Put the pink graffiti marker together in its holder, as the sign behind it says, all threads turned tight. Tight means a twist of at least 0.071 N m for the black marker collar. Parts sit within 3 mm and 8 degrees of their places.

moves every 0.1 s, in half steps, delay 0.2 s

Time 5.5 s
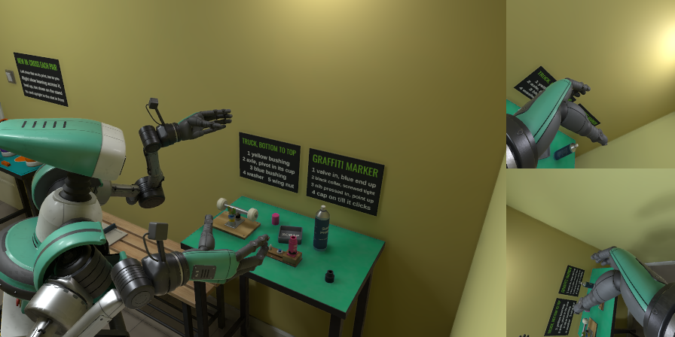C526 R492613410530497596593525472096t515488623i521606624m504606625r487607622l472604602e392663348 L475600536598489481481501402096t515512623i521394624m504394625r487393622l472396602e405678562

hold
R498494498e494488499 L498494498e505504487
R496482499e483466496 L495480497e510508459
R495466497502500498500e474440491 L493462497502500498500e509502437
R493452495e473422489 L493450497e503490428
R495444497e479416486 L495446497e502478426
R498444498e484416485 L498444498e500468433
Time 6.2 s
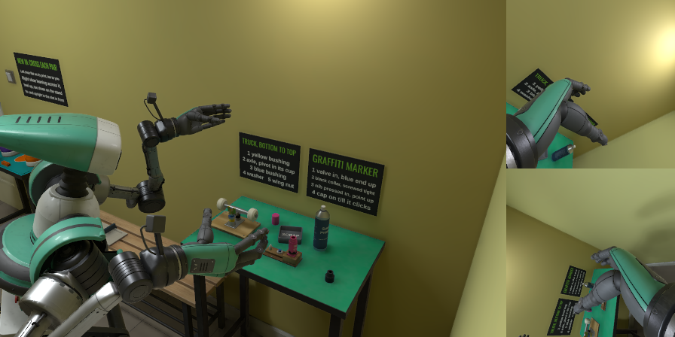C526 R491607410529496596593524472096t515488623i521606624m504606625r487607622l472604602e388653347 L474592535597488481481502402096t515512623i521394624m504394625r487393622l472396602e407677551

R500452500e485424487 L500452500e492468444
R500458500e485430489 L502458502e486468454
R500460502e487432488 L500460500e485468458
R500460500e489432488 L500460500e485466458
R500458500e492432490 L500458500e488464455
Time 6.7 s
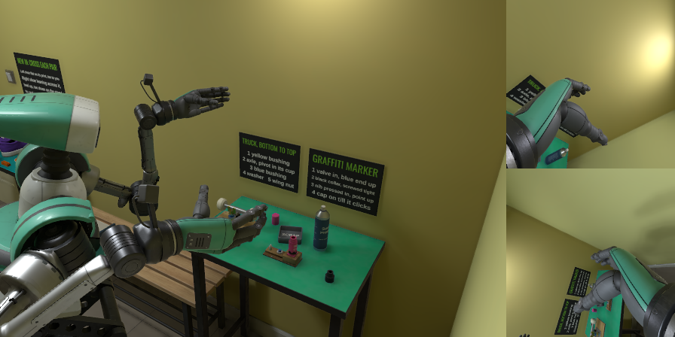C526 R490594410529496596593524472096t515488623i521606624m504606625r487607622l472604602e384633343 L473579535597488481481502402096t515512623i521394624m504394625r487393622l472396602e405669537

R500458502e492432490 L502460502e488464455
R502460502e494434489 L502462502e488464455
R502460502e494434491 L502462502e490462453
R502462502e494434491 L502462502e491462449
R502466502498500502500e492434491 L502468502498500502500e490464445
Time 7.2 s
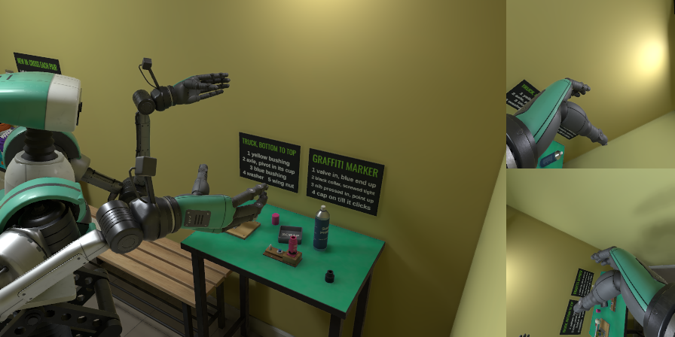C526 R491583410529496596593524472096t515488623i521606624m504606625r487607622l472604602e383616341 L474569535597488481481502402096t515512623i521394624m504394625r487393622l472396602e403659525

R502476502e492438491 L504478501e483470442
R502490502e493458495 L504492501e488484445
L502502502e494496464
R502502500
hold
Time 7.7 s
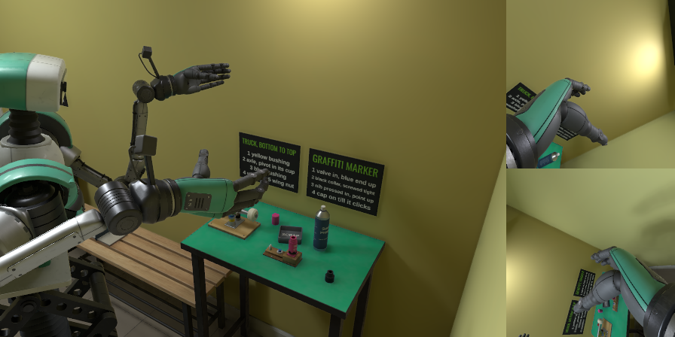C526 R491579410529497596593525472096t515488623i521606624m504606625r487607622l472604602e381603339 L474565536597489481481501402096t515512623i521394624m504394625r487393622l472396602e400653512

hold
hold
B504500500
B513500500
B524500500
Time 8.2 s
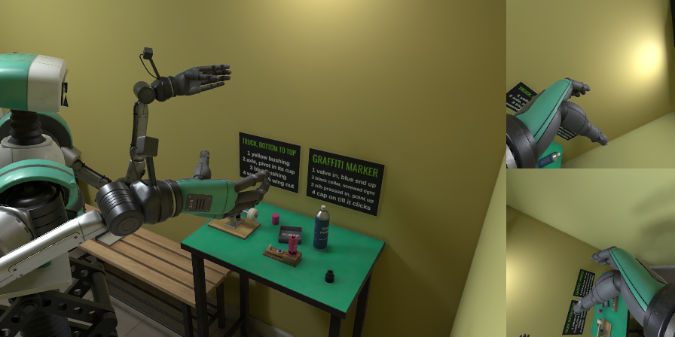C526 R492578410529497596593524472096t515488623i521606624m504606625r487607622l472604602e382604339 L474564536597489481481501402096t515512623i521394624m504394625r487393622l472396602e400653512

B532500500
B535500501
B532500501
B524500500
B513500500
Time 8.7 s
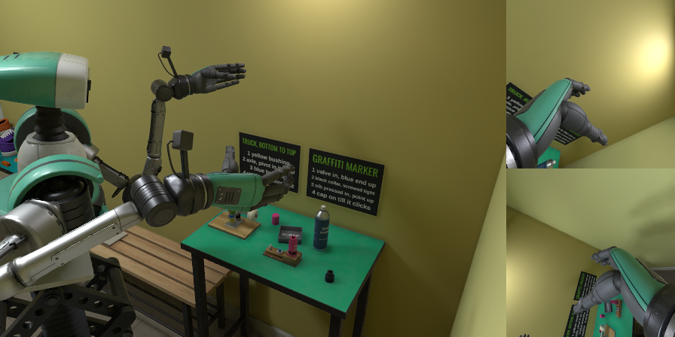C526 R507579418529497596593525472096t515488623i521606624m504606625r487607622l472604602e395604346 L489565544598489481481501402096t515512623i521394624m504394625r487393622l472396602e414653519

hold
hold
hold
hold
hold
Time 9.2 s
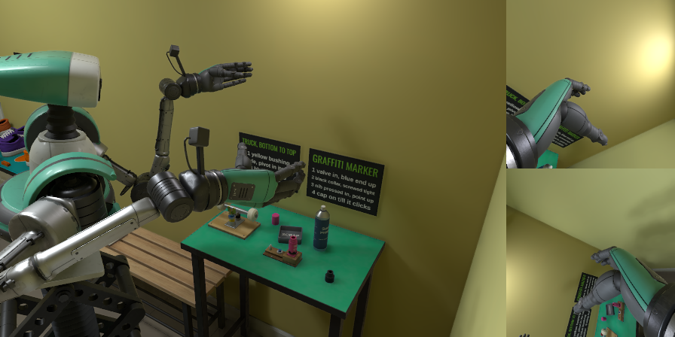C526 R508578419529497596593524473096t515488623i521606624m504606625r487607622l472604602e398604348 L490564544598488481481501402096t515512623i521394624m504394625r487393622l472396602e417653521

hold
Li499500500m500508500r500503501
Li497500500m500530494r500525500l501510505
Li495500500m501553474r501555484l504540505
Li495500500m502550454r502558458l507562483
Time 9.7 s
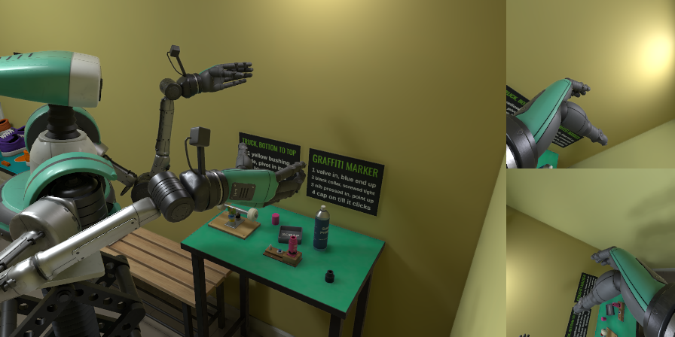C526 R508578419529497596593525473096t515488623i521606624m504606625r487607622l472604602e398604348 L491565545598489481481501402096t515512623i520394624m504406625r487401623l472398603e417653521

Lm502529458r502537446l506551456
Lm501509476r501512463l503523457
Lr501501485l500502474
Lm500500498l500500494
Lm500500499r500500498l501500498
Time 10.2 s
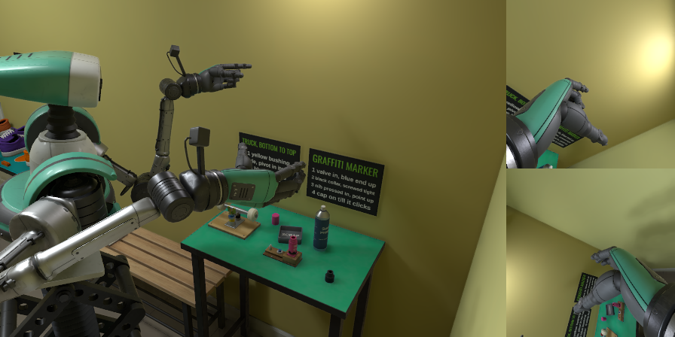C526 R508578419529497596593525473096t515488623i521606624m504606625r487607622l472604602e398604348 L491565545598489481481501402071t515512623i515395624m506456575r490460568l479462563e417653521

Rr500499500 Lr500500499l501500498
Ri501500500m501500500r500482501l500495503 Ll501500498
Ri502500500r501452490l503467506 Ll500500499
Ri502500500m502500500r502438461l507440489 Ll500499499
Rr502457449l507443460
Rl502472455
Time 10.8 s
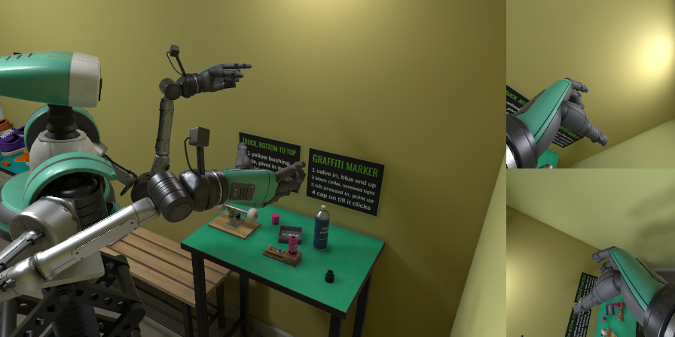C526 R508578419529497596593525473096t515488623i523605624m505606625r488556609l476568607e398604348 L491565545598489481481501402072t515512623i515395624m506456575r490460566l479461560e417653521

Rr501498481
Rl500502489
Rr500500496
R500498502
R502496510505498503500
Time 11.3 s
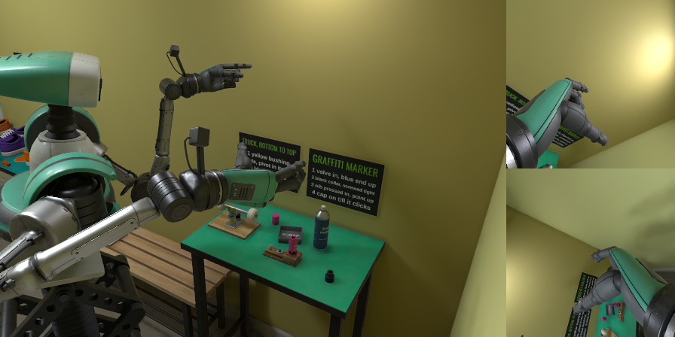C526 R508578419529497596593525473096t515488623i523606624m506606625r490540567l478539561e398604348 L491565545598489481481501402072t515512623i515395624m506456575r490460566l479461559e417653521

R503490522512496508500
R504484536521492514500e524480497
R507480550529488518500e532472495
R509478561538486525500e542466497
R510478574546484533500e555466498
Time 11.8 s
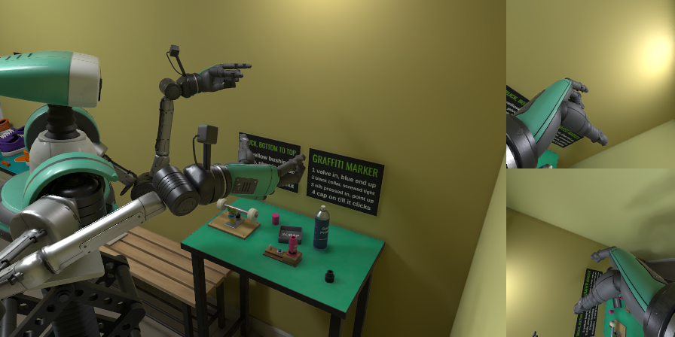C526 R509575425525489596592534480096t515488623i523606624m506606625r490540566l478539560e401601348 L491564545598489481481501402072t515512623i515395624m506456575r490460566l479461559e417653521

R512480583554482544500e564466501
R515484589561480554500e575468504
R517492590567480563500
R520498592571480575500
R523510589576480586500
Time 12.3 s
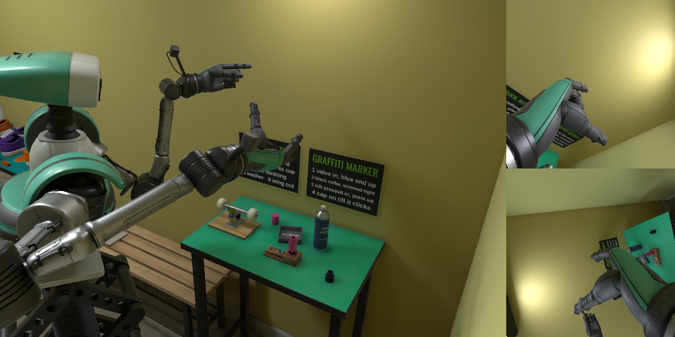C526 R512569447523450584568570522096t515488623i523606624m506606625r490540566l478539560e420591348 L491565545598489481481501402072t515512623i515395624m506456575r490460566l479461559e417653521

R528526582580482595500
R532540575582486605500
R536554564586488614500
R543562550594496625500
R552572534601504636500
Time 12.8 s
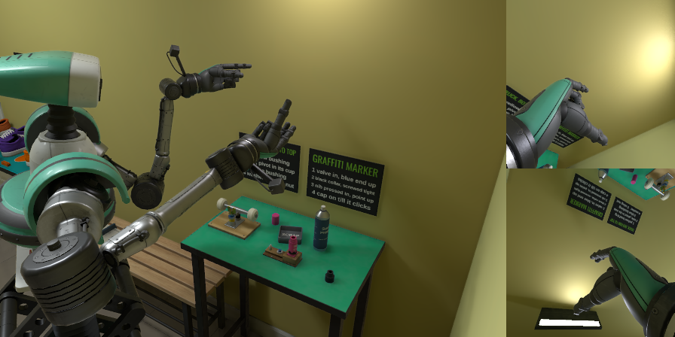C526 R522576466566441546496559580096t515488623i523606624m506606625r490540566l478539560e444595354 L491565545598489481481501402072t515512623i515395624m506456575r490460566l479461559e417653521

R553592519602512642500e559584534 Le500498500
R544614507602518642500e540596532
R534638495601526648500e520610528
R517644486595530645500e504610530
R502642479584536635500e489602527
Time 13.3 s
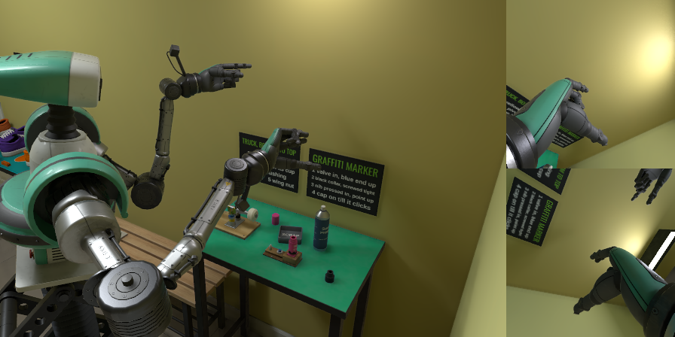C526 R535605470594529518497455589096t515488623i523606624m506606625r490540566l478539560e458618363 L491565545598489481481501402072t515512623i515395624m506456575r490460566l479461559e417653521

R498500498500500500500 L499498496
hold
hold
hold
hold
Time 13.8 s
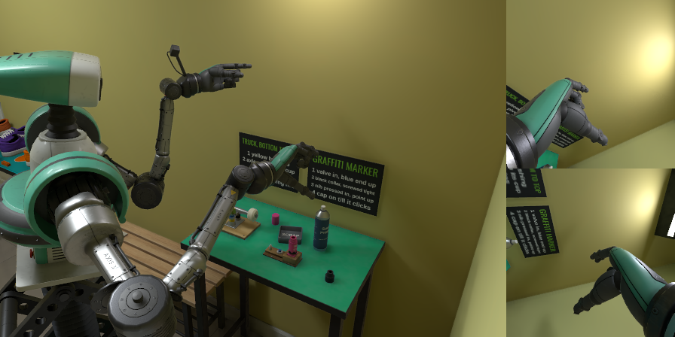C526 R536611469588544518510446584096t515488623i523606624m506606625r490540566l478539560e458622364 L491565545598489481481501402072t515512623i515395624m506456575r490460566l479461559e417653521

R499500496500500500500
Re500492498
hold
Re502482498
hold
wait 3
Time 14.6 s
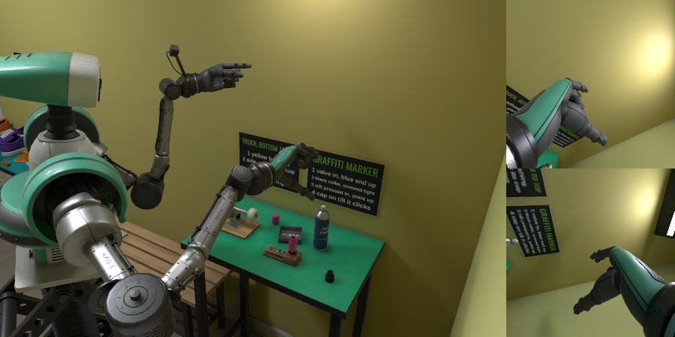C526 R536611469588544518510446584096t515488623i523606624m506606625r490540566l478539560e457619363 L491564544598489481481501402072t515512623i515395624m506456575r490460566l479461559e417653521

hold
hold
hold
hold
hold
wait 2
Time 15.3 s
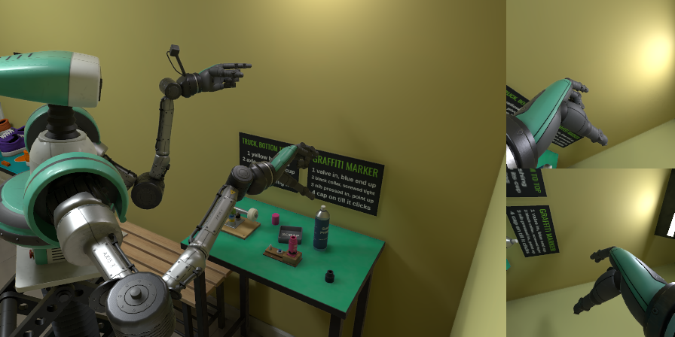C526 R536611469588544518510446584096t515488623i523606624m506606625r490540566l478539560e458619363 L491564545598489481481501402072t515512623i515395624m506456575r490460566l479461559e417653521

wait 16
B504507494
B510519484
L499502506 B515529476
B514528477
B508517487
hold
hold
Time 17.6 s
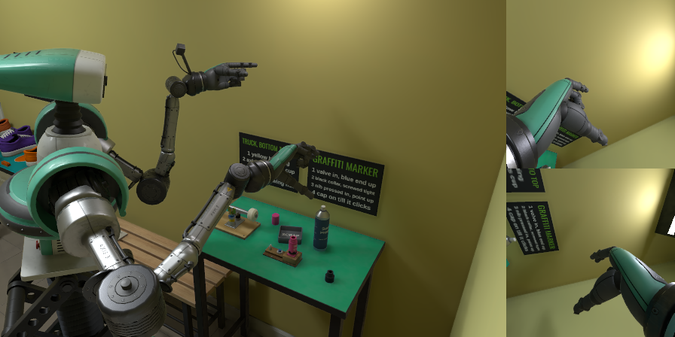C526 R536611471589544514514446583096t515488623i523606624m506606625r490540566l478539560e452619370 L495565550596489476476501403072t515512623i515395624m506456575r490460566l479461559e420653529

hold
hold
hold
hold
hold
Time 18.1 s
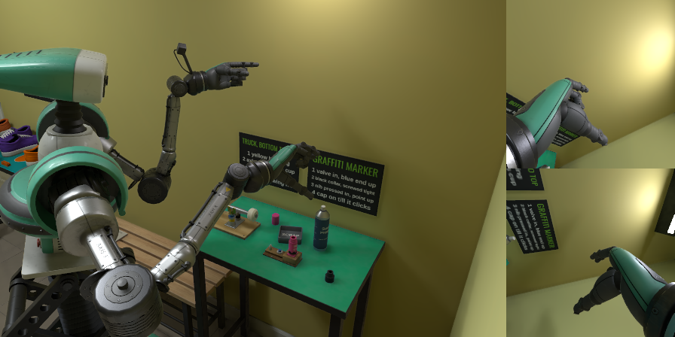C526 R536611470589544513515446583096t515488623i523606624m506606625r490540566l478539560e451619370 L496564548596489475475501403072t515512623i515395624m506456575r490460566l479461559e420653530

hold
hold
hold
hold
hold
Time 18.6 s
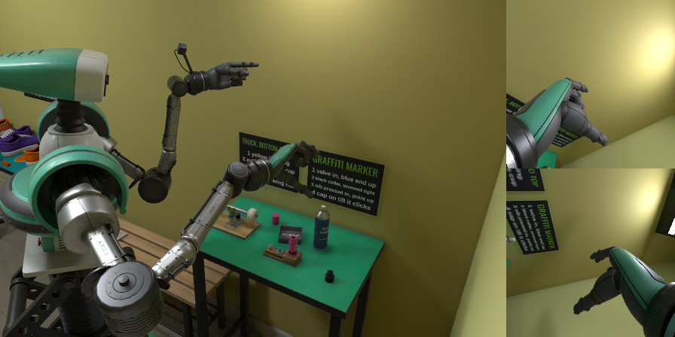C526 R536611471589544513515446583096t515488623i523606624m506606625r490540566l478539560e451619370 L496564549596489475475501403072t515512623i515395624m506456575r490460566l479461559e420653530

hold
hold
hold
hold
hold
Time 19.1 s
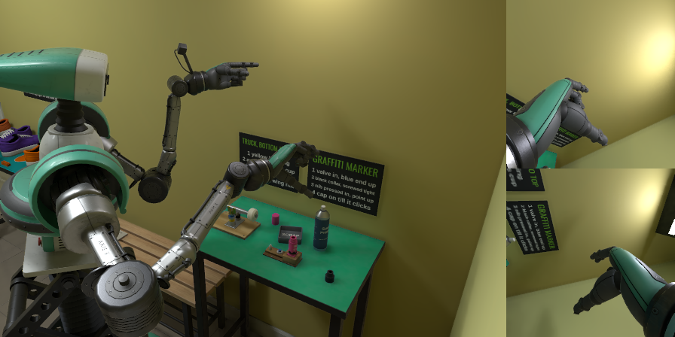C526 R536611471589544513515446583096t515488623i523606624m506606625r490540566l478539560e451619371 L496564549596489475475501403072t515512623i515395624m506456575r490460566l479461559e420653530

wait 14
R495508503503502505500t500505501i500491501m500495500 L501514496503502503500t500495502i500511502e492508520
R491520506509506512500t500511501i500486501m500489500 L504534491506504509500t500489502i500517502e483516545
R482536512516510525500t500511501i501486500m500488500 L509564484510508518500i500515501e468526572
R477550517522514534500t500513500i501489500m500488500 L514588479512510526500t500488500i500511500e458526591
R472560520525516540500t500512500i500488500m500488500 L515600474515512530500t500491500i500511500e450520603
R472564520525518542500t500512500i500487500m500488500 L515604474517512529500t500491499i500511500e450508603
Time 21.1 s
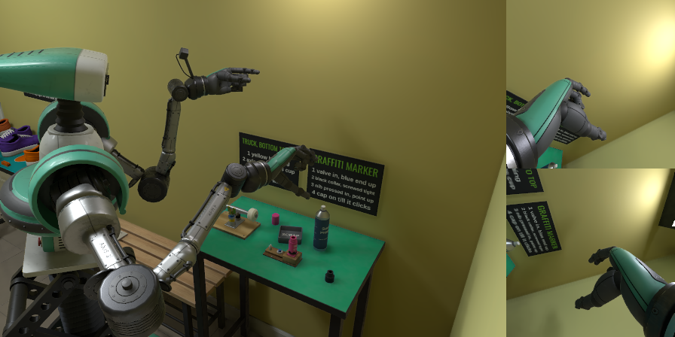C526 R533617473583554513525442577078t515499624i524590625m506595625r490540566l478539560e452625373 L497574547596499471472504404053t515502625i515411626m506456575r490460566l479461559e414658543

R472566520526518544500t500513500i500488500m500488500 L516606472517514531500t500490500i500511500e453498594
R471568518528518543500t500511500i500495500m500488500 L516606472515514532500t500490500i500512500e460498562
R473566518527516541500t500509500i500496500m500495500 L516604472515512532500t500489500i500513500e469506529
R473566518527516541500t500502500m500495500 L516604470517512531500t500491500i500508500e476512511
R473566518526518544500t500499500i500499500m500499500 L518604470517512531500t500490500i500507500e483510506
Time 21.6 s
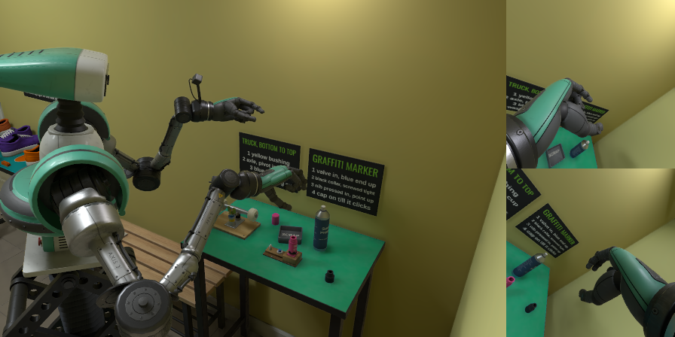C526 R525635478560578518558442557042t515518624i524575625m506576625r490540566l478539560e452639380 L501602539589528464460507409028t515486625i515429626m506457574r490460566l479461559e403659562

R473566518526518544500t500506499i499496499m500495499r500500499l501500499 L518604471517512529500t500489500e487508505
R473568518525518542500t500502500i500499500m500499500 L518604471515512530500t500498499i500503499e490506502
R473570518527516541500t500506499i500497500m500497499 L516606470515514532500t501490497i502512496m500500498r500500499l500500499
R473568518527516541500t500499500i500502500m500501500 L516604470517512531500t500498500i500499500m500500499r499500500l500501500
R473570516526516544500 L518606470517512529500t499498501i499497501m500500501r499500500
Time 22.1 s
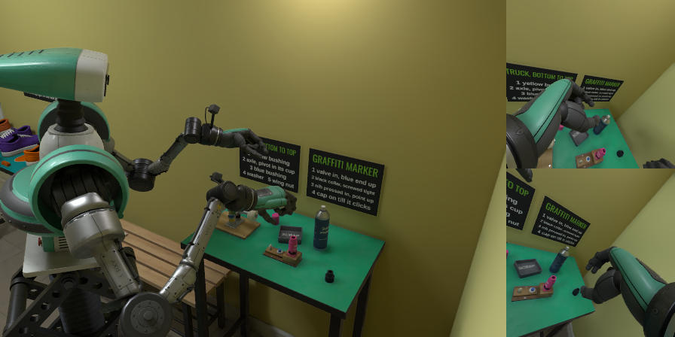C526 R518651483534589530582456536034t515522624i523571625m506572625r490540566l479539560e449649385 L505628532576553461450508414011t515473625i515438626m506457574r490460566l479461559e400661562

R473572516526518544500 L520604469517512529500t499499501m500500501r500500501l500500501e510498492
R473576518525518542500 L518604471515512532500t500493498i501506498m500500499r501500499l500499500e516496490
R477572515524516538500 L518604471517512531500t500498500i500499500m500500499r501500500e520492490
R480564512522514534500 L518604470515512530500m500500501e526482498
R487550507515508521500 L518592471513510524500m500500501e526480496
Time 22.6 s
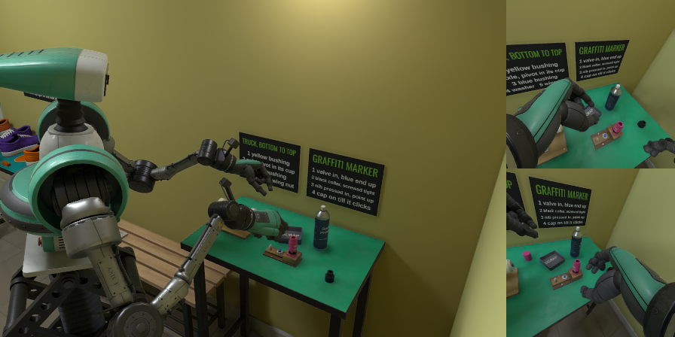C526 R510670488506587548598485515036t515522624i523573625m506572625r490540566l479539559e441659390 L509656525553576463439505421005t515468624i516440625m506456574r490460566l478461560e402661560

R495538503 L518580478510506518500e522490487
R498520500 L515568483506504509500
L513560485
L510550488
L508538490500500500500
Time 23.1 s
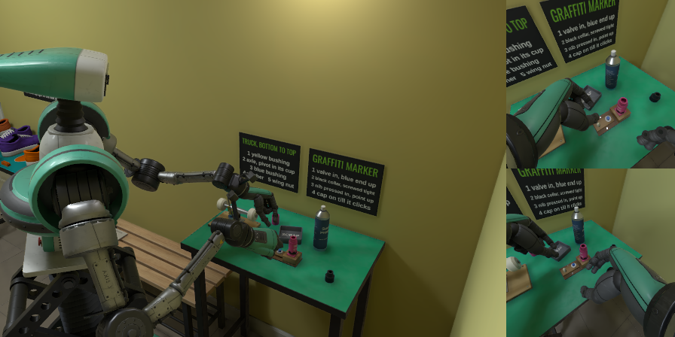C526 R507682490495582558600500508036t515522624i523573625m506572625r490540566l479539559e436663392 L513680518535588468433500426006t515469624i516438625m506456575r491460566l478460559e407659557

L505522493
R500500500
L500500500
hold
hold
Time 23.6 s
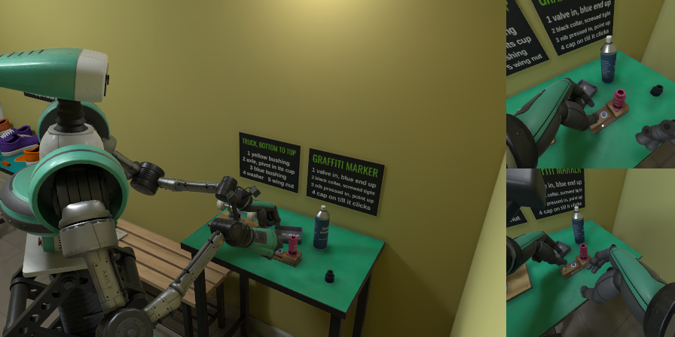C526 R507682490495582557600500508036t515522624i523573625m506572625r490540566l479539559e436663392 L515688516535588469433500426006t515469624i516438625m506456575r491460566l478460559e407660554

L505508495t500496499i500502499
L512520489498500500500t501492498i501506498m500500498r499499498l500500499
L517534484t500498500i500501500m500500499r499500500l500501500
L519542482t500496499i500503500m500500499r500500499l501500499
L513540485t501494498i501506498m500500497r500500497l501500497
L509530492t500503501i500498501m500500501r500500501l500500501
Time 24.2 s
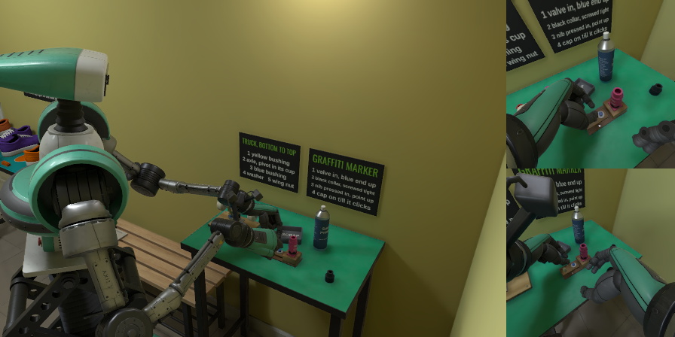C526 R507682490495582557600500508036t515522624i523573625m506572625r490540566l479539559e436663392 L518693514534588468433499426000t515464624i516441624m506456573r490460565l478461559e409660550

L503524495e503498497
L502518498m500500502r500500502l500500502
L502512500
hold
hold
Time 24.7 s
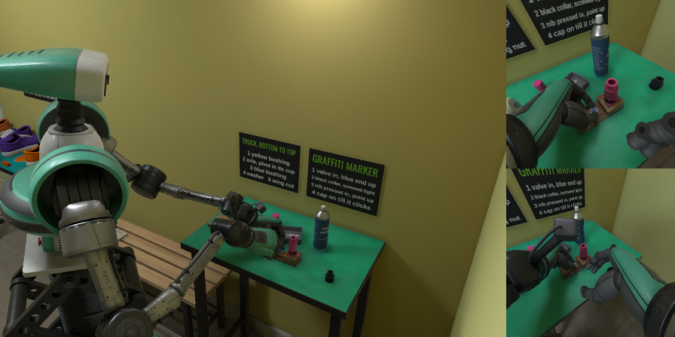C526 R507682490495582557600500508036t515522624i523573625m506572625r490540566l479539559e436663392 L520700512535588468433500426003t515466624i516440625m506456574r490460566l478461560e410660548

Lt500497499i500502499
Lt500493498i500506498m500500499r500500499l500500499
Lt500492498i500507498m500500497r500500497l500500497
Li501506498
Lt500494498i501505498m500500497r500500497l501499497
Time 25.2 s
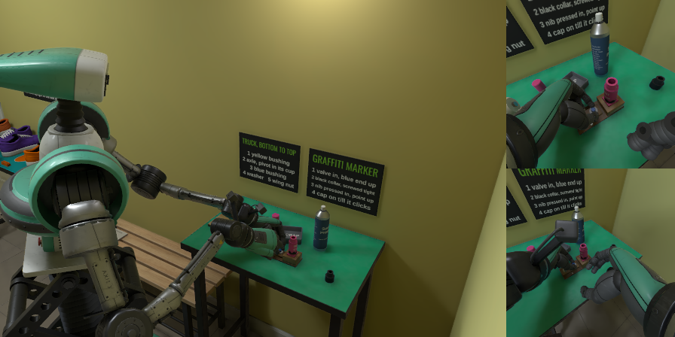C526 R507682490495582557600500508036t515522624i523573625m506572625r490540566l479539559e436663392 L520701512535588468433500426000t516464624i516443624m506456573r490460565l478461558e410660548

Lt500493498i501506498m500500497r500500497
Lt500491497i501507498m500500497l501499498
Li501508497m500500497r500500497l500500498
hold
Lm500500497r500499497l500500498
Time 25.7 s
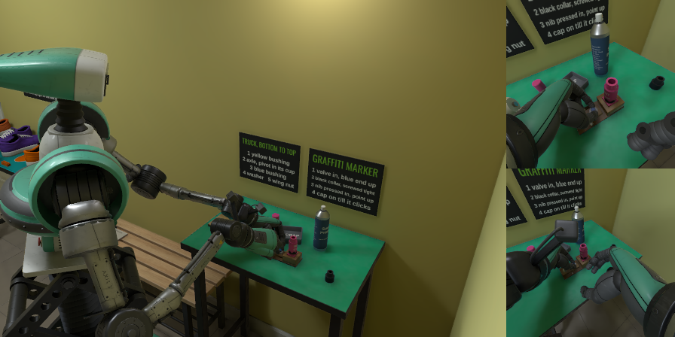C526 R507682490495582557600500508036t515522624i523573625m506572625r490540566l479539559e436663392 L520701512535588468433500426000t516463624i516443624m506456568r490460560l479460554e410660548

hold
L500500500t501491497m500500497l500499498
L500486500
L500470500m500499498r500499499
L502450502t501495499i501505499l500499499
L502438500500502500500t500498500i500502500r499498500
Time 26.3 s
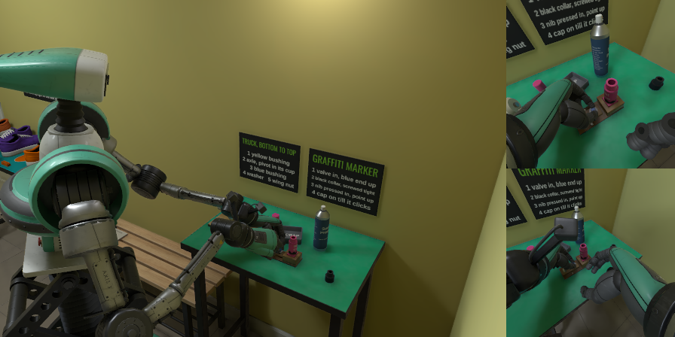C526 R507682490495582557600500508036t515522624i523573625m506572625r490540566l479539559e436663392 L520698512535588468433499426000t516463624i516443624m507456564r490459557l478459552e410660549

L502422500500514500500m500501502r499499501l501500501
L506414499500526500500t500497499r500500502l501501502
L521420493500534500500t501495499i501504499m500501502e526464527
L537438484500538500500t501496499m500500502
L548464475498534500500l500500501
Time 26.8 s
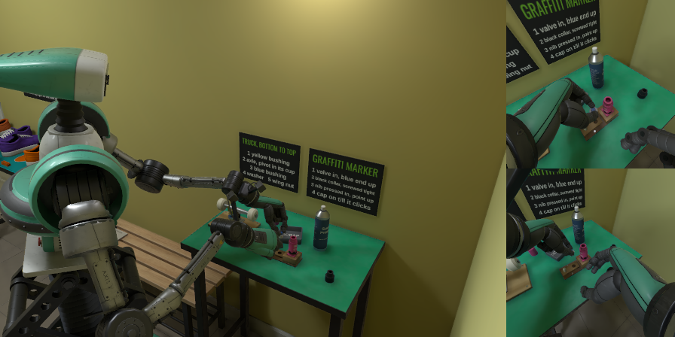C526 R507682490495582557600500508036t515522624i523573625m506572625r490540566l479539559e436663392 L522679511529588463422500437000t515463624i516442625m507456565r490458558l479459553e413655553

L547488473498526498500t500495498i500505498
L531510483500514498500t500494498i500507498m500500499
L511522494t501493498i501507498m500500498r500499499l500500499
L500518498t501494498i501506498m500499498r500499498l500500498
Lt501496499i501503499r500500499l500500499
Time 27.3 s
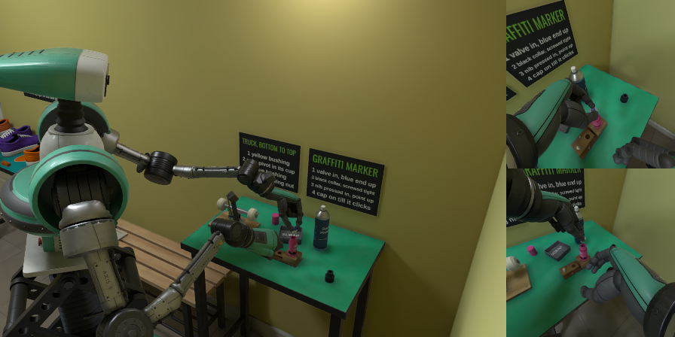C526 R507682490495582557600500508036t515522624i523573625m506572625r490540566l479539559e436663392 L530677506522588458411500454000t515463624i516443625m507456565r490458559l478459553e420649551

L500500500m500500501r500501500
Lr500501501l501500501
Lt500496499i500504499m500501502r500500501
hold
hold
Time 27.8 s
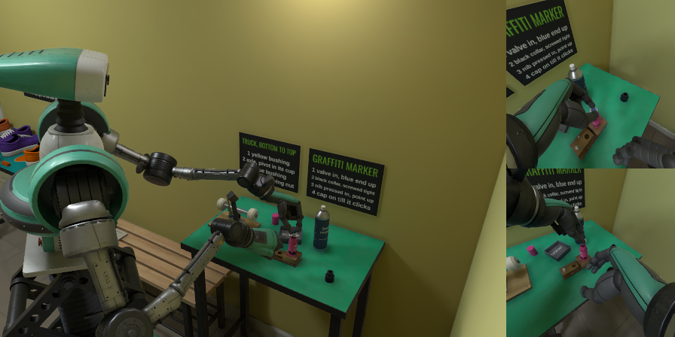C526 R507682490495582557600500508036t515522624i523573625m506572625r490540566l479539559e436663392 L530678506522588458412500453000t516463624i516442625m507456566r490458558l479459553e420649550

L498502500
L498506500500500502500
L498506500
L500506500
L500506500
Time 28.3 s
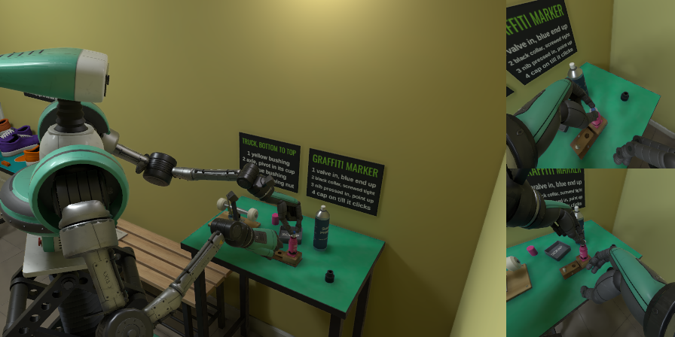C526 R507682490495582557600500508036t515522624i523573625m506572625r490540566l479539559e436663392 L530679507521588458412499453000t515464624i516442625m507456567r490458559l479459553e420649550

L500508500
L498508500t501494498i501505498
Lt501493498i501506498m500500499
Lt501492498i501507498m500499498r499500499l500500499
Lt500491497i501508497r499499498
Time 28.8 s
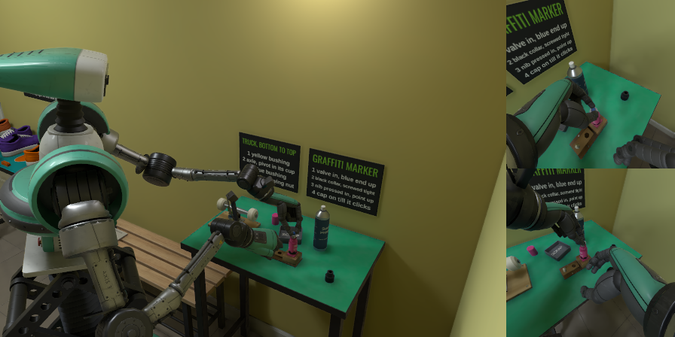C526 R507682490495582557600500508036t515522624i523573625m506572625r490540566l479539559e436663392 L530680506522588458412499453000t516463624i516443625m507456566r490458559l479459553e420650550

L500504500t500489497i501510497m500499498l500499498
L500512500m500500498r500499498
L500520500
L500526500
L498530502
L498530502
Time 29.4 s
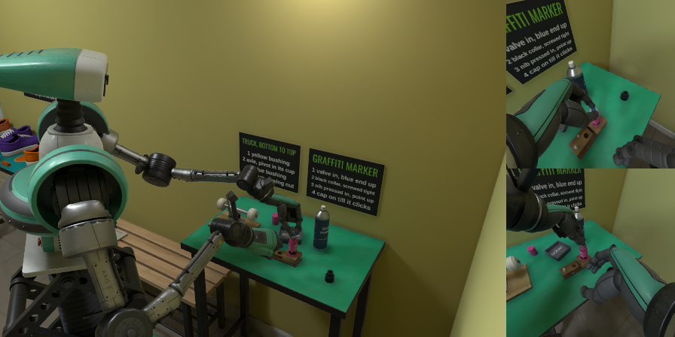C526 R507682490496582557600500508036t515522624i523573625m506572625r490540566l479539559e436663392 L530680506522588457411500454000t516463624i516443625m507455563r490457556l478458551e419650550

hold
hold
L498530500
L498534500
L498538500
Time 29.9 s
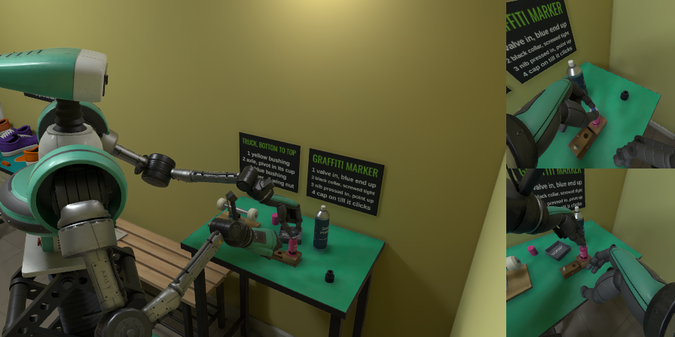C526 R506682490496582557600500508036t515522624i523573625m506572625r490540566l479539559e436663392 L530681506523587457411500454000t517463624i516443625m507455563r490457556l478458551e419650550

L500540500
hold
hold
hold
L498520500t499492497i501507498
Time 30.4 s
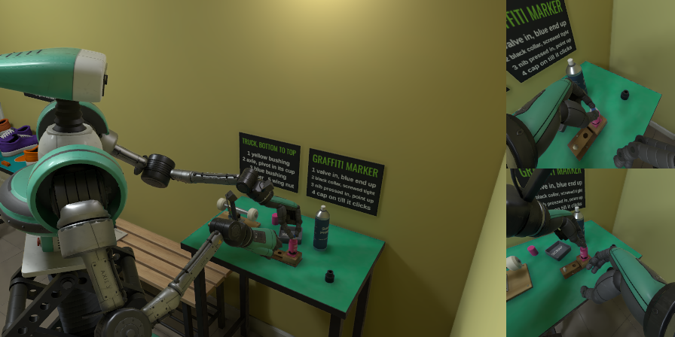C526 R506682490496582557600500508036t515522624i523573625m506572625r490540566l479539559e436663392 L530682506523587457411501454000t517463624i516444625m507455563r490457556l478458551e419651549

L498508500t500497499i501502499
L500502500t500501500i500499500
L500498500t500501500
Lt500502500i499498500
R502498500498500500500 L500496500t500502500i499498500
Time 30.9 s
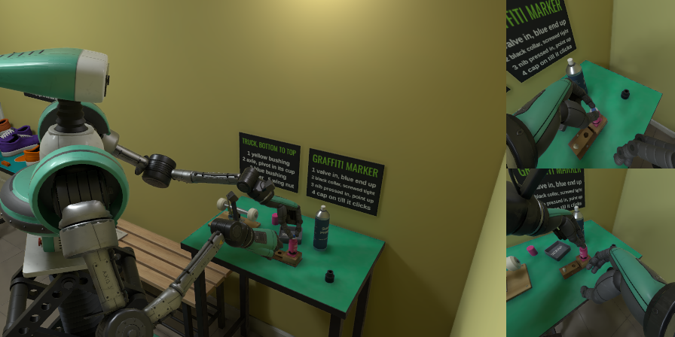C526 R507682490495582557600500508036t515522624i523573625m506572625r490540566l479539559e436663392 L530682506522588458412499453001t517465625i516442625m507455563r490457556l478458551e419651550

R514500499496496499500 L500496500t500502500i499497500
R532504497489490496500 L498494502t500503500m500500502r500501502l500501501
R560508493480480492500 L493486508t499508500i499491500r500503503l500502504
R584508492473474489500 L488476519500498500500t499511500i500488500m500501507r500502506l501503504e491498524
R598508491469470488500 L468470540498488498500t499509500m499501504r500501505l501501505e472510541
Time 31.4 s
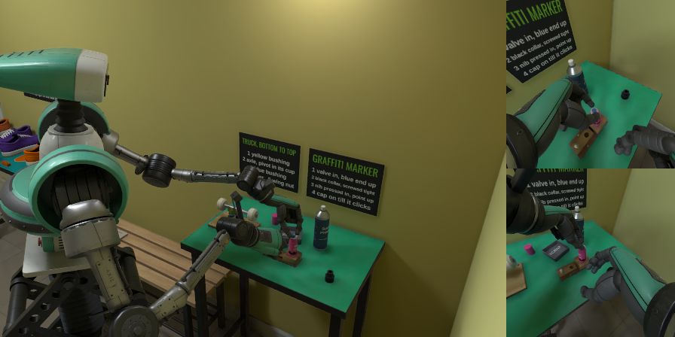C526 R511683490494585553599499513036t515522624i523573625m506572625r490540566l479539559e439662393 L530681507522588458412499453006t517468625i515439625m507455564r490458557l478459552e419650550

R602510490469470488500 L445468557495476497500t499505500e452524551
R604510490471472488500 L427468569495468495500t499502500m500500505r500500502l500500503e438532554
R602510490473474487500 L421466572495466495500r500500502
R600508491471472488500 L422468574495466497500r500500502l500500502
R592506490468470486500 L424466576495466497500m500500502r500500502
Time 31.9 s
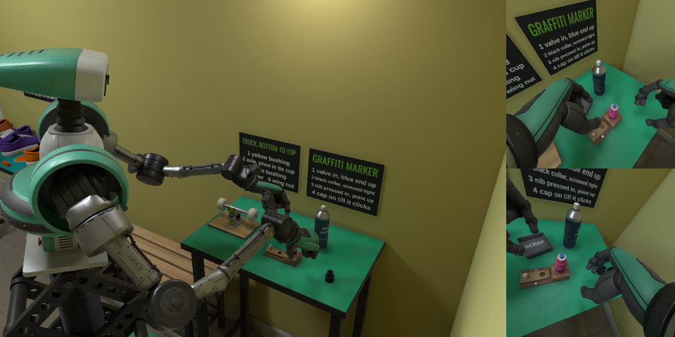C526 R540686486493597524591496541036t515522624i523573625m506573625r490540566l479539559e461652404 L516672521533586461423500436021t515479625i516427625m507457573r490459564l478461558e407656562

R574504494470472486500 L422468576495466497500
R553508497475476489500 L422468574495466497500e439508540
R529516500484486493500 L423468572495466497500r500500501e442504537
R512524499 L429468569497468497500e448502532
R503520497 L446476553497476497500
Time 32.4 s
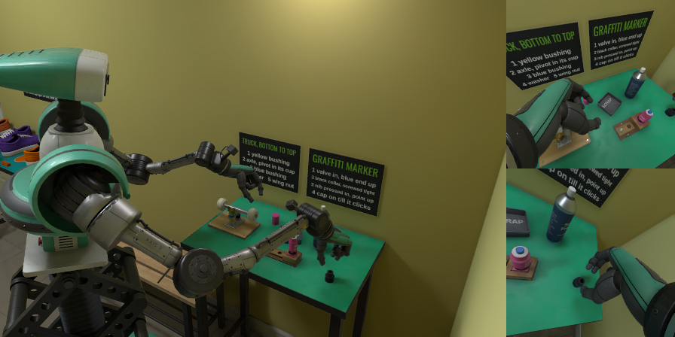C526 R557688484499600501580500560036t515522624i523573625m506573625r490540566l479539559e471644418 L496664541547583469446500416022t515479625i516427625m507457574r490460566l478461559e391659572

L464484534498484498500
L483492516
L493498508500496500500
hold
L500500500
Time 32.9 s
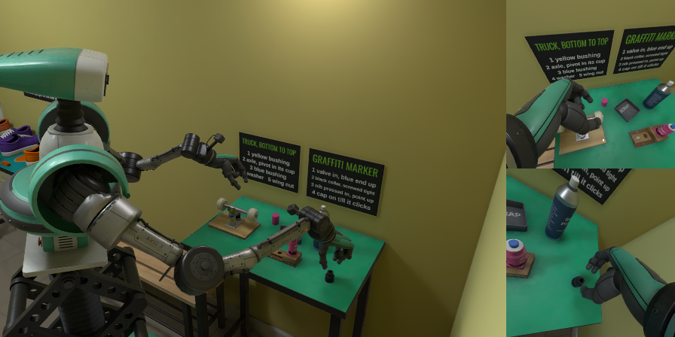C526 R557691484500600500580500560036t515522624i523573625m506573625r490540566l479539559e470645418 L488660549552581474457499410022t515479625i516427625m507457574r490460566l478461559e384660575

hold
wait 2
R498516500
R498532500
R498546500500498500500
R500548500t500502500i500499500m500498500
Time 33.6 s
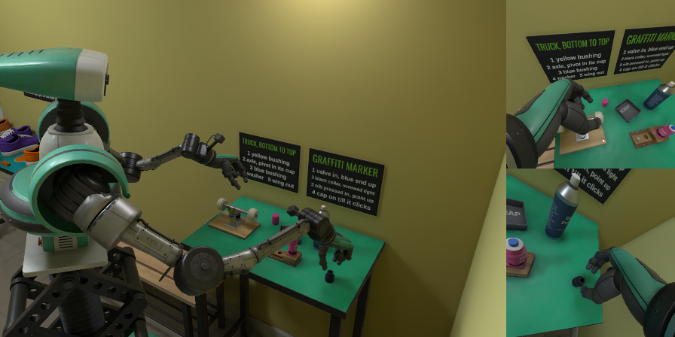C526 R557694484500600500580500560036t515522624i523573625m506573625r490540566l479539559e470646419 L488660549552581475457499410022t515479625i516427625m507457574r490460566l478461559e384660575

R500546500t500507500i500493500m500492500
R500534500t500510500i500490500m500489500
R500518500t500501500i500498500m500501500
Rt500505499i500499500m500499499
Rt501512497i499497499m500496498r500500497l500500497
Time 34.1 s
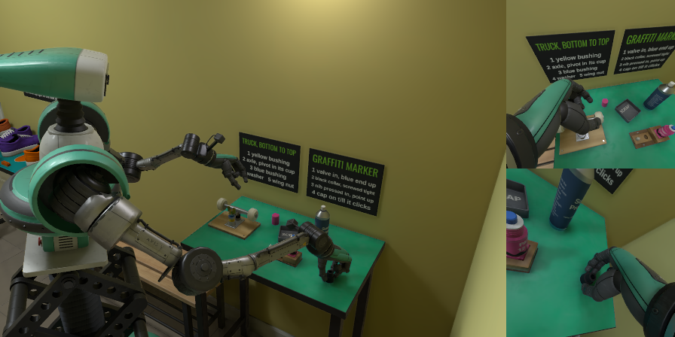C526 R557703484500600501579500561023t515527624i523566625m506566625r490540566l479539559e469648421 L488660549552581475457499410022t515479625i516427625m507457574r490460566l478461559e384660575

Rt502519494i499492498m500490497
Rt501517495i499492498r500500497
Ri499491498m500490497r500500497l501501498
Rl501501498
Ri499492498r500500497l501501498
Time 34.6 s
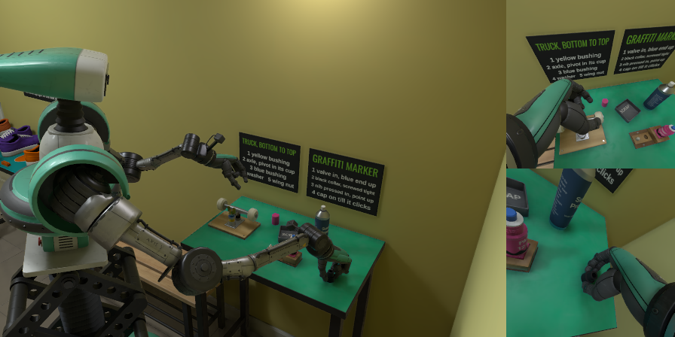C526 R557704484500600500579500561020t516531623i523566625m506566625r490540562l479540556e469648421 L488660549552581475457499410022t515479625i516427625m507457574r490460566l478461559e384660575

R500496500r500501497l500500498
R500482500
R497466503502498498500r500501498l500500498
R486452511503484497500
R472446520506468499500
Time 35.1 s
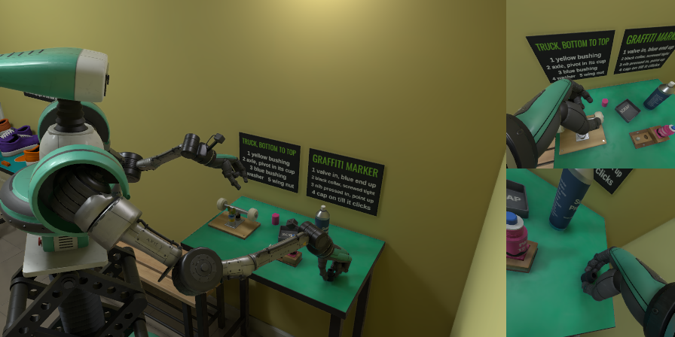C526 R557700484501600501579499561019t516531624i523565625m506565625r490541558l479540553e469648420 L488660549552581475457499410022t515479625i516427625m507457574r490460566l478461559e384660575

R462442531509454496500r500501499l500501499
R453442537509448496500
R447440540510446498500
R446434542512446497500t500516495r499501499
R442436545512444497500
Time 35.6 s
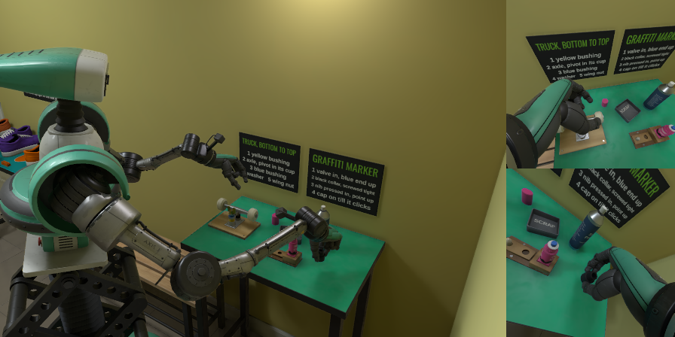C526 R547686492503600508551492586019t516531624i523565625m506565625r490542557l478541552e469646415 L488660549552581475457499410022t515479625i516427625m507457574r490460566l478461559e384660575

R444440545512444497500
R451456539512444497500
R462476531511446496500
R472500522510454498500
R479518517508464498500
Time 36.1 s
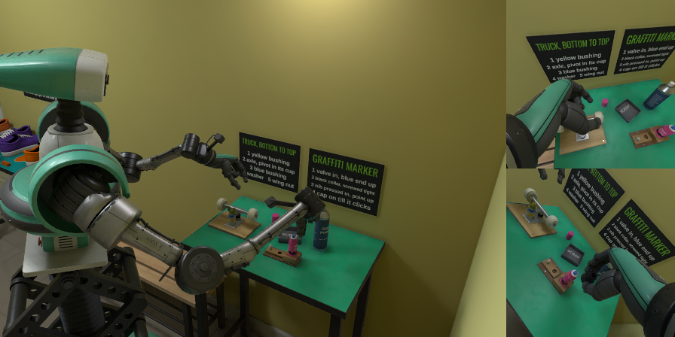C526 R534673502500598518505482598019t515531623i523565625m506565625r490542556l478542551e471644419 L488660549552581475457499410022t515479625i516427625m507457574r490460566l478461559e384660575

R488524511504480499500
R495524503
R496516501
hold
hold
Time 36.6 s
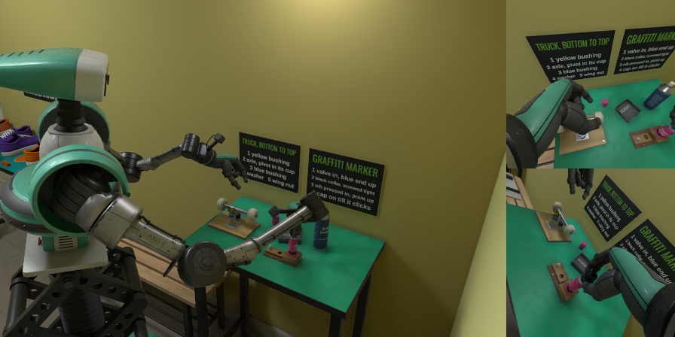C526 R531678505498598521488479597019t515531623i523565625m506565625r490542556l478542551e471645423 L488660549552581475457499410022t515479625i516427625m507457574r490460566l478461559e384660575

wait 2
R500504500
R500508498502500500500
R500512498504500501500
R500512498
R498510502
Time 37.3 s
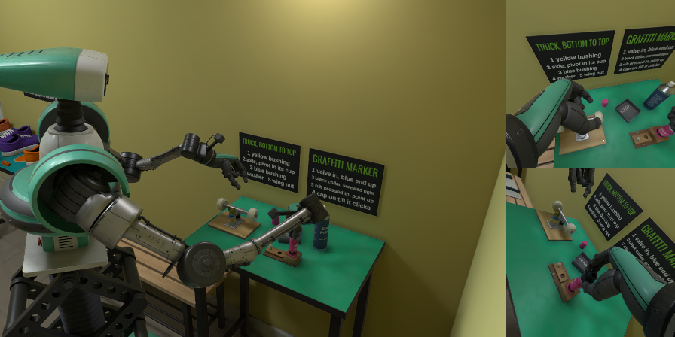C526 R531680505498598522488478597019t515531623i523565625m506565625r490542556l478542551e471646423 L488660549552581475457499410022t515479625i516427625m507457574r490460566l478461559e384660575

R499504506498500498500
R500504510487500497500
R500502510475500497500
R499504506471500496500
R498504502475500497500
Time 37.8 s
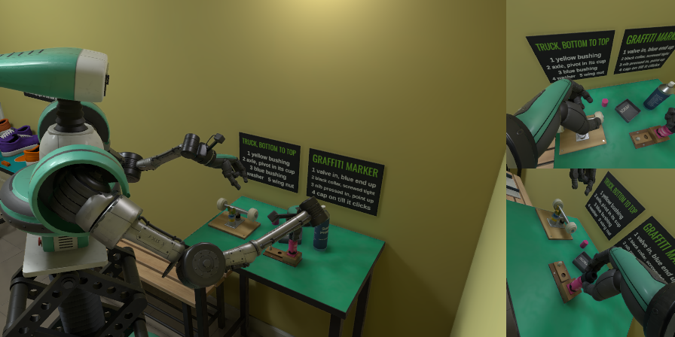C526 R531682506499599517488483598019t515531623i523565625m506565625r490542556l478542551e472645425 L488660549552581475457499410022t515479625i516427625m507457574r490460566l478461559e384660575

R498504500485500497500
hold
hold
hold
R500504500
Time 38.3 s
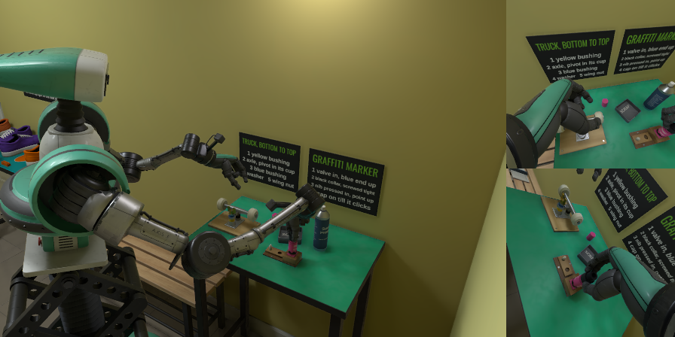C526 R531683506501600502488498599019t515531623i523565625m506565625r490542556l478542551e473642428 L488660549552581475457499410022t515479625i516427625m507457574r490460566l478461559e384660575

R500508500500502500500
R500508500500514500500
R500502500500532500500e491510469
R498502498498562500500
R498502498498586500500
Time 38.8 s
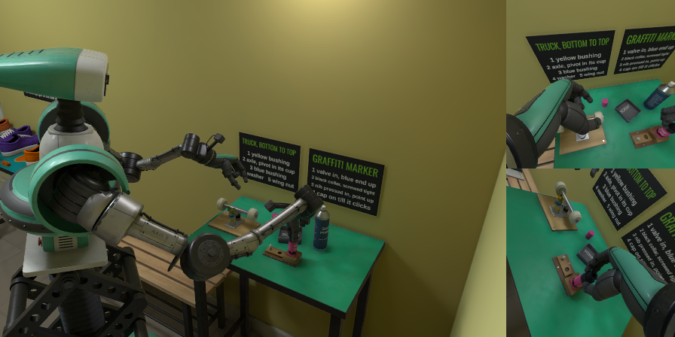C526 R531683506501600502499498600019t515531623i523565625m506565625r490542556l478542551e472644425 L488660549552581475457499410022t515479625i516427625m507457574r490460566l478461559e384660575

R498502500498600500500
R498502502498608502500
R498502502498612502500
R500502502500614500500
R500500502500616498500
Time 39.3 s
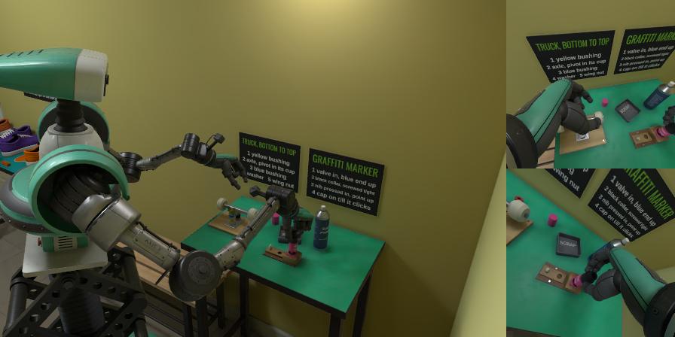C526 R531684506500600501575500566019t515531624i523565625m506565625r490542556l478542551e467650419 L488660549552581475457499410022t515479625i516427625m507457574r490460566l478461559e384660575

R500500502498616498500
R500502502498616500500
R500502502498616500500
R498500502498612500500t502516495m499490496l500500499
R498502502498602500500t502513496i499495498m500492497
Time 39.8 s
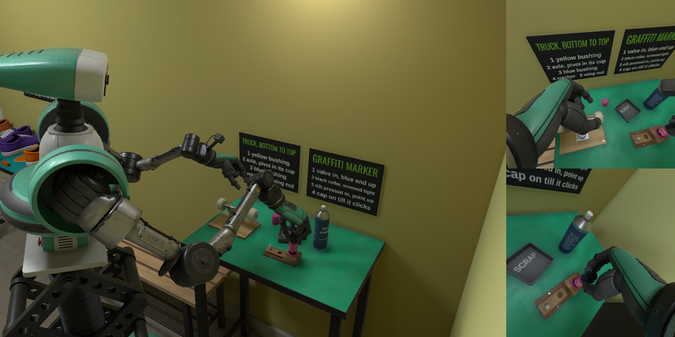C526 R531684506501600502596500471019t515531624i523565625m506565625r490542556l478542551e465653439 L488660549552581475457499410022t515479625i516427625m507457574r490460566l478461559e385660575

R498502500496578501500t501505499i500498500m500497499l501500500
R498500500498552502500t499500500i500501500m501501500l500500501
R498500500498514502500t499499500i500501500m500502500e505486513
R498500498498480500500t500499500i500502500m500502500
R500500498500444500500t500498500i500502500m500502500
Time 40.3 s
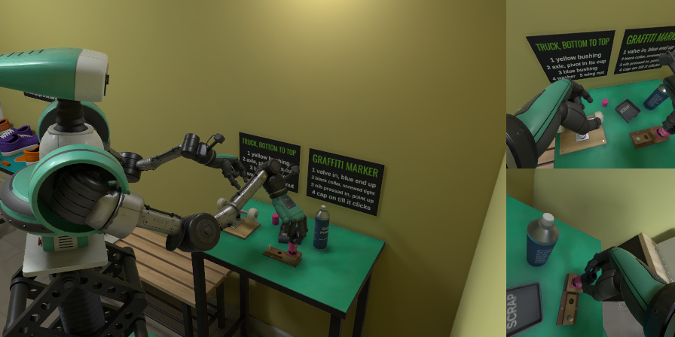C526 R531684507500600501564501423022t515529624i524566625m506567625r490543556l478542551e464647457 L488660549552581475457499410022t515479625i516427625m507457574r490460566l478461559e385660575

R500500498500418500500t500498500i500503500m500502500
R500500498500398500500i500501500
R500500498500388500500e505516389
R500500498502384500500t500499500r500499501
R500498498502384502500t500498500i500501500r500500503l501500501
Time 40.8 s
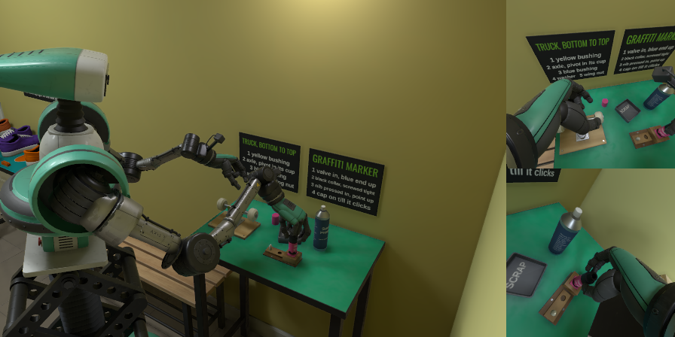C526 R531684507500600500597500475027t515527624i524569625m506569625r489543556l478542552e465653442 L488660549552581474457499410022t515479625i516427625m507457574r490460566l478461559e385660575

R498498498502384502500r500500503l500500503
R500498498502384502500t500498500m500501500r500499504l501498505
R502498498502386500500r500500504l500499503
R504498499502390500500l501498504
R502496500502394502500r500500502
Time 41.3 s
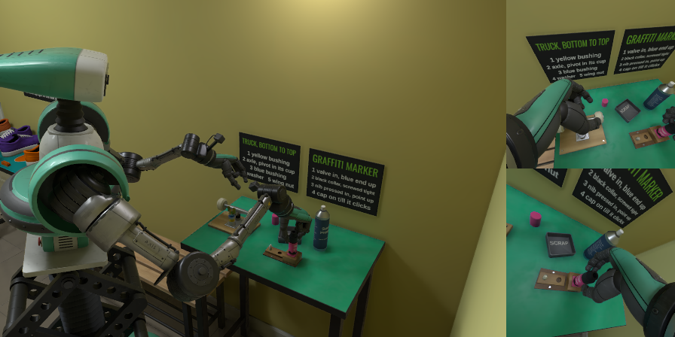C526 R531684506500600499564500577030t515525624i524569625m506570625r490541561l478540556e468649418 L488660549552581475457499410022t515479625i516427625m507457574r490460566l478461559e384660575

R502496502502398502500m500499500r500498504l501499503
R502496502504418501500t500504500i500496500m500496500
R500498502504444501500
R498498500502482502500m500496500
R500498500500518500500t500503500i500496500m500496500
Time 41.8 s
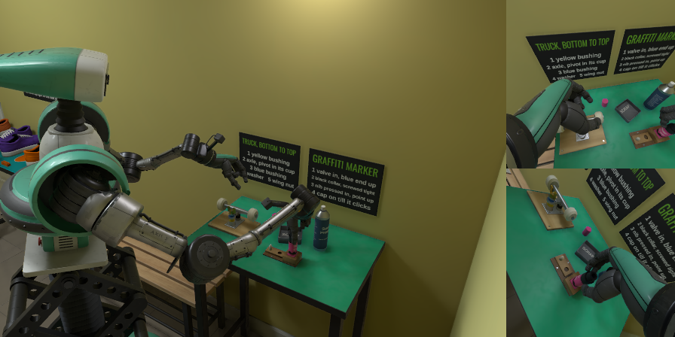C526 R531684506500600501493499600025t515527624i524567625m506567625r490540566l479539560e473642427 L488660549552581475457499410022t515479625i516427625m507457574r490460566l478461559e384660575

R500500498498554500500t500501500i499500500m500499500
R500500498498580500500t501509498i499497499m500497499r500500498l500501498
R498500498500598500500t502516495i499494498m500494497r500500497l501500497
R498500500500606498500t502518495i499492498m500492497l501501497
R498500502500612498500t502518495i499490498m499491497r500500497l501501497
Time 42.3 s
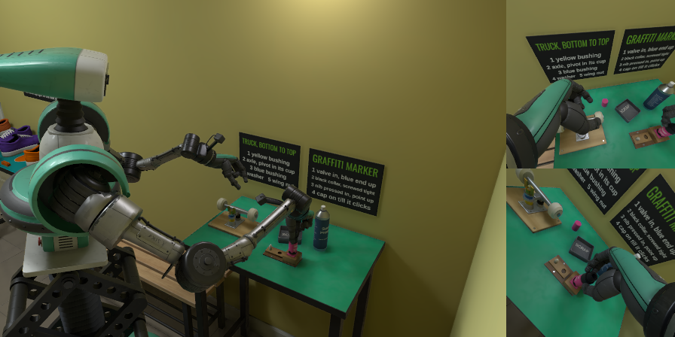C526 R531684506500600500541500591021t515529624i523565625m506565625r490540564l478539558e470646419 L488660549552581475457499410022t515479625i516427625m507457574r490460566l478461559e384660575

R498500502500614500500t501517495r500500497
R500500502500616500500i499490497l500500498
R500500502500618500500r500501497l500500498
R500500502498618500500e498506597
R500500502498616500500r500501497l500501498
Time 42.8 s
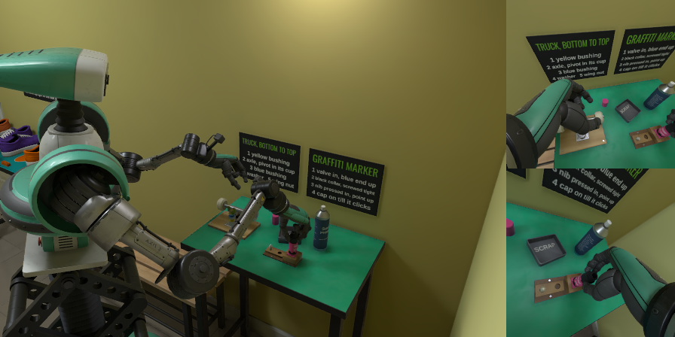C526 R531684506500600502599500515019t515530624i524564625m505565625r490540560l479540554e466653427 L488660549552581475457499410022t515479625i516427625m507457574r490460566l478461559e384660575

R500498502496612501500
R498500502496604501500t501515496i499492498
R497500503496584501500t501507498i499496499m500496499
R496500501498560500500t500499500i500501500m500501500r500500501l500499501
R498500500500532500500
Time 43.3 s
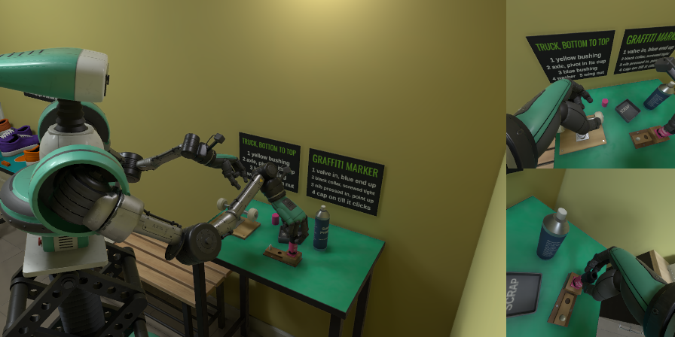C526 R531684507501600501572500430020t515530624i524564625m505565625r490541557l478541552e464649453 L488660549552581475457499410022t515479625i516427625m507457574r490460566l478461559e385660575

R500500500500512500500t500499500i500502500m500502500
Rt500499500i500502500m500502500
Rt500497500i500503500m500503500
hold
R500498498500496500500r500500502l501500502
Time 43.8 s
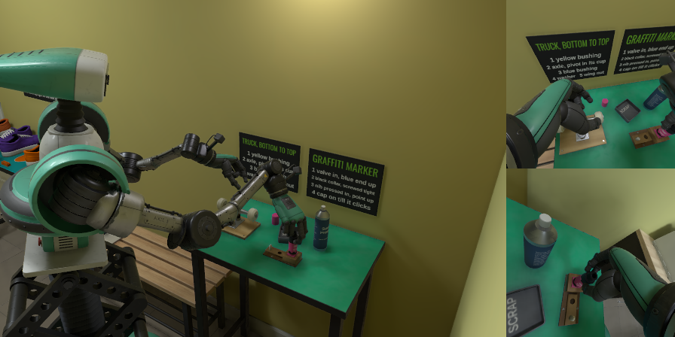C526 R531684507501600501561500421026t514527624i524568625m505568625r490541558l478540553e464646458 L488660549552581475457499410022t515479625i516427625m507457574r490460566l478461559e385660575

R500498498500482500500t501498500i500501500r500499504l501499502
R498500498500460500500m501501500r500499504l501498503e505518456
R498500498500432500500i500501500r500500504l501499503
R500500498500412500500r500501503l500500502
R500500498500396502500r500500502l500500502
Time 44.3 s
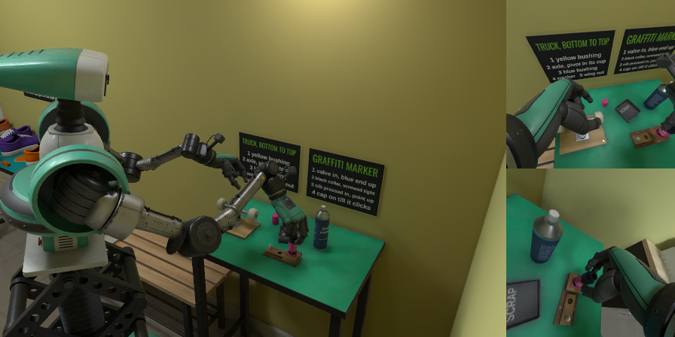C526 R531684507501600501580500440030t515524624i524569625m506570625r490540563l479538557e465650449 L488660549552581474457499410022t515479625i516427625m507457574r490460566l478461559e384660575

R500500498500388502500r500500502e507512392
R500498498500384500500l500500502
R500498498502384500500
R500498498502384502500
R502498498502386502500
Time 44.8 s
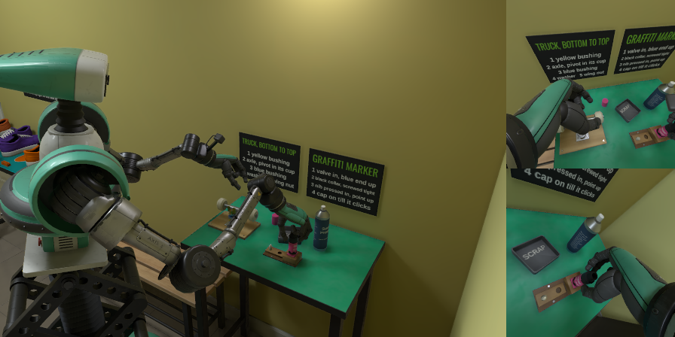C526 R531684506500600499595500533031t515524624i524570625m506570625r490540566l478539559e466652424 L488660549552581475457499410022t515479625i516427625m507457574r490460566l478461559e385660575

R502498500504388501500
R504496499504392501500
R504496499504396501500
R502496502502404502500t500502500i500497500m500496500
R500496502502426502500t500504500i500495500m500495500
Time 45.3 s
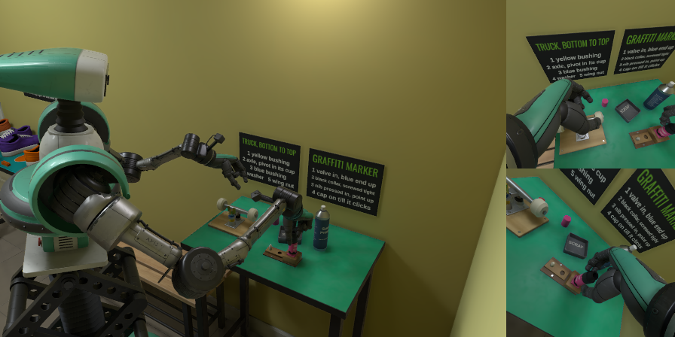C526 R531684506500600500526500596031t515524624i524570625m506570625r490540566l478539560e471645420 L488660549552581475457499410022t515479625i516427625m507457574r490460566l478461559e385660575

R500496502502454500500m500495500
R500498500502492500500t500503500i500495500m500495500
R500500500500528500500t500499500i500499500m500499500
R500500498498564500500t500507498i499497499m500497498r500500499l501501499
R500502498498588500500t501515496i499495498m499494497r500500497l501500497
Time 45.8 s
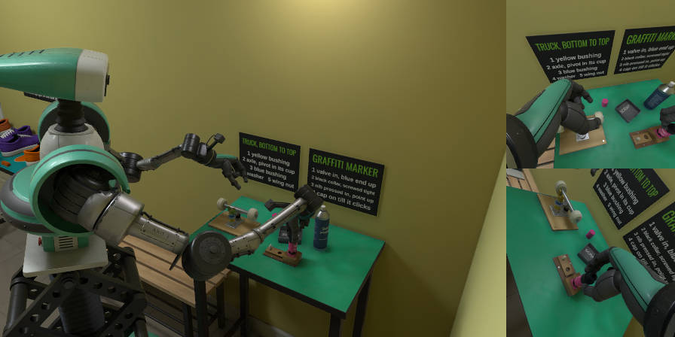C526 R531684506500600501499499600023t515526624i524564625m506565626r490540566l478539560e473643425 L488660549552581475457499410022t515479625i516427625m507457574r490460566l478461559e385660575

R498502500500604498500t502519494i499492497m499491496l501500497e468536466
R498500500500612498500t502517495r500500497l501500497
R498498502500616500500i499492498m500490497r500500497l501500497
R500500502500616500500
R500500502500616498500r500500497l500500498
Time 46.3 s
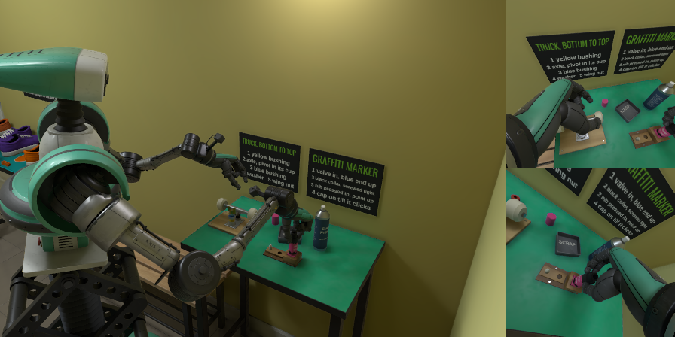C526 R531684506500600501577500563019t516529623i524563624m506565625r490540562l479539556e467650419 L488660549552581475457499410022t515479625i516427625m507457574r490460566l478461559e384660575

R500500502500618498500t501517495i498493498l500500498
R500500502498618500500r500501497l500501498
R498500502498614500500e501486608
R498500502498608500500
R498500502498598500500t501512497i499495498m500493497
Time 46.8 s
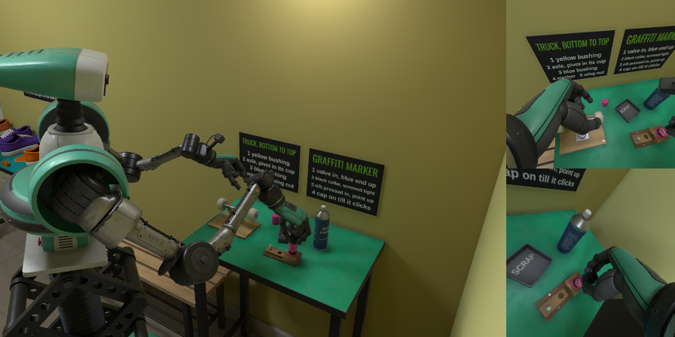C526 R531685506500600502594500467019t516529623i523563625m506564625r491541558l479540552e464653440 L488660549552581475457499410022t515479625i516427625m507457574r490460566l478461559e384660575

R496498501497574503500t500503499i500498499m500498499
R496498501497546503500t500499500i500501500m500501500r500500501
R500500500498508500500t500499500i500501500m500501500
R500500500500472500500t500499500i500502500m500502500e505512468
R500500498500436500500t500498500i500503500m500502500
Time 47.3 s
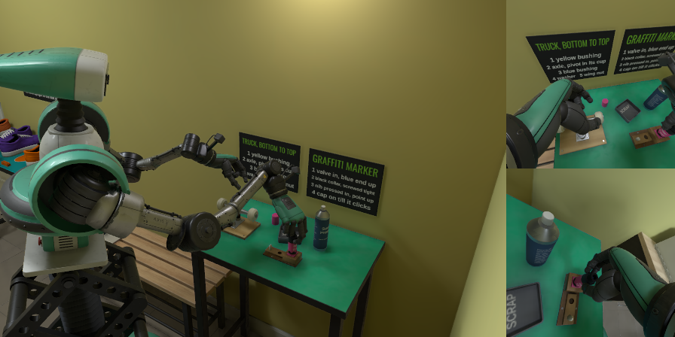C526 R531685507500600501564500424023t515527624i524564625m506566626r491541558l479540552e464647457 L488660549552581475457499410022t515479625i516427625m507457574r490460566l478461559e384660575

R497500497500412500500t500497500i500503500m500503500
R497500497500396500500t500498500
R498498498500388500500i500502500m500502500r500500502l500499502e505512390
R500498498500386502500i500502501r500499504l499500504
R500500498500384502500t500499501r500499504l500500504
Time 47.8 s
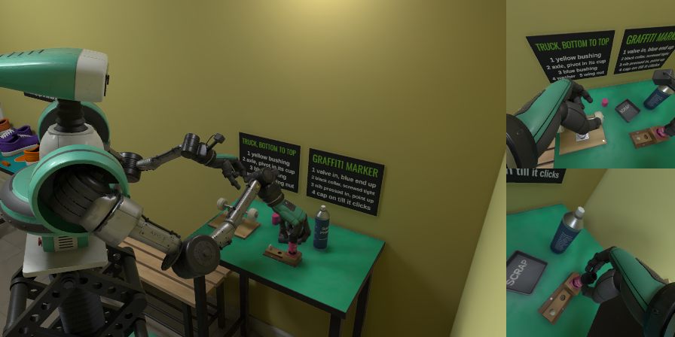C526 R531685506501600500598500479028t515525624i524567625m506569626r491541559l479540552e465653440 L488660549552581475457499410022t515479625i516427625m507457574r490460566l478461559e384660575

R500500498502384502500r499500504l500500502
R500498498502384502500i500501500r499501503l500500502
R502498498504388501500r500500502
R504498499504390501500r500500502l500500502
R504496499504394501500
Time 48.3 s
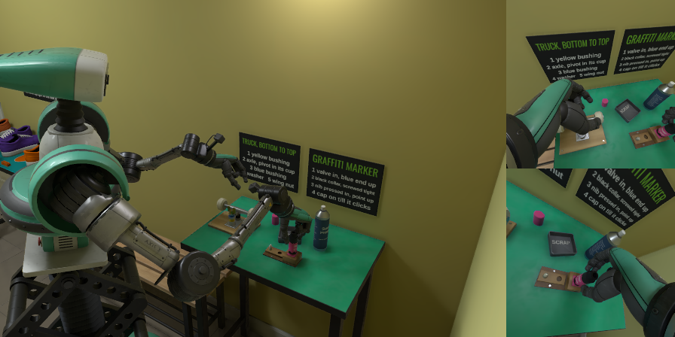C526 R530685506500600499569501573031t515524625i524570626m506570626r490541564l478540557e467650419 L488660549552581475457499410022t515479625i516427625m507457574r490460566l478461559e384660575

R502494502502402502500t500504500i500496500m500497500l501500502
R500496502502424502500t500506500i500494500m500495500
R500498502502448500500t500506500i500494500m500495500
R500498500502474500500t500502499i500498499m500499499
R500498500t500509497i499496498m500496498r500500499l500500499
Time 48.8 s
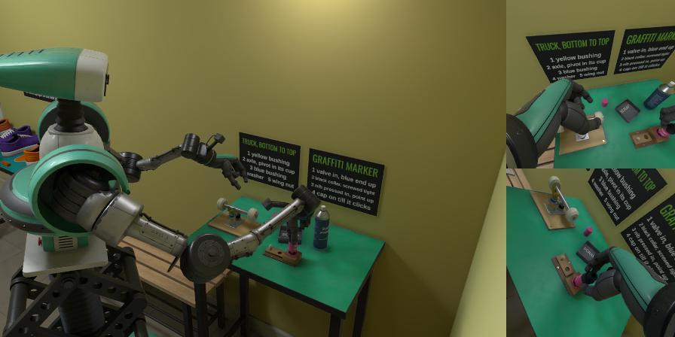C526 R531684506500600501491500600022t515528625i524565626m506566626r490540566l479539560e474642427 L488660549552581475457499410022t515479625i516427625m507457574r490460566l478461559e384660575

Rt501516495i499493498m500493497r500500497l500500497
R500498500500500500500t502520494i499491498m500491497
Rm500491497r500500497l501500497
R500500500500502500500t501518494i498490497r500500497l501501498
R500500500500516500500m499490496l501501498
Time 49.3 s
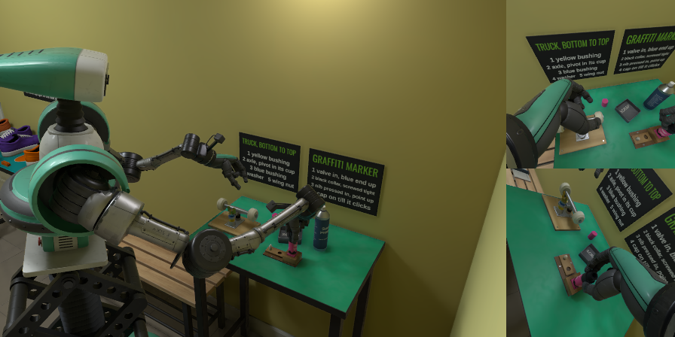C526 R531684506500600501487499599019t516531624i524564625m506566625r490540563l479540557e474641428 L488660549552581475457499410022t515479625i516427625m507457574r490460566l478461559e384660575

R500500500498534500500r500500497l500500498
R500500498498562500500l500500498
R498500498500584500500r500501497l500500498
R498500498500600498500
R498500500500608500500r500501498l500501498
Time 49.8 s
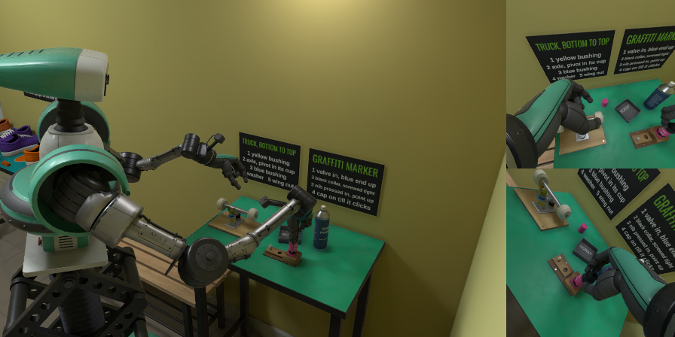C526 R531684506500600500519500598019t515531624i523564625m505565625r490540559l479540554e472644423 L488660549552581475457499410022t515479625i516427625m507457574r490460566l478461559e384660575

R498500502500612500500
R498500502500614500500
R498500502500616498500r499501499
R500498502498618498500e497514580
R500500502498618500500
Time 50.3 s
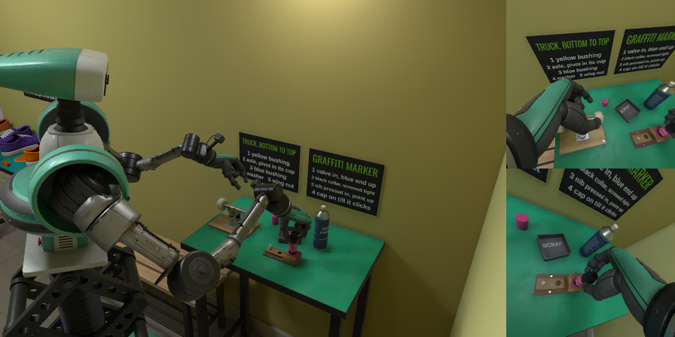C526 R531685506500600502595499531019t515531624i523564625m505565625r490541557l478541551e466652423 L488660549552581475457499410022t515479625i516427625m507457574r490460566l478461559e384660575

R500500502498616500500
R498500502498610500500
R498500502498602502500t502514496i499492498m500493498r500501499
R498500500498578502500t501505499i500497499m500497499
R496500501497552503500t500499500i500501500m500501500r500499500
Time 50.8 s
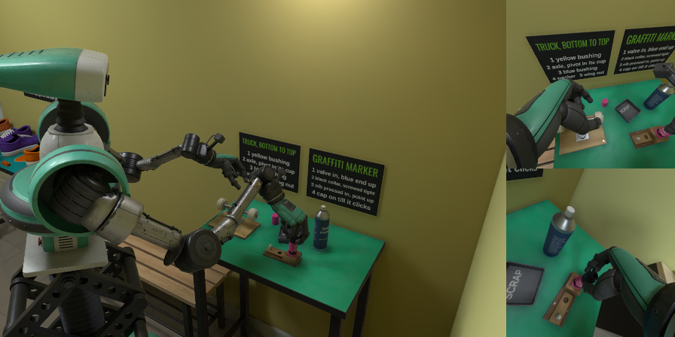C526 R531685507501600502579501438019t515531624i523564625m505565625r490542556l478541551e465650449 L488660549552581475457499410022t515479625i516427625m507457574r490460566l478461559e385660575

R498498500496514501500t500499500i500501500m500501500r500499500
R498498500498480500500t500499500i500502500m500502500e506506478
R500500498500444500500t500498500i500502500m500502500
R499500496500418502500t500497500i500503500m500503500
R497500497500398500500
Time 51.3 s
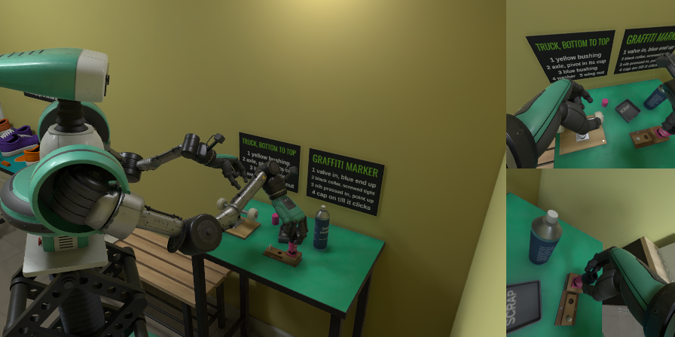C526 R531685507501600501576500435024t515528624i524567625m505568625r490541556l478541551e465649451 L488660549552581474457499410022t515479625i516427625m507457574r490460566l478461559e385660575

R498500498500388500500m500500499e505514389
R498500498500384500500t500499500i500501500m500499500r500499502l500499501
R500500498502384502500t500498500m501500500r500499506l500499503
R500500498502384502500i500501500l500499503
R500498498502384502500l501499506
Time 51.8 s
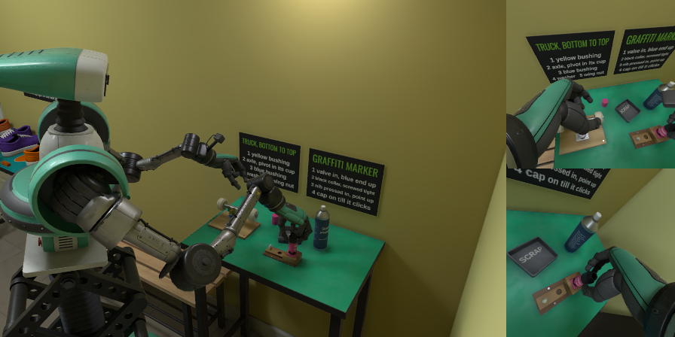C526 R531685506500600500597500526029t514525624i524569625m506569625r490540559l478541553e467652425 L488660549552581475457499410022t515479625i516427625m507457574r490460566l478461559e384660575

R502496500502386502500t501499500r500500502
R504496499502390502500r500500502l501499504
R502498500504394501500r500500502
R502498500504400501500t500501500i500498500m500499500r500500503
R502496502504418501500t500505500i500495500m500495500
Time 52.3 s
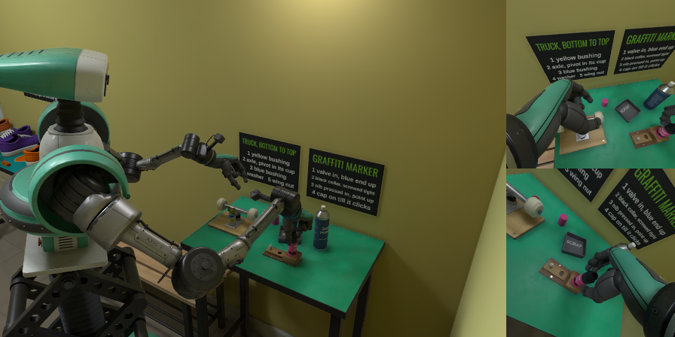C526 R531685506500600499540500592031t515524624i524570625m506570625r490540564l479539559e470646418 L488660549552581475457499410022t515479625i516427625m507457574r490460566l478461559e384660575

R500496502502444502500
R498498502500482500500t500504500i500495500m500495500
R500500500500518500500t500504500
R500500498500554500500t500505499i499498499m500498499r500500499
R500500498498580500500t501513496i499495498m500495497r500500497l500500498
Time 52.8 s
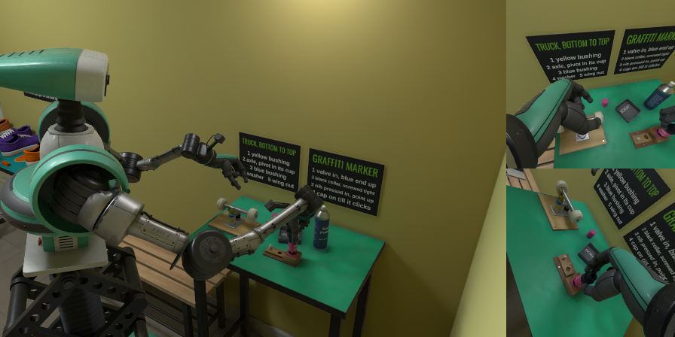C526 R531684506500600501493499600022t515527624i524565626m506565625r490540566l479539559e474641426 L488660549552581475457499410022t515479625i516427625m507457574r490460566l478461559e385660575

R498502500498598500500t502519494i498491497m499491496e473532461
R498500500500606498500r500500497l501500497
R498500500500612498500i499490497m500491497r500500497
R500500500500614498500m500491497l501501497
R500500502500616500500r500500497
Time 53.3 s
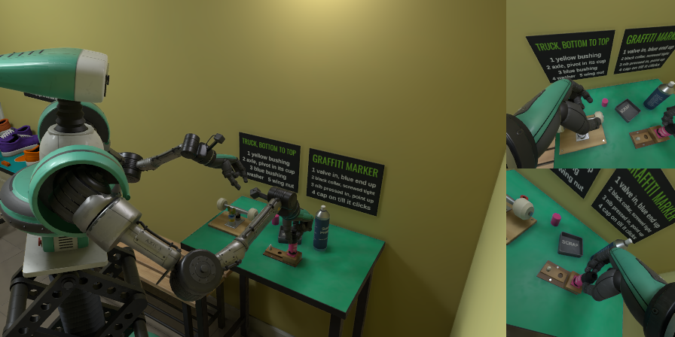C526 R531685506500600500565500576019t515530624i523564625m506564625r490540563l479539557e469648418 L488660549552581475457499410022t515479625i516427625m507457574r490460566l478461559e385660575

R500500502500618500500
R500500502498618500500t505518494m500490496r500501497l500500498
R500500500498616500500t508518495i498492498m500489496l500500498
R498498500498594500500t511517495r500501498e501482590
R498498498496562501500
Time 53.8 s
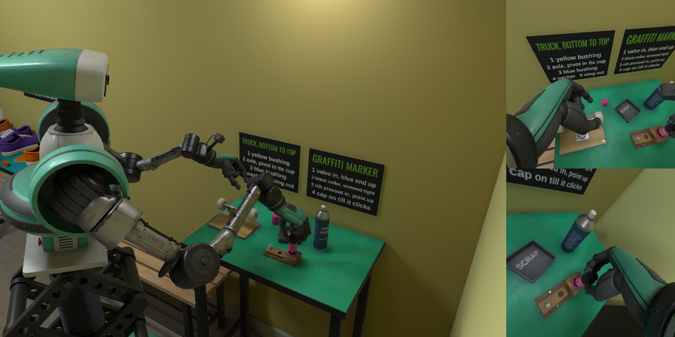C526 R531685507500600502597500475017t508531623i525561624m507565625r490541558l479540553e465653438 L488660549552581475457499410022t515479625i516427625m507457574r490460566l478461559e385660575

R500500498500470500500t516518495i498495498m498487495r500501498l500501499
hold
hold
Rt505517494r499502499l500501499
hold
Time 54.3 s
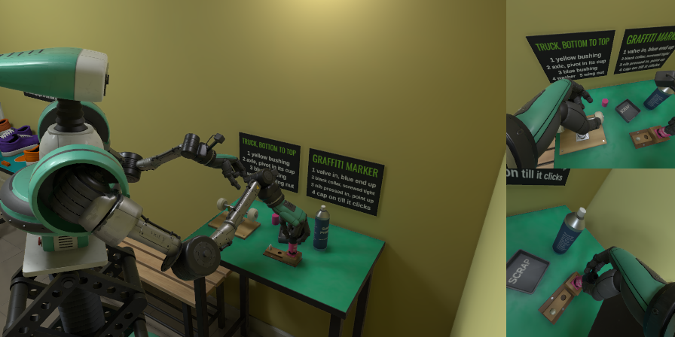C526 R531685507501600503596500473018t516530624i524561624m506566625r490542556l479541551e465653438 L488660549552581475457499410022t515479625i516427625m507457574r490460566l478461559e384660575

R500500498498506500500t505526490i498490497m500484493l500501500
R499500496498514500500t506529488i497489496m500482492
R499500496498516500500t506531487i497487496m499480491
R500500498498510500500
Ri498488496
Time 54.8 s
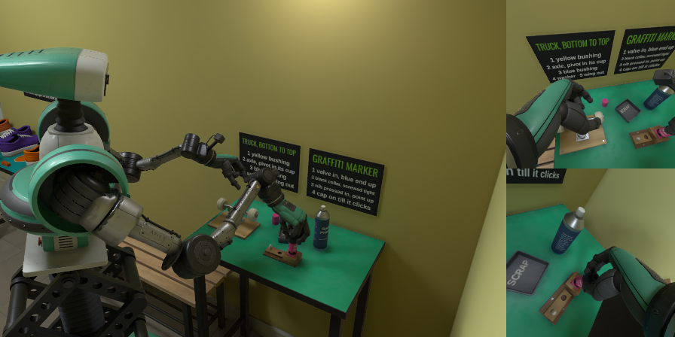C526 R531685507501600502594500467017t515531624i524560624m506566625r490543556l478542551e465652440 L488660549552581475457499410022t515479625i516427625m507457574r490460566l478461559e384660575

hold
hold
R499500496t504516495i499495498m501490496 Lt500494500i499504501
R499500496498498500500t499500500i499500500m500499500 Li500509501
R499500496498496500500t500499500i500501500m500501500 Lt500495500i500510500
R499500496500494500500t500499500i500502500m499501500 Lt500495500
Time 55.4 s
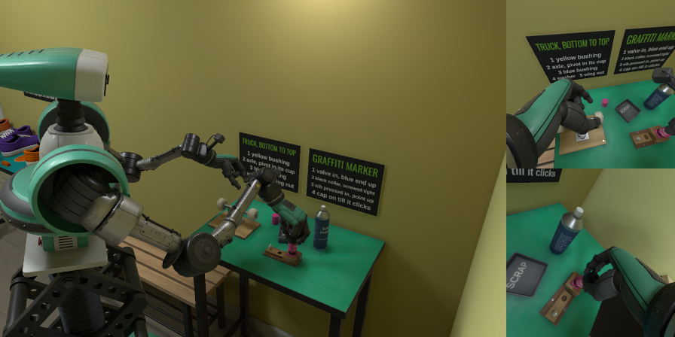C526 R531685507501600501594500466017t514530624i524559625m505566626r490543556l478542551e465652441 L488660549552581475457499410018t515476625i515429626m507457574r490460566l478461559e384660575

R500500498500494502500t501499500i500502500m500502500 Lt500499499
R500500498500494502500t501498500i500503500m500503500 Lt500495499i500506499m500500499r500500499l501500499
R500500498500494500500t501492500i500510501m500507500r500498504l501498502 Lt500498500i500501500m499500500r500501500l501500500
R500498498500494500500t501493500i500512500m501505499r500499503l500499503 L502500498i500502500
R500484500500496500500t501496500i499509500m501502499r500498507l501498505 L507504486i500497500
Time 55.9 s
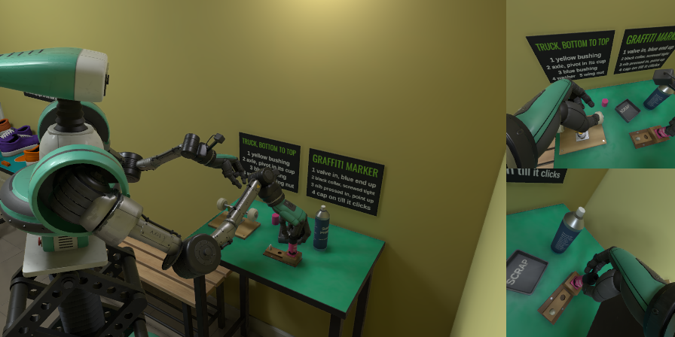C526 R531685506500600501596500472028t514525624i524565625m504571626r490543557l478542551e465652439 L488660549552581475457499410005t515469624i516441625m506457574r490460566l479461559e384660575

R500466500i500503500m502500500r500500504l500499504 L518510471500502500500
R499454494502500500500i500499500r500500504 L534524448500506500500r500499500
R494454483508500498500r500500502l500500502 L548538428500508498500
R486480456521500493500r500500502 L551552422500508498500e540514457
R480510425535500490500l501500502 L547566424500508498500e532512458
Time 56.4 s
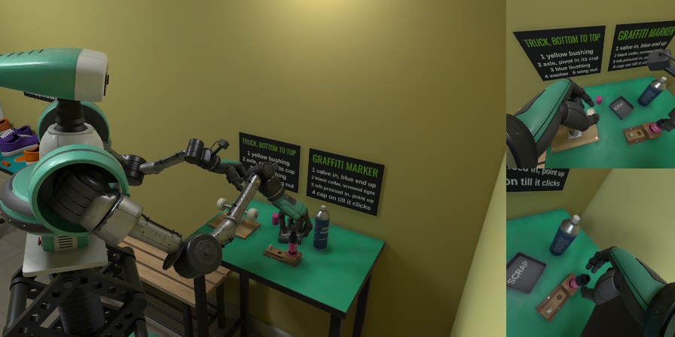C526 R531677505501600503596500473037t515521624i524573625m506573626r490541563l478540557e466651437 L495665539552581473454499411007t515469624i516438625m506456574r490460566l479461559e390662569

R473522402539500490500r500500501 L543578432500508500500
R471514392537500490500r500499501 L538582439500510498500
R468510388533500491500 L531578452500508498500
R468506390531500491500r500499501 L525566464500506498500
R469504394531502491500 L518550478
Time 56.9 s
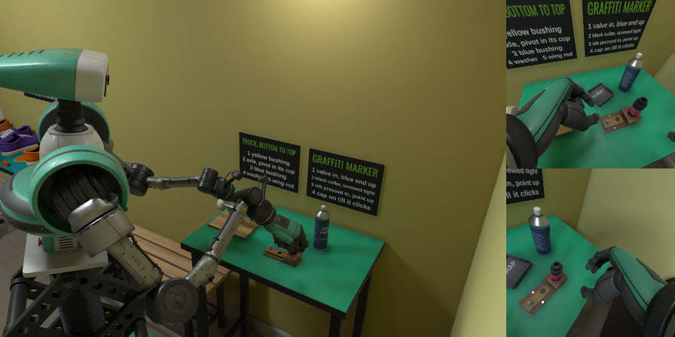C526 R525679482510594533596500473036t515521624i524572625m507573626r490541565l479539559e451660403 L506684523550581469448499415007t515469624i516438625m506456574r490460566l479461559e396665559

R470506400531502491500 L512536487
R475504423525500493500 L505518495
R483504450518500496500
R493502477508500498500
R498502492
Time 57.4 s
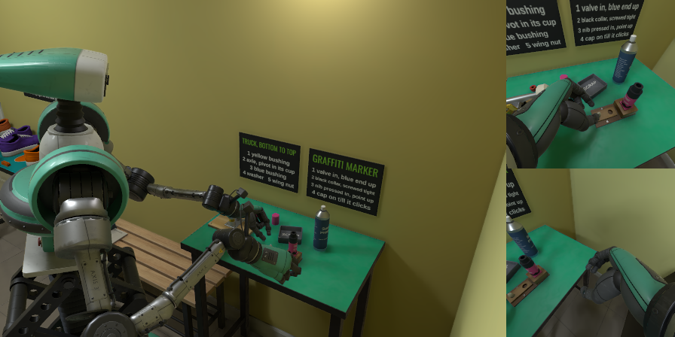C526 R519680461516582554596499472036t515521624i524572625m507573626r490540566l479539559e431652377 L509692519550580468447499415007t515469624i516438625m506456574r490460566l479461559e397666555

R502502500500500500500 L500500502
Le504496507
hold
hold
hold
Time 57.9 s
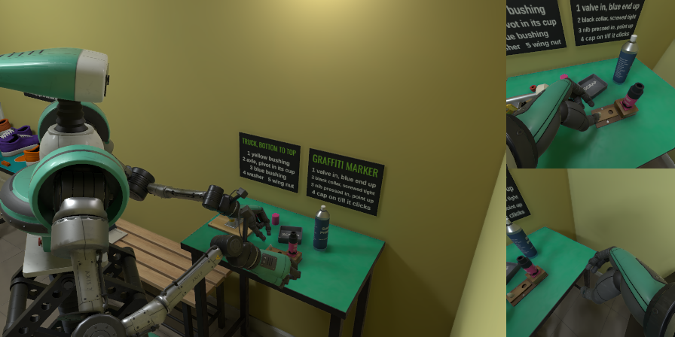C526 R519680460516582555596499472036t515521624i524572625m507573626r490540566l479539559e429652376 L509692519550581468447500415007t515469624i516438625m506456574r490460566l479461559e397666556

L505510497
L510522492
L514532489
L514534491
L512530491
L507522494t500497500i500501501
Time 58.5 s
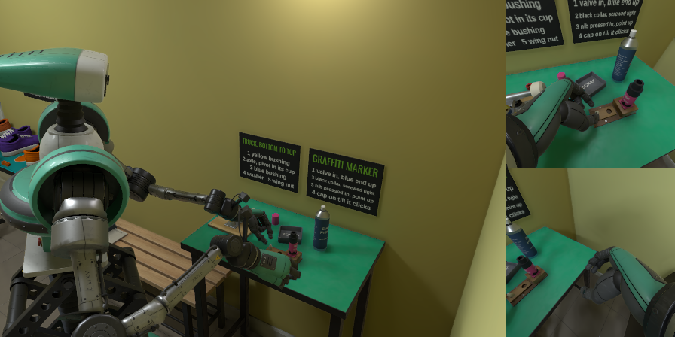C526 R519680460516582555596499472036t515521624i524572625m507573626r490540566l479540559e430652376 L511697518550581468447499415007t515469624i516438625m506456574r490460566l479461559e399666553

L503512497t500495500i500503501
Lt500495500i500504500
Lt499495500i500506500
Lt500495500i501506500
Lt500498499i500502499
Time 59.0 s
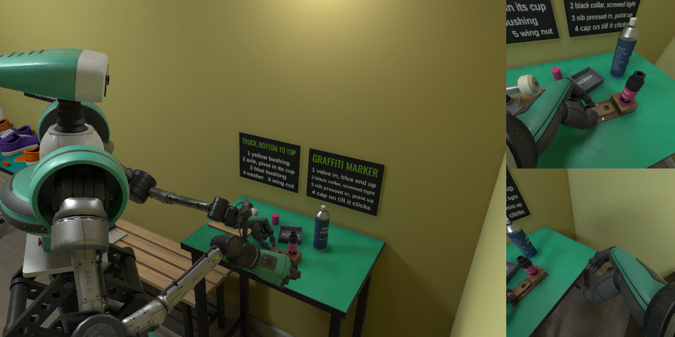C526 R519680460516582555596499472036t515521624i524572625m507573626r490540566l479539559e430652376 L513701517550580468447499415001t515465625i516441626m506457574r490460566l479461559e399667551

Lt501494498i501506497m501500499r500500499l500500499
Lt501490496i501510496m501500497r500500497l500500497
Lt502488496i502511496
Li502511496m500500497r500500497
Lm500500497r500500497l501499498
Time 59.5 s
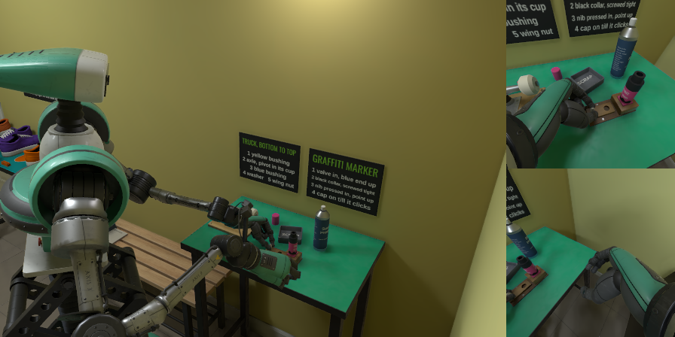C526 R519680460516582555596499472036t515521624i524572625m507573626r490540566l479539559e430652376 L513701517550580468447499415000t515463624i516443625m506456573r490460565l479460558e399667551

Lm500500497l501499498
L500486500m500500497r500500497l500499498
L500472500
L500456500m500500497r500500497l500500498
L504446499e514488509
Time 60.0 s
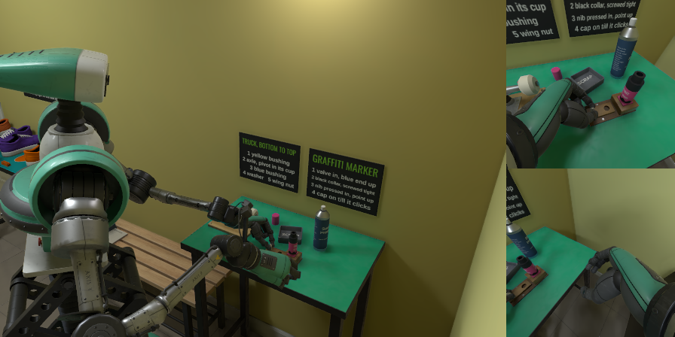C526 R519680460516582555596499472036t515521624i524572625m507573626r490540566l479539559e430652376 L513699517550580468447499415000t515463624i516444625m507456568r490460560l479459554e400666552

L515438493500508502500m500500497r500499498l500499498
L529432483500516502500
L544424474500524500500m500499498r500499499l500499498
L551420473500526500500
L555422470500528500500m500499498r499499499
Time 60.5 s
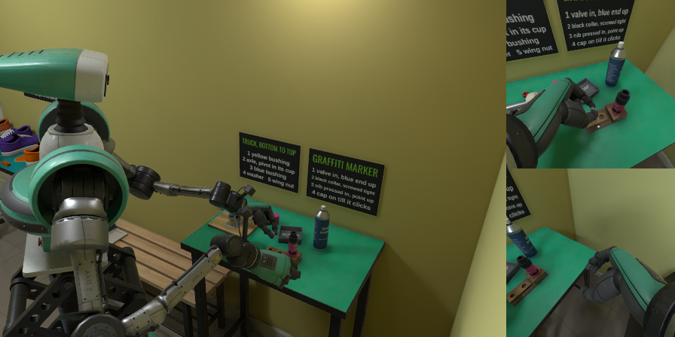C526 R519680460516582555596499472036t515521624i524572625m507573626r490540566l479539559e430652376 L516684515547581465441499419000t515463624i516444625m507456564r490459557l478458552e407661553

L553434470500528498500e550452495
L542468477498526498500e535464499
L528502486498522500500r500499499
L515522493500512500500
L505522497
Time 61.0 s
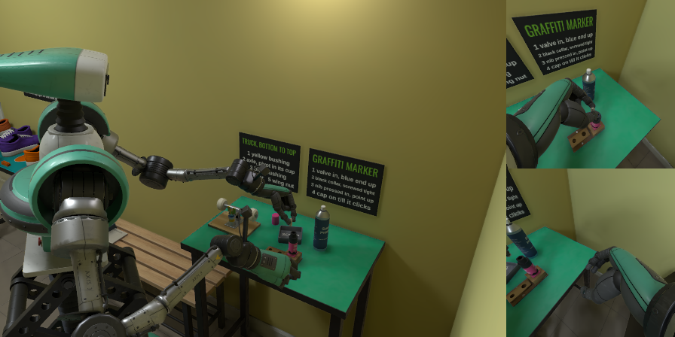C526 R519680460516582555596499472036t515521624i524572625m507573626r490540566l479539559e429652377 L528670507537581454423499436000t515463624i516444625m507455562r490458556l478458551e417652552

L500516498
R498498498
hold
hold
hold
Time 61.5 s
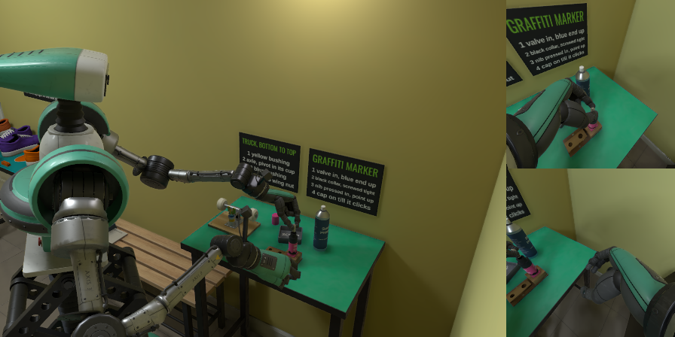C526 R519680460516582555596499472036t515521624i524572625m507573626r490540566l479539559e429652376 L530674506536581453421499439000t515463624i516444625m507455562r490457556l478458550e417652551

L500504500
L500506498
L500508498
L500508500
L498506500
hold
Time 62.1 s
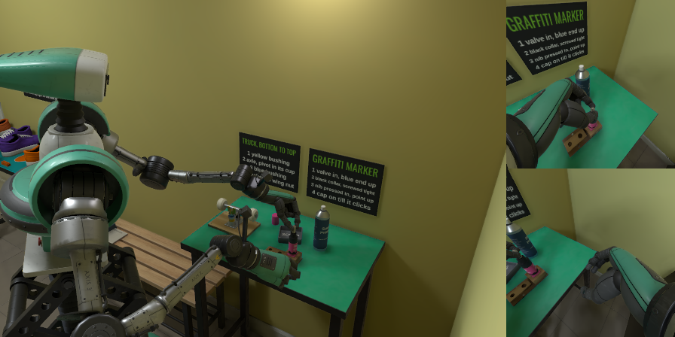C526 R519680460516582555596499472036t515521624i524572625m507573626r490540566l479539559e429652376 L530675506536581453421499439000t515463624i516444625m507455562r490457556l478458550e417653551

hold
hold
L500506500
L500512500
L500514500
L500512500
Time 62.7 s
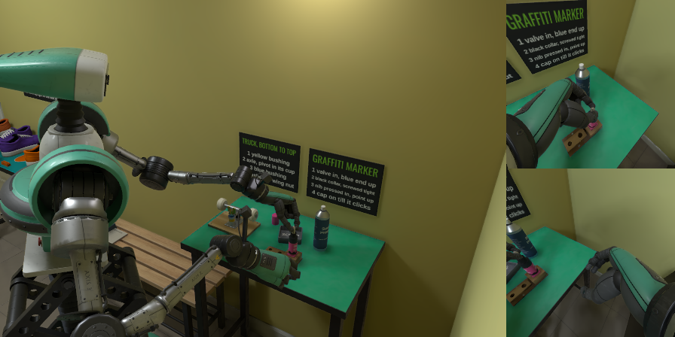C526 R519680460516582555596499472036t515521624i524572625m507573626r490540566l479539559e429652376 L530677506536581453421499439000t515463624i516444625m507455562r490457556l478458550e416653550

L500512500
hold
hold
L498506500t500494498i500505498
L498504500t499500500i500500501
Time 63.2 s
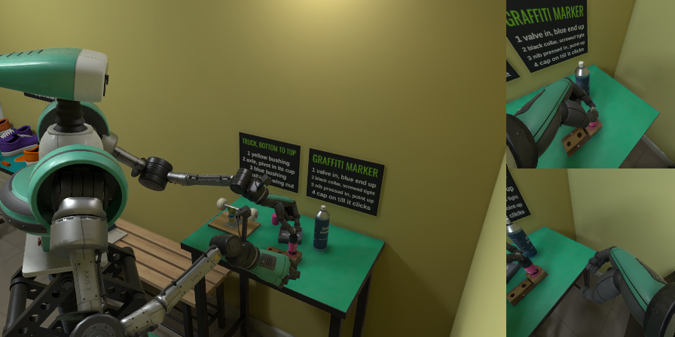C526 R518680460516582555596499472036t515521624i524572625m507573626r490540566l479539559e429652376 L530678506536580453421500439000t516463624i516444625m507455562r490457556l478458550e416654550

L500502500t500501500i500499500
L500500500t500502500i500499500
L500498500t500502500i500498499
L498494500t500499500i500501500
L497482505t500504500i500496500m500500501r500500501
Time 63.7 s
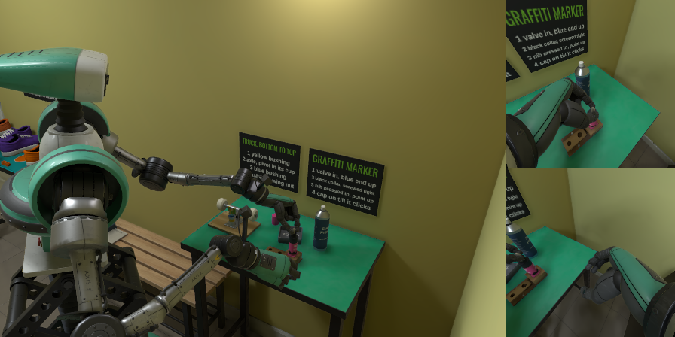C526 R519680460516582555596499472036t515521624i524572625m507573626r490540566l479539559e429652376 L530678506536581453421499439001t516465624i516442626m507455562r490457556l478458550e416654550

L493470514t499510500i499490500m500500502r500503503l500501501
L486470540500502500500t499513500i499487500m500501507r500502506l501502505
L482478567500504500500i499490500m500501505r500501504l500502504
L479494592500508500500m500501508r500500503l501501506e467498566
L478504605500510500500i500498500r500500502l500501504e460496572
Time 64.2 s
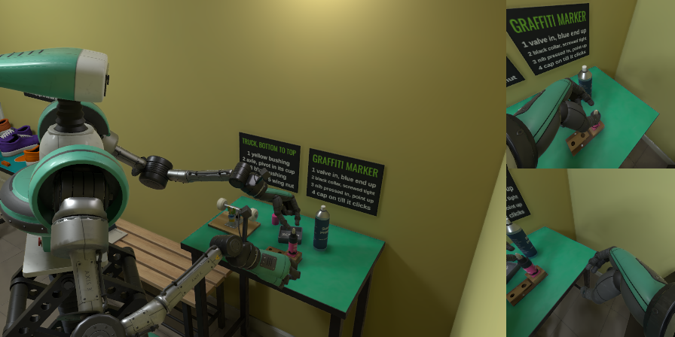C526 R519680459516582555596499472036t515521624i524572625m507573626r490540566l479539559e429652376 L528673511536581453421499439017t515476624i515431625m507456567r490460560l479460554e414653556

L477510613498510500500m499500505r500500502l500500504e455494569
L479512613498508498500r500500502l500500502e456492561
L479514613500508498500r500500502
R500500500 L477518611500508500500r500500502
L476528607500508500500r500500502
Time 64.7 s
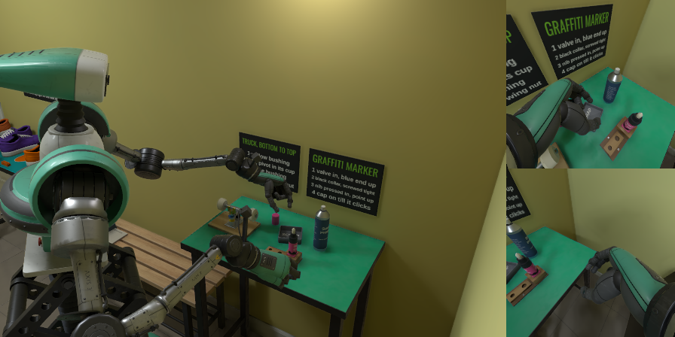C526 R519680460516582555596499472036t515521624i524572625m507573626r490540566l479540559e429652376 L522674539532580450416500446022t515479624i515427625m506456574r490460564l478461559e403652572

L479542601498510500500
L484554577498508500500
L491558553500506498500
L496552521
L501540504500502500500
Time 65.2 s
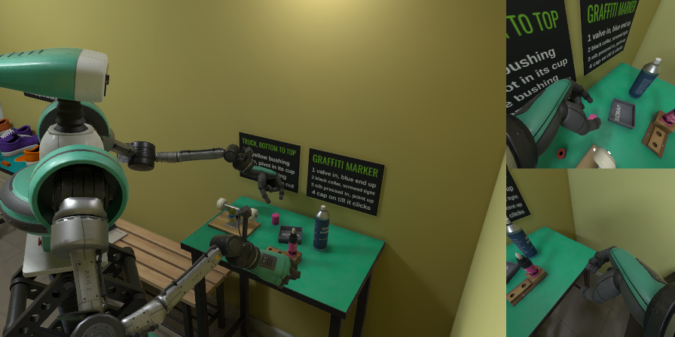C526 R519680460516582555596499472036t515521624i524572625m507573626r490540566l479539559e429652376 L517684562528580446412499452022t515479624i515427625m506456574r490460566l478461559e396651579

L501522496
hold
hold
hold
hold
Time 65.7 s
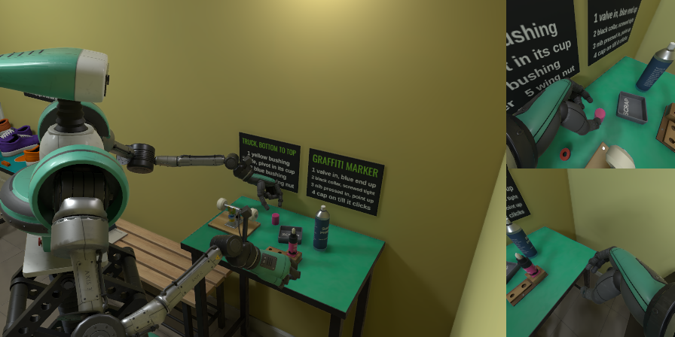C526 R519680460516582555596499472036t515521624i524572625m507573626r490540566l479539559e429652376 L517691564528579446411499454022t515479624i515427625m506456574r490460566l478461559e396652578

L505510493
L507520484
L508530480
L506534480502500500500t500497500i499503500
L505534487t500491500i500508500
L502526491t500498500i500502500
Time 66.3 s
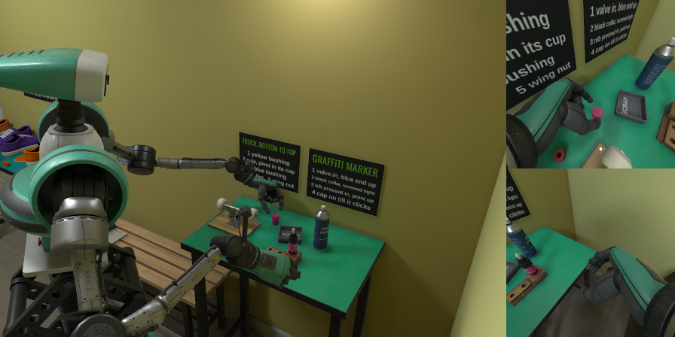C526 R519680460516582555596499472036t515521624i524572625m507573626r490540566l479540559e429652376 L518696561528580446411499454022t515479624i515427625m506456574r490460566l478461559e398654575

L502516498t501494499i501506499m500500499r500500499l501500499
Lt500497500i500505500m501500500r500500501l501500500
hold
Lt500499500i500501500r500500501
Lt501494498i501505498m500500498r500500498l500500499
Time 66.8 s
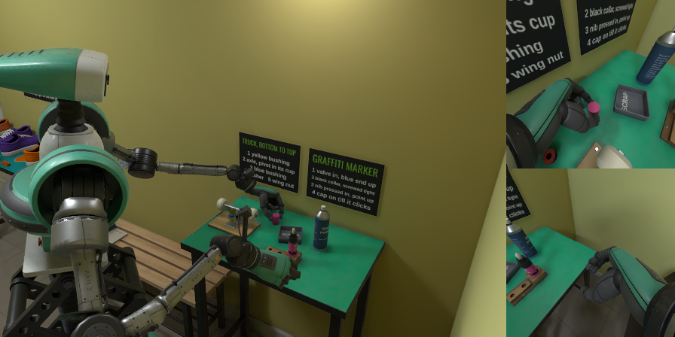C526 R519680460516582555596499472036t515521624i524572625m507573626r490540566l479539559e429652376 L519701560528580447411500454012t515473624i515434626m506456574r490460566l479461559e399654573

Lt501489497i501509497m499500497r500500497l500500497
Lr500500497
Lt500489497i501511497m500500497r500500497l501500497
L500496500m500500497r500500497
L500484500m500500497r500500497l500500498
L500466498m500500497r500500497l500500498
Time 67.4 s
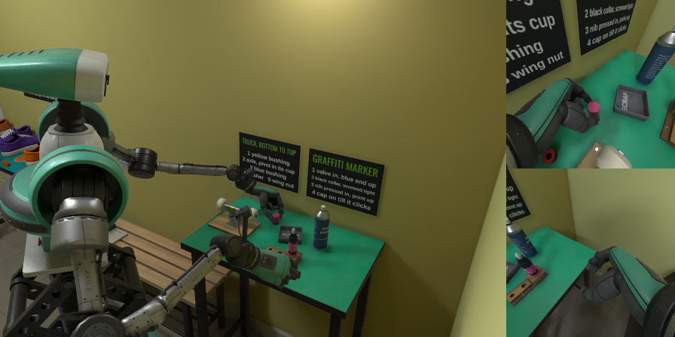C526 R519680460516582555596499472036t515521624i524572625m507573626r490540566l479539559e429652376 L519700560528580447411500454011t515471624i515434625m506456570r490460562l479461555e399654573

L503444485500504498500
L506428472501508496500m500500497r500499497l500499498e503484516
L509414457501510496500e509480514
L509410449501512496500m500500497l500499498
L511406445501514494500m500499498r499499499l500499499
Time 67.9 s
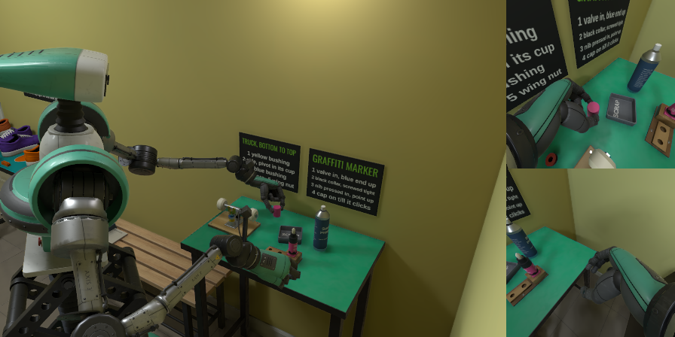C526 R519680460516582555596499472036t515521624i524572625m507573626r490540566l479539559e429652376 L520686554527580446410502457011t515471624i515434625m506456565r490459558l479460552e399651576

L511408445501514494500
L512410442503514493500
L513412438503514493500r500499499l500499499
L513426428503514493500
L514446415500516492500
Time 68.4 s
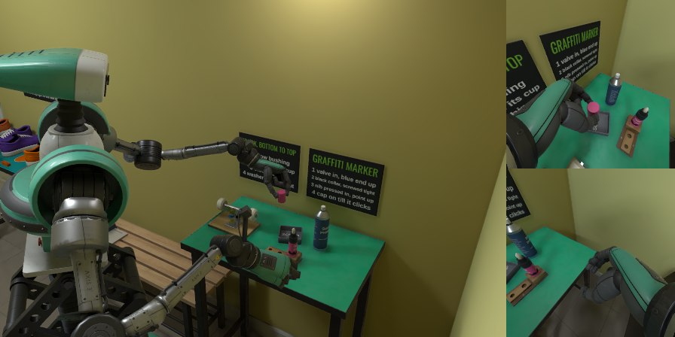C526 R519680460516582555596499472036t515521624i524572625m507573626r490540566l479539559e429652376 L522663540525579445405508469011t515471624i515434625m506455563r490458557l478459551e405647575

L517480406500516492500
L518510402502516491500e529502463
L518534404502514491500
L514542415503512493500
L509544437501510496500
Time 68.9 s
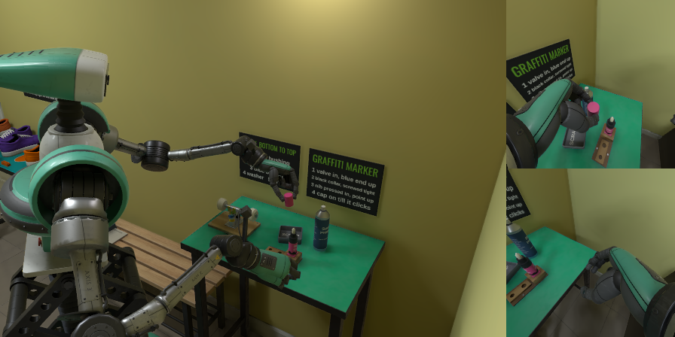C526 R519680460516582555596499472036t515521624i524572625m507573626r490540566l479539559e429652376 L527659516523579443403515482011t515471624i515434625m506455563r490458556l478458551e413646567

L506536460501506496500
L502532481
L500530492
L500528498
L500524500
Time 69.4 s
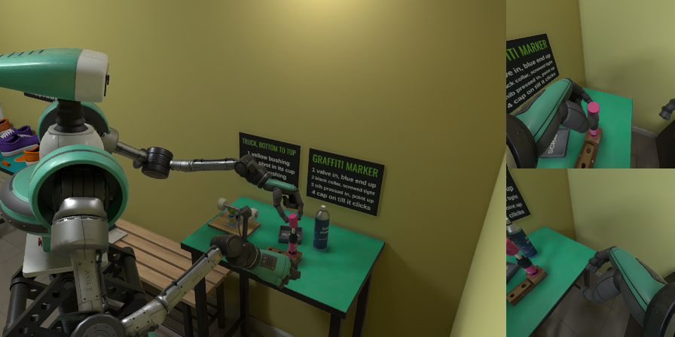C526 R519680460516582555596499472036t515521624i524572625m507573626r490540566l479539559e429652376 L528669506522579442402518487011t515471624i515434625m506455563r490458556l478458551e415649561

L500514500
hold
hold
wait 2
L498504500500500498500
L496510501499500496500
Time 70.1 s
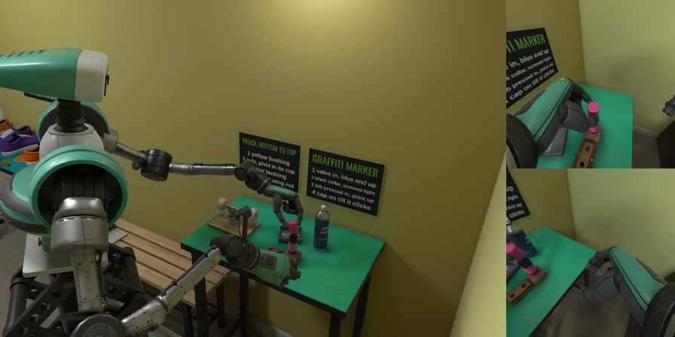C526 R519680460516582555596499472036t515521624i524572625m507573626r490540566l479539559e429652376 L528672506522579442403518487011t515471624i515434625m506455563r490458556l478458551e414650560

L500508502500500498500
L507502503499500504500
L511500502499500513500
L511504502496500521500
L506506501497500523500
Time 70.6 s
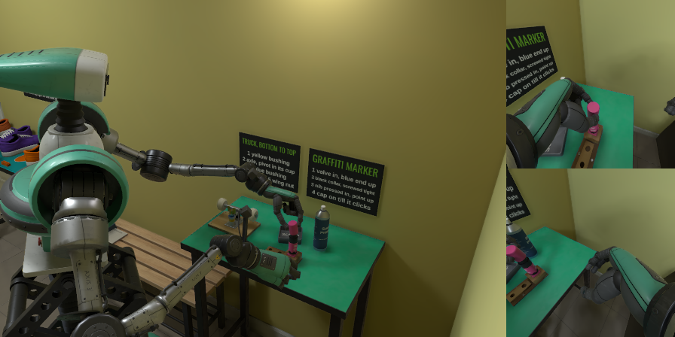C526 R519680460516582555596499472036t515521624i524572625m507573626r490540566l479539559e429652376 L529674506520579442402515487011t515471624i515434625m506455563r490458556l478458551e415650559

L504504501498500521500
L502502500
hold
hold
L498500500500500500500
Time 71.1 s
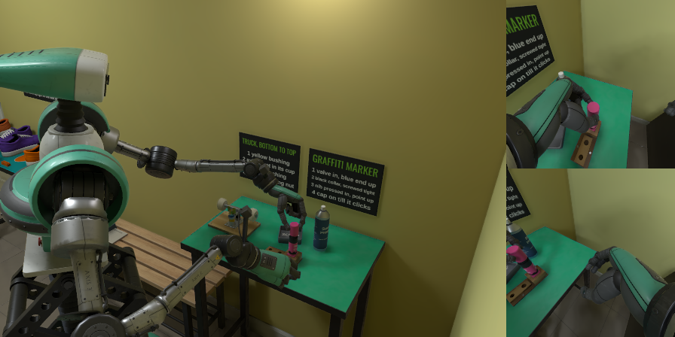C526 R519680460516582555596499472036t515521624i524572625m507573626r490540566l479540559e429652376 L530675506509580440401502487011t515471624i515434625m506455563r490458556l478458551e420646557

hold
hold
L500504500
L500512500
L498516500
L498514500
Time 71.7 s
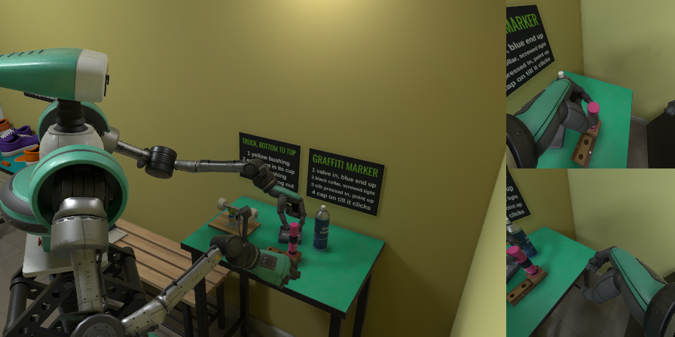C526 R519680460516582555596499472036t515521624i524572625m507573626r490540566l479540559e429652376 L530675506509580440401502487011t515471624i515434625m506455563r490458556l478458551e420646557

hold
L500508500
hold
hold
L498504500t499493498i501509498r500499500
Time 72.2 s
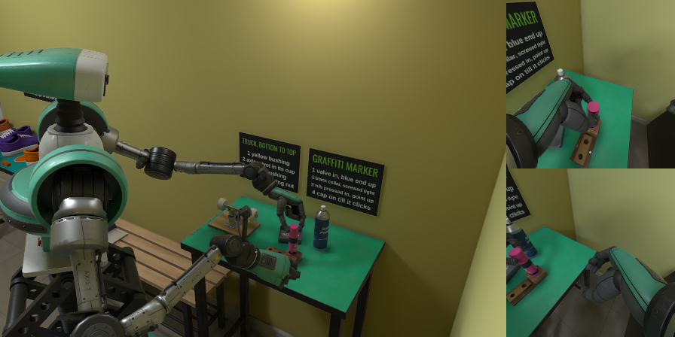C526 R519680460516582555596499472036t515521624i524572625m507573626r490540566l479539559e429652376 L530677506510579440401502487011t516471624i515434625m506455563r490458556l478458551e419647556

L498500500t500497499i501503499
L500500500t500501500i500499500r500501500
L500496500t500501500i500498500r500501500
L500484500t500502500i500498500
L500470500t499500500i500501500m500501511r500502510l501503509
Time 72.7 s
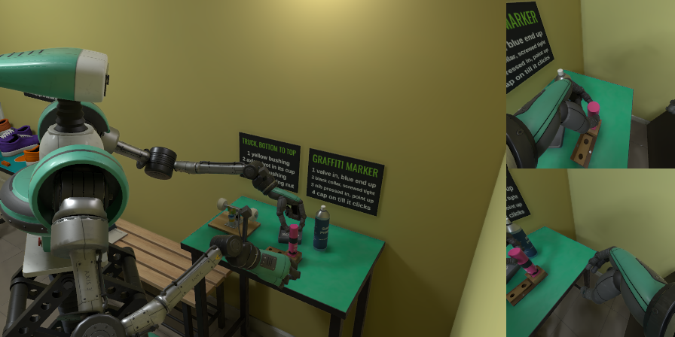C526 R519680460516582555596499472036t515521624i524572625m507573626r490540566l479539559e429652376 L530677506509580440401502487013t516473624i515433625m506455563r490458556l478458551e419646556

L502460500511500502500t500495499i501506499m500501510r500501509l501503508
L502458498519500504500t500490498i501510498m500500504r500500504l501501504
L501470494526500505500t501489498i501511498m500500497r500500497l500500498
L501490494526500505500t500493499i500506499r500500497l501500497e520470498
L501500494526500505500t500497499i500503499m500500497r500500497l500500498
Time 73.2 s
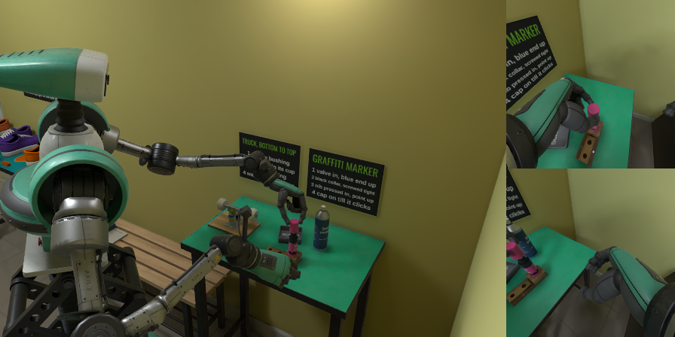C526 R519680460516582555596499472036t515521624i524572625m507573626r490540566l479539559e429652376 L530669506508586450401501487011t515471624i515434625m507456570r490460563l479460557e422642557

L502500498526500505500t500497499m500500497l500499498
L501500496526500505500m500499498r500499498
L501498496526500505500
L501500496528500504500
L501502496525502503500
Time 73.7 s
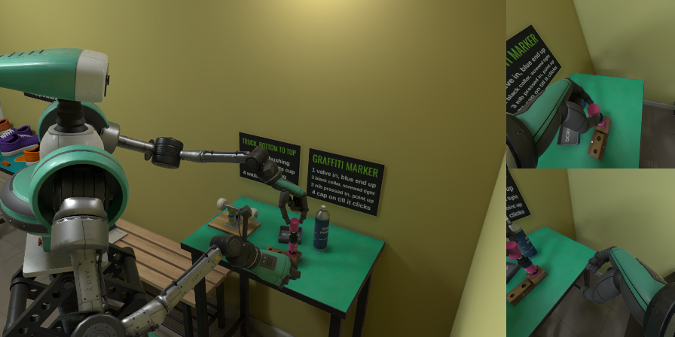C526 R519680460516582555596499472036t515521624i524572625m507573626r490540566l479539559e429652376 L530669506504595470401500487012t515472624i515434625m507456566r490459559l479460554e427635554

L499508496515500503500
L498514498506500501500
L498520500
L500524500
L500526500t501496499i501504499m500500501
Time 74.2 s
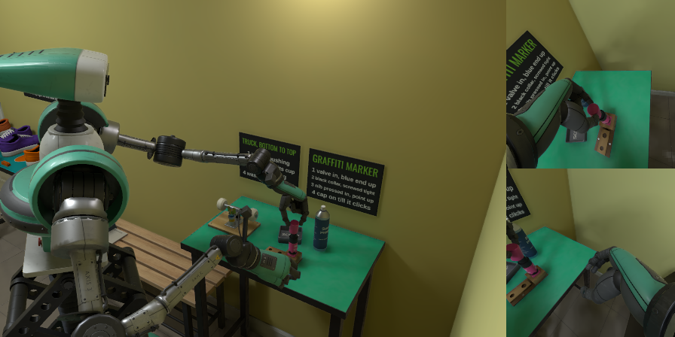C526 R519680460516582555596499472036t515521624i524572625m507573626r490540566l479539559e429652376 L530671506502598482401500487012t515472624i515434625m507456566r490459559l479460554e429633551

L500518500i501505499
L500510500t501495499m499500500
Lt500494499m500500499r499499499
Lt500493499i501506499m500500498l500499499
Lt500492499i501507499m500500498r500499498
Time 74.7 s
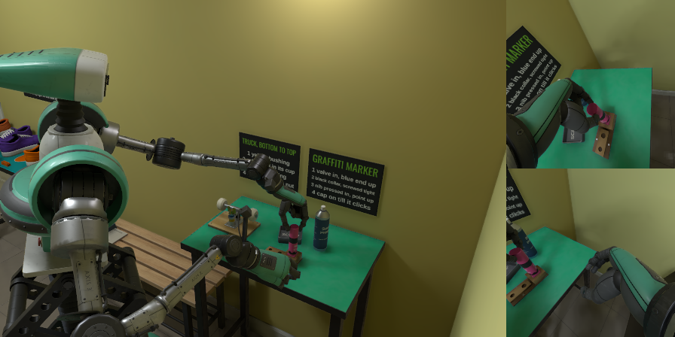C526 R518680460516582555596499472036t515521624i524572625m507573626r490540566l479539559e429652376 L530675506503598482401500487012t516472624i516434625m506456566r490459559l479460554e429635550

Lt500494499i501506499
L498502500t500498499i500502499m500500501r500501500l500501500
Lt500501500i500499500r500501501l500501501
L500502500t500502500i500498500r500500501
L500500500t500502500i500498500
L500496500
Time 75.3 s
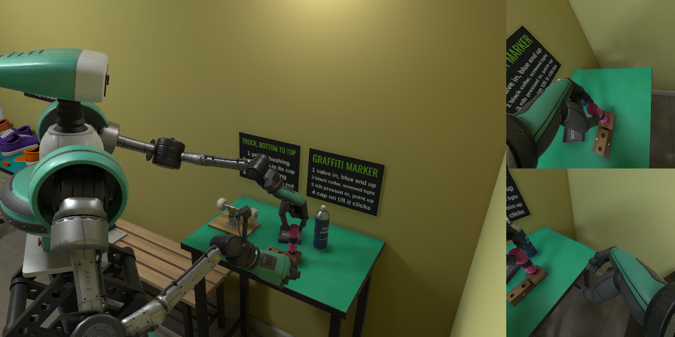C526 R519680460516582555596499472036t515521624i524572625m507573626r490540566l479539559e429652376 L530675506502598482401500487013t515473624i516433625m506456566r490459558l478460553e428635551

L500494500t500501500
L500486500t500502500i500499500m500501504r500501503l501501502
L500478500i500498500m500500506r500502503l501501504
L500472500t500502500m500500506r500502504
L500470500m500500502r500501503l500500504
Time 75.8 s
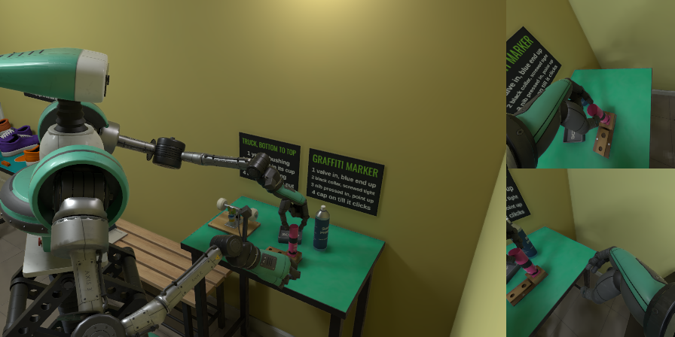C526 R519680460516582555596499472036t515521624i524572625m507573626r490540566l479539559e429652376 L530673506502598482401500487017t515475624i516431625m506456569r490459561l479461555e429634551

L500478500m500500502l500500502
Lt500498501i499501501m500500502r500499503l500500502
L500498500t500496501i499503501
Li500504500
L500500500t500495500i500507500
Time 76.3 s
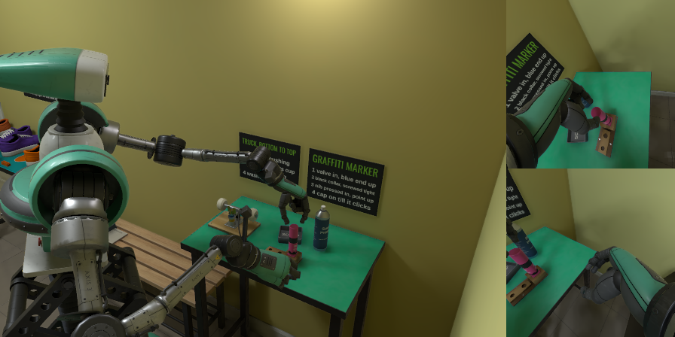C526 R519680460516582555596499472036t515521624i524572625m507573626r490540566l479539559e429652376 L530669506502598482401500487016t515475625i515430626m506456574r490460565l478461559e429633551

L500502500t500494500i500506500
Li500506500
L498502500t500495500i501507500
Lt500495500i501506500
hold
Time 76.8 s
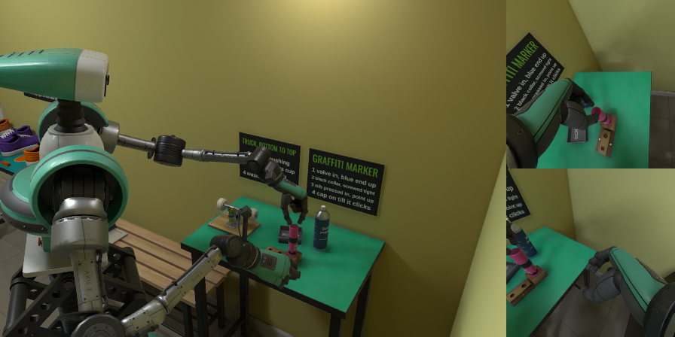C526 R519680460516582555596499472036t515521624i524572625m507573626r490540566l479539559e429652376 L530669506502598482401500487004t515467625i515439626m506456574r490460566l478461560e429633551

Lt500494498i501506498r500500499l500500499
Lt500498500i500502500r500501500l501500500
L500502500
L500508500r500500501
L500514500
L500520500
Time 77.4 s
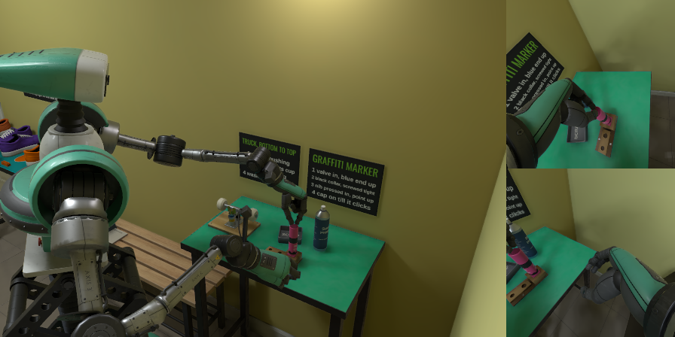C526 R519680460516582555596499472036t515521624i524572625m507573626r490540566l479540559e429652376 L530670506502598482401500487000t515462625i516445626m506456574r490460566l479461560e429633551

L498524500
L498530500
L500536502
L502538502i500500499
hold
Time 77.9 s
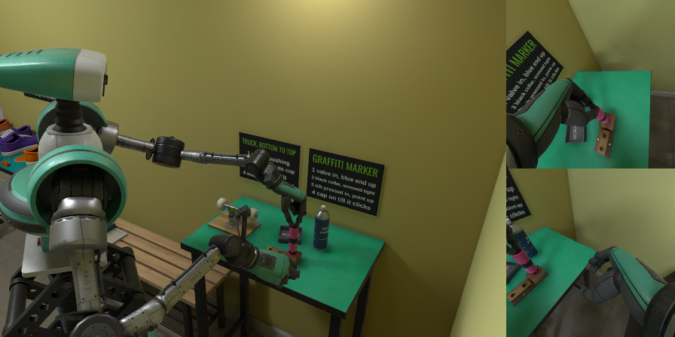C526 R518679460517582555596499472036t515521624i524572625m507573626r490540566l479539559e429652376 L530671505503598482401501487000t515461624i516445626m506456574r490460566l479461560e429634551

hold
Lt500503500
L503534503t500504501
L503518503i500500501
L503500503i500499500
L502490502t499507501i499494500e503488505
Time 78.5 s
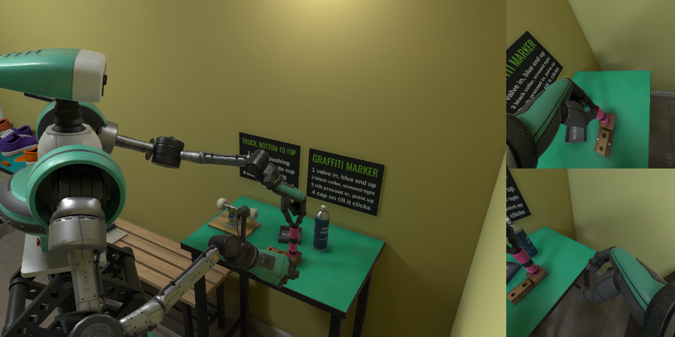C526 R518680460517582555596499472036t515521624i524572625m507573626r490540566l479540559e429652376 L530672505503598482401501487000t515460623i516445625m506456574r490460566l479461560e429634550

L500482500t500512501i499487501
L495472503t500515500i499484501
L485470507t500512500i499488500
L464468522
L442470537
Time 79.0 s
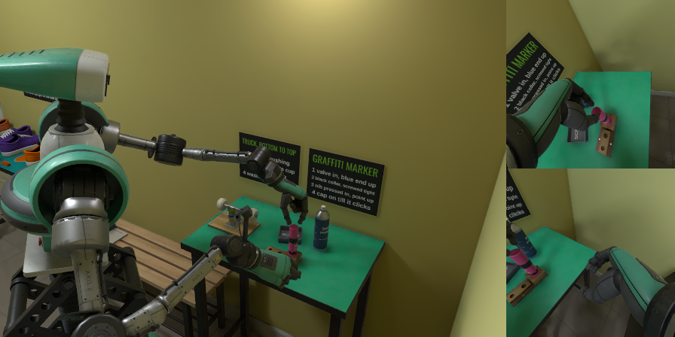C526 R519680460516582555596499472036t515521624i524572625m507573626r490540566l479539559e429652376 L529668506502598482401500487015t515474625i515431626m506456574r490460566l479461560e429632553

L429468548i500499500
L428468546498500502500
L444472535
L464482522
L484492510
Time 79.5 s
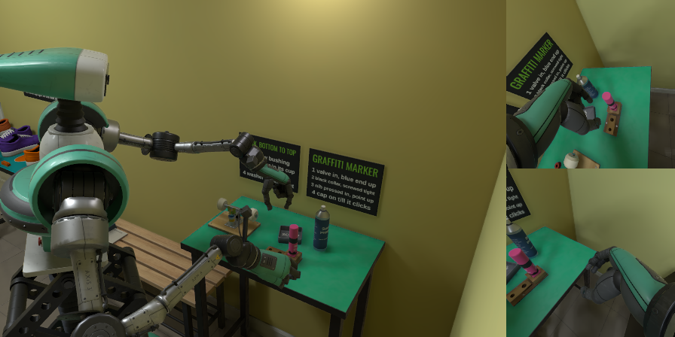C526 R519680460516582555596499472036t515521624i524572625m507573626r490540566l479539559e429652376 L514660516503598482401500487022t515479625i515428625m506456574r490460566l479461560e419635569

L495498505
hold
L500498500
hold
hold
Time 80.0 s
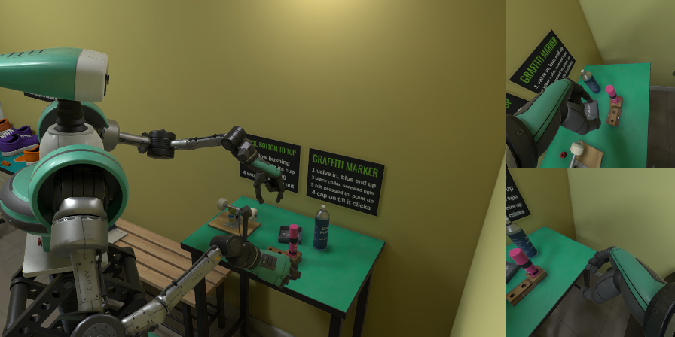C526 R519680460516582555596499472036t515521624i524572625m507573626r490540566l479539559e429652376 L511658518502598482401500487022t515479625i515428625m506456574r490460566l479461560e418636570

hold
hold
hold
hold
hold
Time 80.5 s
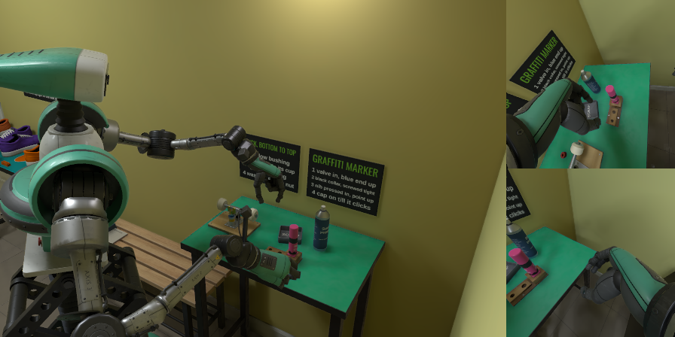C526 R519680460516582555596499472036t515521624i524572625m507573626r490540566l479539559e429652376 L511658518502598482401499487022t515479625i515428625m506456574r490460566l479461560e418635570

hold
hold
hold
hold
hold
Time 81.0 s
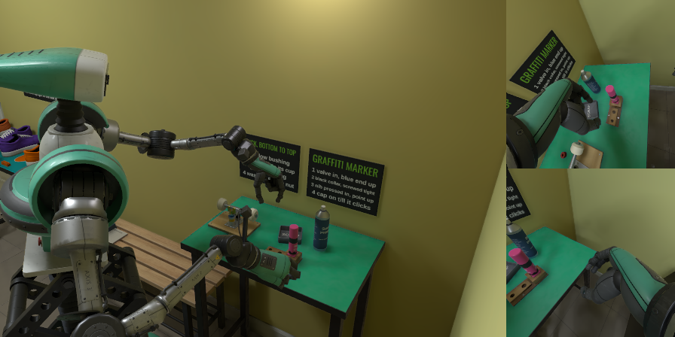C526 R519680460516582555596499472036t515521624i524572625m507573626r490540566l479539559e429652376 L511658518502598482401499487022t515479625i515428625m506456574r490460566l479461560e418635570

done
